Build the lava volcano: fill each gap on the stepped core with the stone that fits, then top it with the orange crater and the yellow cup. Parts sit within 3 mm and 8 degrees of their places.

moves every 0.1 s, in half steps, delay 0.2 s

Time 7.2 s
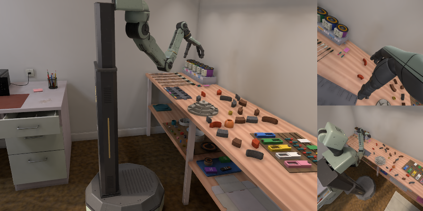C520 R577571758500600500596500528115t519487648i527625649m505626650r484626645e517580701

hold
Rm500498500
Ri497500500m500477498r500488501
Ri495500500m501448482r500451492
Ri493500499m502435455r502430465
Rm502452449r503439437
Rm502479463r504471444
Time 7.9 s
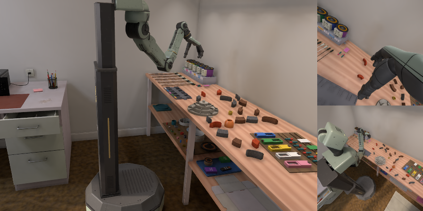C520 R577571758500600500596500528099t519487648i524624649m506587641r483594644e517580701

Rm501495485
Rm501498492r500500491
Rm500500494
B496500500
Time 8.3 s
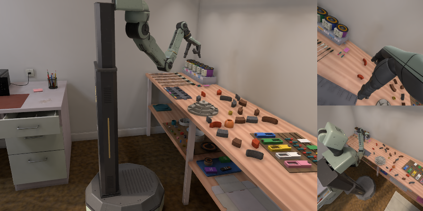C520 R577571758500600500596500528081t520487647i520621650m508553595r487549581e517580701

B486500500
B473500500
B462500500
B454500500
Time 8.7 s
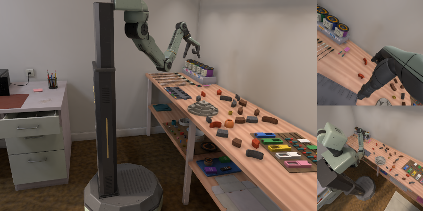C520 R574572757499600500596501528081t520487647i520621650m508553589r487548580e515580700

B449500500
B449500500
B452500500
B459500500
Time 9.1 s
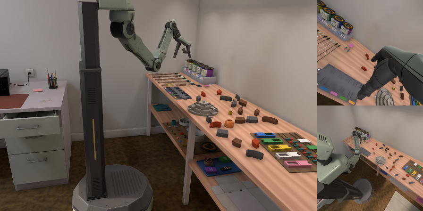C520 R552571751500600500596500528081t520487647i520621650m508553589r487548580e496580695

B469500500
B481500500
B493500499
B500500493
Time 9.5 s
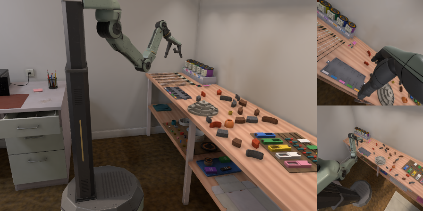C520 R536571747501600500596499528081t520487647i520621650m508553589r487548580e478580690

B501500482
B500500471
R499496494 B500500461
B500500454
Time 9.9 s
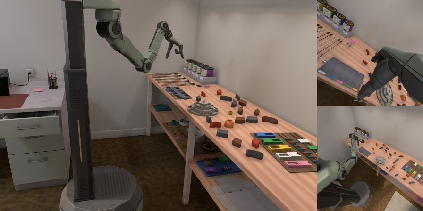C520 R541572742500600500597500524081t520487647i520621650m508553589r487548580e478580688

B500500447
R503502500 B500500442
B500500439
B500500440
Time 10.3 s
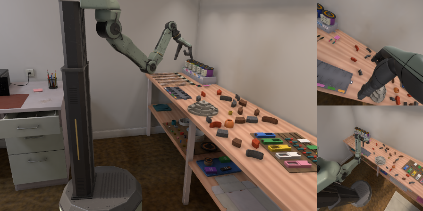C520 R558571721500600500600500509081t520487647i520621650m508553589r487548580e488580678

B500500441
R500500500 B500500444
B500500449
B500500456
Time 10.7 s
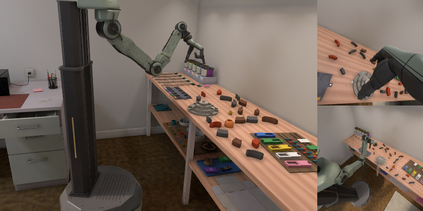C520 R574571692500600500600500491081t520487647i520621650m508553589r487548580e497580662

B500500464
R499500502 B500500474
B500500485
R499500504 B501500495
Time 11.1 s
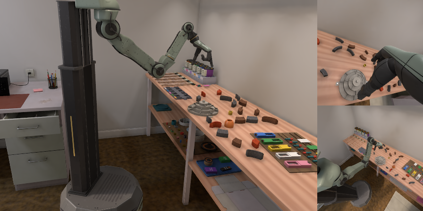C520 R583571670500600500598500478081t520487647i520621650m508553589r487548580e503580650

B507500503
B516500509
B526500514
B534501518
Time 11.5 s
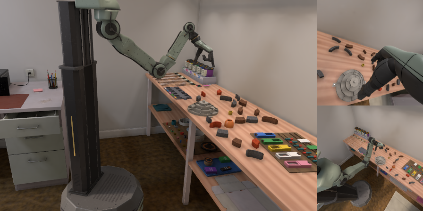C520 R584571669500600500597500477081t520487647i520621650m508553589r487548580e504580647

B542501522
R500500503 B548501523
B553501526
B557502528
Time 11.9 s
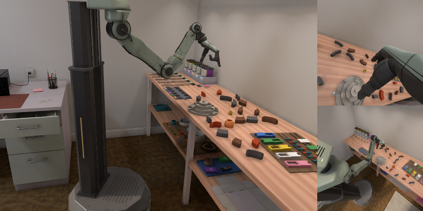C520 R598571675500600500598500483081t520487647i520621650m508553589r487548580e517580649

B559502529
R502502501 B558502528
B556502527
B552501525
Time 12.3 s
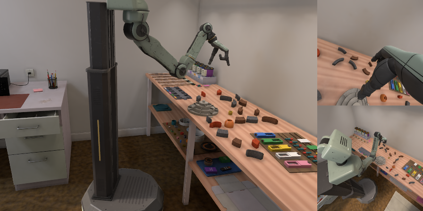C520 R617571687500600500600500492081t520487647i520621650m508553589r487548580e538580654

B547501522
B541501520
B533501516
R498498499 B524501511
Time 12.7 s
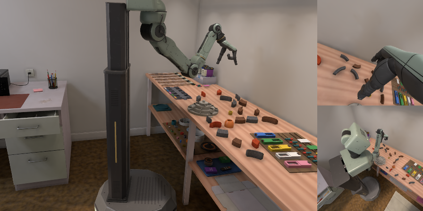C520 R633571698500600500600500499081t520487647i520621650m508553589r487548580e558580659

B514500507
hold
hold
hold
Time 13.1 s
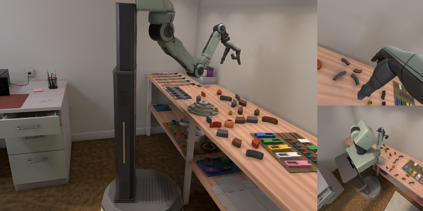C520 R640572703500600500600500502081t520487647i520621650m508553589r487548580e568580662

hold
hold
hold
hold
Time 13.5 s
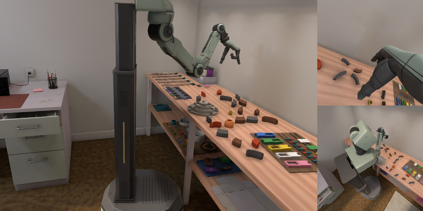C520 R639571703500600500600500502081t520487647i520621650m508553589r487548580e567580662

R498500499i500501500
R500504493500504500500t500503501i500497500
R504508488502508501500t500507501i500494500
R503506490t500510501i500491500
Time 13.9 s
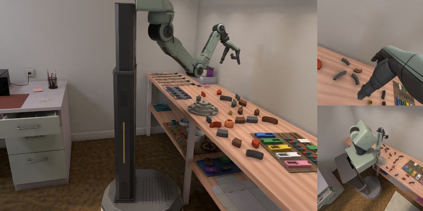C520 R639571703500600500600500502081t520487647i520621650m508553589r487548580e567580662

Rt500511500i500490500
Rt500510500i500490500
Rt500511500i500489500
Rt500511500i500489500
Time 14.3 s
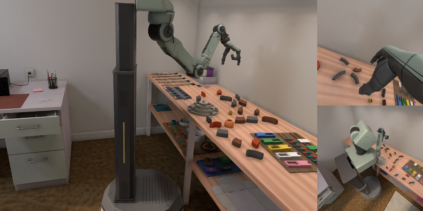C520 R640572701500600501600500499063t520499649i520609650m508553589r487548580e567581661

Rt500511500i500489500
R500500500t500511500i500489500
Rt500510500i500489500e495496496
Rt500510500i500489500e492492494
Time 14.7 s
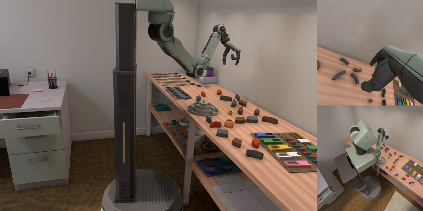C520 R640573701500600501600500499043t520512649i520596650m508553589r487548580e567581661

R500502500t500510500i500490500e489490492
Rt500510500i500495500e487490490
Rt500505500i500499500e486486489
Rt500506499i501490498m500500499r500500498e484484488
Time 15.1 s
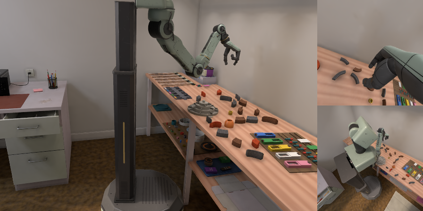C520 R640573701499600501600501499025t520524649i520583650m508553589r487548580e566580660

Rt500499500i500498500m500499500r500500499e484482488
Rt500502500m500500501e484482488
Rt500505499i500497499m500500501e484480488
Rt501516497i502486496m500500497r500500497e484480488
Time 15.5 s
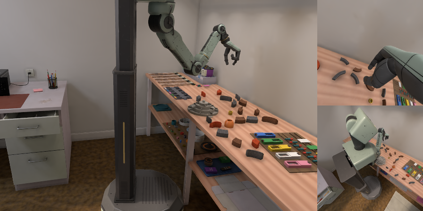C520 R640573701499600501600501499017t520529648i521578650m508552589r487549579e563576658

Rt500501500i500502500m500499500r500500501e486482489
Rm500500501e489484492
Rt499493502e490486493
R500498500e494488495
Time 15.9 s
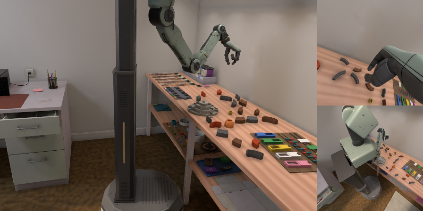C520 R640573701499600501600501499007t520537647i521574649m508552588r487548578e560571655

Re495492496
hold
hold
hold
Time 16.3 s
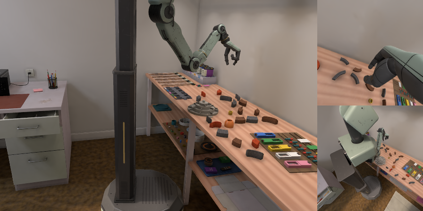C520 R640573701499600501600501499016t519532649i521580650m508553590r487548580e558569654

hold
R503502492500504500500
R505508484500510500500
R507518468502518501500
R511528451503528502500
R514540434505538504500
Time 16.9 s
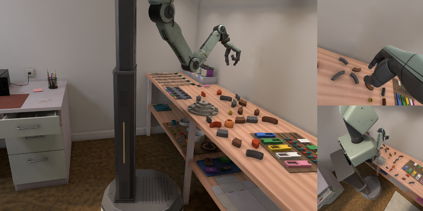C520 R640574699499600501600501495016t519532649i521580650m508553590r487548580e558569653

R515550419506546505500
R517556410508550503500
R517558406508552503500
R517558406508554503500
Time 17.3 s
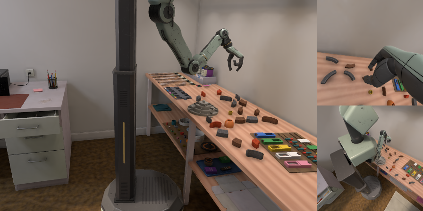C520 R643582685498600505595504468016t519532649i521580650m508553590r487548580e557573647

R517558406507554500500
R517558406507554500500
R517558406508554499500
R517558406507554498500
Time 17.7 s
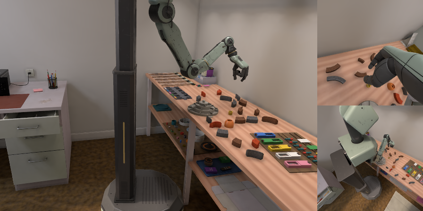C520 R647595665500599513574509433016t519532649i521580650m508553590r487548580e556577638

R516558405507554498500
R516558408506554495500
R516558408506554495500
R514560411506552495500
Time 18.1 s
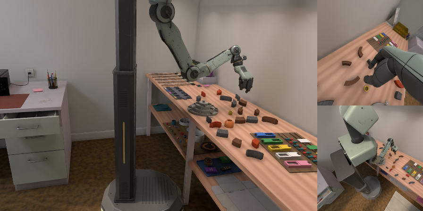C520 R651609644507598519540514409016t519532649i521580650m508553590r487548580e556579630

R514562418504550495500
R511560431504542495500
R510554446504532495500
R506548462501522496500
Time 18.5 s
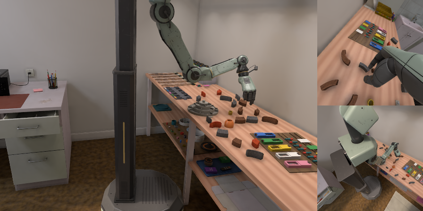C520 R655622624518597518501518402016t519532649i521580650m508553590r487548580e558579624

R502540477500514497500
R501528488
R501516498
R500508500
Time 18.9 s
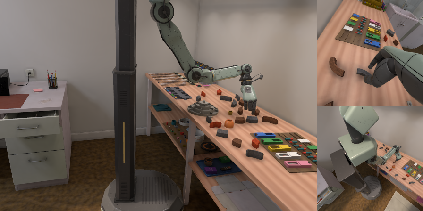C520 R657634615524596516484521404016t519532649i521580650m508553590r487548580e560579620

hold
hold
hold
R500512500
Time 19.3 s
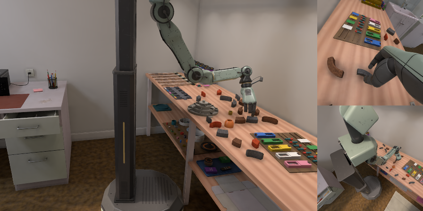C520 R657636614525596516483520404016t519532649i521580650m508553590r487548580e560579620

R500524500
R498534499
R500538497
R500532497
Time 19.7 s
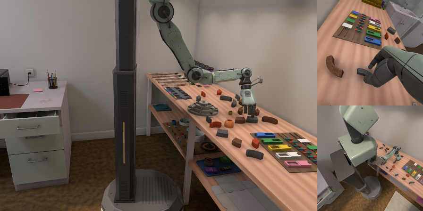C520 R657640614525596516483520403016t519532649i521580650m508553590r487548580e560579620

R500520500
hold
hold
Rt500503500i499500500
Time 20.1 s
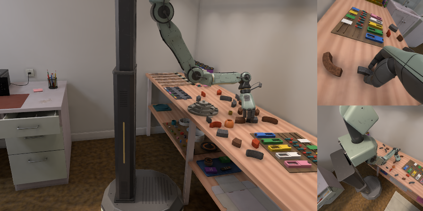C520 R657646614524596516483520403016t519532649i521580650m508553590r487548580e560578620

R500500500t500507500i500496500
hold
Rt500506500i500496500
Rt500505500i500496500
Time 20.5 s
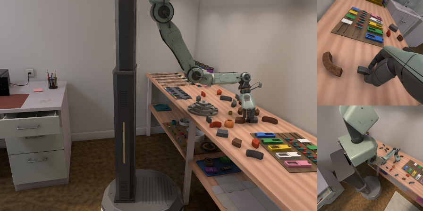C520 R657646614524596516483520403011t519536649i520579650m508553590r487548580e560578620

Rt500501499i500499500
Rt501508497i501492498m500500498r500500498
Rt501515495i502485495m500499496r500500496
Rt502520493i503481493
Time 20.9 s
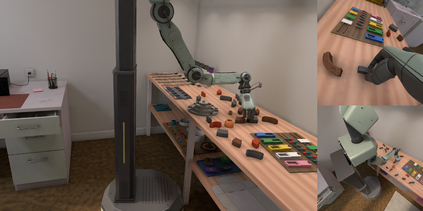C520 R657646614525596516483520403007t519539649i521577650m508553590r487548580e560578620

Rt502518494m500500496r500500496
Rt502518494i503482494m500500496r500500497
Rm500500496r500500497
Rm500500496r500500497
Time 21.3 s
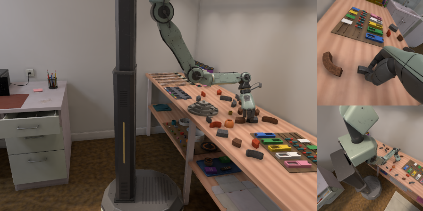C520 R657646614525596516483520403004t520541648i521575649m508552585r487549575e560578620

R500498500m500500496r500501497
R500490500
R497480500m500500496r500501497
R491464506500496500500
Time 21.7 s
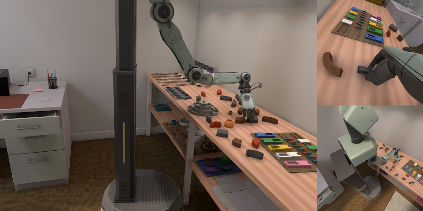C520 R657645614525596516483520403004t520541648i521575649m508552580r487549571e560578620

R483450510500490500500m500501497r500501497
R465444517497482500500
R448448526497474500500
R431462536497464500500m500501499r499501499
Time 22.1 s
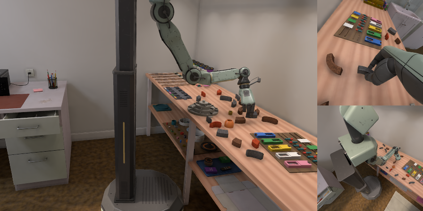C520 R654636615524596517489520403004t520541648i521575649m508553576r487550568e557580620

R417480545496454502500
R406490550496450499500
R399494552496446499500
R398498554496446499500
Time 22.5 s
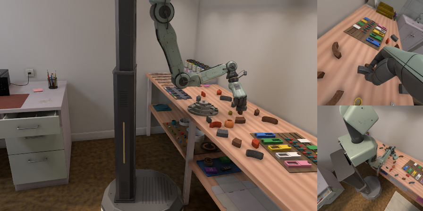C520 R638629624518596520518517403005t520541648i521575649m508554575r486551567e540588620

R402500552497448498500
R411504546498452499500
R423512540498458499500
R443524533498468499500
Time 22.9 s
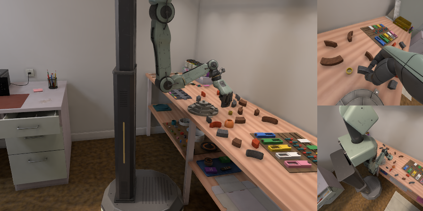C520 R616628635511597522554513417005t520541648i521575649m508554575r486551567e515593614

R466534519500480500500
R484534508
R496524502502498501500
R500514500
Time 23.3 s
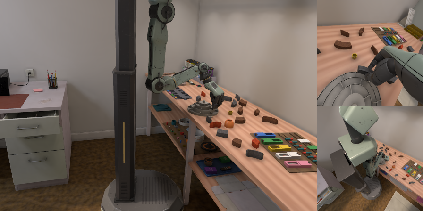C520 R605634641507597523570511430005t520541648i521575649m508554575r486551567e502594608

hold
hold
hold
R500504500
R500510500
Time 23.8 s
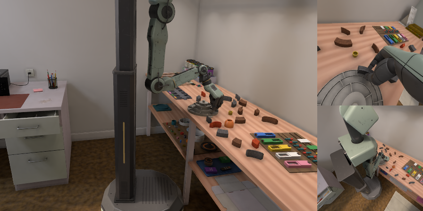C520 R604636641507597523571512430005t520541648i521575649m508554575r486551567e501594608

R498516499
R498516499
R500514500
R500512500
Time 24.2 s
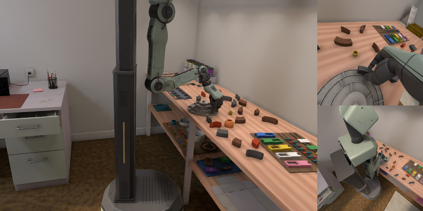C520 R604638641507597523571512430005t520541648i521575649m508554575r486551567e500594607

R495510504
R492506507
R495506506
R499506502t501513496i502486496
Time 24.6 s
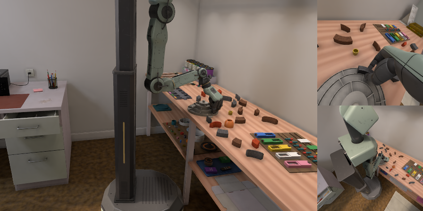C520 R604641642507597523571512430005t520541648i521575649m508554575r486551567e499594607

R500506500t500504499i501495499
Rt500499500i500500499
Ri500500499
Rt500498500i500500499
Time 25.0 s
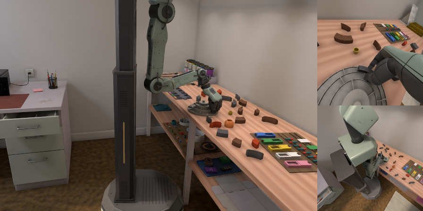C520 R603642642507597524571512430005t520541648i521576650m508554575r486551567e499594607

hold
Rt500498500i500500501
Rt500498500
Rt500497500i500499500
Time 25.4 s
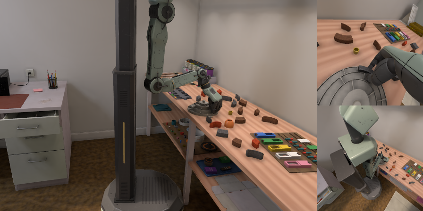C520 R603642642507597524571512430007t520540648i521578649m508554575r486551567e499594607

hold
Rt499497501
hold
R500500500t499496501i500502500
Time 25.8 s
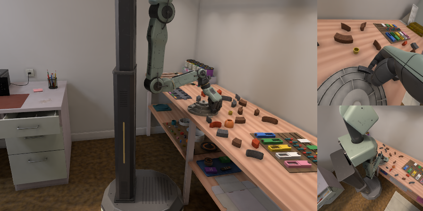C520 R603643642507597524571512430008t520539647i520578650m508554575r486551567e499594607

R499492502
R500478500t500496501
R502460491500502500500t500497500m500499503r500499503
R504446478497506500500i500499500m500499507r500498506
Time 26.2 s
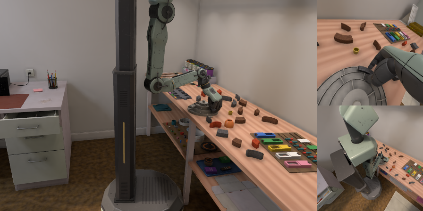C520 R603642642507597524571512430012t519536648i520579650m508554575r486551567e499594607

R509450444494516501500i500500501m500498509r500499506
R513464408493526500500t500499500m500497506r501499507
R516478388493530500500m500500506r501499506
R516488380492532501500m500502504r501499505
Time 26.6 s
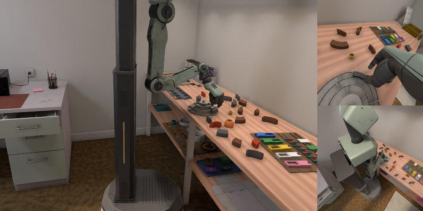C520 R604632636508597521566510426014t519533648i520580650m508552581r486550572e500594608

R518492379489534502500m500502504r500499503
R519496377488534503500
R519500377488534503500m500500502
R520502378489534502500r500500501
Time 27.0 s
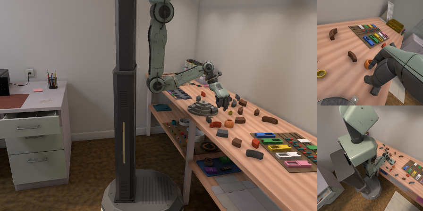C520 R608628610512598514547507412015t519533648i521580651m508553587r487549579e502594610

R520500378488534503500
R519500377489534504500
R519500377489534504500
R520500378489534504500
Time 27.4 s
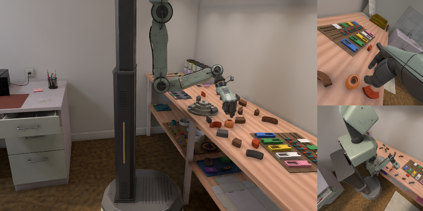C520 R613628582511599504523501403015t519533648i521580651m508553589r487548580e512594611

R520500378488534506500
R522502377490534507500
R522502377491534506500
R520502378491534506500
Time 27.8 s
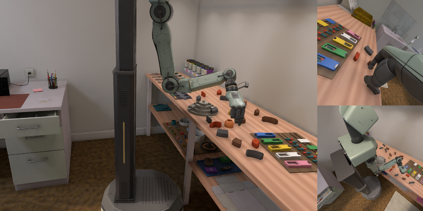C520 R617628555507600495497495400015t519533648i521580651m508553589r487548580e527592606

R519506387492530507500
R517510396492528507500
R515516409494524505500
R514518424495520504500
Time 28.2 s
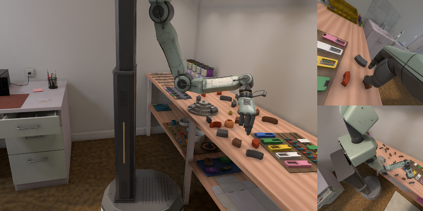C520 R621629528500599489473490404015t519533648i521580651m508553589r487548580e545585596

R510520443495516504500
R507522463498510503500
R504520481
R500516493498502499500
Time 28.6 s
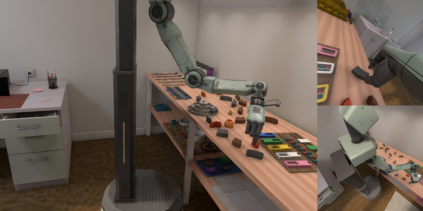C520 R623633511494599486459485410015t519533648i521580651m508553589r487548580e558576586

R498512499
hold
hold
R503510500
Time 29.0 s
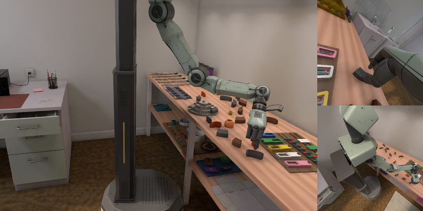C520 R624637508493599486456484411015t519532648i521580651m508553589r487548580e561574584

R503522500
R502532501
R502536501i500496499
R500528500t500504500i500493499
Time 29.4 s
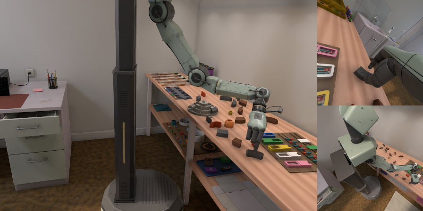C520 R624639508493599486457484411015t519532648i521580651m508553589r487548580e562573583

R500518500
Ri500496500
Rt500503500i500496500
Ri501496499r500500499
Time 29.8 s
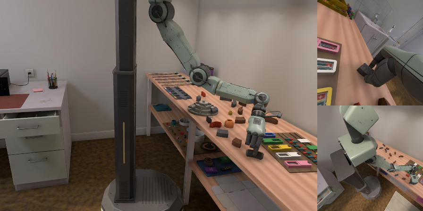C520 R624646508493599486457484411009t519535648i521575650m508553589r487548580e563572583

Rt501510497i502489496m500500497r500500497
Rt502517495i503483494m500499496r500500496
R500498500t502519494i503483494
R500490500t502519494m500500496r500500496
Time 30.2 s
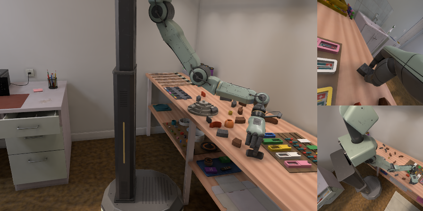C520 R624646508493599486457484411007t519536648i521572650m508553589r487548579e563572583

R499480502i502483494m500500496
R498472506500496500500i502483494m500500496r500500497
R496466515500488500500m500500496r500501497
R494464525500480500500
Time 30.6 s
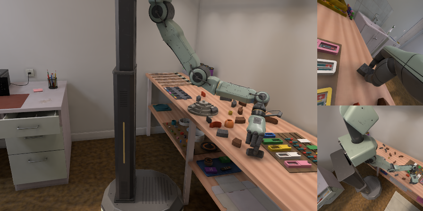C520 R624644508493599486457484411006t519537648i522572649m508552583r487548574e562573583

R489466534500472500500t503519494m500500496r500501497
R486468542500466500500
R485470546500462500500m500501497r500501497
R485472551500458500500
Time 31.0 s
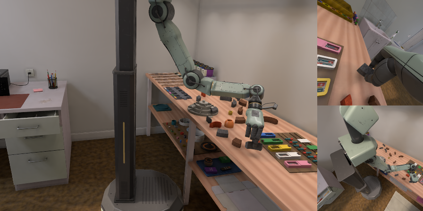C520 R623636514496599485470485406006t519537648i521572649m509553579r487549571e553580589

R482480559500452500500
R480490567502446501500m500501499r499502499
R479496569502444501500
R480496567501444498500
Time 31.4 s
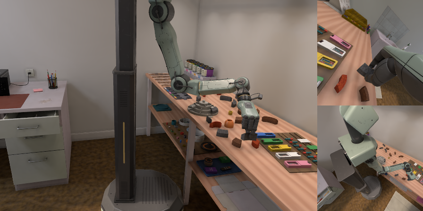C520 R620630525500599485502485401006t519537648i521572649m509554576r487550568e536589598

R480498567501444498500
R480498567502442501500
R480500567503442500500
R480498567503444500500
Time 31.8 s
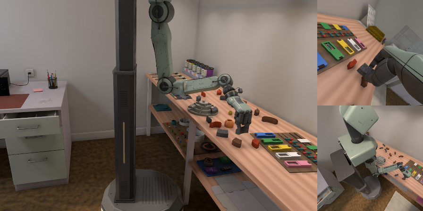C520 R615629541506599486544485412007t519537648i521572649m509554576r486552567e517593606

R481498566503446500500
R482500564503446500500
R482500564503446500500
R482498564503446500500
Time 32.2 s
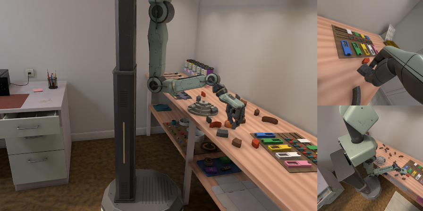C520 R611628556511599490578486438007t519537648i521572649m509554576r486552567e503594613

R482498564503446500500
R481500566502444501500
R483500567502444501500
R483500567503444502500
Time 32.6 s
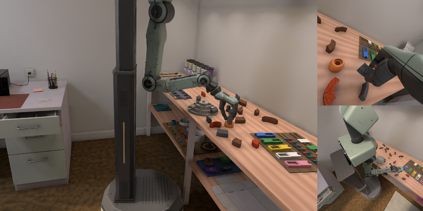C520 R607627571514599496596486475007t519537648i521572649m509554576r486552567e496593617

R483500567503442502500
R483498567503442502500
R483498567503444502500
R483498567503442502500
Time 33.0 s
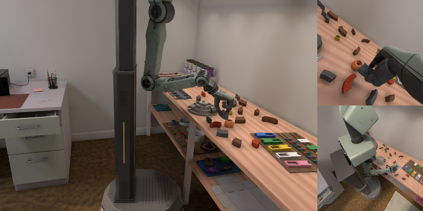C520 R603627586513599501597487518007t519537648i521572649m509554576r486552567e494593618

R482500569503442502500
R483500570503442502500
R484498568503442502500
R484498568503442502500
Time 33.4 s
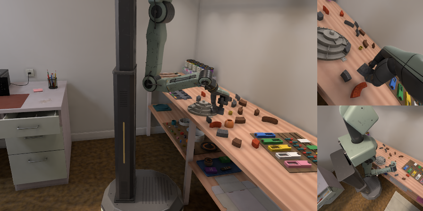C520 R598626601511599506580487558007t519537648i521572649m509554576r486552567e497593616

R484498568502444504500
R482500569500444503500
R483504567502444501500
R484510563502448504500t504519494
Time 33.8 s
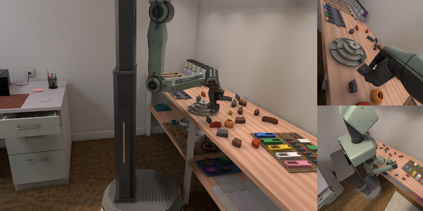C520 R594626617507599510548488587007t519537648i521572649m509554576r486552567e503594612

R487516555502454504500
R489526544502462501500
R494538528502476501500
R498542513500490503500
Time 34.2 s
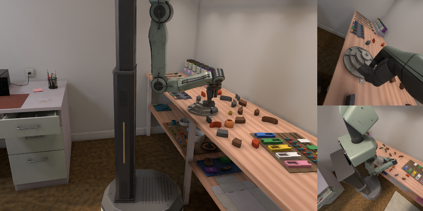C520 R590627631502599511511489599007t520537648i521572649m509554576r486552567e509594610

R499532504502496501500
R500518500
R500508500
hold
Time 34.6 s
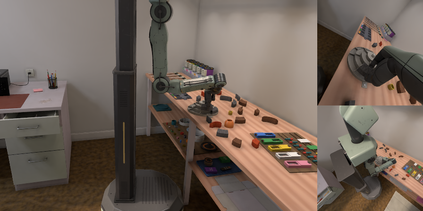C520 R589636635500599512499488599007t520537648i521572649m509554576r486552567e511594610

hold
R500500500
R500504497
R500510497501502498500
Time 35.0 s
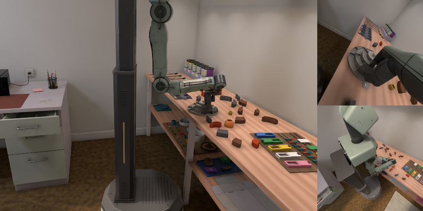C520 R589637635500599512499488599007t520537648i521572649m509554576r486552567e511594610

R498514499
R497516500
R500514500
R502512501
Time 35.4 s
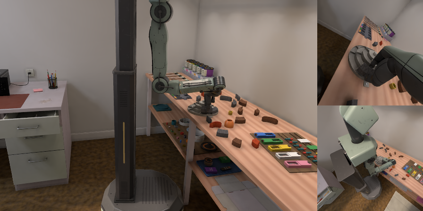C520 R589639635501599513499487599007t520537648i521572649m509554576r486552567e510594610

R501508506
R498506509
R498506506
Rt502515496i502487496
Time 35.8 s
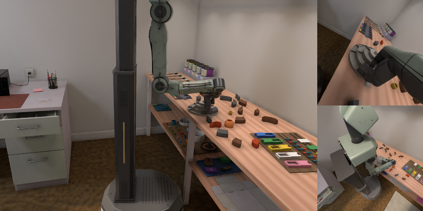C520 R589642635501599513499487599007t520537648i521572649m509554576r486552567e510594610

R499504502t501505499i501496499
R500504500t500499500i500501500
R500504500
Rt500499500
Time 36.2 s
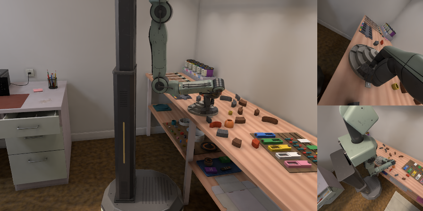C520 R589642636501599513499487599008t520536648i521572650m509554576r486552567e509594610

R500500500i500501500
R500498497t500499500i499502500
hold
hold
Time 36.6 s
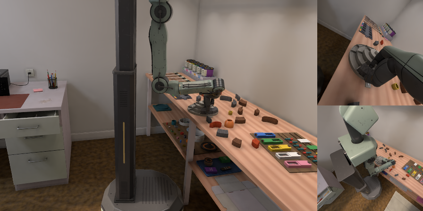C520 R589642636501599513499487599010t520535648i521574649m509554576r486552567e509594610

R500498500t500501500
hold
hold
Rt500499500i500502500m500501504r500498505
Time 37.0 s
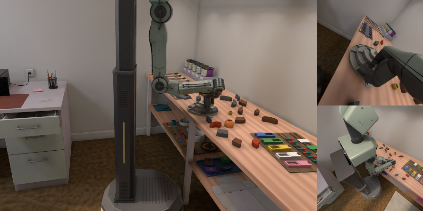C520 R589642636501599513499487599011t520535648i521575649m509554576r486552567e509594610

R500498500i500503500m500501505r500498506
R500490500t500497500i499504500
R502478501m499498506r501499505
R508460506499506502500m499499504r501499505
R516448515497516500500i500501500m500497506r501499505
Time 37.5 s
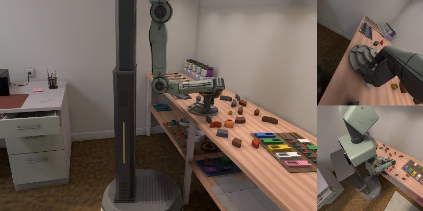C520 R589641636501599513499487599014t519534648i521578649m509555580r486550573e509594610

R535454531494532501500m500498505r500499504
R551468545493546502500m500499504
R559480551493554502500m500500503
R562490554493556502500m500501502
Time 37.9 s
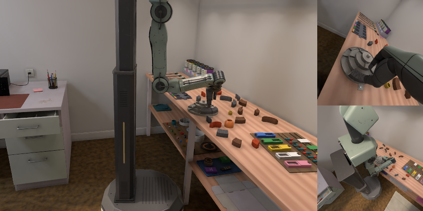C520 R594631639502600510513490599015t519532648i520580650m508552587r487549578e510594610

R561496552493556502500
R559498548493554502500
R557500547494550501500
R555500546494550501500
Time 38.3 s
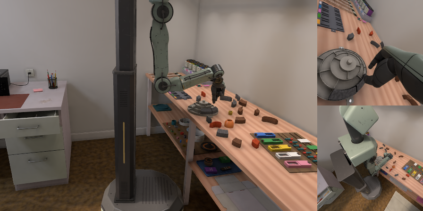C520 R607629650501600503552497585015t519532648i520581650m508552589r487548580e512594611

R555500546495550504500
R555500546496550505500
R558500546496550505500
R560500547495550506500
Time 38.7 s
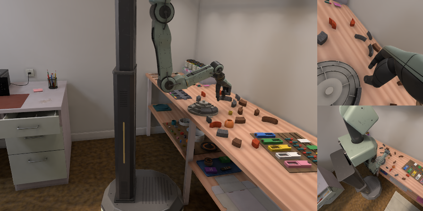C520 R619628661497600498580503559015t519532648i520581650m508552590r487548580e520593615

R559500548497552508500
R560500550498554506500
R563500549498556506500
R563500549500556507500
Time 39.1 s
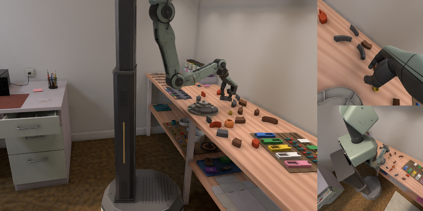C520 R632628671490600498597510524015t519532648i520581650m508552590r487548580e534589624

R560502547500552507500
R553506542501548506500
R547510537502542504500
R539516531502536504500
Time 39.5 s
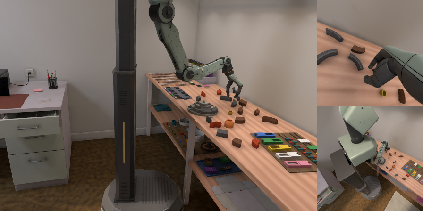C520 R645629682484599503597516482015t519532648i520581650m508552590r487548580e551580638

R531522523502528504500
R521524515502518501500
R511522508501510498500
R503518502501504498500
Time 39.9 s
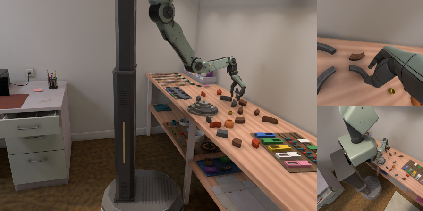C520 R654633690481598509587521456015t519532648i520581650m508552590r487548580e564568648

R500512500
hold
R500500500500500500500
hold
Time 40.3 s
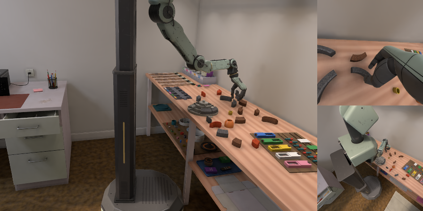C520 R655637691482598510585521452015t519532648i520581650m508552590r487548580e566565649

hold
R500500500
R501508498
R500518497
R500528497
R500534500501500498500t500501500
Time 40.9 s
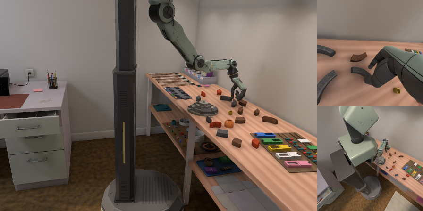C520 R656638691482598510585521452015t519532648i520581650m508552590r487548580e566565649

R500528500t500504500i500497500
R500516500
R500506500t500504500
Rt500503500i500497500
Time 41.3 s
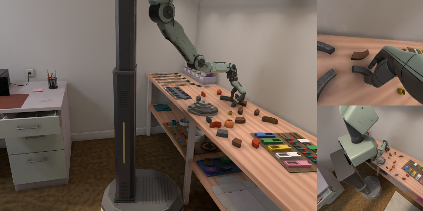C520 R655644691482598510585521452014t520533648i520580650m508552590r487548580e567565650

Rt500503500i500497500
Rt500503500i500497500
Rt500499500i500501500
R500498500t500507498i501493498m500500498r500500499
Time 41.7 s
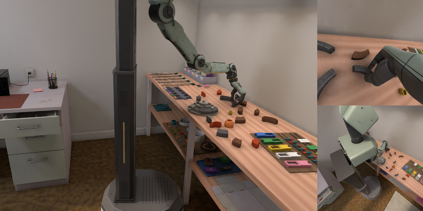C520 R655645691482598511585521452008t520537649i521576650m508552590r487548580e567564650

R500488500t501514496i502486496m500499496r500500496
R498478499500498500500t502519494i503481494
R493468500500492500500m500500496r500500496
R484462498500484500500t502518494m500500496r500500497
R471462496500472500500i503482494m500500496r500500497
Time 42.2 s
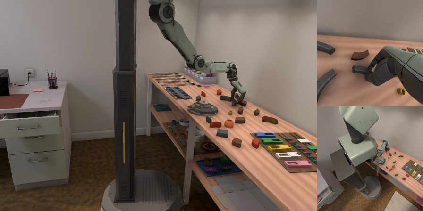C520 R655643691482598510586520453005t520539648i521575649m508552587r487548576e566565649

R459464495500462500500m500500496r500501497
R452466494500454500500m500500496r500501497
R444468496500446500500
R439476495500442500500m500500496r500501497
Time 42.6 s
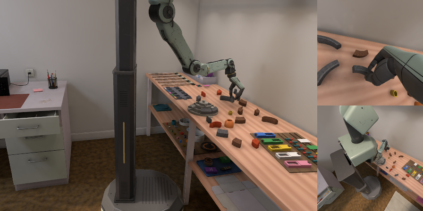C520 R649634690481598506594520471004t520540648i521575649m508552582r487549573e558574644

R439486492500442500500
R439494492502442501500
R438498494502442501500m500502499r500501498
R438498494501440498500
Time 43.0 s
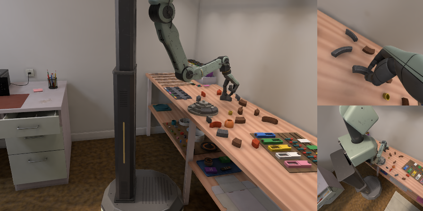C520 R636629688482598498598518512004t520540648i521575649m508552577r487550569e546582636

R438496494501440498500
R438496494502442501500
R439498492502442501500
R439498492502442501500
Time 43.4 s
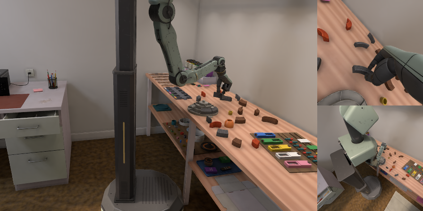C520 R622628686486599490582517554005t520540648i521575649m508554576r487551567e536588629

R438498494500442503500
R438498494502442501500
R437498491502442501500
R437498491500442503500
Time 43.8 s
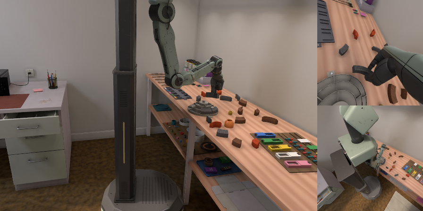C520 R609627684492599486551516585005t520540648i521575649m508554576r487551567e530590624

R439498492502442504500
R439498492502442504500
R437498491500442503500
R436500492500442503500
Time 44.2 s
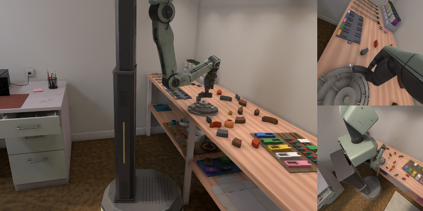C520 R595626682499599485509515598005t520540648i521575649m508554576r487551567e526591621

R439502492500444503500
R446508492500448503500
R452518494500454503500
R464530495500466503500
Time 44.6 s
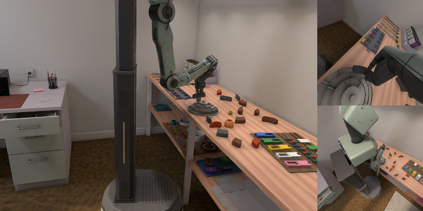C520 R581626680506599487466515593005t520540648i521575649m508554576r487551567e523592620

R478538496500480503500
R490534497500490503500
R496526499
R500514500
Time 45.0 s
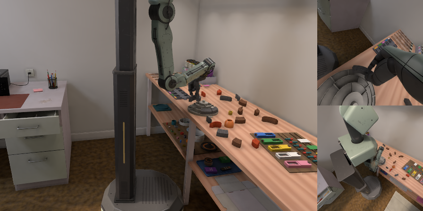C520 R573632679508599489442514581005t520540648i521575649m508554576r487551567e520593619

hold
R500500500
hold
hold
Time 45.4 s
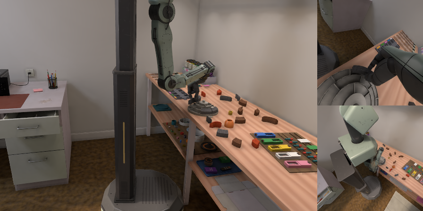C520 R573636679507599489441513580005t520540648i521575649m508554576r487551567e520593619

hold
R502504501498500503500
R503508500498498506500
R503512500
R503514500499500502500
R500512500
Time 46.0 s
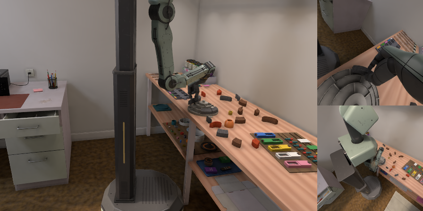C520 R573637679505599488440512579005t520540648i521575649m508554576r487551567e521592620

R500510500
R502508497
R505506494
R504508495
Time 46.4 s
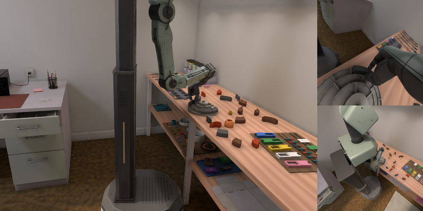C520 R573640679504599488440512579005t520540648i521575649m508554576r487551567e521592620

R501508498t501512497i502486496
R500506500t501504499i501495499
R500504500t500499500i500501500
hold
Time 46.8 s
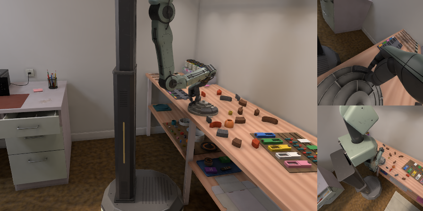C520 R574642678504599488440512579005t520540648i521575650m508554576r487551567e521592620

Rt500499500i500501500
R500498500
hold
hold
R500488500
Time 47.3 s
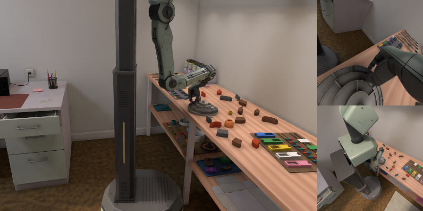C520 R574642678504599488440512579009t520538648i521577650m508554576r487551567e521592620

R502474501t500498499i499502499
R504458508503496500500
R511446523507492500500
R524452555517482500500t500497501i500501501m500499505r500498505
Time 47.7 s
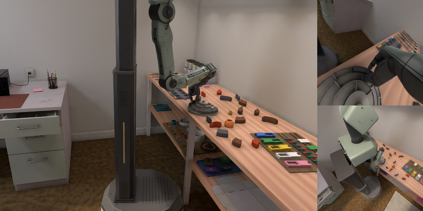C520 R574638678505599488440512579010t520537648i521578649m508554576r487551567e522592620

R539468586524472501500t500497501m500498509r500497507
R545486598528468503500t500497501m500498509r500497508
R546500596529470504500m499500505r500499507
R541510583526474505500i500501500m499501504r500500505
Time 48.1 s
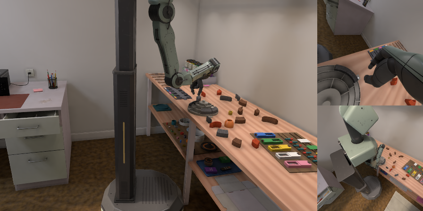C520 R580629693505600503427501569013t520534648i520580650m509552583r487548573e531590627

R533516569522478504500m500500503
R525522551518484503500m500500503r500501502
R516526532513490502500m500500502
R508524516507494500500r500500501
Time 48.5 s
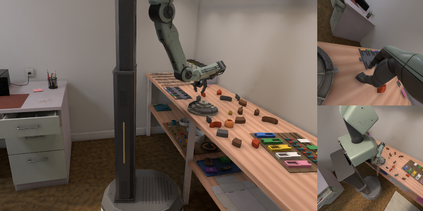C520 R588632712499598521416487553015t519533648i521581650m508552588r487548579e546582638

R504518505
R500510500
R500504500
hold
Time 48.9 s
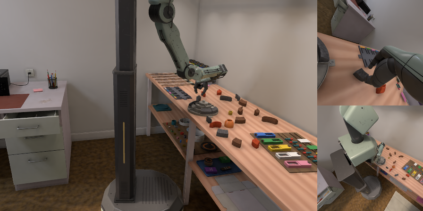C520 R590636715497597525414485549015t519533648i521581650m508552589r487548580e551579641

hold
R500510500
R498520499
R497532500500502500500
R499538502i500498500
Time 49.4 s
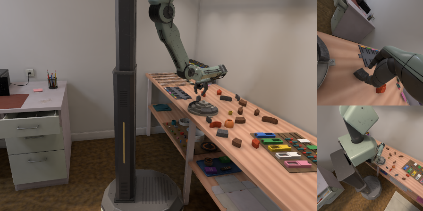C520 R590638715497597526414485549015t519533648i521581650m508552589r487548580e550579641

R500530500t500504500i500494500
R501516498501500498500
R501508498i500494500
Rt500503500i501494500
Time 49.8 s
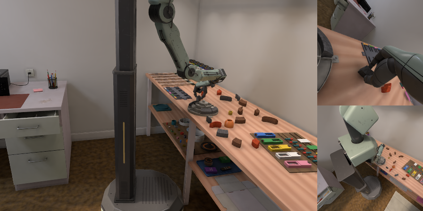C520 R590645716497597526414485549013t519533648i521579650m508552589r487548580e551578642

Ri501494500
Ri501496499
Rt501510497i502490496m500500498r500500497
R498498499t502518494i503483493m500500496r500500496
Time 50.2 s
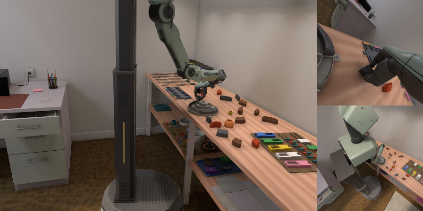C520 R590646715498597526414485549008t519536649i521573651m508552589r487548580e551578641

R500488500t502520493i503482493
R499480502500502500500t502520494i502482494m500500496r500500496
R493478500498510499500m500500496
R488480496500518497500m500500496r500500497
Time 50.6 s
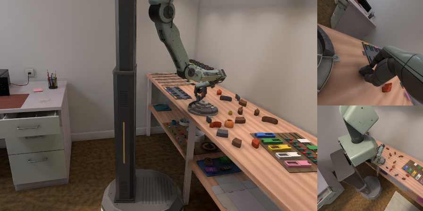C520 R590645715498597526414485549005t519537648i522572650m508552586r487548576e550579641

R483480493499530494500t503519494m500500496r500501497
R480478487499538494500
R477476481498544496500m500500496r500501497
R477476478500548497500
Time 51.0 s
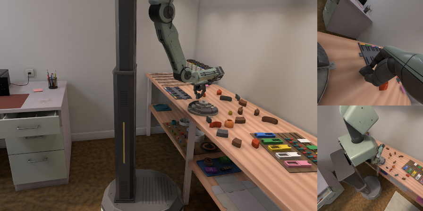C520 R588640715504597525422488561005t519537648i521572650m508553581r487549573e543584636

R476476472500550497500m500501497r500501497
R475474467500554497500
R475476464500556497500
R474482461498556499500m500501499r500502499
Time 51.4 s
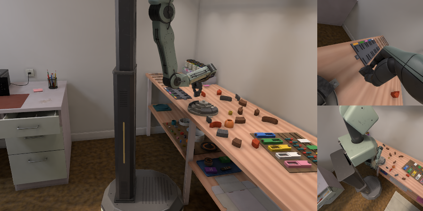C520 R583634709515597520449490585006t519537648i521572650m508553577r487550569e526591624

R475488459498554499500
R477494458498554499500
R478498459497554500500
R480498460497550500500
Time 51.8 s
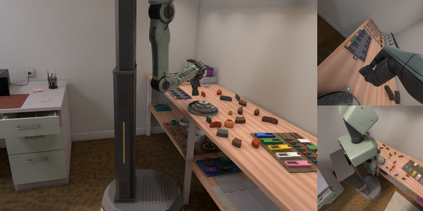C520 R578630700523597511489492599006t519537648i521572650m508554576r487552568e508594612

R480496463498546499500
R479498465498544499500
R481498466498544499500
R483498465497542500500
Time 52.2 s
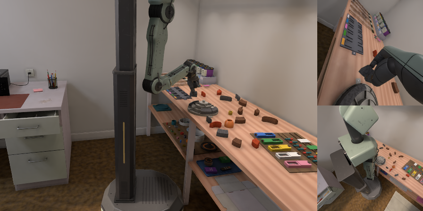C520 R574629691525597500528493596006t519537648i521572650m508555576r487552567e496593601

R482498467499542502500
R482500467499544502500
R483500465497546500500
R482498464497548500500
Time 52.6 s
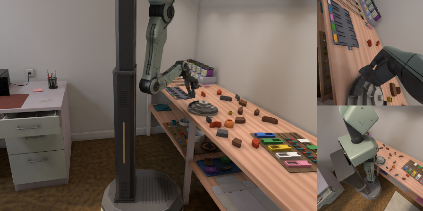C520 R569629682523597491558494581006t519537648i521572650m508555576r487552567e493591592

R481498461499550502500
R484498458499554502500
R485500456500556500500
R487502458501554498500
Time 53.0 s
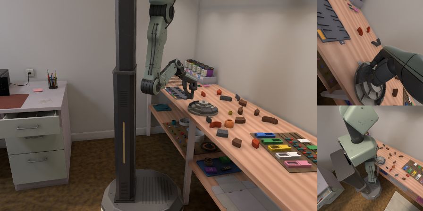C520 R565628674517597483584495555006t519537648i521572650m508555576r487552567e495591588

R490506460500548497500
R495512464501542496500
R500522473502532497500
R503532482502518497500
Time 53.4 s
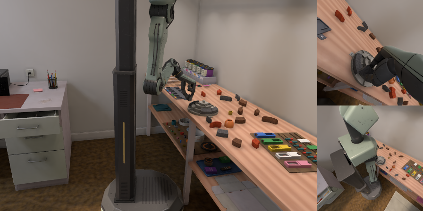C520 R562629664511597479598492517006t519537648i521572650m508555576r487552567e498591587

R503532490501508496500
R501524496
R500514500
Rt504519494
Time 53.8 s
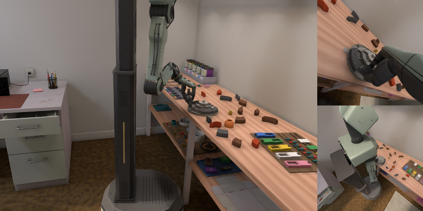C520 R563634660511597480599488501006t519537648i521572650m508555576r487552567e498590586

hold
R500500500
hold
hold
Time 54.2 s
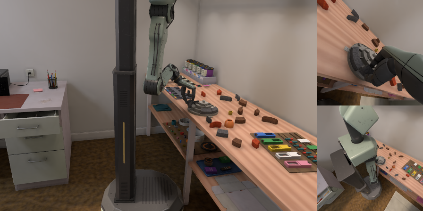C520 R563636660512597479599488501006t520537648i521572650m508555576r487552567e498590586

R500506500
R500510500
R500514500498502499500
R500514500
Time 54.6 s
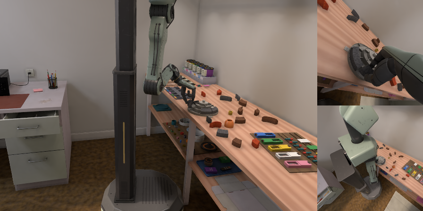C520 R563637660512597479599488501007t520537648i521572650m508555576r487552567e498590586

R502514501
R503512500
R507508500
R510506500
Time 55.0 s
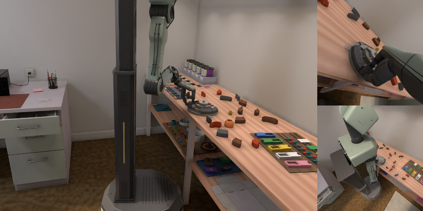C520 R563640660512597478599488500007t520537648i521572650m508555576r487552567e498591586

R508506499
R504504501t502515496i502487496
R500504500t501505499i501495499
R500504500t500499500i500501500
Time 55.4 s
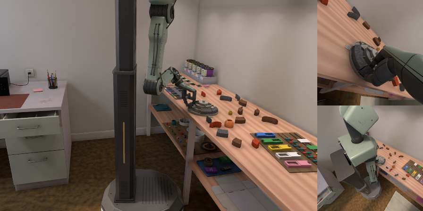C520 R565642660512597478599488500007t520537648i521572650m508555576r487552567e498591587

hold
Ri500501500
R500502500t501500500i500501500
R497498500t501498500i500504500
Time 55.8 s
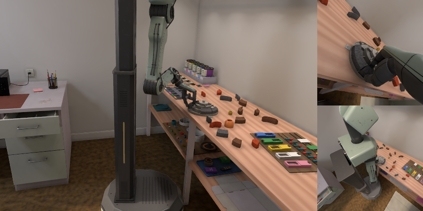C520 R565642660512597479599488500009t520535649i521573650m508555576r487552567e498591587

Ri499504500
Rt500498500i499504500
Rt499500500m500500502r500499503
Rm500498508r500498506
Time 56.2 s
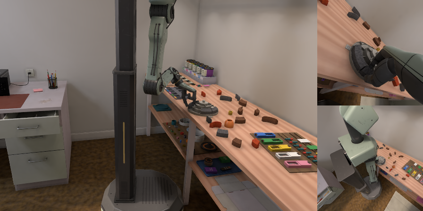C520 R564642660512597479599488500012t521534649i521576650m508555576r487552567e498591587

R500498500i500501500m500499505r500499506
Rm500499508r500499507
R500498500t500499500i500502500m500501505r500499506
R500490500r500498505
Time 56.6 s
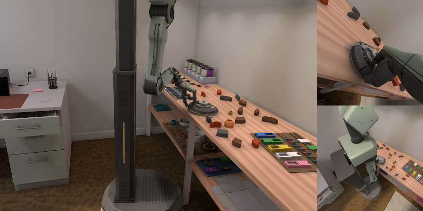C520 R564642660512597479599488500013t520533649i520578650m508553582r487550573e498591587

R501480498m500500503
R512470494500508500500t500499500
R528464486498520499500m500500502r500500501
R543470462499536502500m500500502
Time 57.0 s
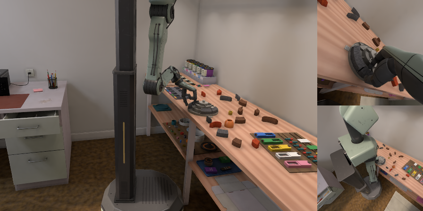C520 R565639660512597479599488500015t520533649i520581650m508553587r487549579e498591587

R552482436500548503500
R547492420503552502500
R540496413505550504500
R535498412505546504500
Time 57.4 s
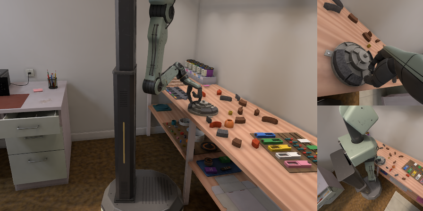C520 R573633651505597477596489475015t520532648i520581650m508553589r487549580e497592594

R531498414506544502500
R527500416507542500500
R526500415507540500500
R526500415508540499500
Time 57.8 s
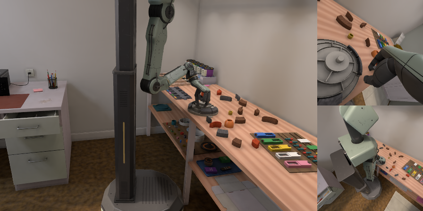C520 R580633632494598483581495442015t520532648i520581650m508553589r487549580e494593599

R526500415508540499500
R526500415508540499500
R527500413507540498500
R527500410507542498500
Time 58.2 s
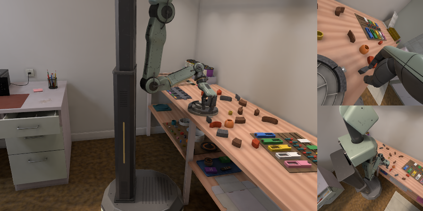C520 R586633614489599494560501420015t520532648i520581650m508553589r487549580e494593605

R527500406508544496500
R528500401506548495500
R528502399508550493500
R529502394508552493500
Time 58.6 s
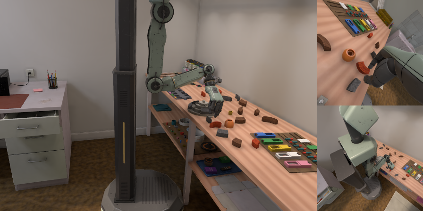C520 R592633594490599505531508405015t520532648i520581650m508553589r487549580e501594610

R521504401509550494500
R513508415506544495500
R504510431505536496500
R496512448505528496500
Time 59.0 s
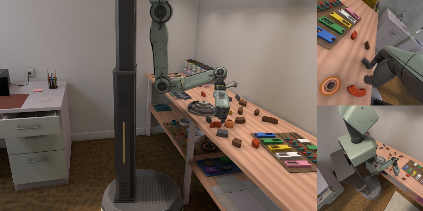C520 R598633573499599516494515401015t520532648i520581650m508553589r487549580e515594609

R493512465502518497500
R493510482501510498500
R496508492
hold
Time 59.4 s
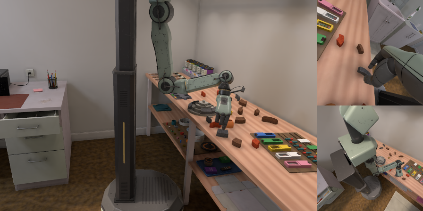C520 R598636561505598520473520406015t520532648i520581650m508553589r487549580e520593606

hold
R500508500500502500500
R498520499
R500530497500502497500
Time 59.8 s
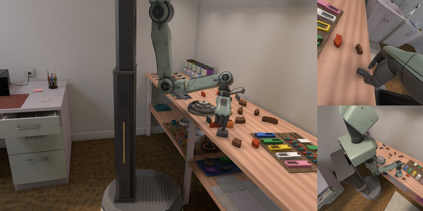C520 R598637559506598520471521406015t520532648i520581650m508553589r487549580e520593606

R498534499t500501500i500498500
R500528500t500504500i500495500
R500518500
R500508500t500504500i501495500
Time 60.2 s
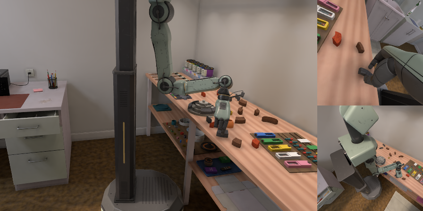C520 R598643559507598520470521407015t520532648i520580650m508553589r487549580e519593606

Rt500504500i501495500
Ri501495500
Rt500506498i500494498m500500499r500500499
Rt501513496i502487495m500499496r500500496
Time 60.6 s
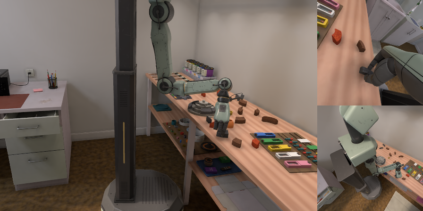C520 R598645559507598520470521407009t520536649i521575650m508553589r487549580e518593607

R500498500t502520494i503481493
R500488500t502518494m500500496r500500496
R500478503500498500500t502519494m500500496r500500497
R499464514500490500500i503481493m500500496r500500497
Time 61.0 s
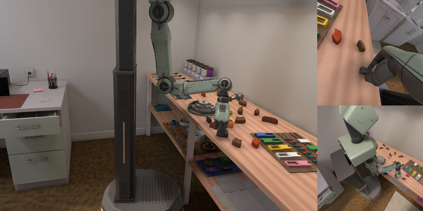C520 R598645559507598520470521407006t520538648i521573650m508552586r487549577e518593607

R499454529500478500500t502517495m500500496r500500497
R499452549499464502500m500500496r500501497
R500454564499454502500
R499464569500448500500m500500496r500501497
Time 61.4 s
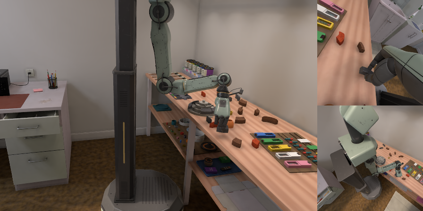C520 R597638562506598520478521405005t520539648i521573650m508552582r487549573e517593607

R499472572500444500500
R500480574500442500500m500501497r500501497
R498488576500444500500
R498492576501444498500
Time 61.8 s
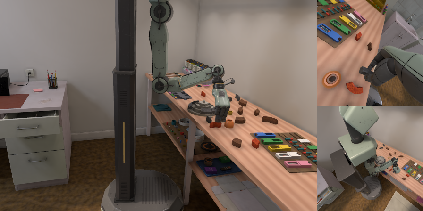C520 R597629577497598519516519403005t520539648i521573650m509553577r487550570e509594610

R497492578501444498500
R498492576501444498500
R498492576503442500500
R498492576502442501500
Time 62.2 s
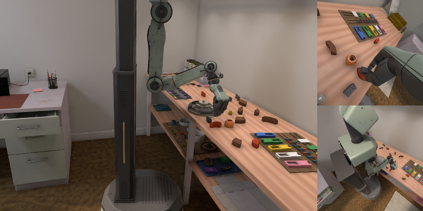C520 R596627594490598515556518419006t520539648i521573650m509553576r487551568e500594611

R498492576501444498500
R497492578501444498500
R496492576501444498500
R497492578503444500500
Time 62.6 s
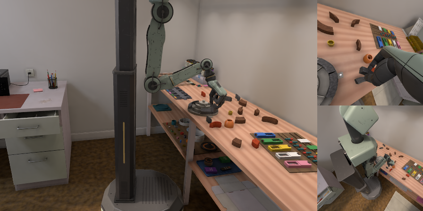C520 R595625611485598508585517451006t520539648i521573650m509553576r487551568e496593610

R497490578503444500500
R498490576503444500500
R498492576503442500500
R497492578503442500500
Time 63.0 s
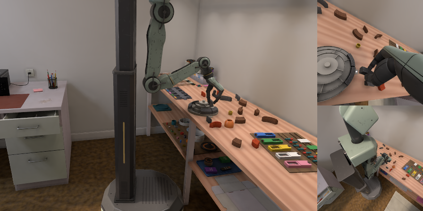C520 R594623628483599500598517491006t520539648i521573650m509553576r487551568e496593608

R497492578504444498500
R497494578504444498500
R496496576503444500500
R497498578502444501500
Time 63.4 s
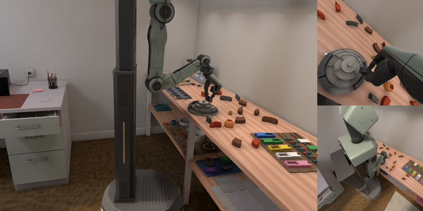C520 R593621644486599494593516534006t520539648i521573650m509553576r487551568e501594609

R498502576503444502500
R497508575504444501500
R497514575504444501500
R495520574503446500500
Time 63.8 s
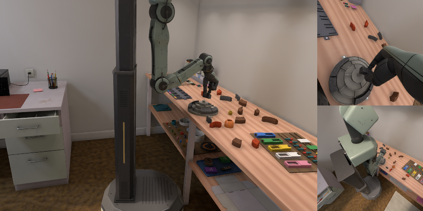C520 R593620661490599488569516570006t520539648i521573650m509553576r487551568e509594612

R496526569503448500500
R496530562504454501500
R499534552504462501500
R501540533502476501500
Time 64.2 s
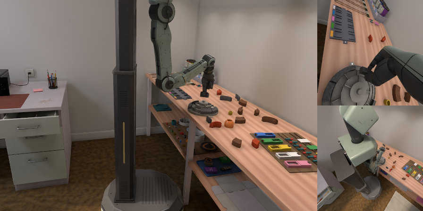C520 R592625677496599486534515593006t520539648i521573650m509553576r487551568e518593617

R500542513502490501500
R500532503
R500520500
R500510500
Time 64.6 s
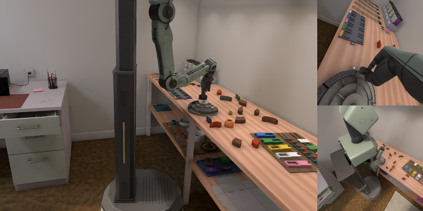C520 R591633685498599486515514598006t520539648i521573650m509553576r487551568e521592620

hold
hold
hold
R500504497500502500500
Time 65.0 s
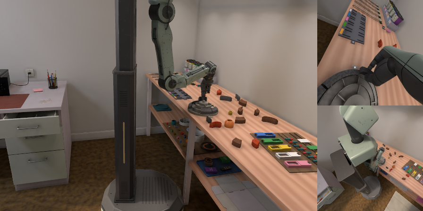C520 R591636685498599487515513598006t520539648i521573650m509553576r487551568e521593619

R500510497500504500500
R500514497
R498516499
R498514499
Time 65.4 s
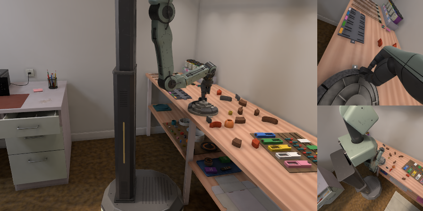C520 R591637685497599487517513598006t520539648i521573650m509553576r487551568e520593619

R500512500
R499508494
R498506489
R499508492
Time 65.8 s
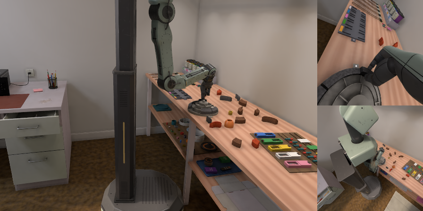C520 R591641684497599487517513598006t520539648i521573650m509553576r487551568e519593618

R500510497t502513496i502485495r500501500
Rt501504499i501495499
R501504498t500499500i500501500r500499500
Rr500499500
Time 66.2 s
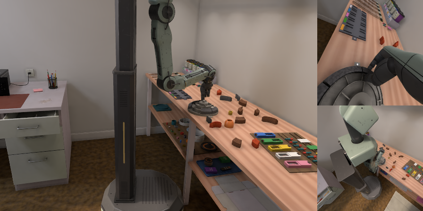C520 R591642683497599487517513598006t520538648i521574650m509553576r487551568e518593618

Rt500499500
R500500500t500499500i500500499
Rt500498500i500501499
R500498500t500497500
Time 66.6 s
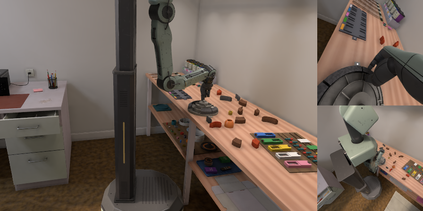C520 R591643683497599487517513598008t520537648i521576650m509553576r487550568e518593618

hold
Rt500499500i499501500m500500502r500500502
Rm500499507r500499506
Ri500501501r500499506
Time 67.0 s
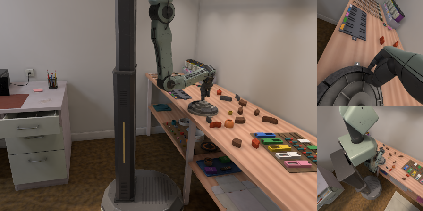C520 R591642683498599487517513598012t519534648i521577649m509553576r487550568e518593618

R500492500t500499501i500501501r500499507
R500480500m500498505r500499506
R500464500m499498505r500499505
R500452500
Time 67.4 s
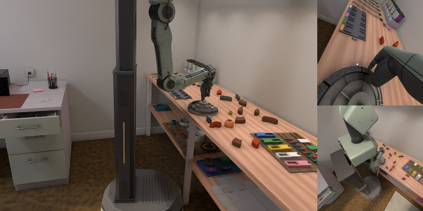C520 R591641683498599487517513598013t519534648i521579650m509552582r487549575e518593618

R500452500m500501502
R500458500m500501502r500500501
R500470500
R500482500m500501502
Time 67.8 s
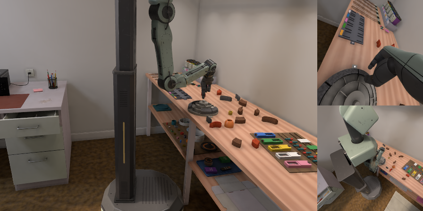C520 R591631683498599487517513598012t519533649i521579650m508551587r487548579e520593618

hold
Rm500501501
hold
hold
B497500500
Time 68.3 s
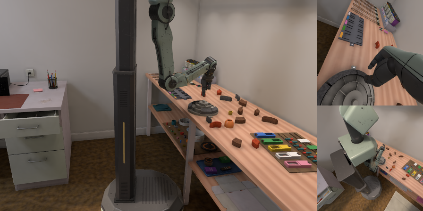C520 R591628683498599487517513598013t519533649i521579650m508552589r487548580e521593619

B488500500
B475500500
R494496501 B462500499
B454500498
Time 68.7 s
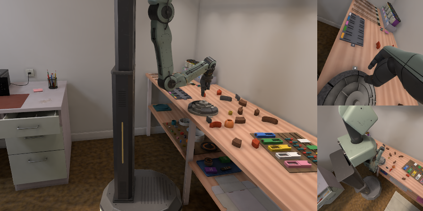C520 R588628683497599487517513598013t519533649i521579650m508552589r487548580e519592619

B449500498
B448500499
B451500499
B458500499
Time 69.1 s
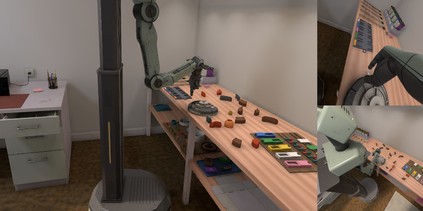C520 R566628682498599487517513598013t519533649i521579650m508552589r487548580e500592619

B467500500
B479500500
B491500500
B499500503
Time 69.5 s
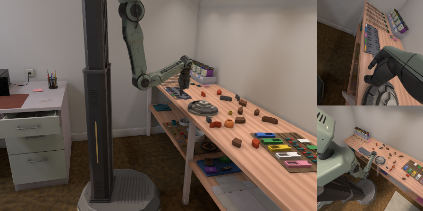C520 R549628682498599487517513598013t519533649i521579650m508552589r487548580e481592618

B501500508
B501500514
B500500518
B500500523
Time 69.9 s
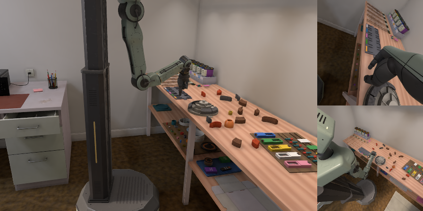C520 R548628683497599487516513598013t519533649i521579650m508552589r487548580e478592618

B500500527
B500500530
R500500500 B500500534
R497500500 B500500539
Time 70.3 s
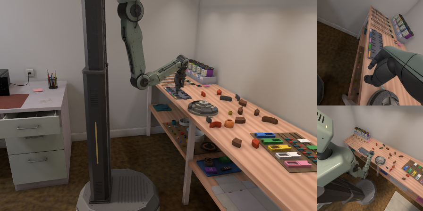C520 R542628690499599487509513599013t519533649i521579650m508552589r487548580e478592621

B500500543
B500500546
B500500549
B500500553
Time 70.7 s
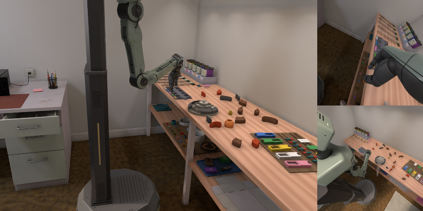C520 R531628702500599487496513599013t519533649i521579650m508552589r487548580e476593624

B500500556
R499500502 B500500558
B500500561
B500500563
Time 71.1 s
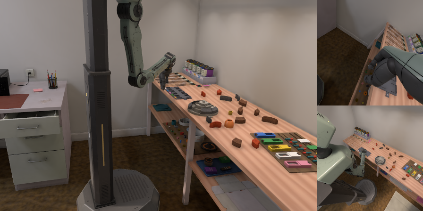C520 R514628715503599487480513597013t519533649i521579650m508552589r487548580e473593629

B500500565
B500500567
B500500568
B500500568
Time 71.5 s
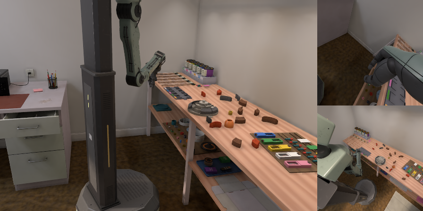C520 R491628727505599488461513591013t519533649i521579650m508552589r487548580e469592635

B500500569
B501500569
B501500569
B500500569
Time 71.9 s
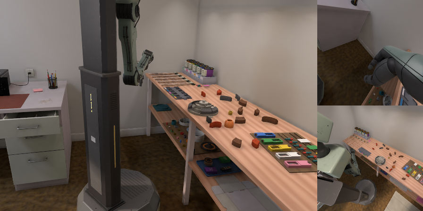C520 R465628735508599489442513581013t519533649i521579650m508552589r487548580e462592640

B500500568
R498498499 B500500566
B500500565
B500500564
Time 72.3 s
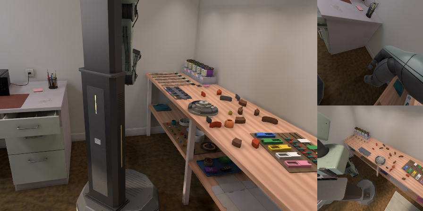C520 R438628736510599491427513566013t519533649i521579650m508552589r487548580e456592643

B500500562
B500500559
B500500556
B500500553
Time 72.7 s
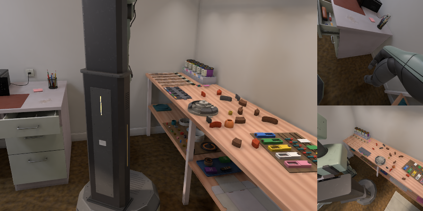C520 R413628733511599493415513551013t519533649i521579650m508552589r487548580e449592645

B500500551
B500500547
R502500501 B500500543
B500500539
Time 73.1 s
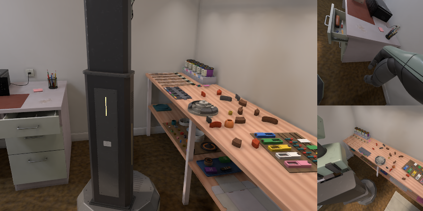C520 R393628726512599495408513536013t519533649i521579650m508552589r487548580e443592645

B500500535
B500500531
B500500527
B500500522
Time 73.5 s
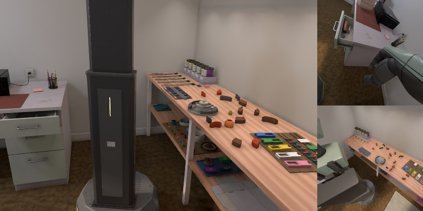C520 R380628719513599496404513525013t519533649i521579650m508552589r487548580e438592645

R503500500 B500500517
B500500513
B500500508
hold
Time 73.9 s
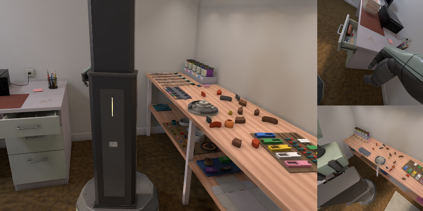C520 R373628715513599497403513519013t519533649i521579650m508552589r487548580e436592644

B504500497
B510500490
B518500482
R501502506 B525500474
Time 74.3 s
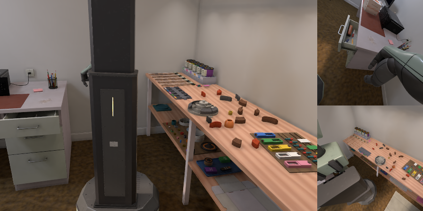C520 R373628716513599498403513519013t519533649i521579650m508552589r487548580e435593644

B532499466
R502500504 B538499459
B544498455
B549498450
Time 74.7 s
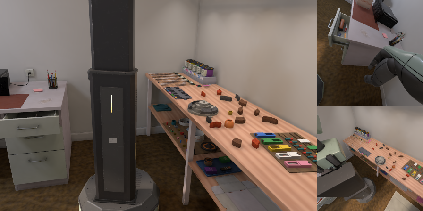C520 R383628734513599496405513527013t519533649i521579650m508552589r487548580e438593656

R503502502500502500500 B553497446
B557497442
R502500501 B560497440
B561497439
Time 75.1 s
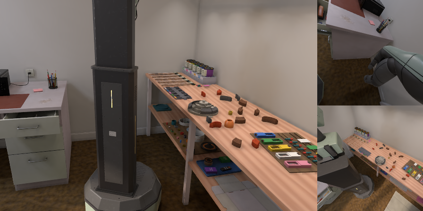C520 R406628765512599494411514543013t519533649i521579650m508552589r487548580e447593677

B561496436
B561496436
B560496439
B558497443
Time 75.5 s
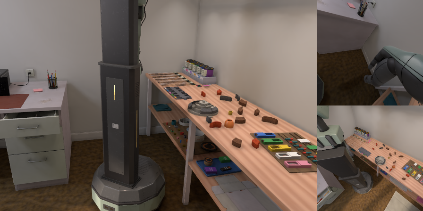C520 R439628797511599492421514560013t519533649i521579650m508552589r487548580e462593702

B555497445
B551497448
B547497452
B541498459
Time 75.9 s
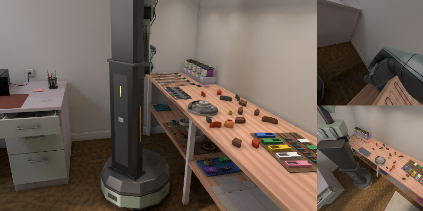C520 R476628820509599490433513573013t519533649i521579650m508552589r487548580e481593723

B535498466
R497498498 B528499472
B522499479
B514499486
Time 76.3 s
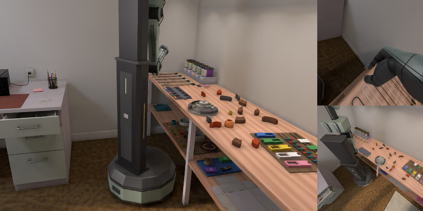C520 R503628832507599489443513581013t519533649i521579650m508552589r487548580e497593736

R496500499 B507499493
B501499493
R497498498 B499499485
B499499472
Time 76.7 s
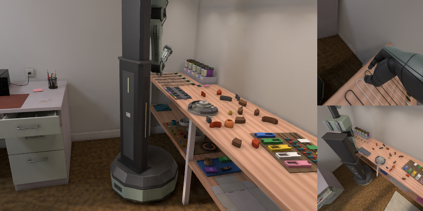C520 R510628835507599489445513583013t519533649i521579650m508552589r487548580e503593740

R503500500 B500499461
B500499453
R503500500 B500499447
B500499443
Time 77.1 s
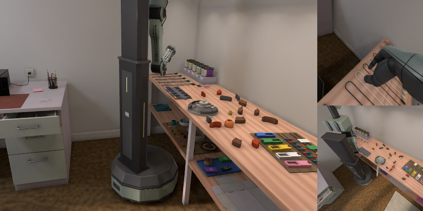C520 R521628832506599488453513587013t519533649i521579650m508552589r487548580e505593739

B500499441
B500499442
B500499445
B499499451
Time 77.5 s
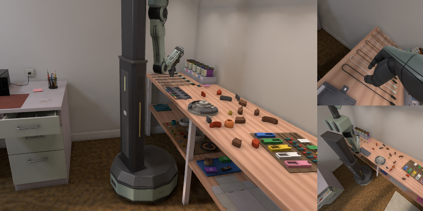C520 R542628823504599487469513594013t519533649i521579650m508552589r487548580e510593735

R500500500 B499499459
B500499468
B500499479
B499499492
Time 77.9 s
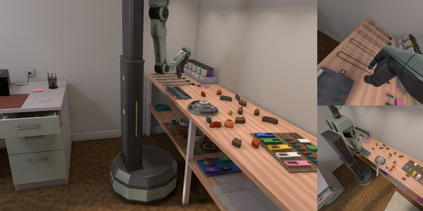C520 R558628814502599487483513598013t519533649i521579650m508552589r487548580e514593730

R499500502500498500500
hold
hold
R500500500
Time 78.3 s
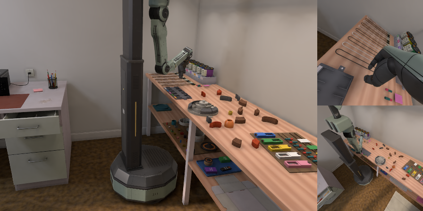C520 R561628812502599487485513598013t519533649i521579650m508552589r487548580e514593729

hold
hold
R508500493500502500500t500498500i499502500 B500500500
R516500485
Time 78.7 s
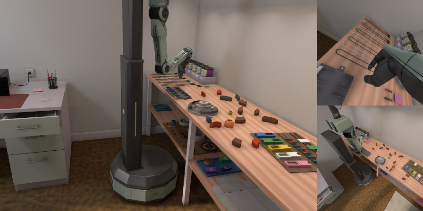C520 R560628812502599487485513598013t519533649i521579650m508552589r487548580e514593729

R531500468500506500500t500499500
R545500453498510499500
R561500438497512500500
R575500426497512500500
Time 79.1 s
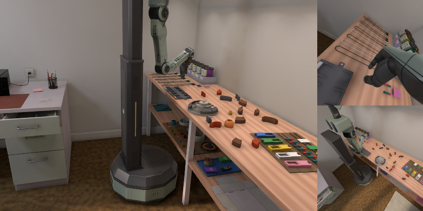C520 R566628807502599487489513598015t519532649i520580650m508552590r487548580e515593728

R584500417497514500500
R586500414496516499500
R589500414496516499500
R589500414496516499500
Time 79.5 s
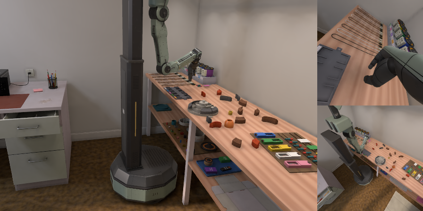C520 R582628790499599486499514599015t519532649i520580650m508552590r487548580e517592726

R589500414496516499500
R589500414496516499500
R589500414496516499500
R590500412496518499500
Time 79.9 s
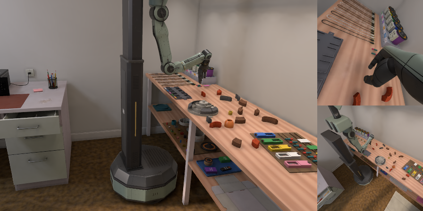C520 R602628771497599484511516598015t519532649i520580650m508552590r487548580e526591725

R589500414496518499500
R589500414496516499500
R587504415497514498500
R582508419497514498500
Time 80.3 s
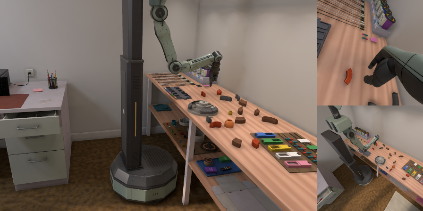C520 R621628751494598483524518595015t519532649i520580650m508552590r487548580e538588722

R571514431496514499500
R560518442496512499500
R545524456497508498500
R533526469498506499500
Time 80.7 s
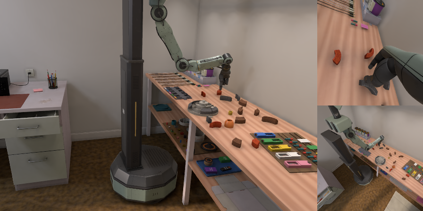C520 R638631734492598482534520592015t519532649i520580650m508552590r487548580e551582717

R518522486
R505516496
hold
R499504502
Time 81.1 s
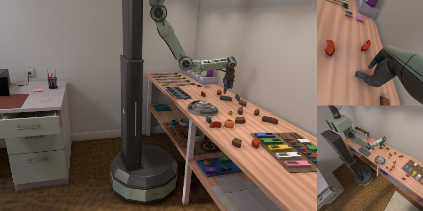C520 R644636728491598481537521590015t519532649i520580650m508552590r487548580e557578714

hold
hold
hold
R506502492500500497500
R512510484
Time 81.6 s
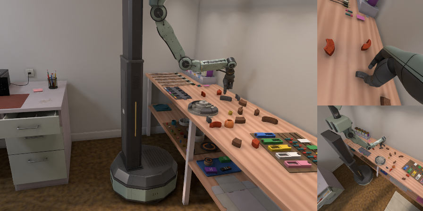C520 R644637728492598481537521590015t519532649i520580650m508552590r487548580e557579714

R515526484
R510538490500502500500t500503500i500497500
R504534495t501506500i501494500
R501520498i501494500
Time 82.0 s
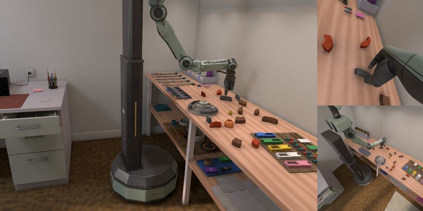C520 R647640726493598481537521590015t519532649i520580650m508552590r487548580e559578713

R500508500t500506500i501493500
Rt500501499i500498499
Rt500509497i501492497m500500498r500500499
Rt501516495i502485495m500499496r500500496
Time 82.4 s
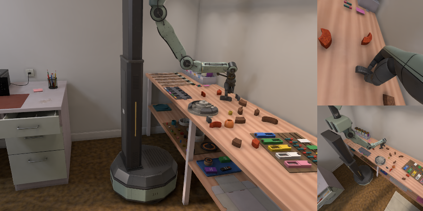C520 R647645725492598481538521590008t520536649i521575651m508552590r487548580e559577713

Rt502521493i503480493
R500496500m500500496r500500496
R500490500m500500496r500500497
R498480499m500500496r500500497
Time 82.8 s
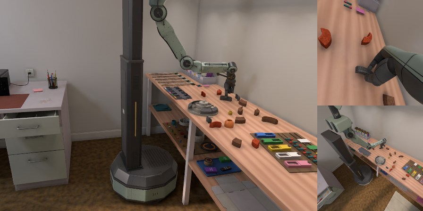C520 R647645725493598481538521590005t519538648i521573650m508552586r487548577e559577713

R488466486500504500500m500500496r500500497
R477452468500510500500m500500496r500501497
R462444450503516500500
R450442433503522500500m500500497r500501497
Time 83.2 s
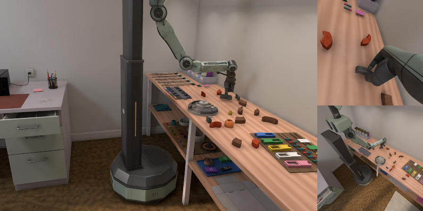C520 R646640724493598481539521590005t519539648i521574650m508552582r487548573e557578712

R439460418503526500500
R432480407503530500500m500501498r500501497
R428490402503532500500
R427494401503532500500
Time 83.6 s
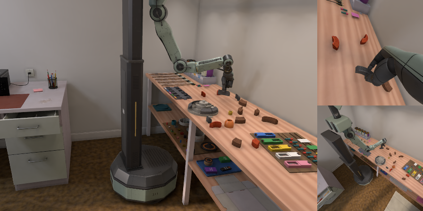C520 R636629710492598484553518583005t519539648i521574650m508552578r487550569e546584708

R429496405503530500500m500501499r500502499
R432500410502530501500
R440508420502526501500
R452516434500520500500
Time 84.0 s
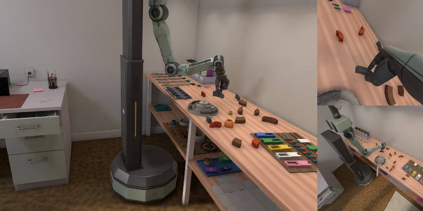C520 R620627689490599490572514568005t519539648i521574650m508553577r487551568e532589704

R471530459500514500500
R487538480
R495532494
R500520500
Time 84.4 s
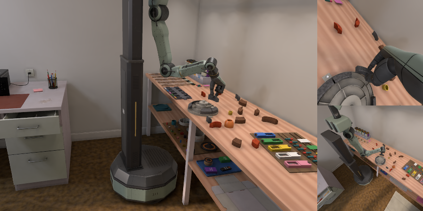C520 R609631675490599493582512556006t519539648i521574650m508554576r487552567e524591703

R502510501
hold
hold
R500504500
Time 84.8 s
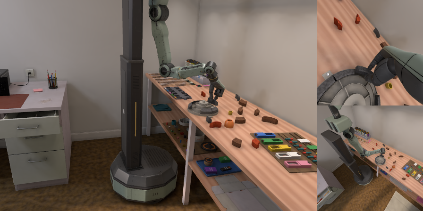C520 R609636674489599493582513555006t519539648i521574650m508554576r487552567e523591704

R498510499498500499500
R498514499
R499516502t503518494
R499516502
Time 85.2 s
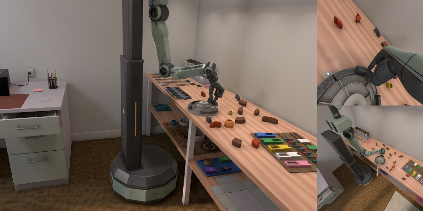C520 R609637674489599492582513555006t519539648i521574650m508554576r487552567e522591704

R498514499
R497510498
R495506496
R495506496
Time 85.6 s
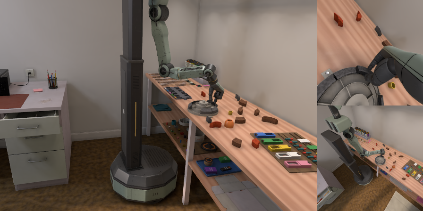C520 R608641674489599492582513555006t520539648i521574650m508554576r487552567e522591704

R498510499t502514496i502485495
R499508502t501505499i501495499
R499504502t500499500i500501500
hold
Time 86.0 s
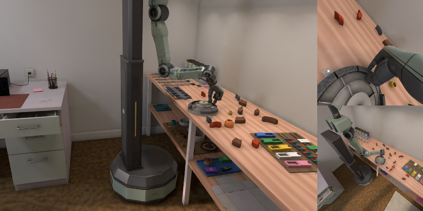C520 R608643673490599492582513555006t520538648i521574650m508554576r487552567e521592705

Rt500499500i500501500
R500502500
Rt500498500i499502500
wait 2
R500500500t501498500
hold
R500498500t501498500
R500490500i500501500
R498478499i500502500m500498504r500498505
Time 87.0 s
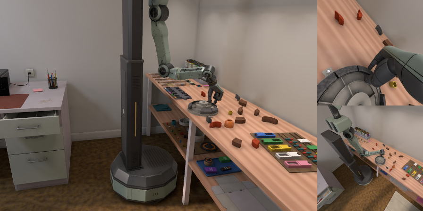C520 R608643673489599492582513555012t520534648i520577650m508554576r487552567e521592705

R498462493500502500500t500499501i500503500m500497505r500497508
R496448482499504502500m500499509r500497509
R486452448500510503500m500500505r500499507
R477464413500516503500t500499500m500500504r500499505
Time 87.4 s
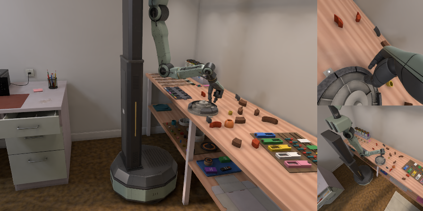C520 R607636672489599492583513554013t520533648i520580650m508551580r487550573e521591704

R473474393499520504500m500500503
R469484385498522506500
R467494383496524505500m499500503
R467500383498524503500m499501502
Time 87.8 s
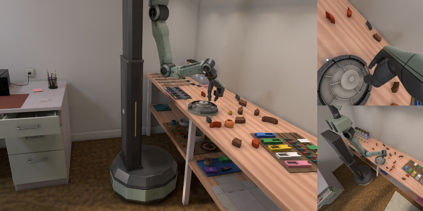C520 R602629652486599493589515543015t520532649i520581650m509551586r487548579e525590697

R470504386498522503500m500501502
R471510391496520505500m500501502
R473516405496518505500
R478520422498516503500
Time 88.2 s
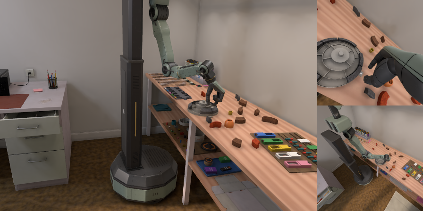C520 R595629627483598495595518527015t520532649i521581650m508552589r487548579e527586685

R484524441499512502500
R490524460499508502500
R495522479
R499518494
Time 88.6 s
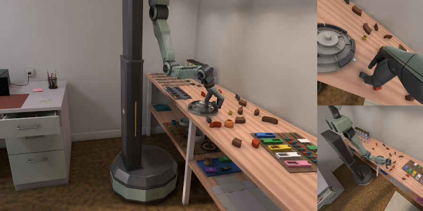C520 R590634611480598498597520517015t520532649i521581650m508552590r487548579e528582676

R500510500497500500500
hold
hold
R502510501
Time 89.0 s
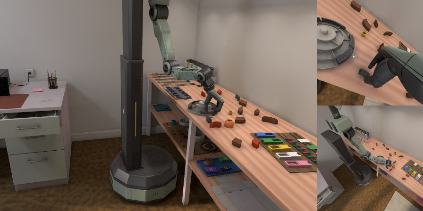C520 R590637609479598497597521516015t520532649i521581650m508552590r487548579e529581674

R500520500498498499500
R499530502
R499536502t500501500i500498500
R500528500t499505500i500495500
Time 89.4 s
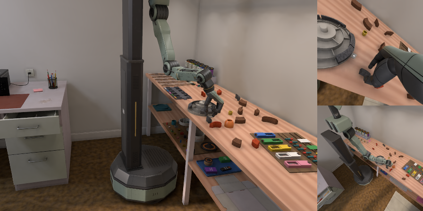C520 R590640609480598496597521516015t520532649i521581650m508552590r487548579e528581675

R500518500i500495500
Ri500494500
Rt500504500i500494500
Rt501500500i500498500
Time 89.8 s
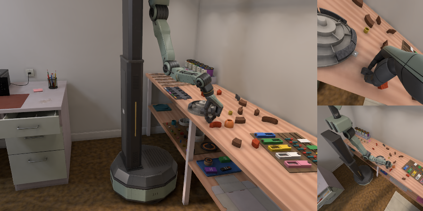C520 R590645609480598496597521516009t519536649i521577650m508552590r487548579e528582675

Rt501508498i501493498m500500498r500500499
Rt502515495i503485494m500499496r500500497
R500498500t502521494i503481493r500500496
R500488500t502519494m500500496
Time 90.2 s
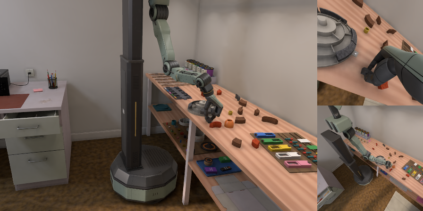C520 R590645609480598496597521516007t519537649i521574650m508552589r487548579e528582675

R502476504t502519494i503481493m500500496r500500497
R510464517500502500500m500500496r500500497
R517452535500506500500m500500496r500500497
R528442556501512498500m500500496r500501497
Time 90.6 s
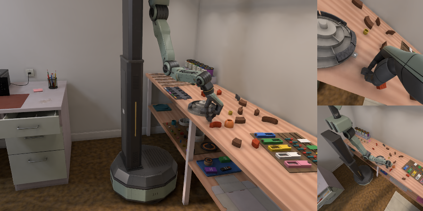C520 R590642610480598496597520516005t519538648i521573650m508552584r487548574e528582675

R540442577502516497500m500500496r500501497
R547456595501518496500
R551476605501520496500m500501497r500501497
R555490608502522494500
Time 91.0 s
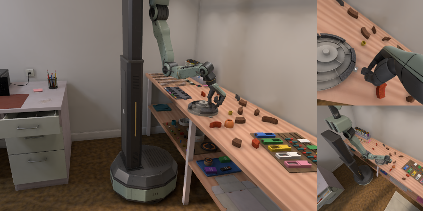C520 R597629624482598498598518506005t519538648i521573650m508552579r487549571e528585683

R554496602502522494500
R545504591501518496500m500501499r500502499
R537514575501514496500
R523530547502508497500
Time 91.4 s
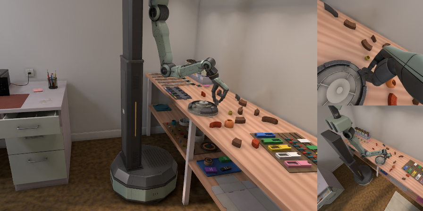C520 R609627647485599501598515490006t519538648i521573650m508553576r487550568e525590697

R510538520501504498500
R504534505
R500522500
hold
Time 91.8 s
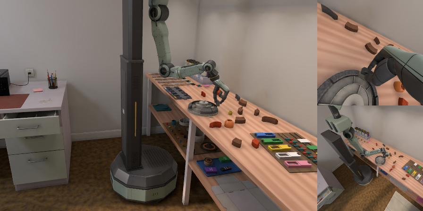C520 R614634656486599502598514485006t519538648i521573650m508554576r487552568e522591703

R498502499
hold
hold
hold
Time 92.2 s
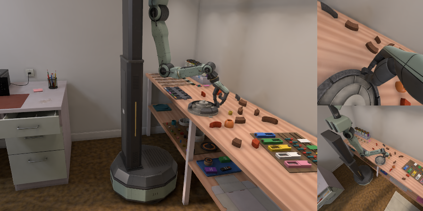C520 R614636656487599502598513485006t519538648i521573650m508554576r487552568e522591704

R499504502
R499510502498500499500
R499512502
R500514500
R500514500
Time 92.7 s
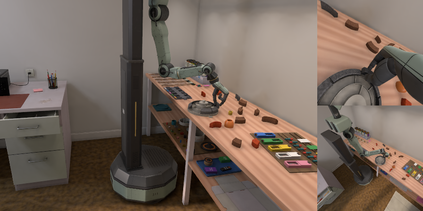C520 R613638656487599501598513485006t519538648i521573650m508554576r487552568e521591704

R497512500
R492508501
R487506500
R492508501
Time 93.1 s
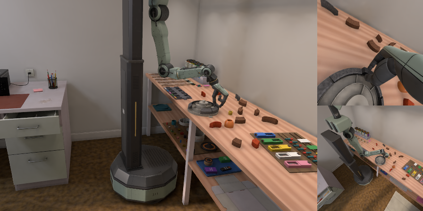C520 R613640656487599501598513485006t519538648i521573650m508554576r487552568e521592704

R497510500t501514496i502485495
Rt501505499i501495499
R499504502t500499500i501500500
Ri500501500
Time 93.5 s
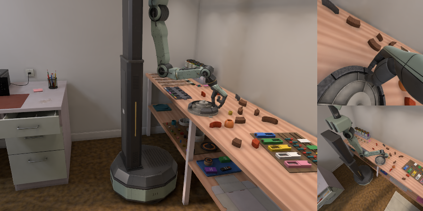C520 R612642656487599501598513485006t519539648i521574650m508554576r487552568e519592705

R500500500t500499500
Rt500499500i499500500
R500498500t500498500i499501500
Rt500498500i500501499
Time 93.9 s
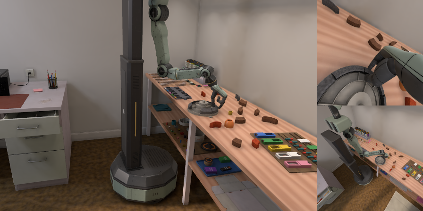C520 R612642656487599501598513485009t519537648i521576650m508554576r487552568e519592705

hold
hold
hold
R500490500t501497500i500502501
R500476500t501496500
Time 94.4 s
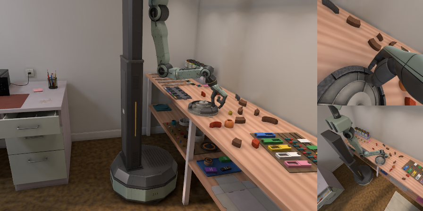C520 R612642656487599501598513485011t519536648i521577649m508554576r487552568e519592705

R504458505t500498500m500499504r500499503
R514444518501500498500t500499500i500501500m500499507r500499506
R539448544504500495500m500500507r500499506
R562464571505500494500i499501500m500500504r500499507
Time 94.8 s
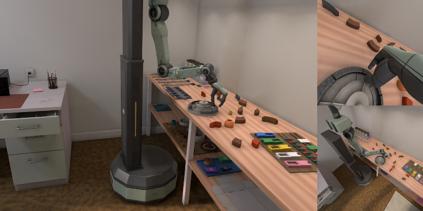C520 R612637657487599501598513485015t520532648i521579650m508554576r487552568e520592705

R575478588506498492500m500500503r500499506
R577488594507498490500m500500503r500498505
R579494596509498492500
R580498594509498492500m500500503
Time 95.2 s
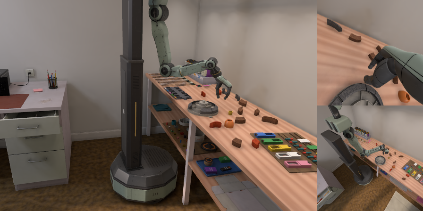C520 R624628671492600504599508486015t520532648i520580650m508553583r487550577e524591706

R581500595508498489500
R581502595508498489500m500500503
R581502595508498489500
R580502594508500489500m500500502
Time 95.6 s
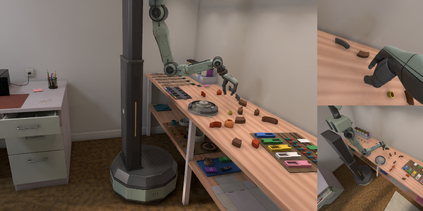C520 R642627693498600510599503487015t520532648i520580650m508553587r487548579e532589709

R578506593507500490500
R576512589507498490500
R567516577507498490500
R556520566504500491500
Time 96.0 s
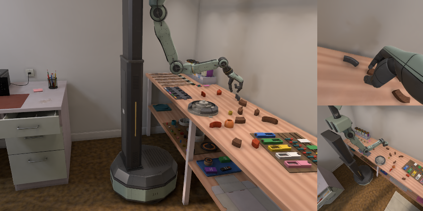C520 R660628714504599515599498488015t520532648i520580650m508553589r487548579e542586713

R541524548503500492500
R529528534504500495500
R517524517
R505518504
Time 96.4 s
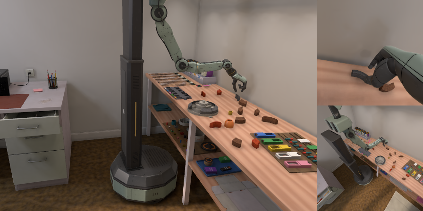C520 R673633729509598518599493489015t520532648i520580650m508552589r487548579e551582717

R501510498
R498504499501500498500
hold
hold
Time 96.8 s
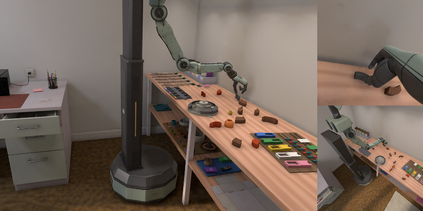C520 R675637732510598520599492489015t520532648i520580650m508552589r487548579e553581718

hold
R501510498
R501522498498498499500
R500534500
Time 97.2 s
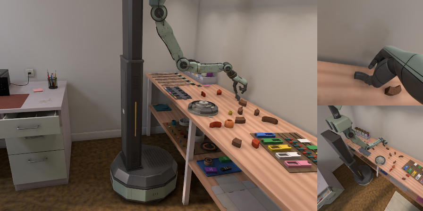C520 R675637732511597520599492489015t520532648i520580650m508552589r487548579e553581718

R500538500
R500530500
R500518500
R500508500
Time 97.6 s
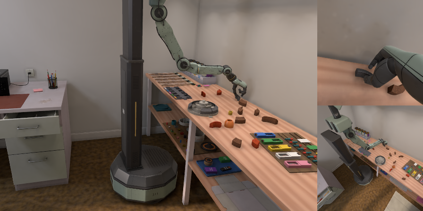C520 R675643732511597520599491490015t520532648i520580650m508552589r487548579e553581718

hold
hold
Ri501497500
Rt500503501i501494500
R500500500i501494500
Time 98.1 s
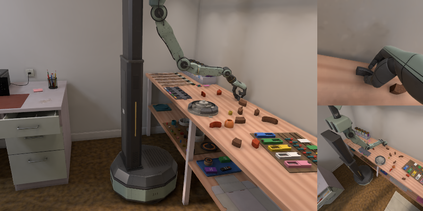C520 R675646732511597519599491490015t520532648i520580650m508552589r487548579e554581718

Rt500504501i500494500
Rt500505500i501494500
Rt500506500i501494500
Rt500506498i501495498
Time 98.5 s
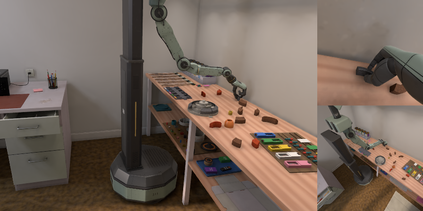C520 R675646732511597519599491490009t520535649i521574651m508553589r487548579e554581718

Rt501513496i502488496m500500497r500500498
Rt502520493i503481492m500499496r500500496
Rt502521493i503480492
Rt503521493i503479492m500500496r500500496
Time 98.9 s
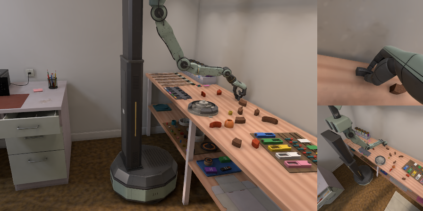C520 R675646732511597519599491490007t519537649i522572650m508553589r487548579e554581718

Rm500500496r500500497
Rm500500496r500500497
Rm500500496r500501497
hold
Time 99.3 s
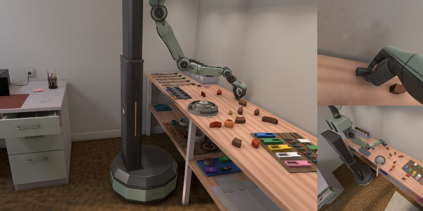C520 R675646732511597519599491490005t519538649i521571650m508552583r487548574e554581718

R500498500m500500496r500501497
R500490500
R498478499m500501497r500501497
R487466490500508500500
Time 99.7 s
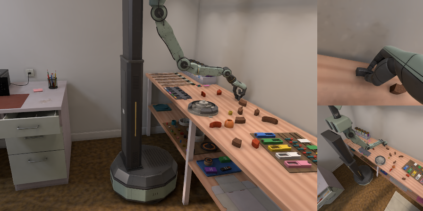C520 R675646732511597519599491490005t519538649i521572650m509552579r487549571e554581718

R474456478502518501500
R455452467502528501500t504521493i503480493m500501499r499501499
R443448456499534502500
R430456446499542502500
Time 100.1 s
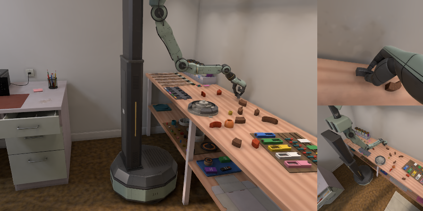C520 R673639729512597519598491483006t519538649i521572650m509553576r487550568e549583718

R420470436499552502500
R412482430499558502500
R411486429499558502500
R409490428500558503500
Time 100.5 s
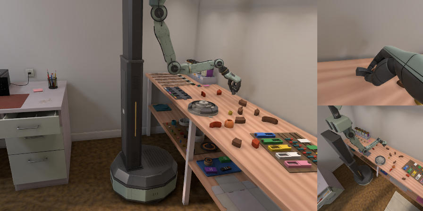C520 R658629717517597515588491453006t519538648i521572650m509554576r486551567e534589717

R411492429500558503500
R411490429499560502500
R411490429498560503500
R411490429499558504500
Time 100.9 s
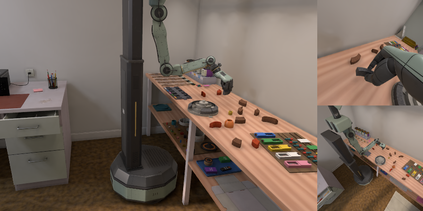C520 R638626701522597507559492420006t519538648i521572650m509554576r486551567e520592717

R412490427500558503500
R412490427499560502500
R412490427498560503500
R412490427499558504500
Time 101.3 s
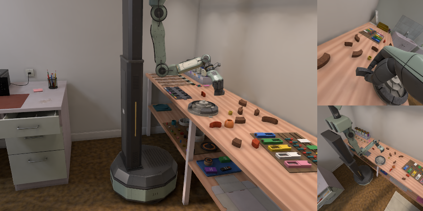C520 R619624685523597497518493402006t519538648i521572650m509554576r486551567e513593717

R412490427500558503500t505521494
R414494429500560503500
R412498427500560503500
R414508429499558502500
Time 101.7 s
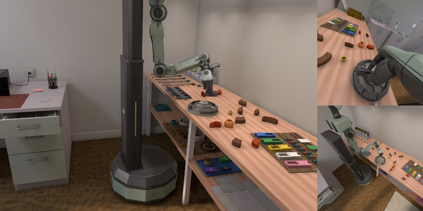C520 R599621668519598489474494404006t519538648i521572650m509554576r486551567e510594716

R417524431499556502500
R425536437500552503500
R436540445500544503500
R456542462499530502500
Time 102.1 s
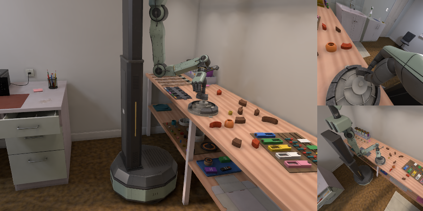C520 R580624652513598483435495424006t520538649i521572650m509554576r486551567e510594714

R477546481499516502500
R492540494
R498526499499502502500
R500514500
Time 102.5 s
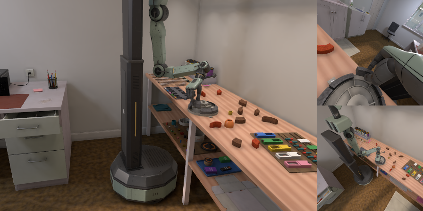C520 R569633644508598481419495441006t520538649i521572650m509554576r486551567e511594713

hold
hold
R500500500
R502504501500494503500
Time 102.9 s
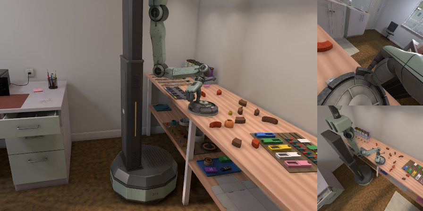C520 R569637643507598480419494442006t520538649i521572650m509554576r486551567e511594713

R502508501500490503500
R500514500
R500516500500498500500
R500516500
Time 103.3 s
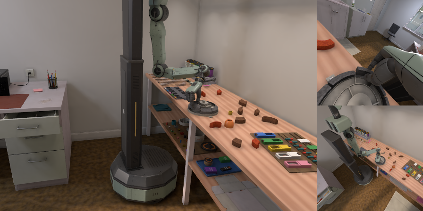C520 R569638644506598481421493439006t520538649i521572650m509554576r486551567e510594714

R502512501
R502506504
R505506506t502515496i503484495
R506506505t500505499i501494499
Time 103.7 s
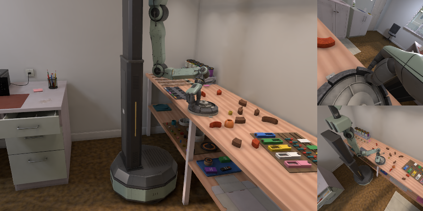C520 R570641644506598480422493438006t520538649i521572650m509554576r486551567e510594714

Rt499499500i500500499
R502502501i500500499
Rt500498500i500499499
R500500500t500498500i500499500
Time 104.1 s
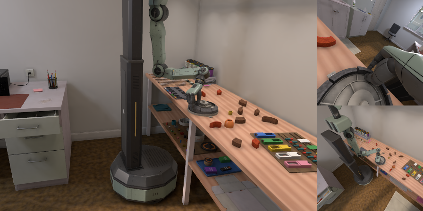C520 R570641644506598481422493438007t520538649i521575651m509554576r486551567e510594714

R500498500t500495500i500501500
Rt500493500i499504499m500499503r500499504
R498496499m500499505r500499506
Rt499494500i499503500m499499509r501499506
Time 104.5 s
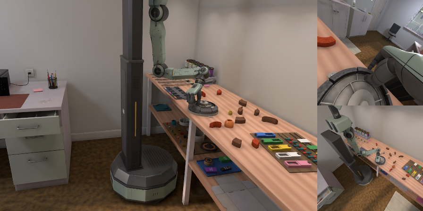C520 R570641644506598481422493438010t520536648i521576650m509554576r486551567e510594714

Rm499499508r501499507
Rm500500505r501499506
Rt499496501i500499500m500500503r500499505
Rt499494501i500501500m500500503r500499503
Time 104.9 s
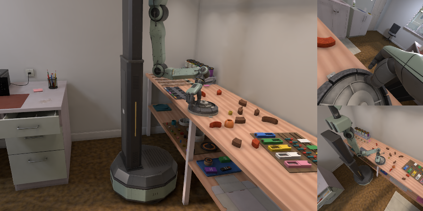C520 R570641644506598481422493438014t520533648i520580650m508552585r487549576e510594714

R502492501t499493501i500501500m500500503
R503480502500498500500m500500503
R512464501500494500500t499494501
R524452501500488500500t499496501
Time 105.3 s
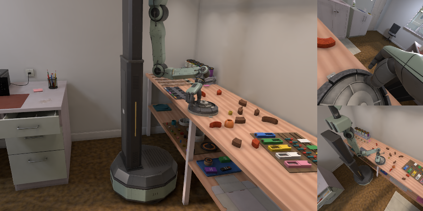C520 R570639644506598481422493438017t520530648i520581650m508552588r487548580e510594714

R556454502500474500500t500501501
R588466503500460500500t501505500
R608480503501452498500
R615490503502446497500
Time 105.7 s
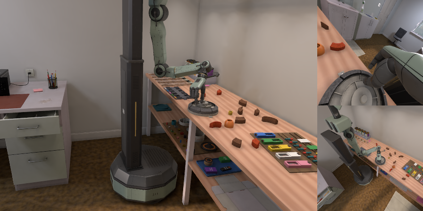C520 R580630645509598482432493427020t519527650i520581650m508552589r487548580e513593713

R618496502502444497500t500502499
R618498502502444497500
R619500504502444497500
R619500504502444497500
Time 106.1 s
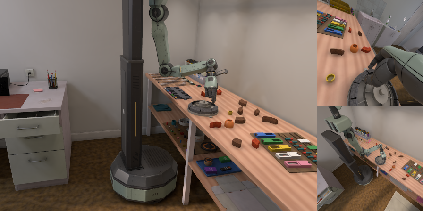C520 R605628646516598489467495406016t520531649i520581650m508552589r487548580e522592710

R620500502502444497500
R619500501502444497500
R619500501502444497500
R620500502502446497500
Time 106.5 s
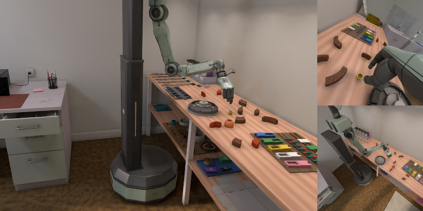C520 R632628647519598499509497400015t520532648i520581650m508552589r487548580e533589706

R619502501502446497500
R614504500502448497500
R599508501502454497500
R586512501502460497500
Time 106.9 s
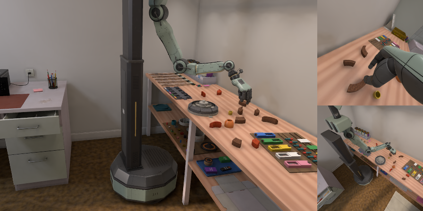C520 R659628648517598508549499413015t520532648i520581650m508552589r487548580e548582699

R572516501502468497500
R556518499501476498500
R540522500501482498500
R526522499501488498500
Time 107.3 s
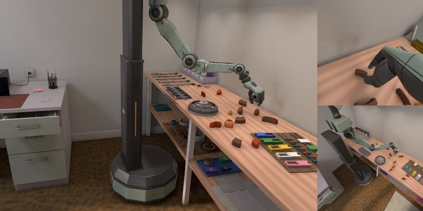C520 R677631648514598514572500430015t520532648i520581650m508552589r487548580e563570692

R511520498501494498500
R503516500
R500512500
hold
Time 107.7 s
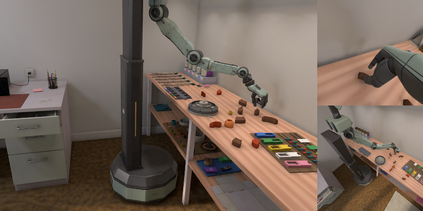C520 R682636648513598516577500437015t520532648i520581650m508552589r487548580e571563688

hold
hold
R497510500
R497522500500498500500
R500534500
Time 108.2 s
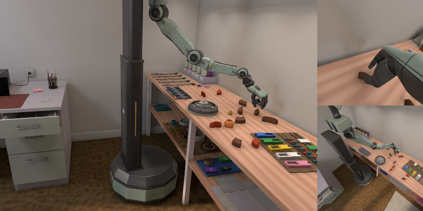C520 R682637648513598516577500436015t520532648i520581650m508552589r487548580e571562688

R501538498t500501500i500497500
R500532500t500504500i501494500
R499518502
R499508502t500504500i501494500
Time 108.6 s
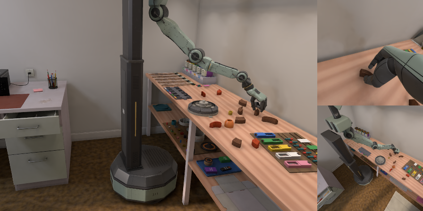C520 R682643648513598516578500437015t520532648i520581650m508552589r487548580e574559687

Rt500503500i500494500
Rt500503500i500494500
Rt500503499i500496498
R500500500t501511497i502489496m500500497r500501497
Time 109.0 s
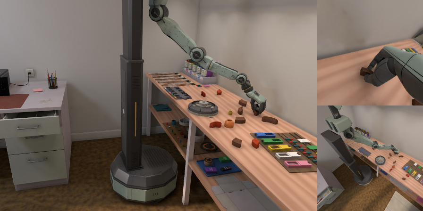C520 R682646649513598516578500437008t520536649i521574651m508552590r487548580e575557686

R500498500t502519494i503483493m500499496r500500496
R500492500t502520494i503482494
R500486500t502520494i503481493m500500496r500500497
R497480500501502498500m500500496r500500497
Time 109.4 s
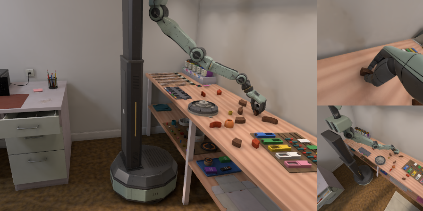C520 R682646648513598516578500437006t520537648i521572650m508552587r487549577e575558686

R490472500501504498500m500500496r500500497
R477468501500508500500m500500496r500500497
R469466502500514500500m500500496r500501497
R459466502500518500500
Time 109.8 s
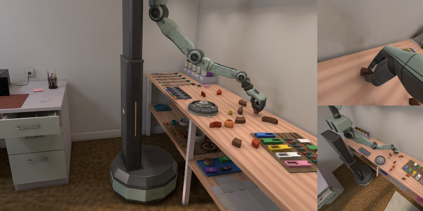C520 R681642648514598516577500436005t520537648i521572650m508552583r487549573e571563688

R450464500500522500500m500500497r500501497
R443464500500526500500
R427472501500534503500m500501498r500501498
R410482501500542503500
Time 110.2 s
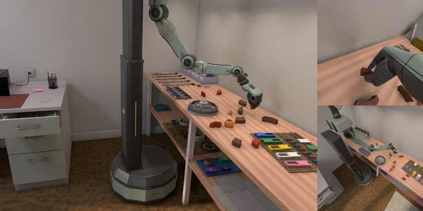C520 R672634648517598514567499426005t520537648i521572650m508552579r487550570e560574693

R397488501499546502500m500502499r499502499
R386490503499552502500
R379492502502556501500
R376492500500558503500
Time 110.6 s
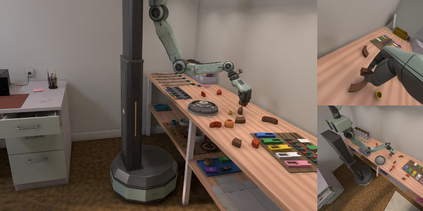C520 R653628648520598508542499409006t520537648i521572650m508553577r487551568e545583700

R377492498500558503500
R380492501500556503500
R379492502499556504500
R377492501499558504500
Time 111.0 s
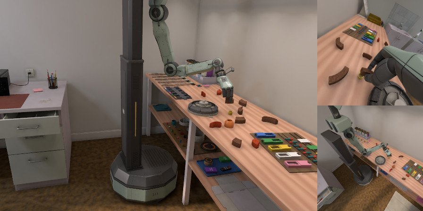C520 R626626648522597499499499400006t520537648i521572650m508554576r486552568e530590707

R380494501500558503500
R384498499500556503500
R394504499499550504500
R408512499499544504500
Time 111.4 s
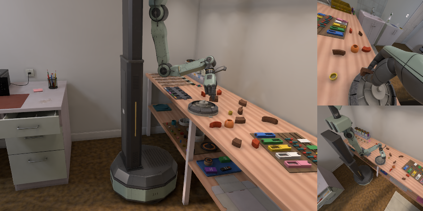C520 R598624648520598490457499410006t520537648i521572650m508554576r486552568e519593711

R430524500500534503500
R458534499500520503500
R478534499500510503500
R493526500
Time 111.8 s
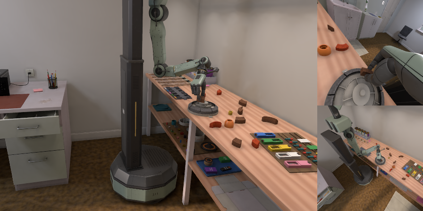C520 R578626648515598484430499428006t520537648i521572650m508554576r486552568e511594714

R500516500
hold
hold
hold
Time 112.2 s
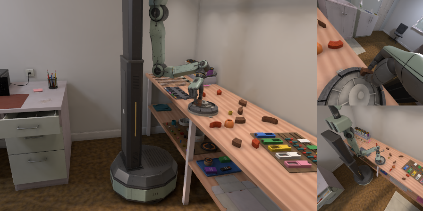C520 R575632648513598483427498431006t520537648i521572650m508554576r486552568e509594714

R501504498503498500500
R500510497506496499500
R500514497
R498518499
R497516500
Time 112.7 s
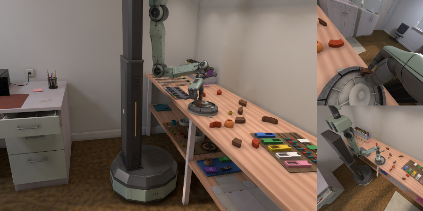C520 R575633647514598486428500430006t520537648i521572650m508554576r486552568e509594714

R500512500
R502508501
R505504504t501515496i502486496
R505504504t501505499i501495499
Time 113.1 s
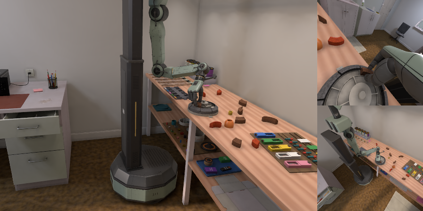C520 R575637647514598486428500430006t520537648i521572650m508554576r486552568e509594714

R505506504t500499500i500499500
Ri500500499
R503506502t500499500
R502504501t500499500i500500499
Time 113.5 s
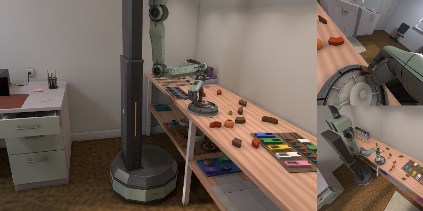C520 R576637647513598486428499430008t519537648i521573650m508554576r486552568e509594714

R500500500t500497500i500502500
hold
hold
Ri499502500m500501504r500498505
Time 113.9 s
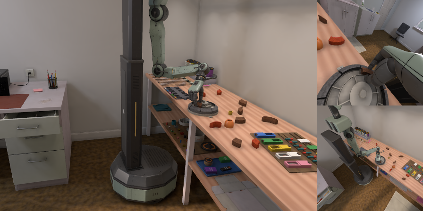C520 R576637648513598486428500430011t519535648i521575650m508554576r486552568e509594714

Rt500501500i499502500m500499508r500499506
R500498500m500499505r500499506
Ri500501500m499498507r501499506
R500498500t500498500i500502500m499499506r501498505
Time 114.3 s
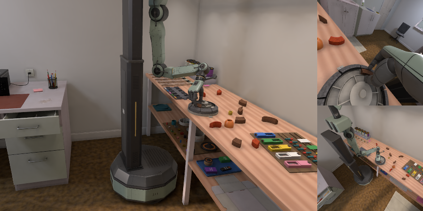C520 R576637648514598486429500430014t519533648i520578650m508554580r486550572e509594714

R500492500r501498505
R501482498
R509468494500496500500m500500502
R524458485502492501500
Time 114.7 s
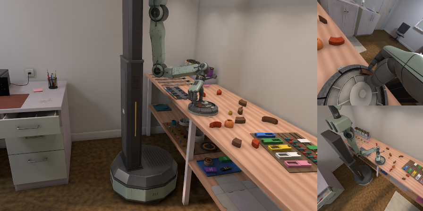C520 R576636648514598486429500430014t519532648i521580650m508552588r487549578e509594714

R549462467506482502500
R574474450508472503500
R591486441508466503500
R598492438509464504500
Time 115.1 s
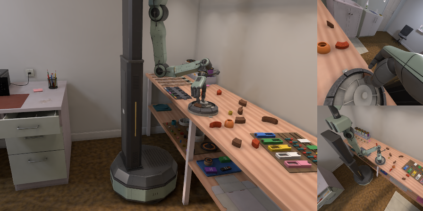C520 R582628644514598489434501425015t519532648i521581650m508552589r487548580e515593711

R599498437508462506500
R600502435506462505500
R601506438506462505500
R598510438506462505500
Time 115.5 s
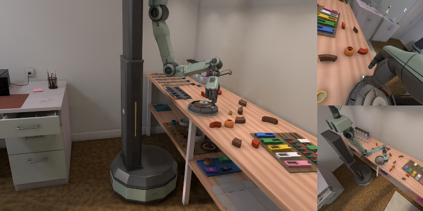C520 R603626631511599500457505410015t519532648i521581650m508552589r487548580e532588701

R590514442505466504500
R581518451505470504500
R567520460503474502500
R554522468502480501500
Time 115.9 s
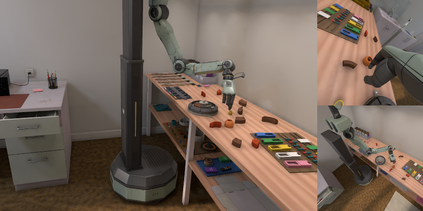C520 R624628617505600508483508402015t519532648i521581650m508552589r487548580e549579689

R538524479500486500500
R525522486500490500500
R512520494
R504516498
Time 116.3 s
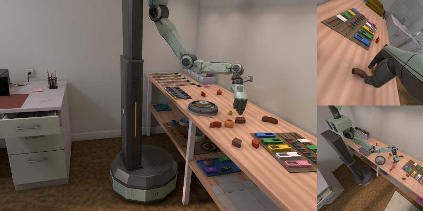C520 R636633610500599511499511401015t519532648i521581650m508552589r487548580e559569681

R502510501
hold
R499502502
hold
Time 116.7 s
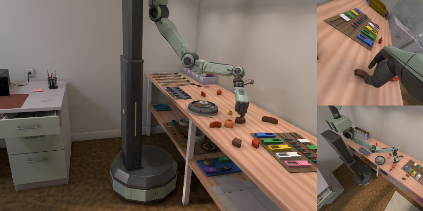C520 R638636609500599511501511401015t519532648i521581650m508552589r487548580e561567679

hold
hold
R500510500
R500520500
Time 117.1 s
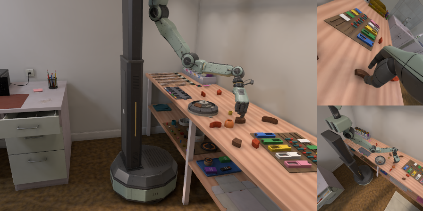C520 R638637609500599511501511401015t519532648i521581650m508552589r487548580e561567680

R500530500
R500536500500498500500t501501500i500499500
R499530502t500504500i500495500
R499518502
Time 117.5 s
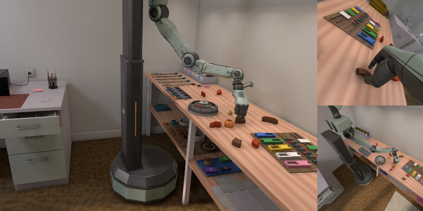C520 R638642609500599511501511401015t519532648i521581650m508552589r487548580e562567679

R500506500498500499500t500504500i500495500
Rt500504500i500495500
Ri500495500
Rt500499500i500499500
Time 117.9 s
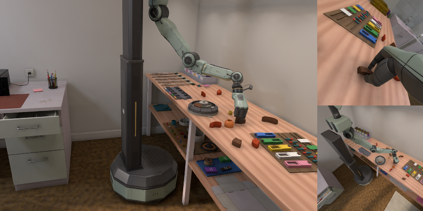C520 R638645609500599510501510401009t519536648i521576650m508552589r487548580e562566679

Rt501507498i501492497m500500499r500500499
R500498500t502515496i503486495m500500496r500500496
R500488500t502521493i503481493
R499478502t502520494i503483494m500500496r500500496
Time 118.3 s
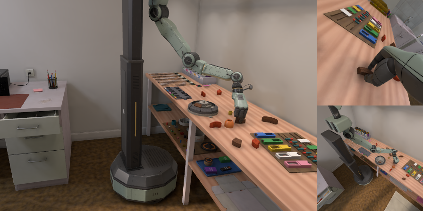C520 R638645609500599510501510401007t519536648i521573650m508552589r487548579e562566679

R494470508500494500500i503482494m500500496r500500497
R489464514500488500500m500500496r500500497
R484462525500480500500m500500496r500500497
R477462535499474502500i502481493m500500496r500501497
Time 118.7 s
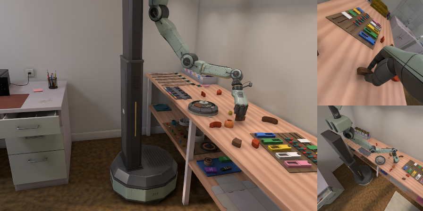C520 R637640610500599510505510401005t519538648i522573650m508552584r487548574e560568680

R471464543499468502500m500500496r500501497
R467468548500462500500
R464470553500458500500t504519494m500501497r499501497
R458476561498452499500
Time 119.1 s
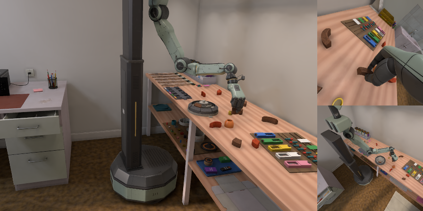C520 R631632618497600508526509404005t519538648i521573650m508552579r487549570e550577687

R452482569500444500500
R448486574501442498500m500501499r500502499
R448486574501442498500
R449488572501442498500
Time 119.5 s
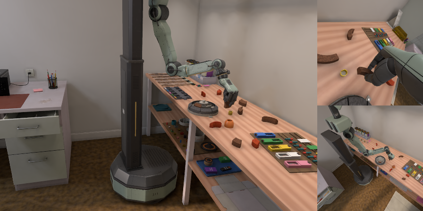C520 R621626632495600506561507421005t519538648i521573650m508553576r486550568e535587696

R452490569501446498500
R458500561500452500500
R465512551502458501500
R475526537503470500500
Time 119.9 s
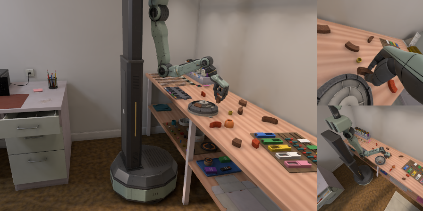C520 R610624648495600502588505453006t519538648i521573650m508554576r486552567e520592704

R485536521503484500500
R494532508502492501500
R499522502502498501500
R500510500
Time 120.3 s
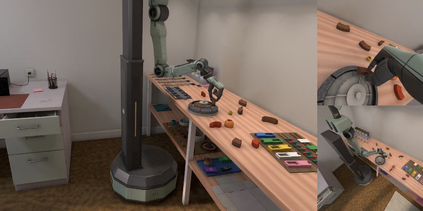C520 R605630655495600502595506471006t519538648i521573650m508554576r486552567e513593709

hold
hold
hold
R500504500501504498500
R500508500501508498500
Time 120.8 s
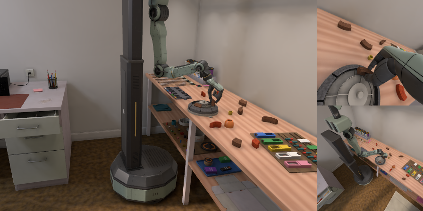C520 R605632655494600502595506471006t519538648i521573650m508554576r486552567e513593709

R500514500500506500500
R501516498
R501514498
R500512500
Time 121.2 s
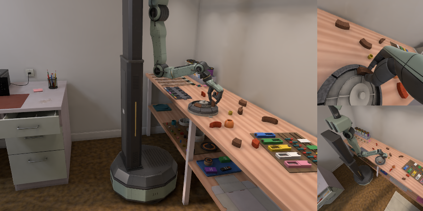C520 R605634655495600503594506467006t519538648i521573650m508554576r486552567e512593710

R497508500
R496502502t502514496i502486496
R493500502t501505499i501495499
Rt500499500i500500499
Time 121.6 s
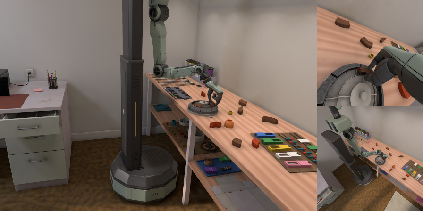C520 R605636654495600503594506467006t519538648i521573650m508554576r486552567e511593710

R497502500i500500499
Rt500499500
R500500500t500499500i499500500
R500496500t500497500i499502500
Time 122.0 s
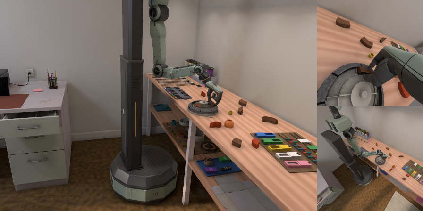C520 R604636655495600503594505467008t519537648i521575650m508554576r486552567e511593711

Ri500502500
Rt501497500
R502498501t501499500i500501500m500500502r500499502
hold
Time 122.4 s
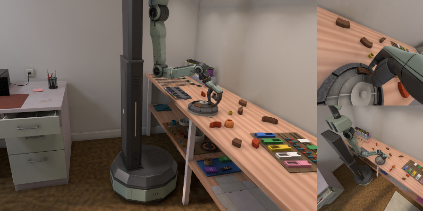C520 R604636655495600503594506467012t519534648i521577650m508554576r486552567e511593711

Rr500499502
Rm500499501
R500498500t500499500i499502500
R500490500
R502480501m500500502r500500501
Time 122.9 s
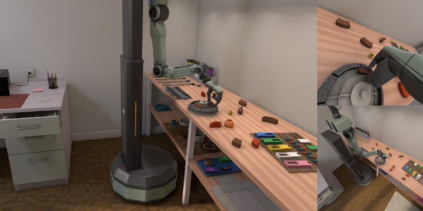C520 R605636655495600503594506467013t519534648i521578650m508554578r486551570e511593711

R514470508500496500500i500501500m500498504r500498505
R533464519498490499500t500499500m500497505r500499506
R558468536500482497500m500497505r500499506
R579476551500474497500m500500503r500499505
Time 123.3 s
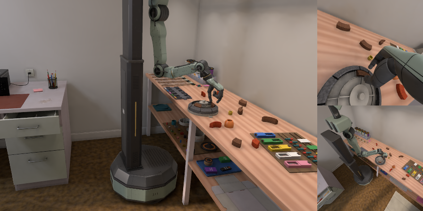C520 R607631656495600502595505469014t519533648i520580650m508552581r486549573e512593710

R592486558500470497500m500500503r500499504
R599494561500468497500m500500503
R601500562501468496500m500500503
R600502564501468496500m500501502
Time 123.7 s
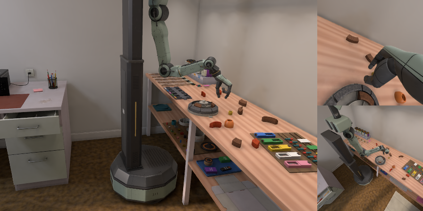C520 R625626667496600501599504489014t519532648i520580650m508550585r486548579e522592706

R600504564501468496500
R599508561500468493500m500501501
R595512560502470494500m500501502
R588516555502472494500
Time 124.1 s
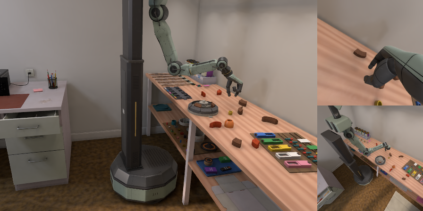C520 R647627682498600500599502514014t519532648i520580650m508551587r486548579e538587703

R577520547502474494500m500501501
R563524539501480496500m500501501
R546526529501486496500
R530524517501490496500
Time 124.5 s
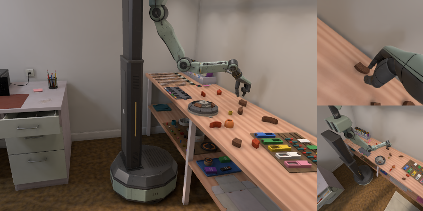C520 R666631693501600501594499534015t519532648i520580650m508552589r486548579e554579702

R514522508
R504516501
R498510499
R498504499500500500500
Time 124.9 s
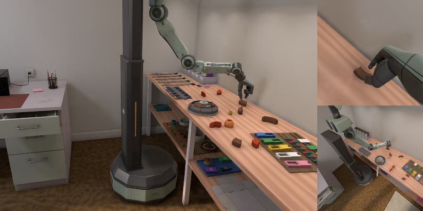C520 R672636697502600501592498540015t519532648i520580650m508552590r486548579e562574701

hold
hold
R500508500
R500520500
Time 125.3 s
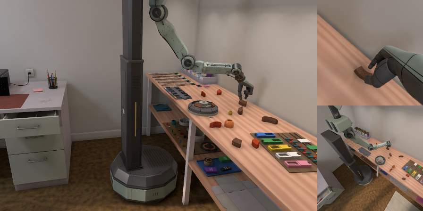C520 R672637697502600501592498540015t519532648i520580650m508552590r486548579e562574701

R500532500
R500538500i500499500
R498532499t500503500i500496500
R500518500
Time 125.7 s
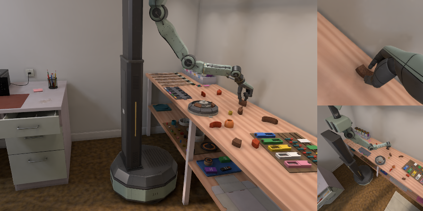C520 R672642697502600501592498540015t519532648i520580650m508552590r486548579e562574701

R500508500i500495500
Rt500503500i500495500
Ri501495500
Rt500503501i501495500
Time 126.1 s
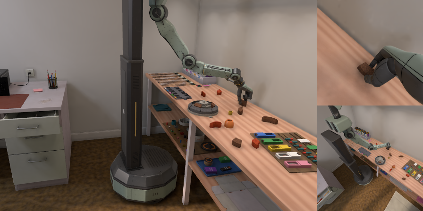C520 R672646697502600501592498540010t519535648i521576650m508552590r486548579e563573701

R500498500t500502500i500496499
R499496502t501509497i501490496m500500497r500500498
R499488502t502517494i503483493m500499496r500500496
R498478499t502520493i503482493
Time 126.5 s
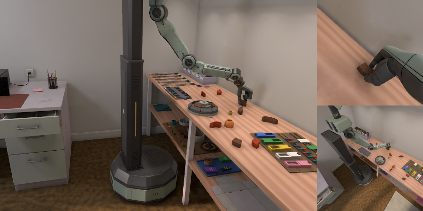C520 R672646697502600501592498540008t519536649i521573650m508552590r486548579e563573701

R486468495500502500500m500500496r500500496
R470460490500506500500i503483494m500500496r500500497
R454456485500508500500m500500496r500500497
R443452480500510500500t503518495m500500496r500501497
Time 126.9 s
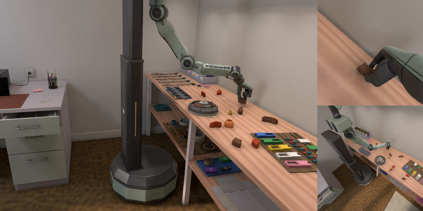C520 R669640696502600501592497539005t519537648i521571649m508552585r486548575e560575701

R429456475500512500500
R413468470502514501500m500500496r500501497
R399478465500516503500
R390482461500518503500m500501497r500501497
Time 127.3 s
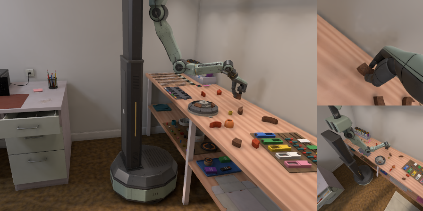C520 R655630691504600501595496531005t519537648i522572649m508552580r486549571e547583703

R384484461500520503500
R383484460500520503500
R381486459500520503500m500501499r500502499
R381486459500520503500
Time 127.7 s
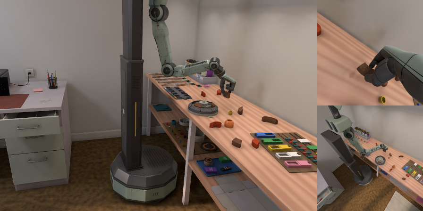C520 R631626683503600500599497517006t519537648i522572649m508553577r486550568e527591707

R381486459500520503500
R381486459499520502500
R381490459499520502500
R385498460499520504500
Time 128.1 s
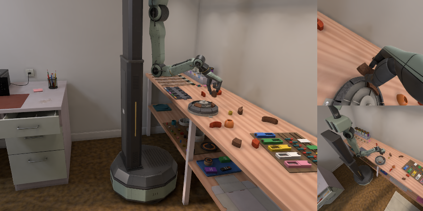C520 R604622674504600500600496501006t519537648i522572649m508554576r486552567e508594714

R391508462499518504500
R405520467500516503500
R425530474500512503500
R455540484499508502500
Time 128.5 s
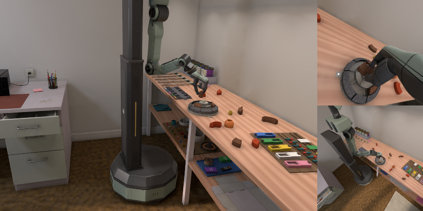C520 R579622665503600500599497487006t519537648i522572649m508554576r486552567e495593725

R480542493t504519494
R495532496
R498520499
R500510500
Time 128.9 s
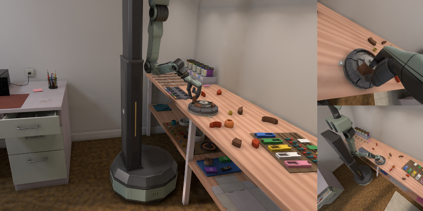C520 R571630662503600500598497482006t520537648i522572649m508554576r486552567e493592733

R500502500499500502500
hold
hold
R501504498500502500500
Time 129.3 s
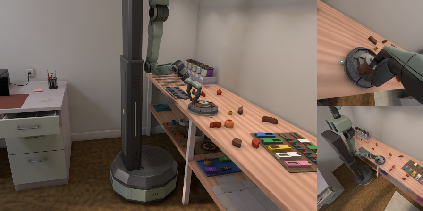C520 R571632662502600499598498482006t520537648i522572649m508554576r486552567e492592733

R500510497501504498500
R498514499501504498500
R497514500
R499512502
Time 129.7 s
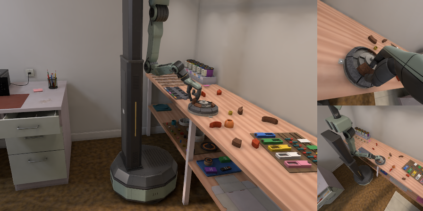C520 R571634662503600500598497480006t520537648i522572649m508554576r486552567e492592734

R500510500
R503506500
R506502499t503514496i502487496
Rt501505499i501496499
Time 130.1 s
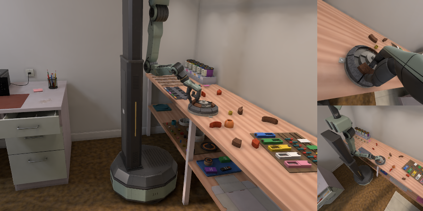C520 R571636662503600500598497479006t520537648i522572649m508554576r486552567e492592734

R503500500t500499500i500501500
hold
Rt500499500
R500496500i500501500
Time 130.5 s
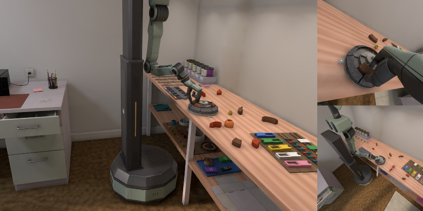C520 R572637662503600500598497479008t520536648i522573650m508554576r486552567e492592734

R500494500t500498500i500502500
hold
R497498500
Rt499500500i499502500m500499505r500498504
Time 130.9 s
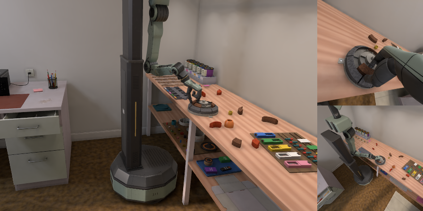C520 R572636662503600500598497479011t520534648i522575650m508554576r486552567e492592734

Rt500501500i499503500m500498508r500497508
Rt500500501m500498509r500497508
Rm499500507r500498507
R500498500m499501506r500499505
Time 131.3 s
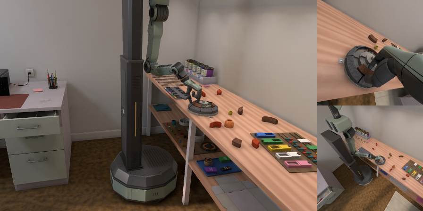C520 R571636662503600500598497479012t520534648i521578650m509552582r486550573e492592734

R500492500m500500503
R500482500i499500500m500500502r500500502
R500472500t500500499m500500501
R500466500
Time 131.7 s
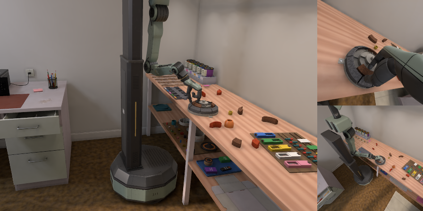C520 R571635662503600500598497479013t520533649i521579650m508552588r486548579e492592734

R500474500
R500484500
hold
R500498500
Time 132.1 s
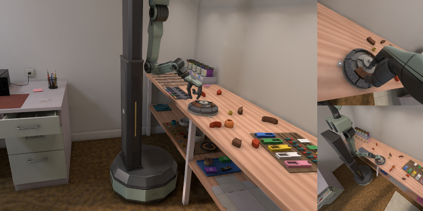C520 R571629662503600500598497479013t520534648i520579650m508552589r486548579e492592733

hold
hold
B497500500
B488500500
B475500500
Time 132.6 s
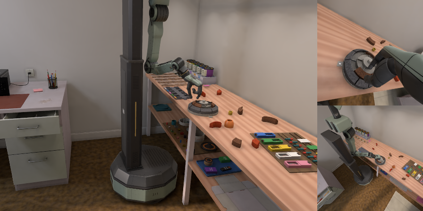C520 R571628662503600500598497479013t520533648i520579650m508552589r486548579e493592733

B463500500
B455500500
B450500500
B448500500
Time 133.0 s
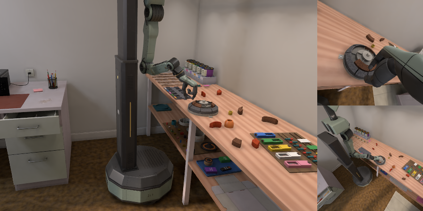C520 R560628658503600500598497479013t520533648i520579650m508552589r486548579e483592729

B451500500
B457500500
B466500500
B477500500
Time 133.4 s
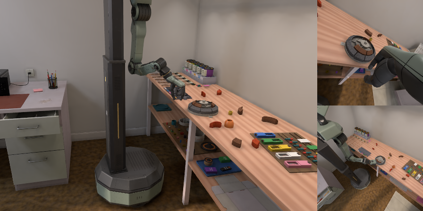C520 R538628650503600500598497479013t520533648i520579650m508552589r486548579e462592722

hold
B499500498
B501500495
B500500490
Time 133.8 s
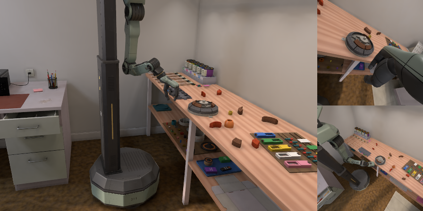C520 R530628647503600500598497479013t520533648i520579650m508552589r486548579e452592718

B500500485
B500500480
R501500498 B500500476
R503500500 B500500472
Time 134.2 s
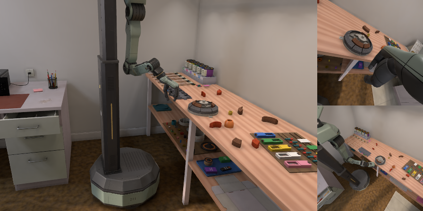C520 R529628644503600500597497476013t520533648i520579650m508552589r486548579e453592718

B500500468
B500500465
B500500461
B500500457
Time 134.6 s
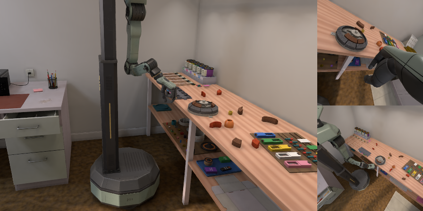C520 R524628636503600499594497467013t520533648i520579650m508552589r486548579e455592717

B500500454
B500500451
R498500499 B500500448
B500500445
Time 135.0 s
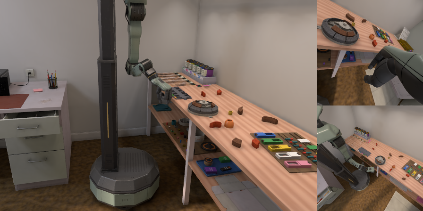C520 R515628626503600499589497455013t520533648i520579650m508552589r486548579e458592715

B500500442
B500500439
B500500437
B500500436
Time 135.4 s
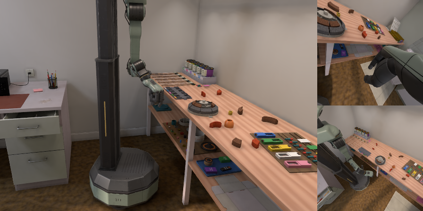C520 R502628614502600499580497440013t520533648i520579650m508552589r486548579e461592712

B500500435
B500500433
B500500432
B500500431
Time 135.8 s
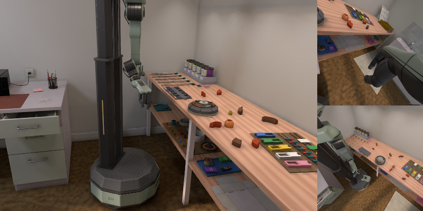C520 R484628604502600498566497425013t520533648i520579650m508552589r486548579e464592709

B500500431
B500500431
B500500431
B500500431
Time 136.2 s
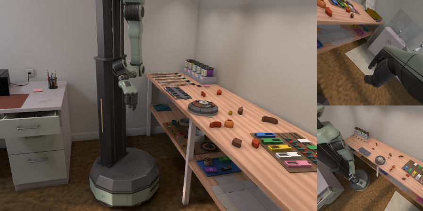C520 R464628598502600498548497413013t520533648i520579650m508552589r486548579e466592704

B500500431
B500500432
B500500434
B500500435
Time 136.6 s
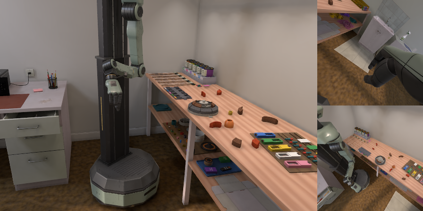C520 R443628596501600497528497404013t520533648i520579650m508552589r486548579e468592699

B500500436
B500500438
B500500441
B500500444
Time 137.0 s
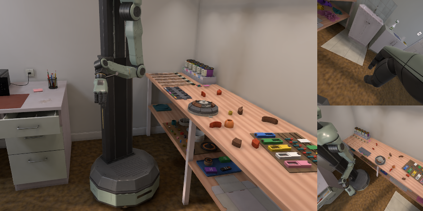C520 R423628598501600497509497400013t520533648i520579650m508552589r486548579e468592694

B500500446
B500500449
B500500452
B500500455
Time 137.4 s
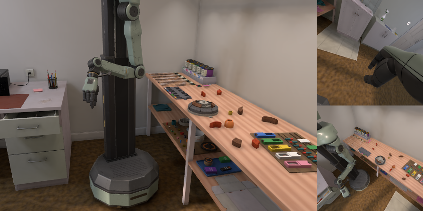C520 R406628603500600497491497400013t520533648i520579650m508552589r486548579e467592690

B500500459
B500500462
B500500466
B500500470
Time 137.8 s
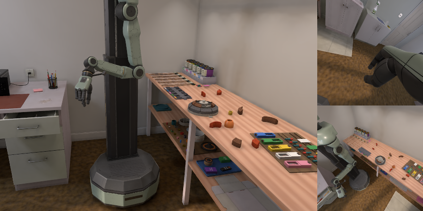C520 R394628609500600497478497403013t520533648i520579650m508552589r486548579e466592687

R501500498 B500500475
B500500479
B500500483
B500500486
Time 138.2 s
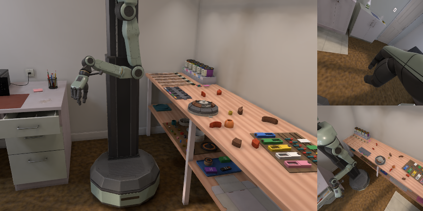C520 R387628614499600497469497405013t520533648i520579650m508552589r486548579e466592685

B500500491
B500500496
B503500501
B509500508
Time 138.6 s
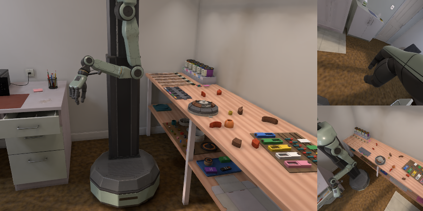C520 R384628616499600497466497406013t520533648i520579650m508552589r486548579e465592684

R501500498 B518500516
B527501524
B535501531
R504502495 B541501536
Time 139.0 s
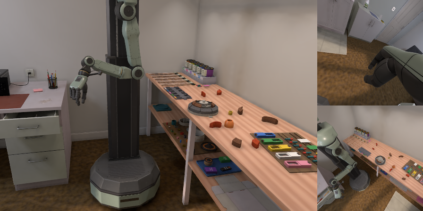C520 R387628609500600497469497405013t520533648i520579650m508552589r486548579e466592680

B547502541
B553502547
B557503548
B559503551
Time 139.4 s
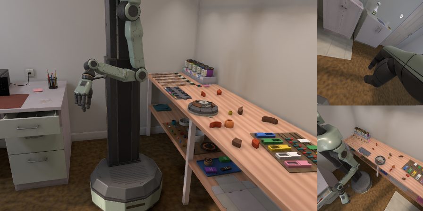C520 R404628584500600497480497402013t520533648i520579650m508552589r486548579e472592666

B559503551
B559503550
B558503549
B555503546
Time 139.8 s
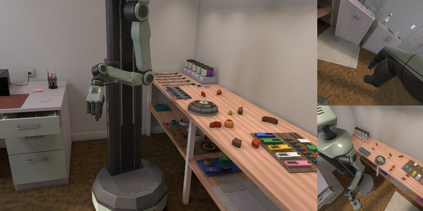C520 R429628553500600497496497400013t520533648i520579650m508552589r486548579e484592646

B550502542
B545502538
B538502533
B531501526
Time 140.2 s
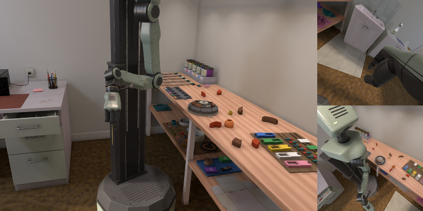C520 R456628530500600498510497401013t520533648i520579650m508552589r486548579e498592628

B522501518
B514501512
R496498502 B506501506
B501501508
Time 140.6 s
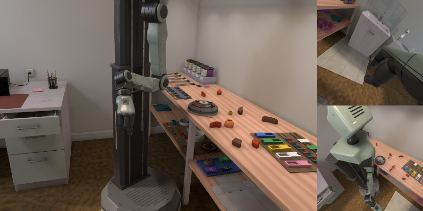C520 R472628519500600498518498402013t520533648i520579650m508552589r486548579e507592619

B499501518
B499501531
R503500500 B500501542
B500501550
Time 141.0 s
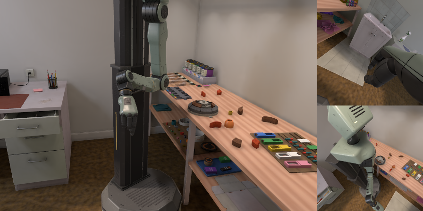C520 R475628518501600497522497402013t520533648i520579650m508552589r486548579e508592619

B500501555
B500501558
B500501559
B499501557
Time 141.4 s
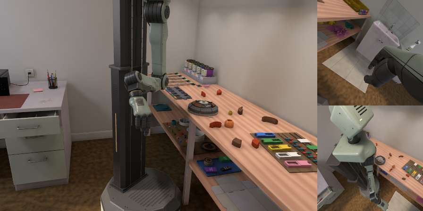C520 R492628518501600497537497407013t520533648i520579650m508552589r486548579e507592622

B499501553
B500501547
B500501537
B499501526
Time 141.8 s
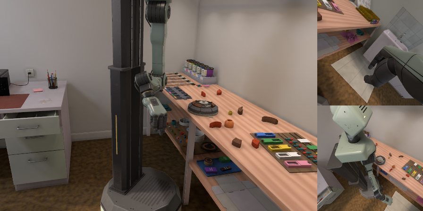C520 R509628521502600498552497415013t520533648i520579650m508552589r486548579e506592626

B499501514
R497500500
hold
hold
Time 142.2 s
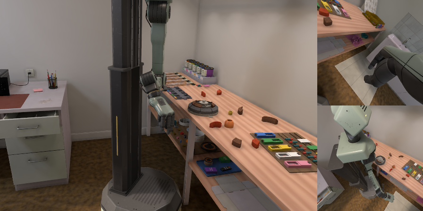C520 R515628523502600498558497419013t520533648i520579650m508552589r486548579e505592628

hold
R507500498502502501500t500498500i500502500 B500500500
R514500495503504500500
R525500493504508501500
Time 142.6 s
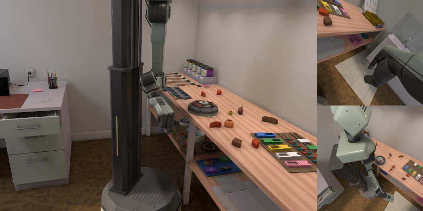C520 R515628523502600498558497418013t520533648i520579650m508552589r486548579e505592628

R536502495504514501500
R550502497503520500500
R557502500503524500500
R560502502502526501500
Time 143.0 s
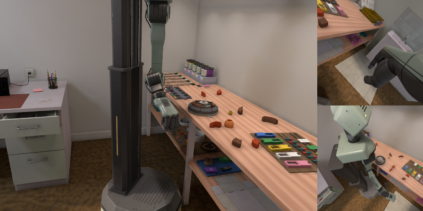C520 R522628522501600501550501414016t519532648i520580650m508552589r486548579e503592628

R562502504500526500500
R561502505501528498500
R560504507501528498500
R562504506498528499500
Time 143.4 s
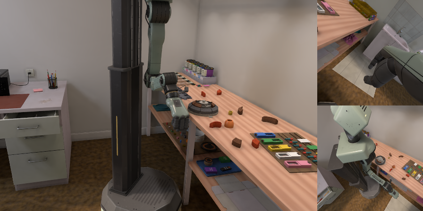C520 R535629522501600502532502405016t519532648i521580650m508552589r486548579e497592628

R564502505498530499500
R567502507500532497500
R571504508501532498500
R577502507501536498500
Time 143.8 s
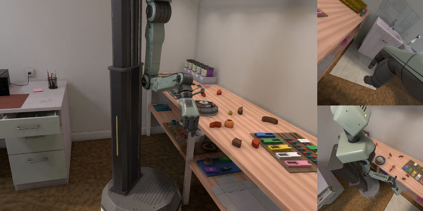C520 R549629524502600502509502400016t519532648i521580650m508552589r486548579e494593623

R584502507501540498500
R591504508501542498500
R598506508501544498500
R603506509501548498500
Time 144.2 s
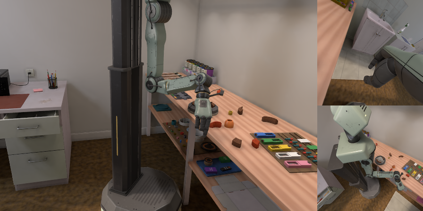C520 R567630526503600501480502402016t519531648i521580650m508552589r486548579e501594611

R604504510501548498500
R599506511501546498500
R592508513501542498500
R581508515502538501500
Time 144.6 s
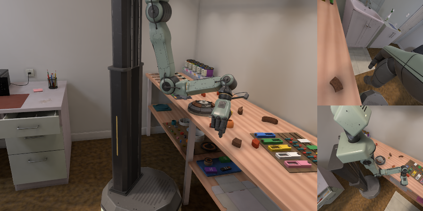C520 R590632528504600500447502415016t519531648i521580650m508552589r486548579e523591598

R566510514502532501500
R549512514503524502500
R534512515502518504500
R520510510500510503500
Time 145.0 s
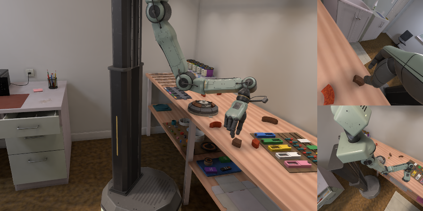C520 R607634531502600499425501433016t519531648i521580650m508552589r486548579e545583591

R510510507502504501500
hold
R500502500
R500502500
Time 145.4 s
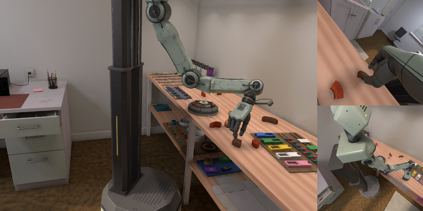C520 R611636534500600500421500439016t519531648i521580650m508552589r486548579e553578589

hold
hold
R497510500
R497520500
R497532500
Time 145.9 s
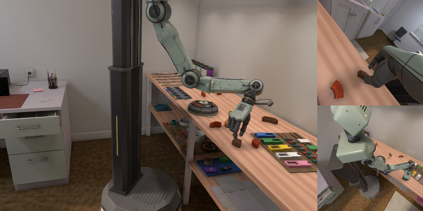C520 R611637534500600500421500439016t519531648i521580650m508552589r486548579e553578589

R498538499t500501500i500499500
R500530500t500504500i500496500
R500516500
R500508500500500500500t500504500i500495500
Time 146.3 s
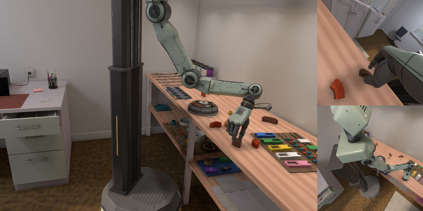C520 R610643534500600500421500439015t519532648i521580650m508552589r486548579e553578589

Rt500503500i501495500
Rt500503500i501495500
R500498500t500503500i501495500
Rt500503499i500496499
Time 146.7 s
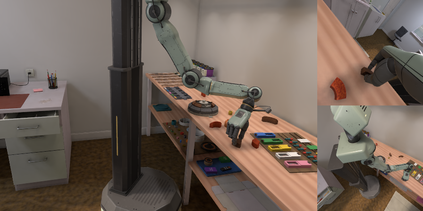C520 R610646534500600500421500439008t520536648i521575650m508552589r486548579e553578589

R500496500t501511497i501489496m500500497r500501497
R500488500t502518494i503483493m500500496r500500496
R500480503500496500500t502519494i503482493
R504478511500484500500t502520494i503482494m500500496r500500497
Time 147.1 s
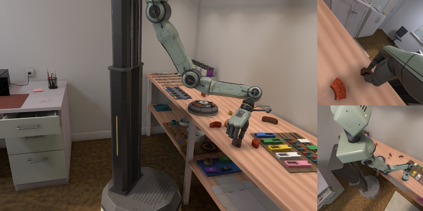C520 R610645534500600500421500439007t520537648i521573650m508552589r486548579e553578589

R507478520500472500500m500500496r500500497
R508472533498458499500m500500496r500500497
R505468544498448499500m500500496r500501497
R499468552500444500500m500500496r500501497
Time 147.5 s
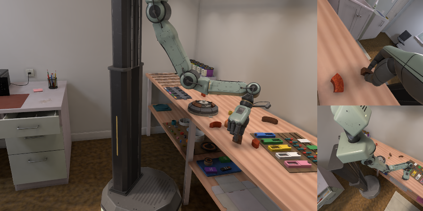C520 R611641536500600500429500430005t520538648i521572650m508553584r486549574e550580591

R497468555500442500500
R494476558500442500500i503481493m500500497r500501497
R492484561500442500500
R492490564501442498500m500501498r500501498
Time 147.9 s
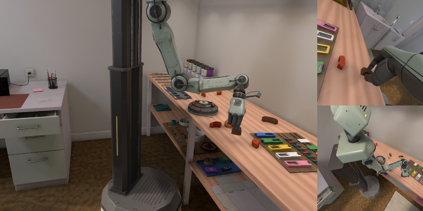C520 R611633547500600500464500407005t519538648i521572650m508553579r486550571e536588600

R491492566501442498500
R487492568500442500500m500501499r500501499
R486494569502442501500
R486494569503442500500
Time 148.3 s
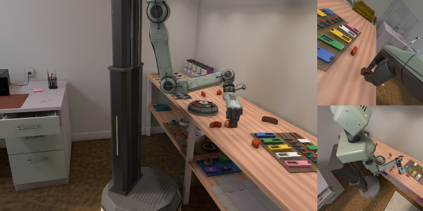C520 R610630561501600500508500400006t519538648i521572650m508553577r486551568e520592606

R488494570503442500500
R486494572503442500500
R485494574503440500500
R484494575502442501500
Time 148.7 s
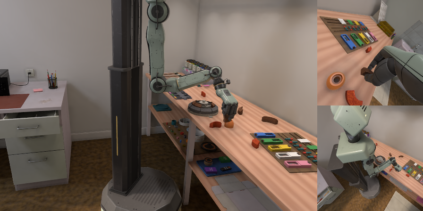C520 R606629577500600500551500414006t519538648i521572650m508554576r486551568e505594609

R484494578502442501500
R486494579502442501500
R487494578502442501500
R487494578503442502500
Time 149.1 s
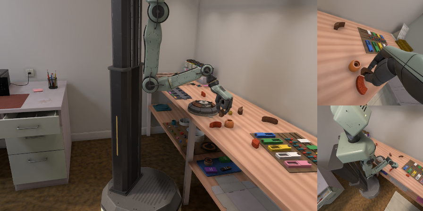C520 R603627593499600500584501446006t519538648i521572650m508554576r486551568e493593610

R484494578503440502500
R484494578503440502500
R486494579503442502500
R487494578502442501500
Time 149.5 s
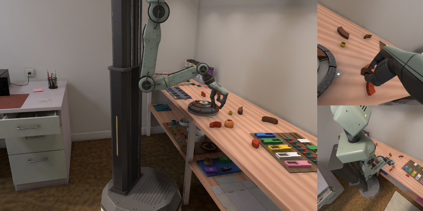C520 R599625611498600498599502488006t519538648i521572650m508554576r486551568e488593609

R487494578502442501500
R487494578502442504500
R487494575502442504500
R487494575502440501500
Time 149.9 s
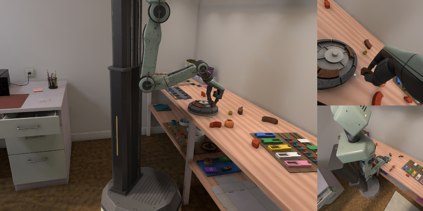C520 R596624628499600497594502533006t519538648i521572650m508554576r486551568e489593609

R486494572502440501500
R485496571503442502500
R486496569503442502500
R486498566502442501500
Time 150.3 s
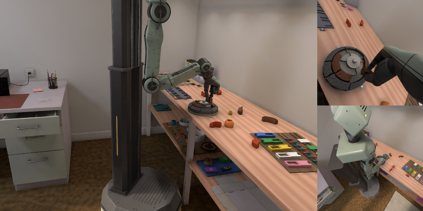C520 R593622645500600495570504571006t519538648i521572650m508554576r486551568e496594609

R484500563503442502500
R482502561503440502500
R482504559503442502500
R480510555503444502500
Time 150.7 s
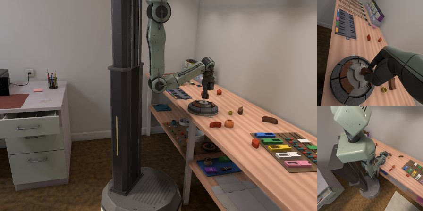C520 R589622659502600496532503595006t519538648i521572650m508554576r486551568e506594611

R479514549504444505500
R479514539504450505500
R480514530505458504500
R483512523505466504500
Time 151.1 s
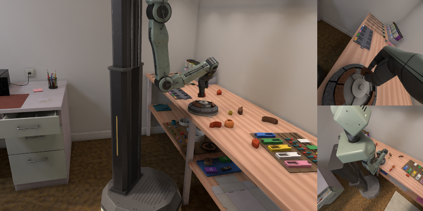C520 R584624672502600498488502599006t519538648i521572650m508554576r486551568e516593615

R486508515502474504500
R488506506502484504500
R493506502503492502500
R497504500502496501500
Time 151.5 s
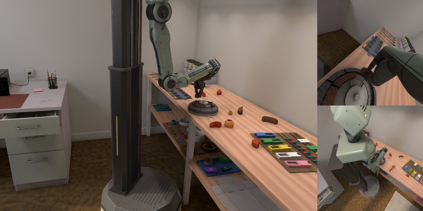C520 R580627677500600501461499592006t519538648i521572650m508554576r486551568e521592618

Rt503519494
hold
hold
R503504492
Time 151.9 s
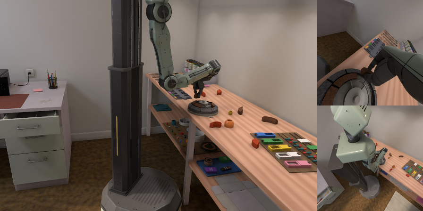C520 R579627677499600502457498590006t519538648i521572650m508554576r486551568e521592618

R505508486498500499500
R504514488
R501516496
R500518500
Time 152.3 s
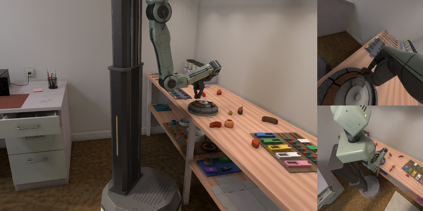C520 R580628676499600502457498590006t520538648i521572650m508554576r486551568e521592617

R500518500
R499520502
R499520502
R499516502
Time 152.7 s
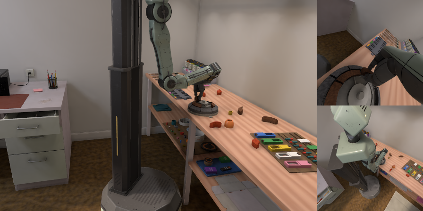C520 R580632675499600501457498590006t520538648i521572650m508554576r486551568e520592617

R500512500
R501508496
R502504494t502514496i502486496
Rt501505499i501495499
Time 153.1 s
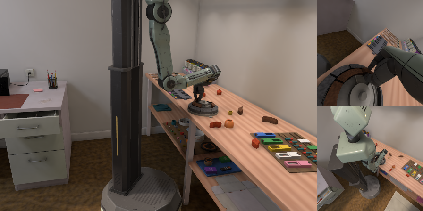C520 R580636676499600501457498590006t520538648i521572650m508554576r486551568e520592617

R502502497t500499500i500501500
hold
Rt500499500
R500498500t500499500i500500499
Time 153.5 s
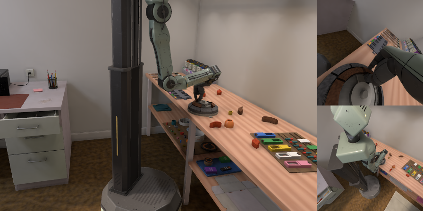C520 R580637675500600502457498590007t520537648i521574650m508554576r486551568e520592617

R499496502t500497500i499502500
Ri499503500
R499498502
Rt501500500i500502500m500498504r500498504
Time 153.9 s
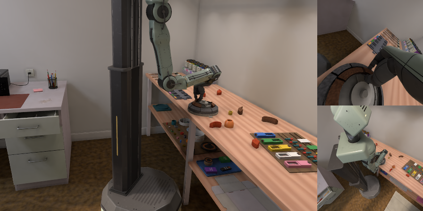C520 R580636675500600502457498590010t519535648i521575650m508554576r486551568e520592617

Rt500501500m500497505r500497507
Ri500501500m500499508r500498509
Rr500499507
R500498500t500498500i500502500m500500504r500500505
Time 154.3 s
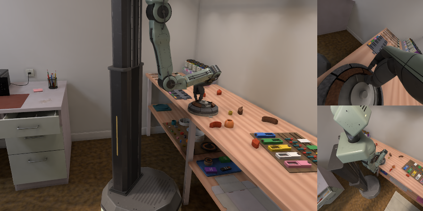C520 R580636675500600501457499590012t520534648i521578650m508552579r486549571e520592617

R500490500m500500503
R502478497m500500503r500500502
R514466491500504497500i499501500m500500503
R532458484501510496500m500500503
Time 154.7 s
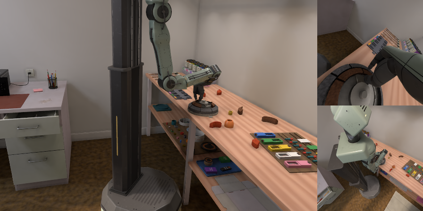C520 R580635675500600501457499590014t519533648i521580650m508551585r486548579e520592617

R561464468502516494500m500501502
R588474455503522492500
R602486446503528490500
R606494444501530488500
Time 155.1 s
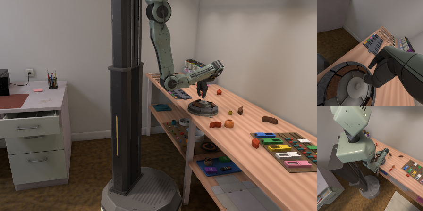C520 R588627671503600502464499593015t520532648i520581650m508552589r486548580e523591617

R606498444501528488500
R607502443501528486500
R607504443499530484500
R609504444498530486500
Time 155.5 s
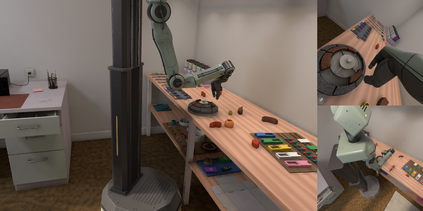C520 R612625659511599503485499599015t520532648i520581650m508552589r486548580e533589615

R608504445498530486500
R608504445498530486500
R608504445498530486500
R608506445496528485500
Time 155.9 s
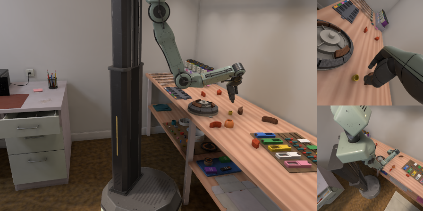C520 R636626646520598499507499600015t520532648i520581650m508552589r486548580e543585612

R608506445495528486500
R609508447495530486500
R605512449495530486500
R599516451494528488500
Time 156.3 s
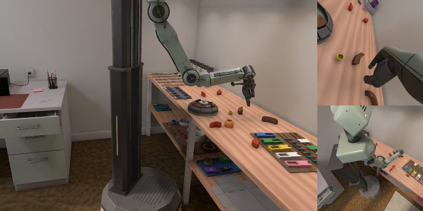C520 R661627634528596492529500596015t520532648i520581650m508552589r486548580e555579609

R587520457494522488500
R569524467494518491500
R548526479496514492500
R530524487498508493500
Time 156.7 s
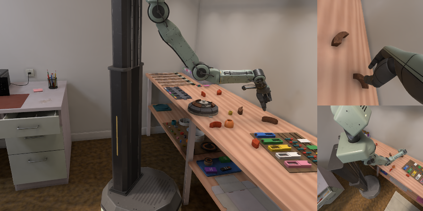C520 R683630622532593483548500588015t520532648i520581650m508552589r486548580e568570607

R512520494498504496500
R504514498
R500510503
R500504503
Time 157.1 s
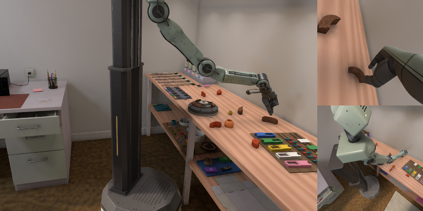C520 R690635618534592479554500584015t520532648i520581650m508552589r486548580e574564606

hold
hold
hold
R498510499
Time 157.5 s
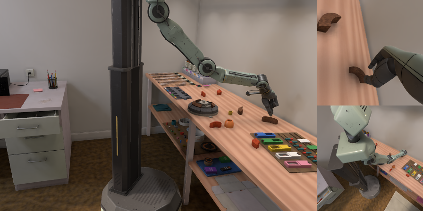C520 R691637619534591478554500584015t520532648i520581650m508552589r486548580e575564606

R500522497
R501532498
R503538500t500501500i500498500
R502530501t500504500i501495500
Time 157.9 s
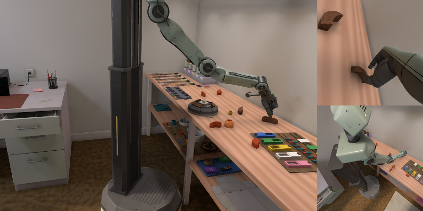C520 R690640618534591478554500584015t520532648i520581650m508552589r486548580e575563606

R500518500
Rt500504500i501495500
R497502500t500503500i500495500
Rt500503500i500495500
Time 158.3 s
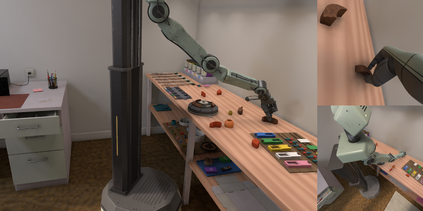C520 R691646618534591478554500584010t520535648i521576650m508552589r486548580e579559606

R500500500t500499500i500499500
Rt500507498i501493497m500500499r500500498
R500498500t501516496i502486495m500500496r500500496
R500492500t502521493i503481493
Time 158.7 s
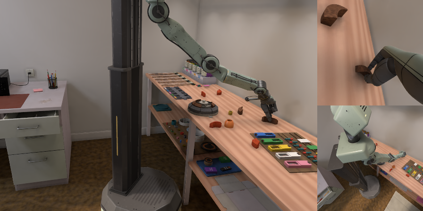C520 R691646618534591478554500584008t519536649i521574651m508553589r486548580e579559606

R500486500t502520494i503483494m500500496r500500496
R495478504i503482494m500500496r500500497
R490470507i503481494m500500496r500500497
R479466512m500500496r500501497
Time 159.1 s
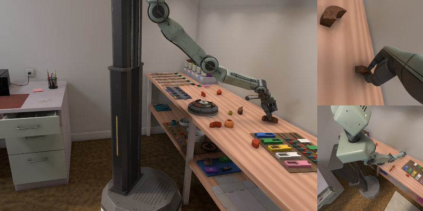C520 R691644618534591478554500584005t519538648i521573650m508553585r486549575e578560606

R470464517t503519494m500500496r500501497
R459464525500502500500
R450464530m500500497r500501497
R445466534m500501497r500501497
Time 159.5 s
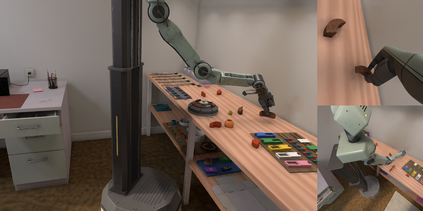C520 R685636622534591478554500584005t519538648i521572650m508553580r486549571e569569608

R433472540
R418482551r500502498
R407488558
R399488562500502500500
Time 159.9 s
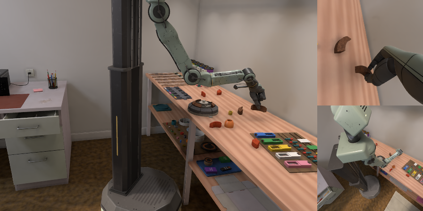C520 R671629630535591478555499584006t519538648i521572650m509554576r486550568e555579611

R395490564
R394490566
R394490566502500501500
R395490564
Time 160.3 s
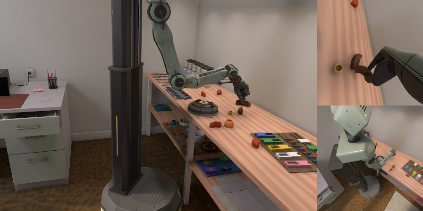C520 R648626643535591477556499583006t519538648i521572650m509554576r486552567e535588614

R394490566
R394492566502502501500
R397494565
R398496564
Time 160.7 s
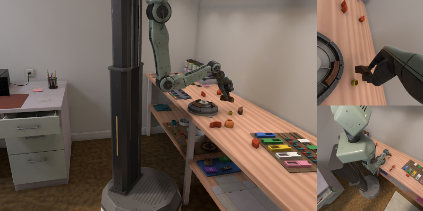C520 R625624658535591478556499583006t519538648i521572650m509554576r486552567e516593614

R407504558
R421514549
R444526536502500501500
R470538520
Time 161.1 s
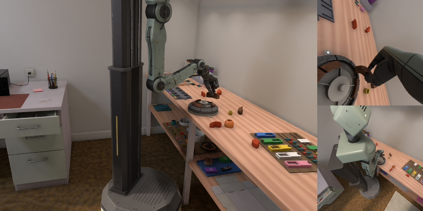C520 R603624671535591478557498582006t519538648i521572650m509554576r486552567e503594610

R487538508
R496526502
R500514500
hold
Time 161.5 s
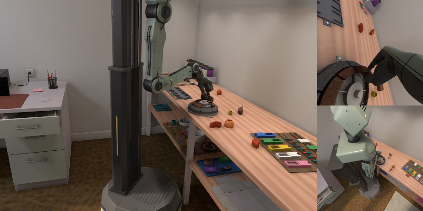C520 R597631675534591478557498582006t519538648i521572650m509554576r486552567e498594607

R500500500
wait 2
R502504501500502500500
R502510501501504498500
R500514503
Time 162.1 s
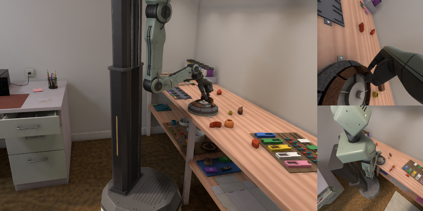C520 R597632675534591478557498582006t519538648i521572650m509554576r486552567e498594606

R500516503500502500500
R500514500
R500510500
R498508496
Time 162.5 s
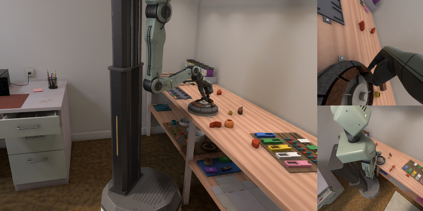C520 R597635675534591478559498581006t519538648i521572650m509554576r486552567e498594606

R496504495t503515496i502486496
Rt501505499i501495499
R498502496t500499500i500500499
Ri500500499
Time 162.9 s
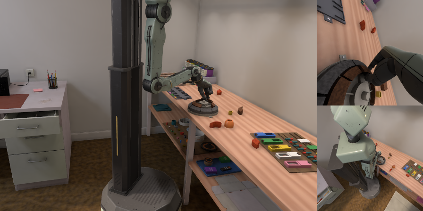C520 R597637675534591478559497581006t519538648i521573650m509554576r486552567e497594606

Rt500499500i500500499
R500498500t500499500i499500500
R500496500t500497500i500502500
R502496501i500502500
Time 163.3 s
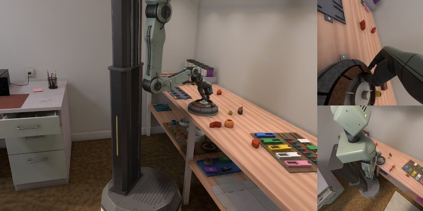C520 R597637674534591478559497581009t519536649i521575650m509554576r486552567e497594605

R502496501t500497500
Rt500499500i499502500m500498504r500498505
Rt500501500m500497506r500496508
Rm499500507r500497509
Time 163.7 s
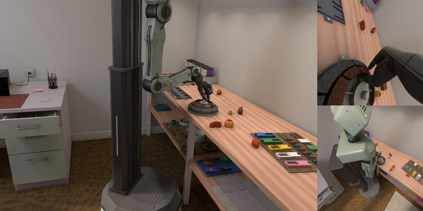C520 R597636674534591478559497581013t519533649i521577650m509554576r486552567e497594606

Ri500501500m500500504r500499507
R500498500t501498500i500502500m500500503r500500505
R500490500t500498500m500500503
R503480500
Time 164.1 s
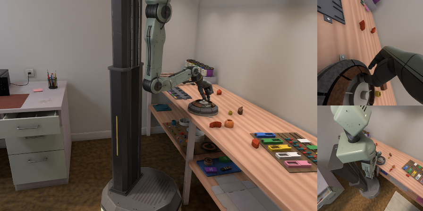C520 R597636674534591478559497581012t519534649i520579650m508552583r486549577e497594606

R512464497502508501500m500500503
R529454491504518505500m500500503
R554462485508530509500
R574476478512542511500m500501502
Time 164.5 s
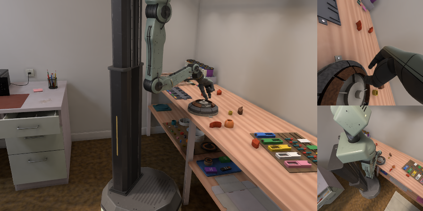C520 R599630674532592477562497578015t519532649i520581650m508552586r486549579e499594607

R587488473512550511500
R590496469513552510500
R590500469516554509500
R591504468518554506500
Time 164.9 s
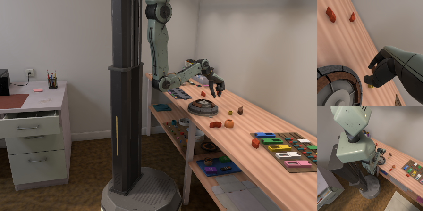C520 R615626669517596478585497553015t519532649i520581650m508552589r486549579e511593615

R591506468518554503500
R587510467516552502500
R583514469517550500500
R579522471517548497500
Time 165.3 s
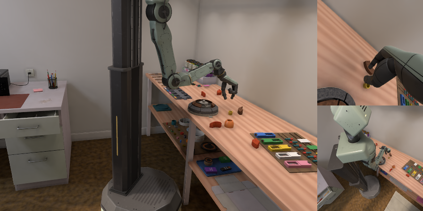C520 R635627662504599487599498514015t519532649i520581650m508553589r486549579e526590622

R565530476512540497500
R547534483510530497500
R524532491505516496500
R507524498502506497500
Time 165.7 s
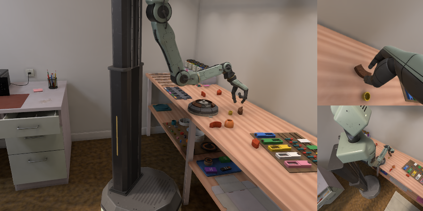C520 R650632656501600498598499481015t519532649i520581650m508553589r486549579e539586626

R500514500
hold
hold
hold
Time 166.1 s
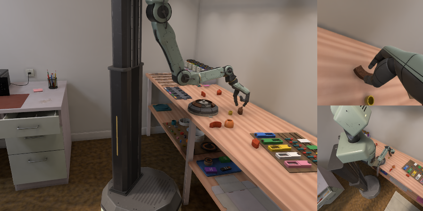C520 R653637655502600500597498475015t519532649i520581650m508553589r486549579e542585626

hold
Re500494500
R500502500e500486500
Re500478500
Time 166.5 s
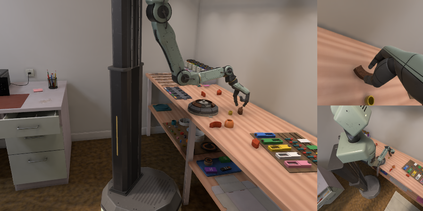C520 R653637656502600500597498476015t519532649i520581650m508553589r486549579e541585626

Re500474500
Re500470500
Re500464500
Re502460501
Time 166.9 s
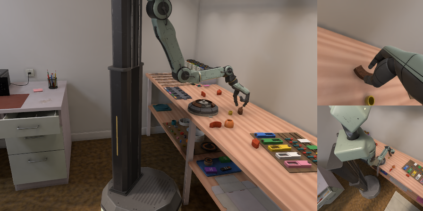C520 R653637656502600500597498476015t519532649i520581650m508553589r486549579e541580626

Re502458501
Re503458502
Re503460502
Re503462502
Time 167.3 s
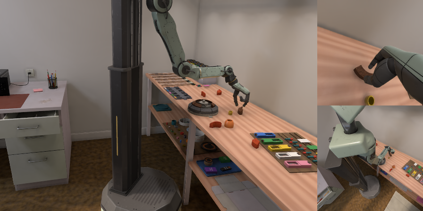C520 R653637656502600500597498476015t519532649i520581650m508553589r486549579e542572626

Re505464504
R498498499e505468504
Re503474502
R500498500
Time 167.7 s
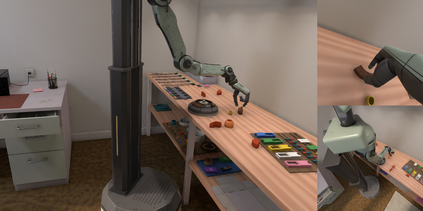C520 R653637656502600500597498476015t519532649i520581650m508553589r486549579e543563627

R500498500e502490501
hold
hold
hold
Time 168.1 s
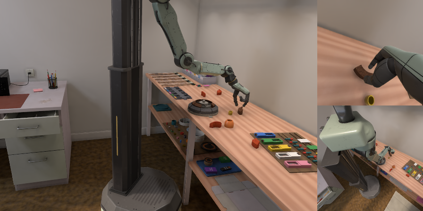C520 R653637656502600500597498476015t519532649i520581650m508553589r486549579e544559627

hold
R500510500
R502522501498500499500
R503532500
R501536498t500502500i500498500
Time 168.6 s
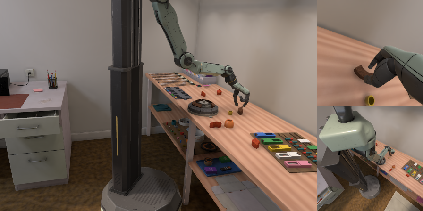C520 R653638656502600500597498476015t519532649i520581650m508553589r486549579e544558627

R498530499t500505500i500495500
R500518500
Rt500504500i500495500
Rt500504500i501495500
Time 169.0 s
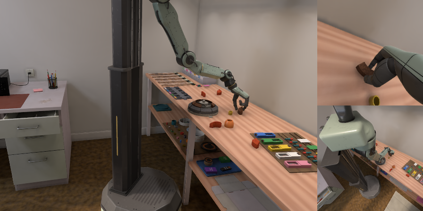C520 R653645655503600499597497476013t519534649i521579650m508553589r486549579e547557628

Rt500504500i501495500
Rt500503499i500496499
Rt501510497i501489497m500500498r500500498
R500498500t502518494i503482493m500500496r500500496
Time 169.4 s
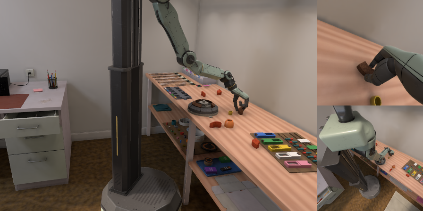C520 R653646656503600499597497476007t519537649i521574651m508553589r486549579e548556629

R500490500t502520493i503481493
R498480499t502521494i503480493m500500496r500500497
R493470500500494500500m500500496r500500497
R487462498500488500500r500500497
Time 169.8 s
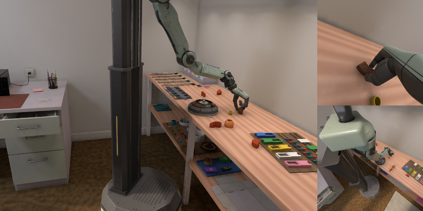C520 R653645656503600499597497476005t519538648i521573650m508553586r486549576e547557628

R478462493500478500500m500500496r500501497
R470466493500468500500m500500496r500501497
R463470493500464500500
R462472491502462501500m500500497r500501497
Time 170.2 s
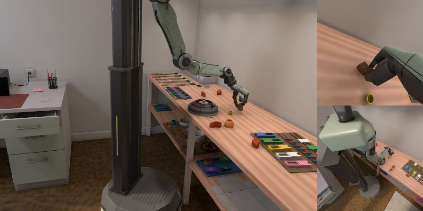C520 R650637655503600499599497485005t519539649i521573650m508553581r486549572e540561625

R462478491502460501500
R462482491499460502500m500501498r500501498
R462484491499460502500
R459486492502458501500m500501499r500501499
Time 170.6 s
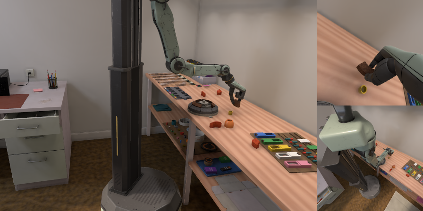C520 R642631653503600500599497515005t519539649i521573650m509553577r486550569e529565618

R457490491502456501500
R457490491500456500500
R456490489499454502500
R451490489500450503500
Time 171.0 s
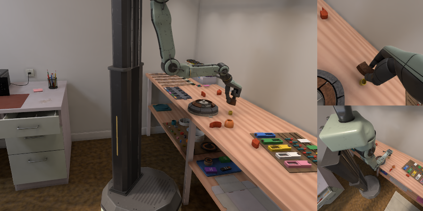C520 R632628651503600501589497545005t519539649i521573650m509554576r486551568e522567614

R447488488500446503500
R445488487500444503500
R445490487500444503500
R444490488500442503500
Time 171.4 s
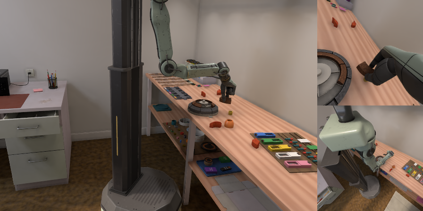C520 R621625649503600501565497576005t519539649i521573650m509554576r486551568e518568612

R442492487498442503500
R442494487498442503500t504520494
R444496488499444504500
R447500488499446504500
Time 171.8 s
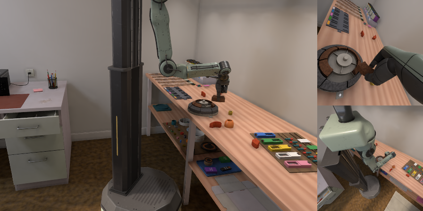C520 R609623646502600502527498596005t519539649i521573650m509554576r486551568e518568610

R454510488499450504500
R462522491498460503500
R475534494498474503500
R488542496499488502500
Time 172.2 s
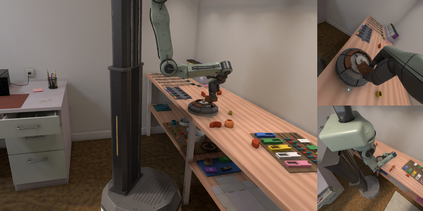C520 R597623644501600502486498599005t520539649i521573650m509554576r486551568e520567610

R497534498499496502500
R498522499
R500510500
hold
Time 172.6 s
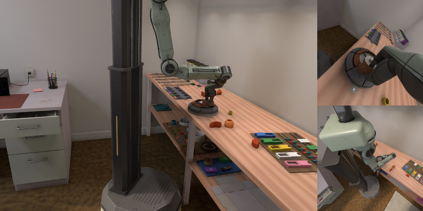C520 R593631643500600502473498596005t520539649i521573650m509554576r486551568e521567610

hold
R498504499503502500500
R500508497506502499500
R500514497503502500500
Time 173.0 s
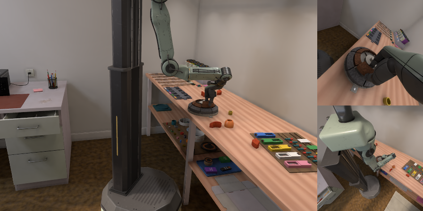C520 R593632643500600501473499596005t520539649i521573650m509554576r486551568e521567610

R501518496
R501516498
R500512500
R498506503
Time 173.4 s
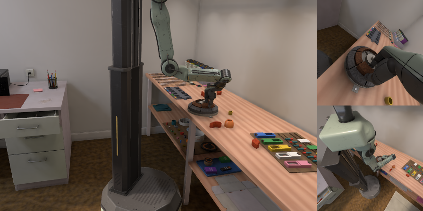C520 R593635642500600503475497597005t520539649i521573650m509554576r486551568e521567610

R496504505t502515495i502485495
R498504506t501505499i501495499
Rt500499500i500501500
hold
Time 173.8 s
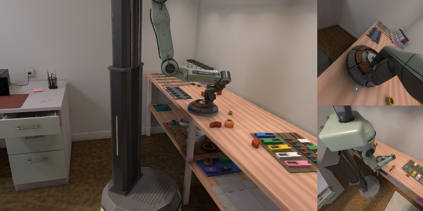C520 R593637643500600503475497597006t520539649i521573650m509554576r486551568e521567610

Ri500501500
R500500500t500499500
R500498500t500497500i500502500
R500498500t500495499i499504499
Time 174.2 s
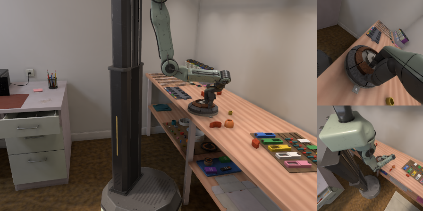C520 R593637643500600503475497597008t520537649i521575650m509554576r486551568e521567610

hold
R498498499t500498500m500498504r500498504
Rm500500507r500497507
Rt500501501i500500501m499500507r500497508
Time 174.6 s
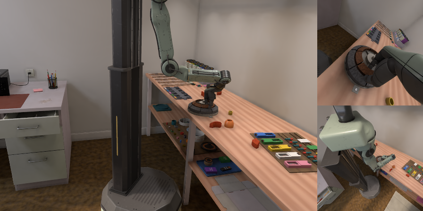C520 R593637643500600503475497597014t520533648i520579650m509554576r486551568e521567610

Rt500501500m499500504r500499507
R503498500t500499500i500501500m499500503r500500505
R500490500m500500503
R500480497r500500502
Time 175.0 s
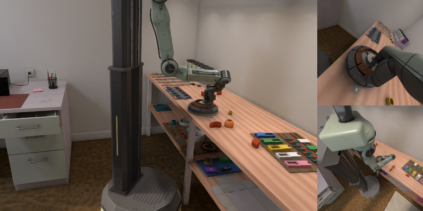C520 R593636643500600503475497597014t520533649i520580651m508553583r486548576e521567610

R500468487m500500503
R501460471500502500500
R502466440500504500500m500500502
R504476411499506502500m500500502
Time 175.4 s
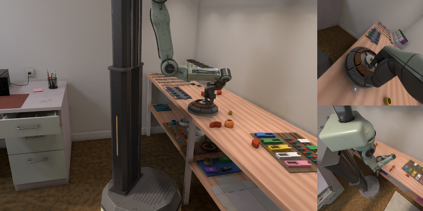C520 R593632642500600503475497597016t519532649i520581650m508553586r486548580e520567610

R505488392497506500500
R506500385497506500500
R505510389496508502500m500500501
R505516396494508501500
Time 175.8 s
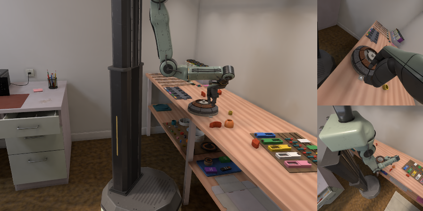C520 R594626624501600503479497598016t519532649i520581650m508553589r486548580e520567607

R504522411494506501500
R502526427
R503530445497502500500
R503530462497502500500
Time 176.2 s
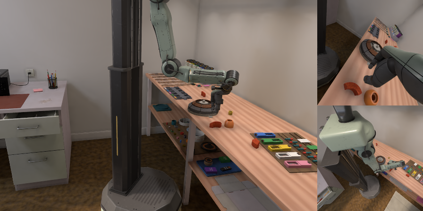C520 R595629601501600502485498599016t519532649i520581650m508553589r486548580e524566601

R501524481
R501516496
R499508502
hold
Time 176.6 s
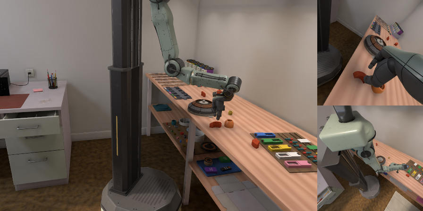C520 R596635592500600501486499599016t519532649i520581650m508553589r486548580e528565598

R500502500
hold
R500500500
hold
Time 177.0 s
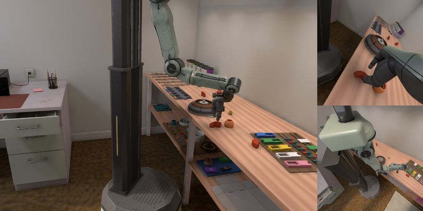C520 R595637593500600500486500599016t519532649i520581650m508553589r486548580e528565598

hold
R500510500
R500520500
R500530500499500502500
R500536500t500502500i500499500
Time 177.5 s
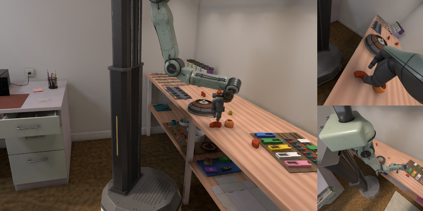C520 R595638593500600500486500599016t519532649i520581650m508553589r486548580e528565598

R500530500t500505500i500495500
R500518500
R500508500t500505500i500495500
Rt500504500i501495500
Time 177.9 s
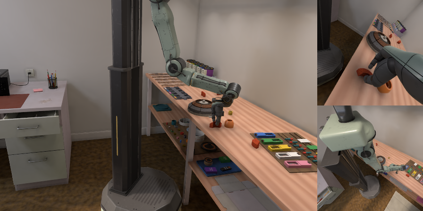C520 R595645593499600500486500599014t520534649i520580650m508553589r486548580e530564597

Rt500504500i501495500
Rt500501500i500499500
R500498500t501508498i501492498m500500498r500500498
R500496500t501516495i502485495m500500496r500500496
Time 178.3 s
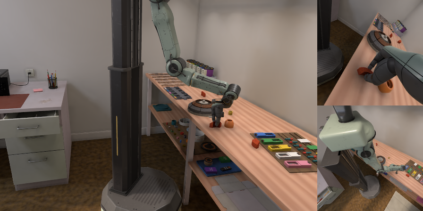C520 R595646593499600500486500599007t520538649i521575651m508553589r486548580e530564597

R500490500t502520493i503480493
R500480503i503481493m500500496r500500496
R500466517500506500500t502520493i503480493m500500496r500500497
R499454534500512500500m500500496r500500497
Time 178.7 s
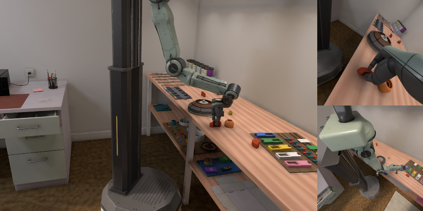C520 R595645593499600500486500599005t520539648i521574650m508553586r486548576e530564597

R500446557500522500500m500500496r500501497
R502442578501530498500
R500452594503534500500m500500496r500501497
R500466607503538500500
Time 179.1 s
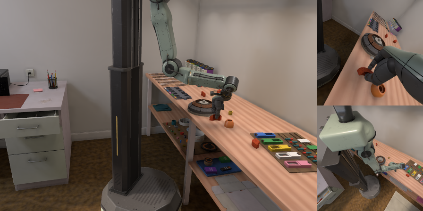C520 R596635600500600499495501600005t519540648i521574650m508553582r486549573e523566601

R502476611503542500500m500500497r500501497
R501480610503542500500m500501497
R500480604503540500500
R501480600504538498500r500502499
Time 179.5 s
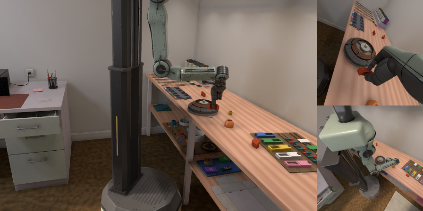C520 R596626623500600500524500597005t519540648i521574650m508553578r486550569e509569608

R501484596502536497500
R501488590502532497500
R501492583502530497500
R501498573504528498500
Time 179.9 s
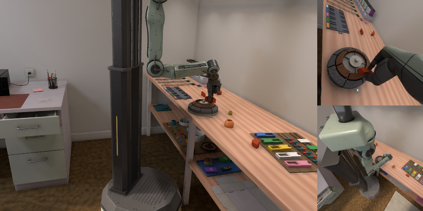C520 R596622645500600500551500586005t519540648i521574650m508554575r486552568e499569609

R501502563504524498500
R501508553501520498500
R501520536501514498500
R502530521501508498500
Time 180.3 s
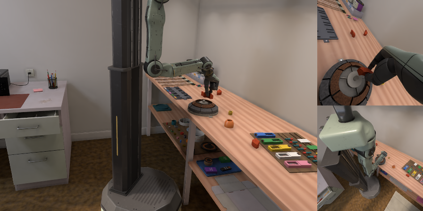C520 R596621662501600501568499573005t519540648i521574650m508554575r486552567e497569608

R500526510
R500518503
hold
hold
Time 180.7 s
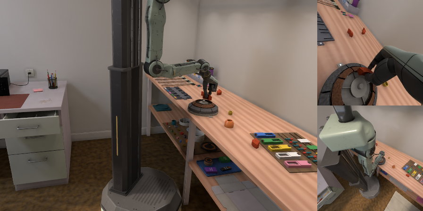C520 R596626667501600501573498568005t519540648i521574650m508554575r486552567e498569608

R500500500
hold
hold
Rt503520494
hold
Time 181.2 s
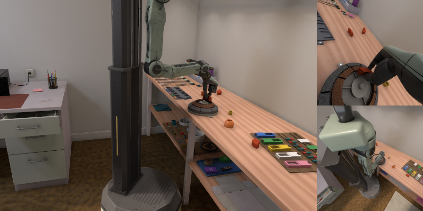C520 R596627667502600501573498568005t519540648i521574650m508554575r486552567e498569608

R500504497
R498510496
R498514499
R500514500500502500500
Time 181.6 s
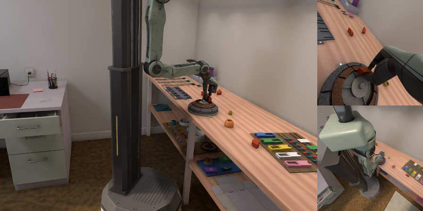C520 R596628667502600501573498568005t520540648i521574650m508554575r486552567e498569608

R502514501
R500512500
R498506499
R495502496t502515495i502485495
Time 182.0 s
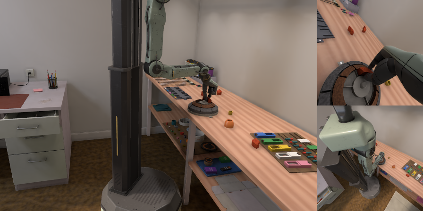C520 R596631667502600501574498568005t520540648i521574650m508554575r486552567e498569608

Rt501505499i501495499
R498502496t500499500i500501500
hold
Rt500499500
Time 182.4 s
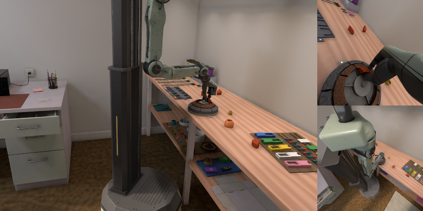C520 R595632667502600501573498568006t520539649i521575650m508554575r486552567e497569607

R500500500i500501500
R502498501t500497500i499503500
R502496501t500496500i499504500
hold
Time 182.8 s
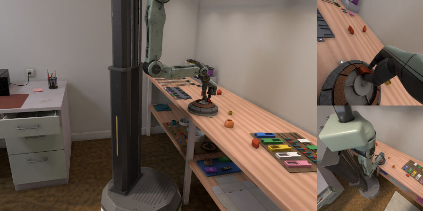C520 R595632666502600501573498568009t519537649i521576650m508554575r486552567e497569607

Ri500500499m500500502r500499502
Ri500499500
Ri500499500m500499502
hold
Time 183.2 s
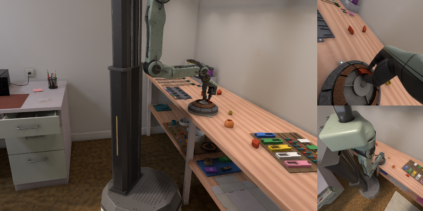C520 R596631667502600501574498568013t519535649i520579650m508554576r486552568e497569607

R500498500t501496500i500501500m500500502r500499502
R500490500t501495500m500500502r500498505
R500478497m500499509r500499506
R503468482500502500500t500497500i500501500r500499506
R510460463500504500500t500501500m500501505r500499505
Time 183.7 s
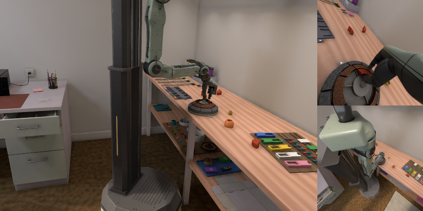C520 R596630667502600501573498568016t520531649i520580650m508553579r486550573e497569607

R520466433502508501500m500500503r500499504
R529478404502514501500m499500503
R532490389500516500500t499501500m499500502
R534498383498516499500m500500502
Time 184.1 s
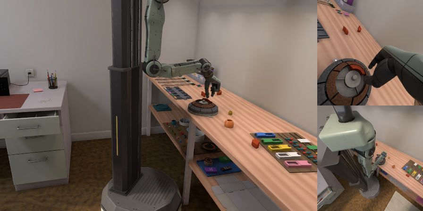C520 R599622655502600502577497564016t520531649i520581650m508553587r486548579e495569608

R535502382497516500500
R537506383497516500500
R537508383497516500500
R535508382497516500500
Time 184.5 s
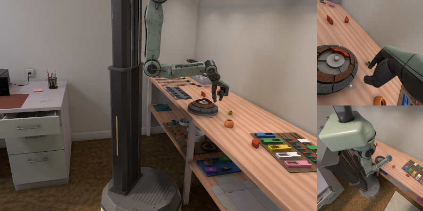C520 R606622629502600503584497554016t519532649i520581650m508552589r486548579e496569610

R535508379497516500500
R536508380497516500500
R535508382497516500500
R535508382497516500500
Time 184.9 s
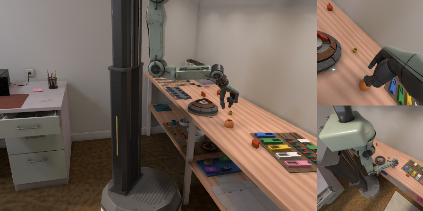C520 R614623603502600502590497544016t519532649i520581650m508552589r486548579e504569609

R538508381498516499500
R538508381498516499500
R536508380497516500500
R535510382497516500500
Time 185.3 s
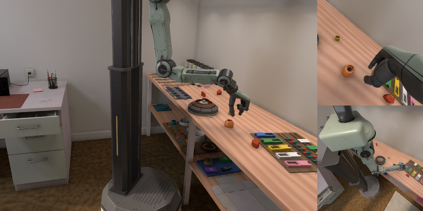C520 R622625577503600502594497533015t519532649i520581650m508552589r486548579e516568603

R535514386497516500500
R533518392497516500500
R527520406498514499500
R524524421498512499500
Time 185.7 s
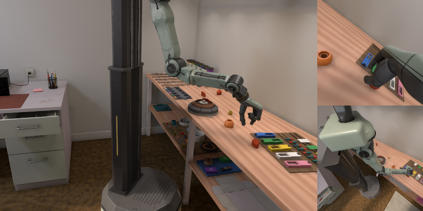C520 R630628551502600502598498521015t519532649i520581650m508552589r486548579e529563591

R517526443497508500500
R512526464497506500500
R507522483
R504514495
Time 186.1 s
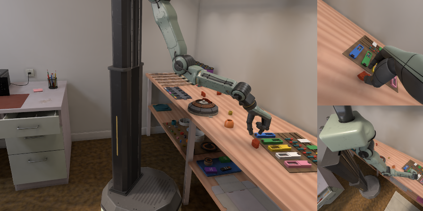C520 R634634535502600501599498514015t519532649i520581650m508552589r486548579e538557580

R500508500
hold
hold
R500512500
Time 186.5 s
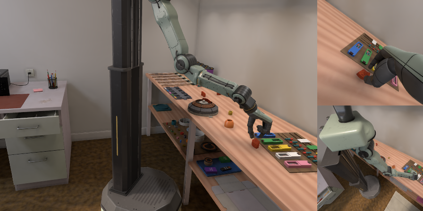C520 R635637534502600501599498513015t519532649i520581650m508552589r486548579e541556577

R499524502
R497534500498500499500
R498538499t500501500i500498500
R500530500t500504500i500494500
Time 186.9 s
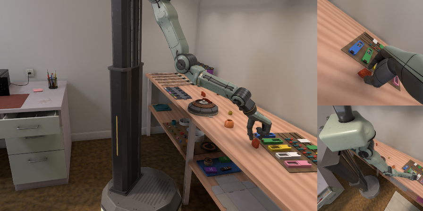C520 R634640534502600500599498513015t519532649i520581650m508552589r486548579e541555577

R500518500
R500508500t500504500i501494500
R500502500t500504500i501494500
Ri501494500
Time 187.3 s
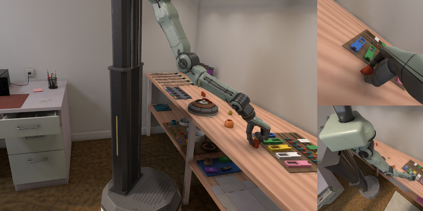C520 R634646534503600500599497513010t519535649i521576650m508552589r486548579e543554575

Ri500496499
Rt501510497i501490496m500500497r500500498
R500498500t502518494i503483493m500499496r500500496
R500490500t502520493i503481493
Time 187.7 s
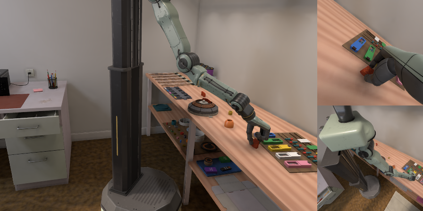C520 R634646534503600500599497513007t519536649i521573651m508552589r486548579e544553575

R499482502t502520493i503481493m500500496r500500496
R496474509t502520494m500500496r500500497
R493464520500504500500m500500496r500500497
R487460535500508500500m500500496r500501497
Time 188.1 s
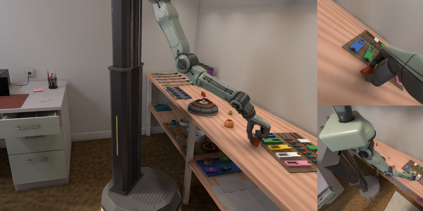C520 R634643534503600500599497513005t519538648i521572650m508552584r486549575e542554576

R483460547500510500500
R478462556500512500500m500500496r500501497
R474466568502516501500
R469470579502518501500m500501497r500501497
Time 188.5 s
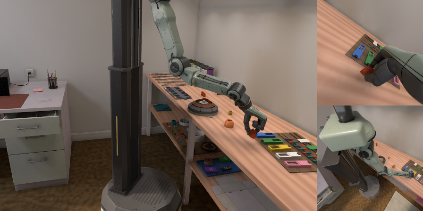C520 R631634542503600499600497506005t519538648i521572650m508552580r486550571e534561585

R463478594500522500500
R459484609500524500500
R457488612502524501500m500501499r500501499
R460488605503524500500
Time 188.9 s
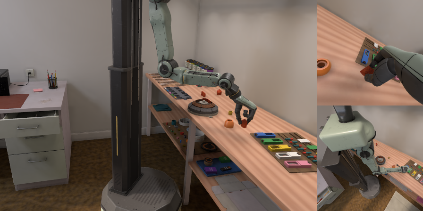C520 R623628561503600499600497491006t519538648i521572650m508553577r486551568e519567600

R463490597503522500500
R464492593502522501500
R466492589502522501500
R466490587502520501500
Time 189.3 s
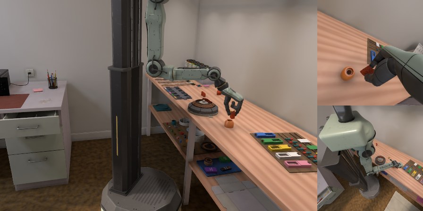C520 R614626584503600499596497473006t519538648i521572650m509554576r486551567e501569610

R467492585502518501500
R469492582502518501500
R470492580503518500500
R468492581502518501500
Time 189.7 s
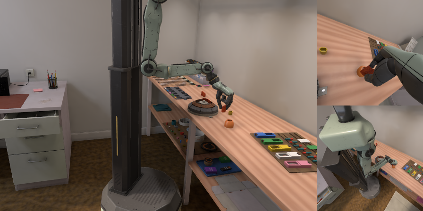C520 R607623604502600498591497458006t519538648i521572650m509554576r486551567e491568610

R468492581502520501500
R470492585502520501500
R470492585503518502500
R467492588503520502500
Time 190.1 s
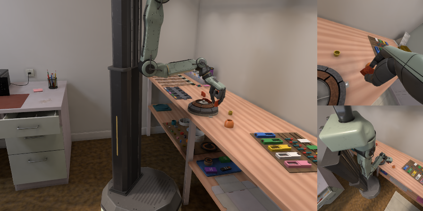C520 R600621621503600498583496445006t519538648i521572650m509554576r486551567e489568605

R465492591502522504500
R464492595502522504500
R461496606502522504500
R459500609502524504500
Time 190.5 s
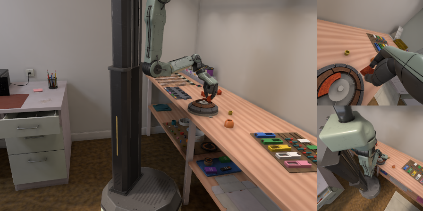C520 R592619641503600498574496432006t519538648i521572650m509554576r486551567e496569605

R463508600502522504500
R469518582502518504500
R480532550502512504500
R492540521t504520494
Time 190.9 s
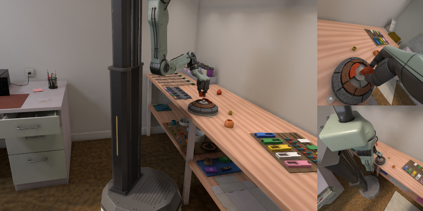C520 R583620663503600498561496421006t519538648i521572650m509554576r486551567e507569616

R498534506
R499520502
R502508501
R502502501
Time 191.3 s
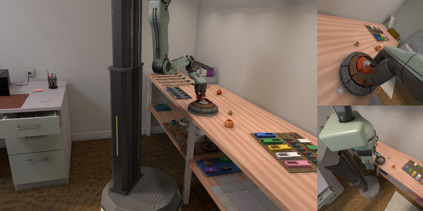C520 R581627668502600498558497419006t520538648i521572650m509554576r486551567e510568621

R500500500
hold
hold
R500504500499500502500
R500510500498500503500
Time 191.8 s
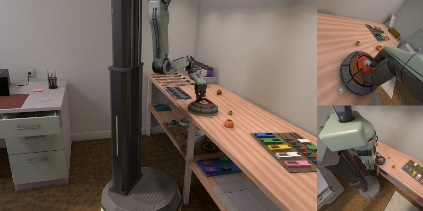C520 R581628668501600499558498419006t520538648i521572650m509554576r486551567e510568621

R499512502
R499514502
R499514502
R500512500
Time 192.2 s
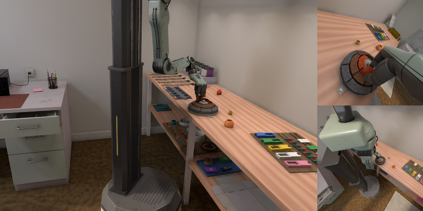C520 R581630668500600497558498419006t520538648i521572650m509554576r486551567e511568622

R502506497
R504500495t501515496i502486496
R502500497t501505499i501495499
R501500498t500499500i500501500
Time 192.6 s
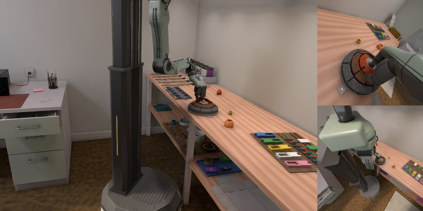C520 R581632668500600497558498419006t520538648i521572650m509554576r486551567e511568622

hold
Rt500499500
R500496500i500500499
Rt500497500i499502500
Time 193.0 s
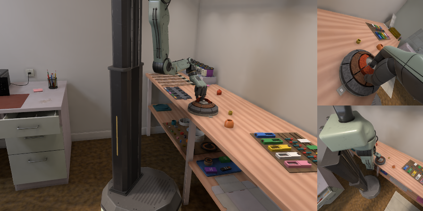C520 R582632668500600498558498419009t520536649i521574650m509554576r486551567e511568622

R500496500i499503500
hold
R499498502t501500500i500503500m500500502r500498505
Rt500501500m500499508r500497507
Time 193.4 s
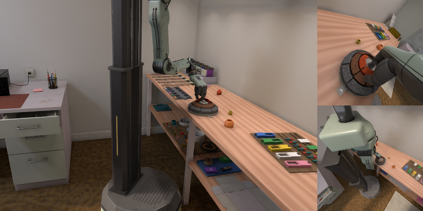C520 R582631668500600498558498419012t520534649i521575650m509554576r486551567e511568622

Rm500499506r500498509
Rm499499509r500499507
Rm499500506r500500505
R500492500m499500506
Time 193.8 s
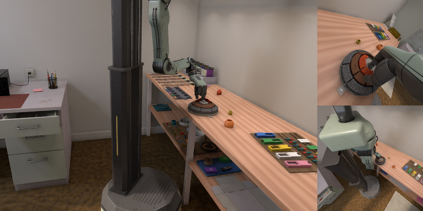C520 R582631668500600498558498419013t520534649i521578650m509553582r486549574e511568622

R500482500m500500503
R498474499m500500502r500500501
R498468499
R500476500
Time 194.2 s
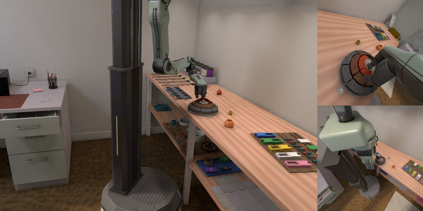C520 R582629668500600498558498419013t520534649i521579650m508552588r486549579e511568622

R502488501
hold
R500498500
hold
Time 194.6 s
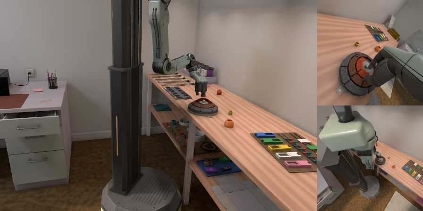C520 R581624668500600498558498419013t520534649i521579650m508552589r486549580e511568622

hold
hold
B497500500
B488500500
B475500500
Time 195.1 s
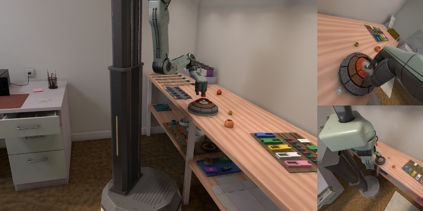C520 R581624668500600498558498419013t520534649i521579650m508552589r486549580e511568622

B463500500
B454500500
B449500500
B448500500
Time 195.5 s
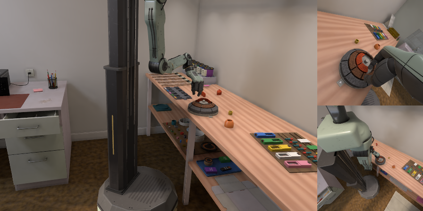C520 R573624672499600498558499419012t520534649i521579650m508552589r486549580e501568625

B451500500
B458500500
B467500500
B479500500
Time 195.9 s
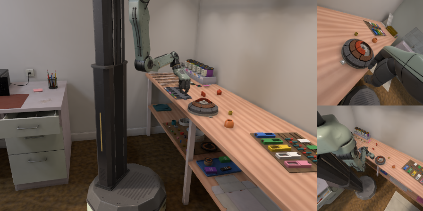C520 R551624681500600497558498419013t520534649i521579650m508552589r486549580e480568634

B491500501
B499500503
B501500506
B501500511
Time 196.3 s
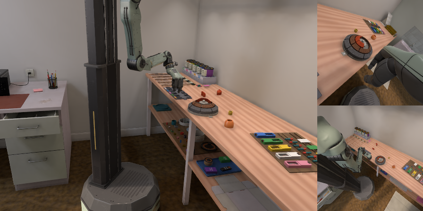C520 R541624685500600497558498419013t520534649i521579650m508552589r486549580e471568638

B500500515
B500500520
B500500524
B500500528
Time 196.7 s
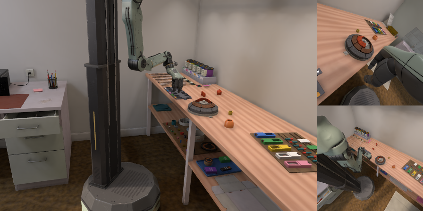C520 R541624687500600498561498421013t520534649i521579650m508552589r486549580e471568639

B500500531
B500500535
B500500539
R499500502 B500500543
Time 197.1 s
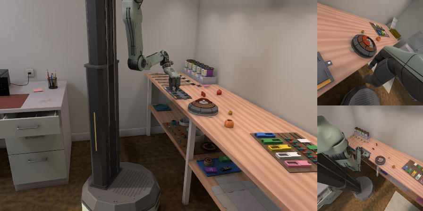C520 R536624695500600498567498426013t520534649i521579650m508552589r486549580e471568641

B500500546
B500500549
B500500552
B500500555
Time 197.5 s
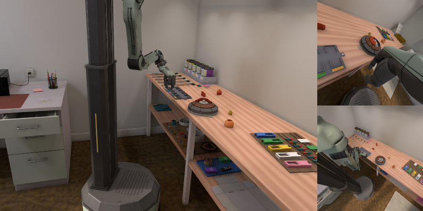C520 R527624707501600498576498435013t520534649i521579650m508552589r486549580e469568645

B500500558
B500500560
B500500562
B500500564
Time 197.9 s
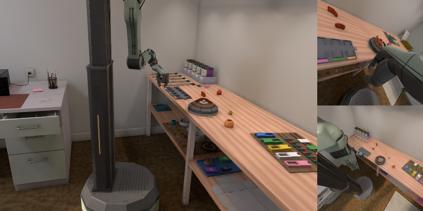C520 R513624720501600498586498449013t520534649i521579650m508552589r486549580e467568649

B500500566
B500500567
B500500568
B500500568
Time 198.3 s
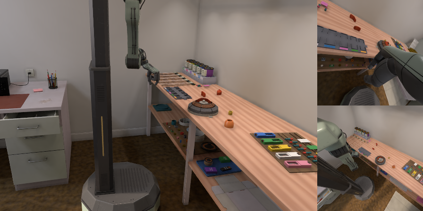C520 R495624732501600498595498467013t520534649i521579650m508552589r486549580e464568653

B500500569
B500500570
B500500570
B500500569
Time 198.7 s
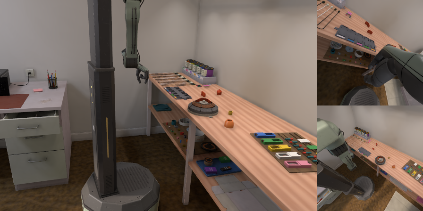C520 R473624740502600498599498488013t520534649i521579650m508552589r486549580e459568657

B500500569
B500500568
B500500567
B500500565
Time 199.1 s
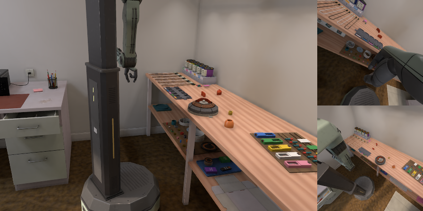C520 R449624744502600499599498510013t520534649i521579650m508552589r486549580e454568659

B500500564
B500500562
B500500560
B500500557
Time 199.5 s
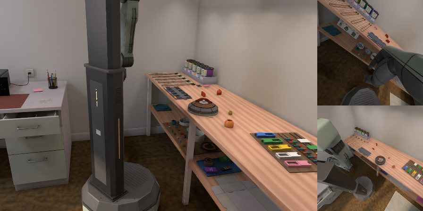C520 R427624743502600499595498530013t520534649i521579650m508552589r486549580e449568661

B500500555
B500500552
B500500549
B500500546
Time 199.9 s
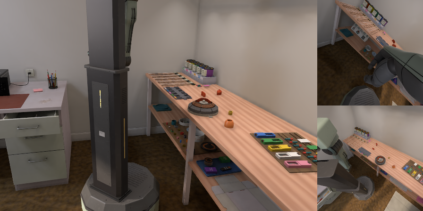C520 R407624738503600500588498547013t520534649i521579650m508552589r486549580e444568661

B500500542
B500500539
B500500535
B500500531
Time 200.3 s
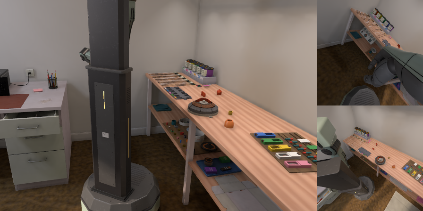C520 R393624731503600500581498559013t520534649i521579650m508552589r486549580e440568661

B500500527
B500500523
B500500519
B500500515
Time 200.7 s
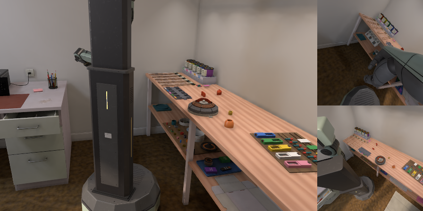C520 R383624725503600500574498567013t520534649i521579650m508552589r486549580e437568660

R502500501 B500500510
B500500506
B501500501
B506500495
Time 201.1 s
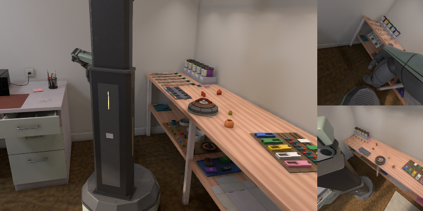C520 R379624722503600500571498570013t520534649i521579650m508552589r486549580e436568660

B514500487
B524500479
B532499471
B540499464
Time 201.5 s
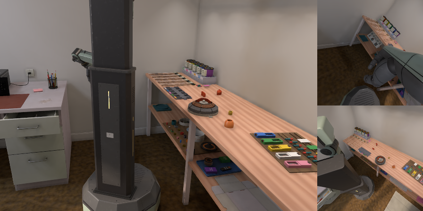C520 R381624726503600501572498569013t520534649i521579650m508552589r486549580e437568663

R505500504 B546498461
R503498502500500500500 B551498456
R502500501 B555498453
B558497450
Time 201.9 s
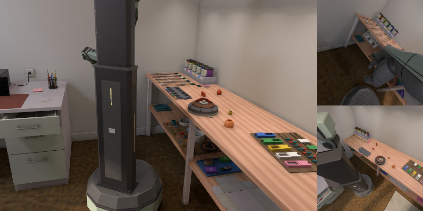C520 R396624749503600500579498561013t520534649i521579650m508552589r486549580e445568680

R502500501 B559497448
B559497450
B558497451
B556497452
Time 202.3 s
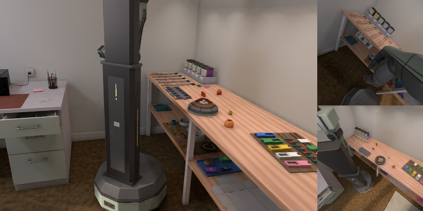C520 R422624780503600500588498548013t520534649i521579650m508552589r486549580e460568703

B552498457
B546498462
B539498466
B532499472
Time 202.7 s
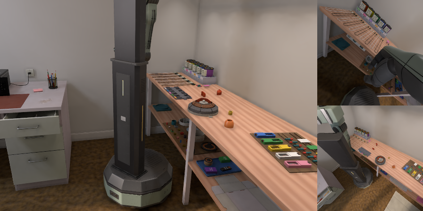C520 R452624805502600499594498535013t520534649i521579650m508552589r486549580e478568724

B524499481
R495498496 B515499487
hold
B501500493
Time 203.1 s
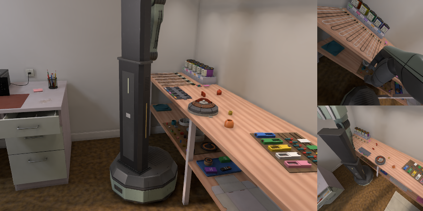C520 R472624818502600499596498526012t520534649i521579650m508552589r486549580e490568735

B500500483
B500500471
B500499460
R504502501 B500499452
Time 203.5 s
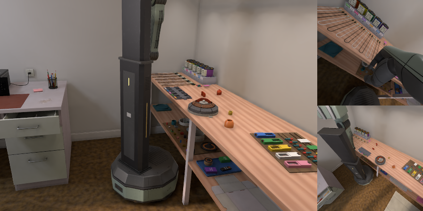C520 R475624819503600499597498524012t520534649i521579650m508552589r486549580e492568736

R503500500 B500499446
B500499442
B500499440
B499499442
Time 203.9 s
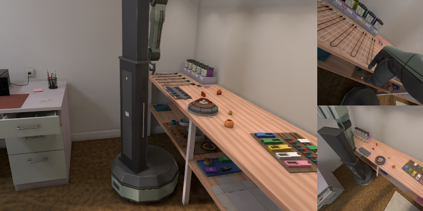C520 R491624820502600499600498510012t520534649i521579650m508552589r486549580e495568735

B499499446
B500499451
B500499459
B500499470
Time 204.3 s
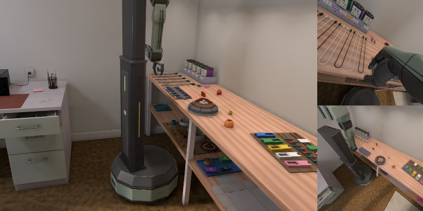C520 R511624817502600498600498492012t520534649i521579650m508552589r486549580e500568733

B500499481
R499500502
hold
R497500500
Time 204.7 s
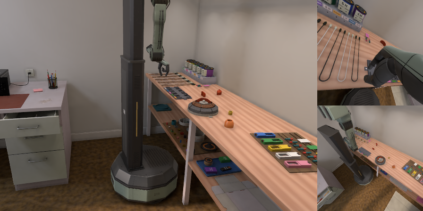C520 R521624814502600498598498482012t520534649i521579650m508552589r486549580e502568731

hold
hold
hold
R509500494502498501500t499498500i499502500 B500500500
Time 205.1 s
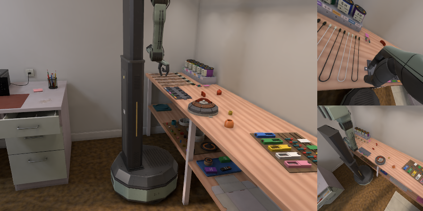C520 R521624814502600498598498482012t520534649i521579650m508552589r486549580e502568731

R519502484502496504500
R536504472502494504500t500498500
R555504459504492505500
R574506443502490507500
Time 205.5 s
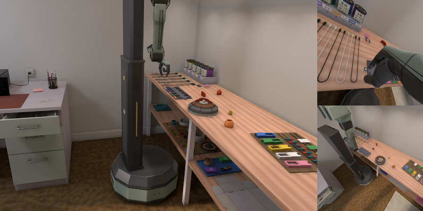C520 R523624812500600499599499483014t519532649i520580650m508552589r486549580e503568728

R586508434501490506500
R587508433500490503500
R585508436502490501500
R581508441502492501500
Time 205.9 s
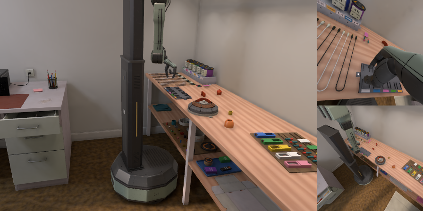C520 R538626801495600500599505490016t520532649i520580650m508553589r486549580e504569714

R579506444499492502500
R578506446499492502500
R575508446500494500500
R574508448498494499500
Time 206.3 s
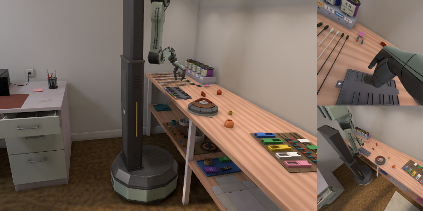C520 R556627788492600500600508498016t520532649i520580650m508553589r486549580e499568704

R574506448497494500500
R574506448499494502500
R574508448499492502500
R575510446499492502500
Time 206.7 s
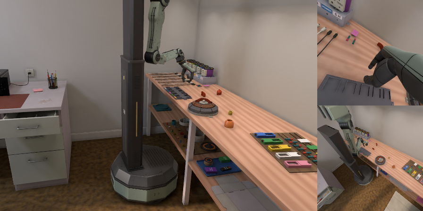C520 R573629776490599499599510503016t520532649i520580650m508553589r486549580e494568705

R576512444500490500500
R576512442498488499500
R568514446498488499500
R557516453501488498500
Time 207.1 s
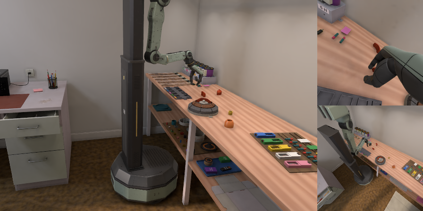C520 R589631764488599498599512510016t520532649i520580650m508553589r486549580e494568711

R542518464500488497500
R525516473501488496500
R511512486
R505510494500496497500
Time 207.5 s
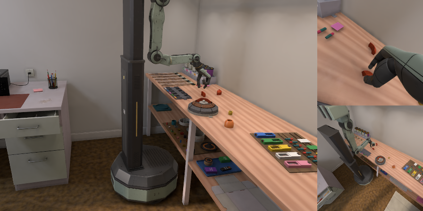C520 R602634753488599497597512519016t520532649i520580650m508553589r486549580e499569715

R501506498
hold
hold
R509504492
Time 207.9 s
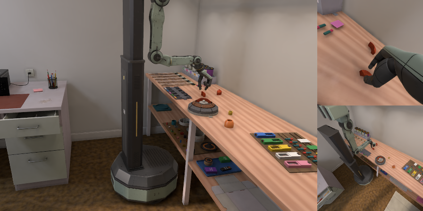C520 R604637751490599497597510524016t520532649i520580650m508553589r486549580e499569715

R515512484502500501500
R514528485
R508542489t500502500i500498500
R504536495t500505500i501495500
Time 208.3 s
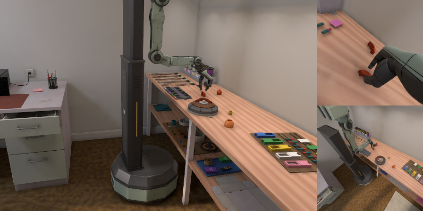C520 R605638749490599498597511524016t520532649i520580650m508553589r486549580e501569716

R500522500t500505500
Rt500505500i501495500
R500502500t500504500i500495500
Rt500499500i500499500
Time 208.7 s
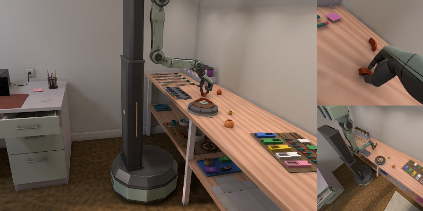C520 R606645748489599498597511524010t520535649i521577650m508552589r486549580e503569716

Rt500506498i500493498m500500499r500500499
R500498500t501515495i502486495m500500496r500500496
R500496500t502521493i503481493
R500488500t502519494m500500496r500500496
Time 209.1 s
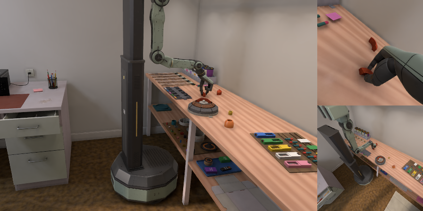C520 R606646748490599498597511524008t520536649i521574650m508552589r486549580e503569716

R500478497t502519494m500500496r500500497
R498464479500506500500m500500496r500500497
R497450458500512500500m500500496r500501497
R494442431500520500500m500500496r500501497
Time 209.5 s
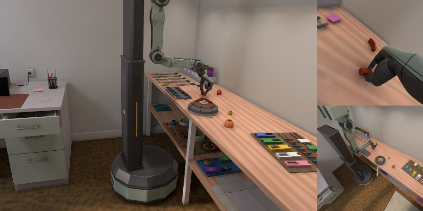C520 R606643748490599498597511524005t519539648i521573650m508553584r486549575e502569716

R492440407500528497500
R489452390498534499500t503518495m500500497r500501497
R491466381498538499500m500500497r500501497
R490474376498538499500
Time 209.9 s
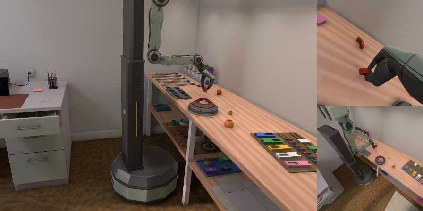C520 R605631733491600500599509509005t519539648i521573650m508553579r486550571e495569716

R491476374497538500500m500501498r500501498
R490476373497540500500
R490476373497540500500
R488476374496538499500
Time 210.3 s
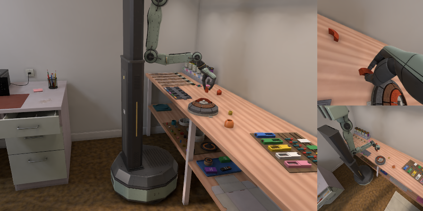C520 R603624706492600503598509480005t519539648i521573650m508553576r486551568e492568719

R490478376496538499500
R490482376496538499500
R492484380496538499500
R491492391497534500500
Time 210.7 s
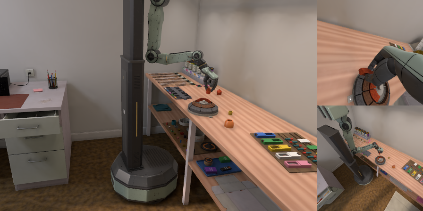C520 R601618679494600505588508453006t519539648i521573650m508554576r486551567e497569720

R493502408497528500500
R495518436497520500500
R496530462497512500500t504519494
R500528483
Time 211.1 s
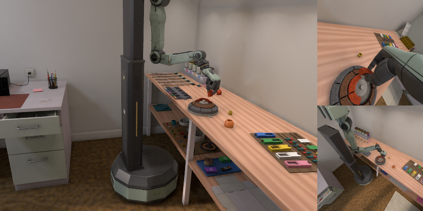C520 R599617655496600506573507432006t519539648i521573650m508554576r486551567e505569716

R501520496497502500500
R500510500
hold
hold
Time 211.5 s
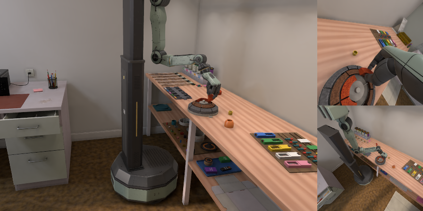C520 R599622650496600505569506428006t520539648i521573650m508554576r486551567e507569715

R491504506498504499500
R482508511498506499500
R484512511498504499500
R494514505
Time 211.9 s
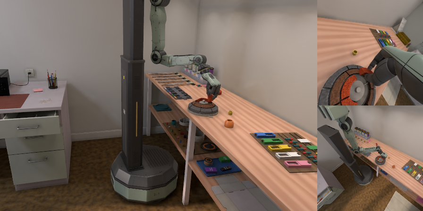C520 R598623650496600504568505427006t520539648i521573650m508554576r486551567e505569716

R499518502
R501520498
R501522498
R501520498
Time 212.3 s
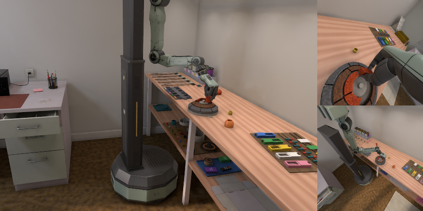C520 R596626651497600503567504426006t520539648i521573650m508554576r486551567e503569718

R500518500
R500512500
R499508502
R496504505t502514496i502486496
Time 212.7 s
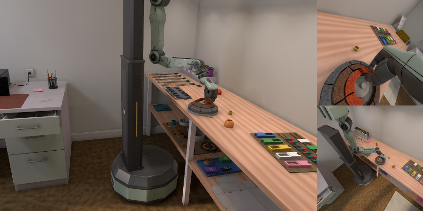C520 R596631651497600503567505426006t520539648i521573650m508554576r486551567e503569717

Rt501505499i501495499
R495502504t500499500i500500499
Ri500500499
R499502502t500499500
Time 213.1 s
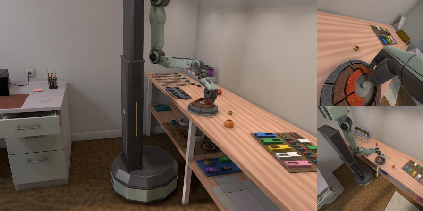C520 R596632652497600503567504426006t520539648i521574650m508554576r486551567e503569718

R500500500t500499500i500499500
R500496500t500497500i500501500
R501496498
hold
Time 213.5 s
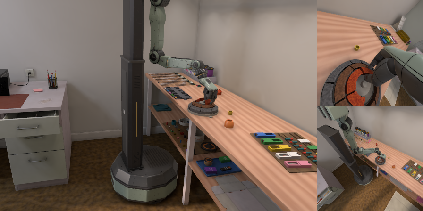C520 R595632652497600503567504426009t519537648i521576650m508554576r486551567e503569718

Rm500500502r500499504
R500498500i499501500m500499508r500499506
Rm500499506r500499508
Rm500497506r500499507
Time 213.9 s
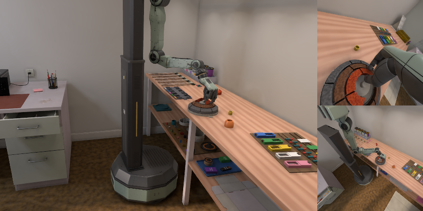C520 R595632652497600503567505426012t519534648i521577650m508554576r486551568e503569718

R500498500t500497500i499502500m500500506r500499506
R500490500m500500506r500499504
R500480503i500502500m500502504
R508470516m500500503
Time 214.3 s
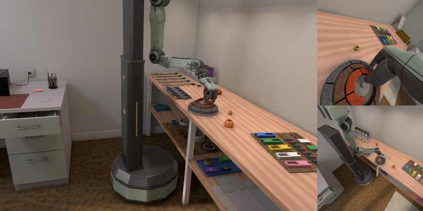C520 R595631652497600503567505426012t519534648i520579650m508551584r486549577e503569718

R517462535501498498500
R528468563502494497500
R536480589502492497500
R543490604504492495500
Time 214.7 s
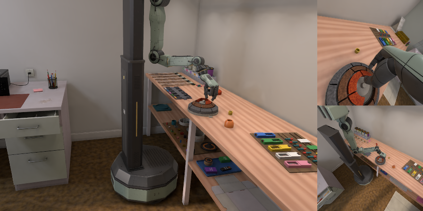C520 R597625656498600504567504426016t519532648i520581650m508552589r486549579e502569718

R546498609505490494500
R548502610505490494500
R551506610506490495500
R551508610506490495500
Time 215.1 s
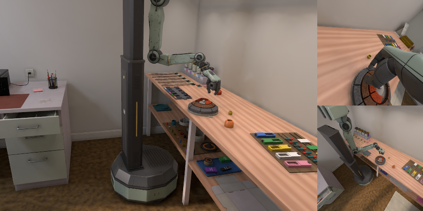C520 R606622677501600505572503431016t519532648i520581650m508552589r486549579e499569718

R549508611506490495500
R548510610506490495500
R548508610506492495500
R549508611506492495500
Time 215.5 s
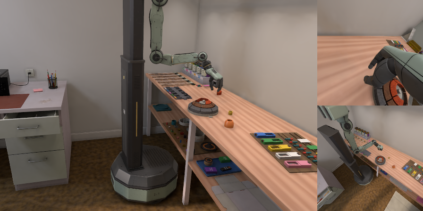C520 R617623702504600508577502436016t519532648i520581650m508552589r486549579e503569717

R551508610506490495500
R548510610506490495500
R548512610505490496500
R547514607505490496500
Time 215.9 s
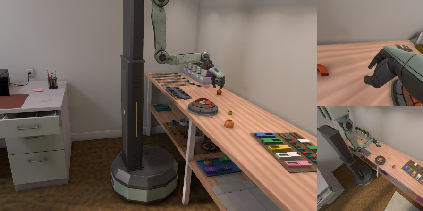C520 R628625727507599512581501441016t519532648i520581650m508552589r486549579e513569718

R545516601506492495500
R539522586506492495500
R532524571505494496500
R525526553502496497500
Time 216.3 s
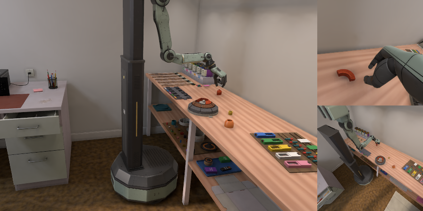C520 R638628751509598515585501447016t519532648i520581650m508552589r486549579e525567724

R517528537501496498500
R509524519
R504516505
hold
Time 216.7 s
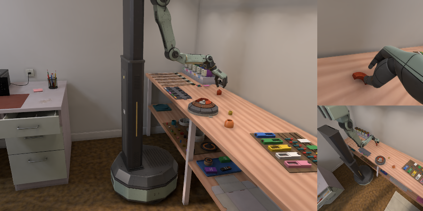C520 R644635764510598517587500450016t519532648i520581650m508552589r486549579e533564730

R500502497
hold
hold
hold
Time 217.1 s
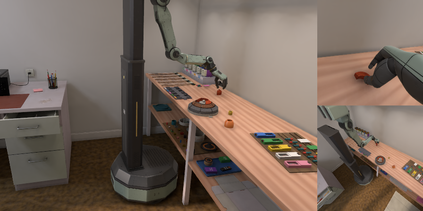C520 R644637764510598518587500451016t519532648i520581650m508552589r486549579e534564730

R500510500501500498500
R503522500
R501532498
R503536500t501501500i500499500
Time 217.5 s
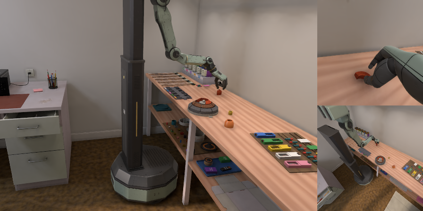C520 R644639764511598518587500451016t519532648i520581650m508552589r486549579e534564730

R500530500t500504500i500496500
R500518500
Ri500496500
Rt500503500i500496500
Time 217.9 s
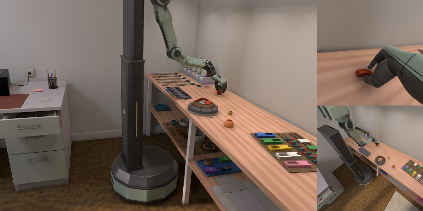C520 R645645764511598518587500451013t519534648i521579650m508552589r486549579e536563731

Ri500496500
Rt500503500i500495500
Rt500499500i500499500
R500498500t501507499i501493498m500501498r500500499
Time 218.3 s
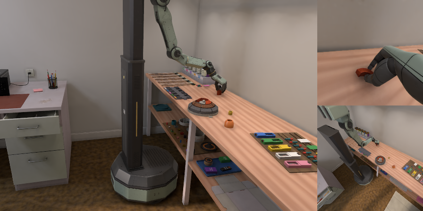C520 R645646764511598518587500451008t519536648i521575650m508552590r486549579e536563731

R500490500t501515496i502486495m500500496r500500496
R498480499t502520494i503482493
R491466486500508500500m500500496r500500496
R481452469500516500500t502520494i503481494m500500496r500500497
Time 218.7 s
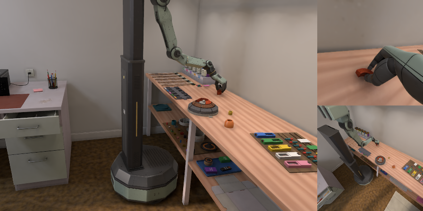C520 R645644764511598518587500450006t519537648i521573650m508552587r486549577e536563731

R470442450500526500500m500500496r500500497
R457444431500536500500m500500496r500501497
R447458414500546500500t503519494m500500496r500501497
R441472402500552500500
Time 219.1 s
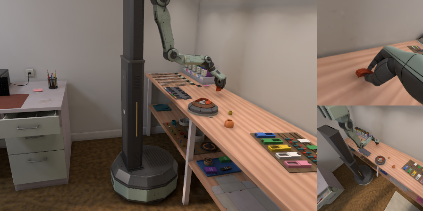C520 R640633756514598516578500438005t519538648i521572650m508552582r486549573e529565728

R438482399499554502500m500500496r500501497
R438486399499554502500
R439486398497554500500
R439486398497554500500t503520494m500501499r500501498
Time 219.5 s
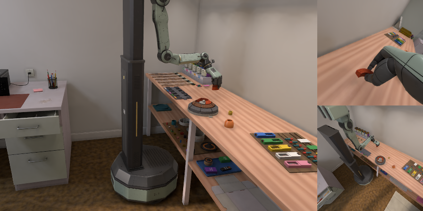C520 R627627734519598511549500413005t519538648i521572650m508553578r486550569e518568722

R439486398499554502500
R439486398498556503500
R439486398496556502500
R439486398496554502500
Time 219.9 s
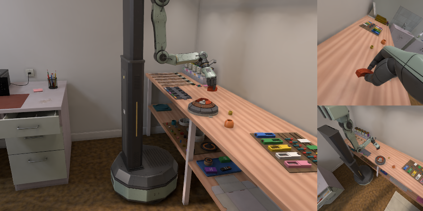C520 R613624711522598503510500400006t519538648i521572650m509553576r486551567e511569719

R439486398499554502500
R439486398499556502500
R439486398496556502500
R440488396496554502500
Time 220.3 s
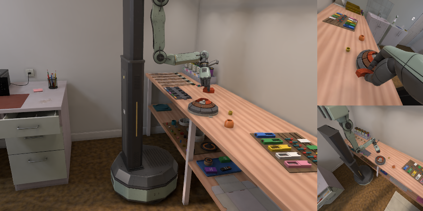C520 R600621688520598494469500405006t519538648i521573650m509554576r486551567e508569717

R442492400498552503500
R446496405499552502500
R452506417497546500500
R460520433498536503500
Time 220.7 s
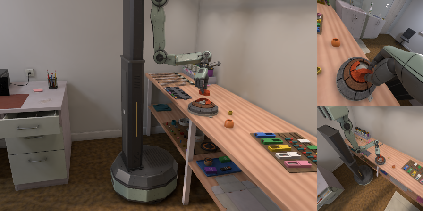C520 R586619666515598486434499425006t519538648i521573650m509554576r486551567e510569716

R477532458498522503500
R491538481497510500500
R496530495
R498518499
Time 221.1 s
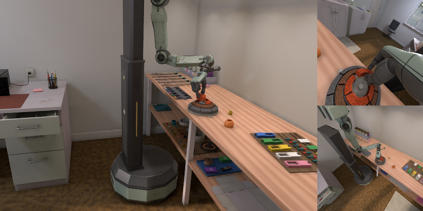C520 R579624654511598483419499442006t519538648i521573650m509554576r486551567e514568713

R500508500
hold
hold
R500504500503504500500
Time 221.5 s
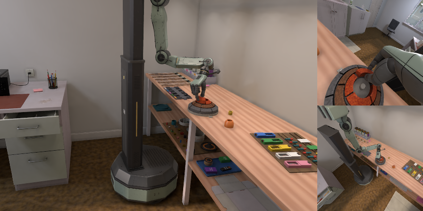C520 R579628653511598482419498442006t519538648i521573650m509554576r486551567e514568713

R498508499503508500500
R498512499
R500516500
R500516500
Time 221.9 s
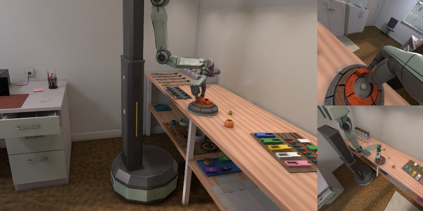C520 R579629653510598483417499445006t519538648i521573650m509554576r486551567e515568713

R500512500
R500508503
R502504504t503515495i502486495
R503504502t501505499i501495499
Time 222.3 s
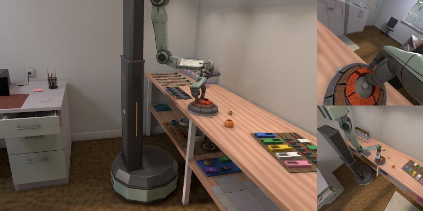C520 R579632653510598483417499445006t519538648i521572650m509554576r486551567e516568713

R503506502t500499500i500501500
hold
Rt500499500i500501500
R500504500
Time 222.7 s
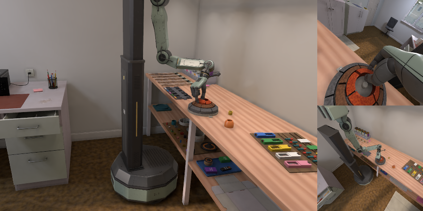C520 R579632654510598482416499445008t519537649i521574650m509554576r486551567e517568713

R498500499t500498500i499503500
Rt500496500i499504500
Ri499505500
Rt500499500
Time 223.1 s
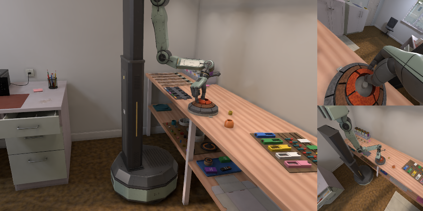C520 R579632653510598483417499445010t519535649i521575650m509554576r486551567e516568713

Rt500499500
hold
hold
R499490502t500495500i499507500m500501504r500498505
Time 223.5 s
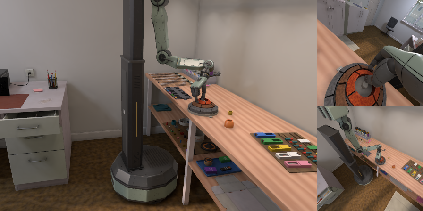C520 R579632653510598483417499445013t519533649i520578650m509554576r486551567e516568713

R498480499t500491500i498512500m500500505r500499506
R506466489500494500500t500489500i499510500m499500507r500500508
R515458476502486501500t501490500i500509500m499500507r500499507
R532466454505472504500t500490500i500508500m500500507r500499506
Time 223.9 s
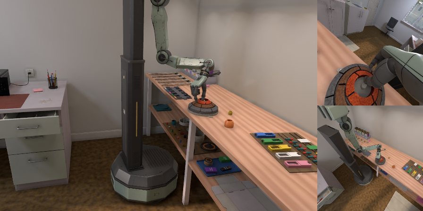C520 R579629653510598483417499444023t519527649i519586650m509554580r486550572e516568713

R546480432505458506500t500491500i500508500m500500503r500498504
R554492418504450505500t500494500m500499504
R557502410502446507500
R559506407502444507500
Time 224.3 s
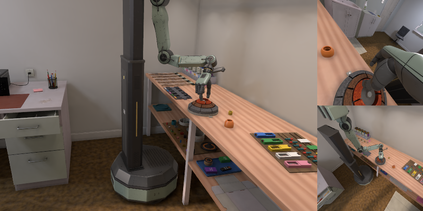C520 R587622642511599489434499425040t519516649i519597650m508554587r486549579e519568710

R559510410502444507500
R561512411500444507500
R561512411498444506500
R557516413498446506500
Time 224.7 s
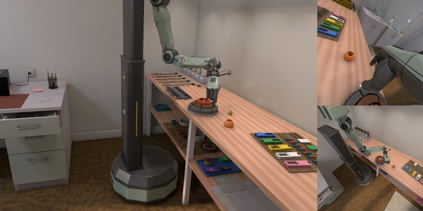C520 R600624622507600497471499404042t519514649i519598650m508553590r486548579e528565702

R554520418496448505500
R547526430496456505500
R539530444498464503500
R527530463497476500500
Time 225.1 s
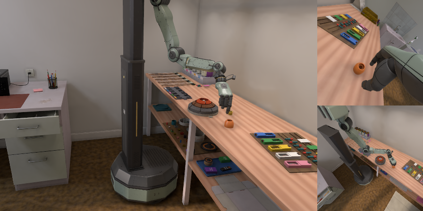C520 R612629603502600498511498401042t519514649i519598650m508553590r486548579e537560690

R515528479497486500500
R509522492498492499500
R501516498
R500508500
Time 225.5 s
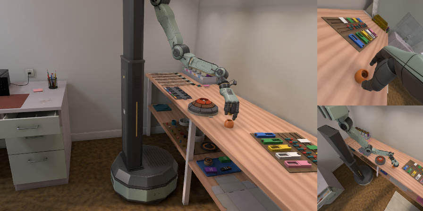C520 R617635595500600497527497404042t519514649i519598650m508553590r486548579e543554681

hold
hold
hold
R499510502
R499522502
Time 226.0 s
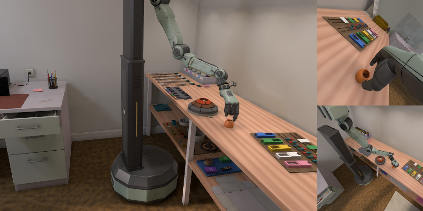C520 R617636595501600497527497404042t519514649i519598650m508553590r486548579e544553680

R499532502
R499538502498500499500t500504500i500498500
R500530500t500507500i500495500
R502518501
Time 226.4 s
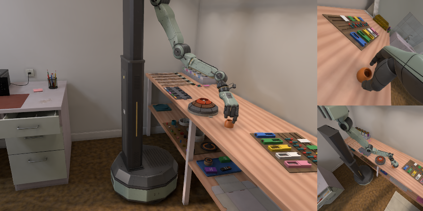C520 R617641596501600497527497404042t519514649i519598650m508553590r486548579e545552679

Rt500505500i500495500
Rt500503500i500495500
Rt500503500i500494500
Ri501496500
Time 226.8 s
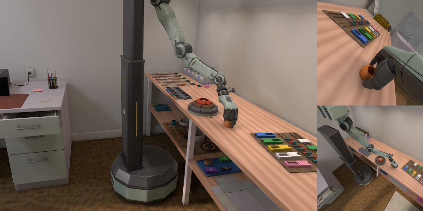C520 R617646596501600497527496404033t519521649i519593650m508553590r486548579e547551677

Rt501510498i501489498m500500497r500500498
R500498500t502519497i502482497m500500496r500500496
R500492500t502520496i502481496
R500484500t502522496i503479496m500500496r500500496
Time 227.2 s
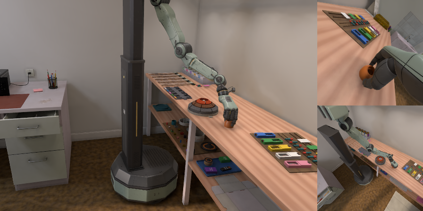C520 R617646596501600496527496404031t519521648i520590650m508553588r486548578e547551677

R496474505m500500496r500500497
R492466514m500500496r500500497
R487460528500498500500m500500496r500501497
R482458541500496500500
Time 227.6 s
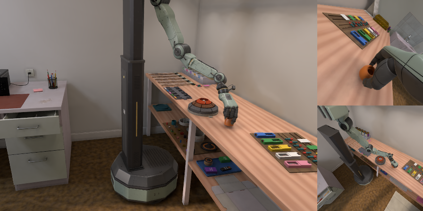C520 R617641596501600496527496404030t519522648i520590650m508553583r486548574e545553679

R478458551500496500500m500500496r500501497
R473460560502496501500
R470462567502494501500m500501497r500501497
R463464580500492500500
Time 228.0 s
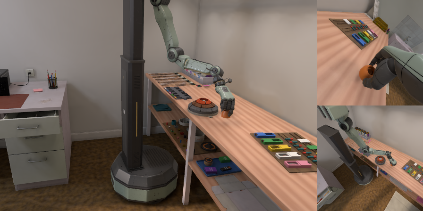C520 R613632606502600496530496405030t519522649i520590650m508553579r486549570e535560690

R458466593500492500500
R452468601502492501500m500501499r500502499
R451468606502490501500
R451472606502490501500
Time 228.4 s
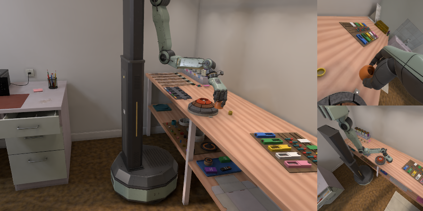C520 R604624625502600496535495406030t519522649i520590650m508554576r486550568e521567704

R453476604502492501500
R458486593502492501500
R463496580502492501500
R474512558
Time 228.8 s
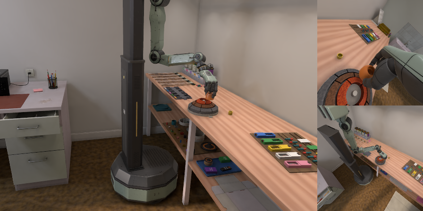C520 R593618648502600496541495409031t519522649i520590650m508555576r486552567e503569718

R484528535502498501500
R493530517502498501500
R499522504
R502510501
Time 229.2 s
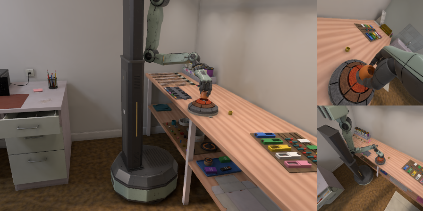C520 R588621659502600496544496410031t519522649i520590650m508555576r486552567e492568723

R500504500
hold
hold
hold
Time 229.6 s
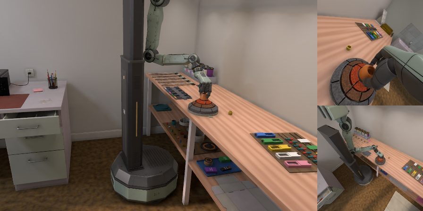C520 R588623659501600497545496411031t519522649i520590650m508555576r486552567e491568723

R500502500502500501500
R502506501
R502510501
R500514500
R500514500
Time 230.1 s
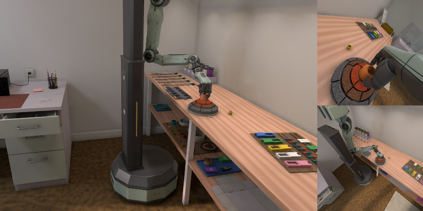C520 R588624659501600497545497411031t519522649i520590650m508555576r486552567e492568723

R500510500
R500506500
Rt502516497i501484497
R497502500t501506499i501495499
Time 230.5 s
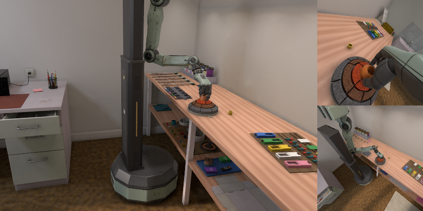C520 R588627659501600497545497411031t519522649i520590650m508555576r486552567e492568723

Rt500499500i500501500
R500502500
hold
R500500500t500499500i500501500
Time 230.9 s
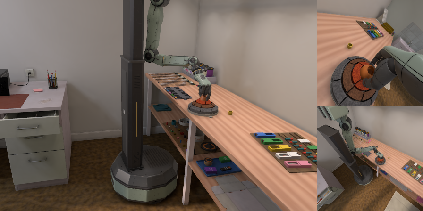C520 R588628659501600497545497411033t520521648i520592650m508555576r486552567e492568723

Rt500497500i500502500
Rt500492500i500506500m500499504r500498503
Rt500491500i500506500m500498508r500497507
Rt500491500i500504500m500498509r500497508
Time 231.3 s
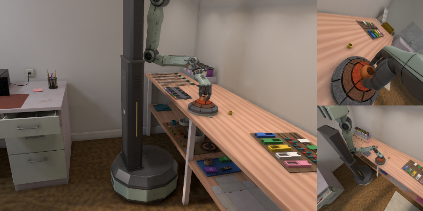C520 R588628659501600497545497411035t519520648i520594650m508554576r486552567e492568723

Rm500499509r500498508
Rt501495500r500499506
Rm500500504
hold
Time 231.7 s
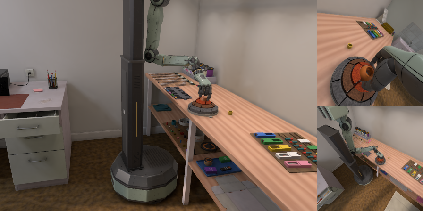C520 R588627659501600497545497411043t519513648i520598650m508552587r486548577e492568723

R499500502t500501501i500498500
R499494502t500506501i500495500
R503484500500498500500t500510500i500492500
R516468495500496500500t500511500i500490500
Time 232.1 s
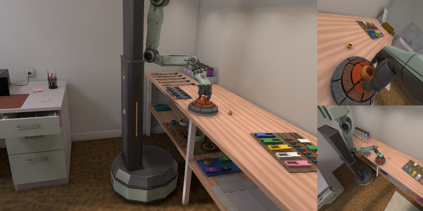C520 R588627659501600498545497411043t520513649i520598650m508552589r486548579e492568723

R533460489498494499500t500511500i500495500
R561474481500488500500t500503500i500495500
R587492473500482500500t500503500i500496500
R600518469500478500500i500497499
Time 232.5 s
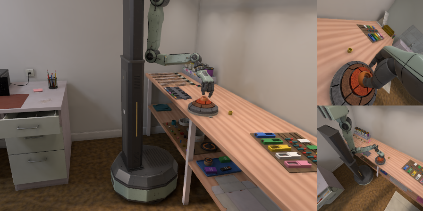C520 R593621658501600497548497412026t520525649i520589650m508552589r486548579e495568721

R603538469500478500500t501508498i501492498m500500498r500500499
R598546468500480497500t500502500i500499500m500500501r500500501
R589546471500482497500t500505499i500496500m500501500r500501500
R575544476500484497500t499498501i499503501m500500501r500500501
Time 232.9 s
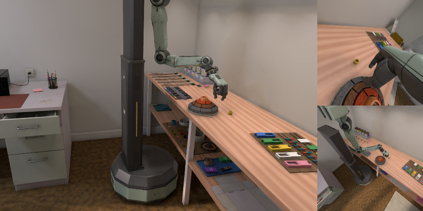C520 R615626651501600498562498421019t520529648i520582649m508552588r486548579e513568713

R563542479500486497500i499501500
R542538487500490497500m500500501
R526534492498494499500t500499500
R512526497
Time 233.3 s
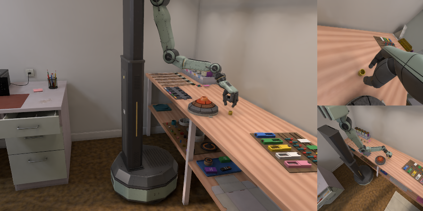C520 R631635646502600498570497429020t520529649i520584650m508552589r486548580e529565704

R503516500
R499510502
hold
hold
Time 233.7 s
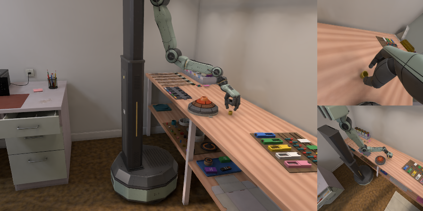C520 R634640645502600498572497430021t519528649i520584650m508552590r486548580e533564702

hold
R499506502
R498514503501500498500
R499522502
R499526502t500502500
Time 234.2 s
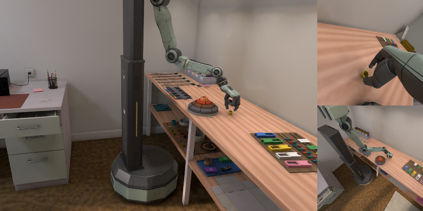C520 R634641645502600497572497430021t519528649i520584650m508552590r486548580e533564702

R500522500t500505500i500496500
R500512500t500505500
R500504500t500505500
Rt500504500i501496500
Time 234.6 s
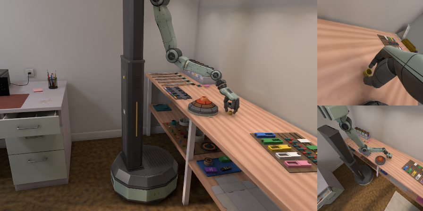C520 R633646646503600498572497430019t520530649i520584650m508552590r486548580e534563702

Rt500504500i501496500
Rt500504500
Rt500501500i499500500
R500496500t500506498i500495498m500500498r500500498
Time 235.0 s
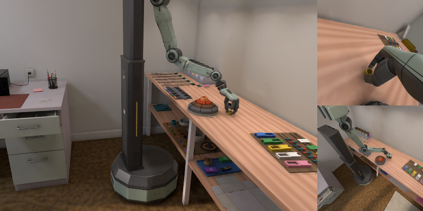C520 R633647646503600498572497430012t520535649i521579650m508552590r486548580e534563702

R500488500t501511497i501489497m500499496r500500496
R497478500t501514496i502485496
R488464503500496500500m500500496r500500496
R474452508500494500500t501514496m500500496r500500497
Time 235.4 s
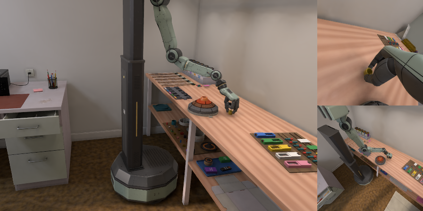C520 R633646646503600498572497430009t520537648i520578649m508552588r486548578e534563702

R456446515500490500500m500500496r500500497
R441442519500486500500m500500496r500501497
R430440520500484500500m500500496r500501497
R418438524500482500500
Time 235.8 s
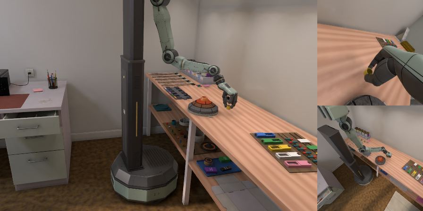C520 R628636647503600498575496434008t519537648i521577649m508552583r487548574e525566705

R410440528500480503500t502514496m500500496r500501497
R406444530500478503500
R407454528502478501500
R414468526502480501500m500502499r500501498
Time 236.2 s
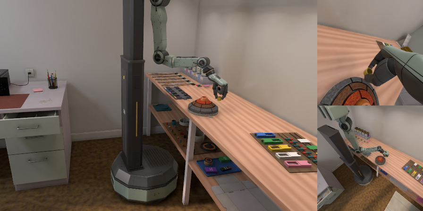C520 R610622653504600498583496445008t519537648i521578649m508552579r486549570e508569714

R430488520502484501500
R452514514502488501500
R474526508
R490524503500498503500
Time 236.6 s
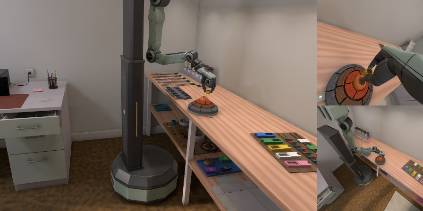C520 R592614658504600498590495457009t520537648i521578650m508554576r486551568e496568724

R498516499
R501506498
hold
hold
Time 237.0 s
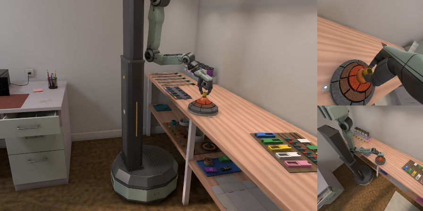C520 R588619659503600499592496460009t520537648i521578650m508554576r486551567e494568726

R499504502
R498510503
R499514502
R500516500
R500512500
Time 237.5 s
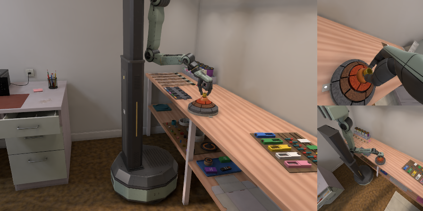C520 R588620659503600499592497460009t520537648i521578650m508554576r486551567e494568727

R500506500t501510497i501490497r500501500
Rt500504499i500497499r500501500
R500502500t500499500i500501500r500499500
Rr500499500
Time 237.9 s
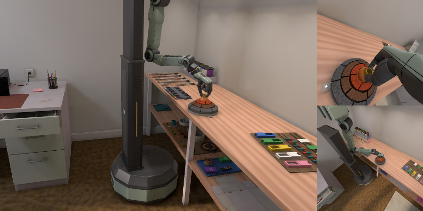C520 R588623659503600499592497460009t520537648i521578650m508554576r486551567e494568727

Rt500499500
Rt500498500i500500499
Rt500496500i500502500
Rt500491500i499505500m500499504r500499504
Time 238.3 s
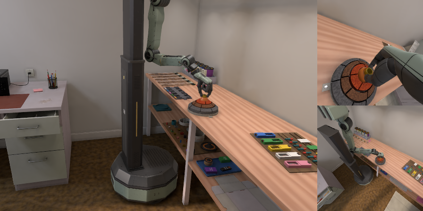C520 R588623659503600499592497460011t519536648i520580650m508554576r486551567e494568727

Rt500490501i499506501m500500507r500499506
Rt500490501i499503501m500500507r500497508
R500498500t500498500m500500507r500499507
Rt500499500i500500499m500499506r500499506
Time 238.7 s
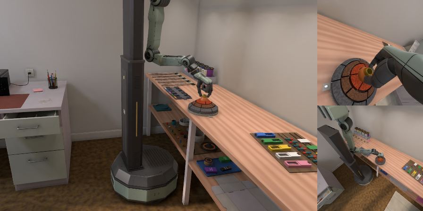C520 R588623660503600499592497460020t519529648i520584650m508553580r486550571e494568727

R500490500t500497500i500504500
R500480500t500493500i500508500r500500502
R498462499t500491500i500509500m499500502
R494446495
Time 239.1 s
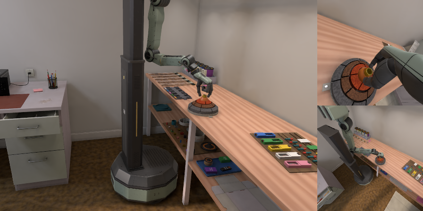C520 R588622660503600499592497460025t519525649i520586650m508553588r487548579e494568727

R481434486
R469430475
R456444465
R450466460
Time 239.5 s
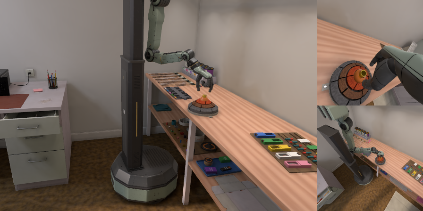C520 R586611658503600498592496460038t519517649i520595650m507552589r486548579e494568727

R455484464
R464492471500500500500
R476496482
R486500489
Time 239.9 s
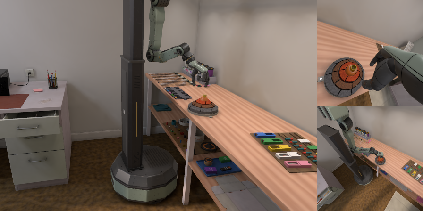C520 R576602650504600499592496460038t519517649i520595650m507553589r486548579e497568727

hold
R497500498
hold
hold
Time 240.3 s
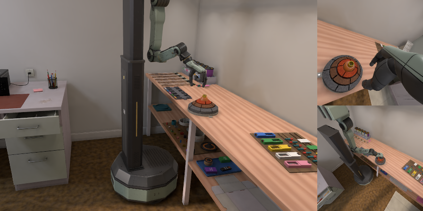C520 R572602647504600499592496460038t519517649i520595650m507553590r486548579e498568727

hold
hold
hold
hold
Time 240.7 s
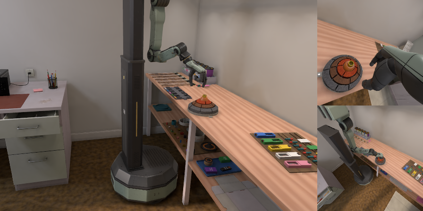C520 R572602647504600499592496460038t519517649i520595650m507553590r486548579e498568727

hold
hold
hold
hold
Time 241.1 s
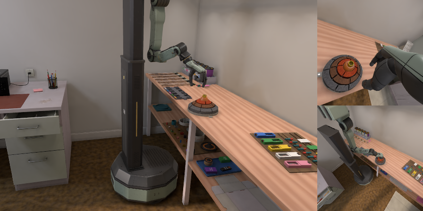C520 R572602647504600498592496460038t519517649i520595650m507553590r486548579e498568727

done
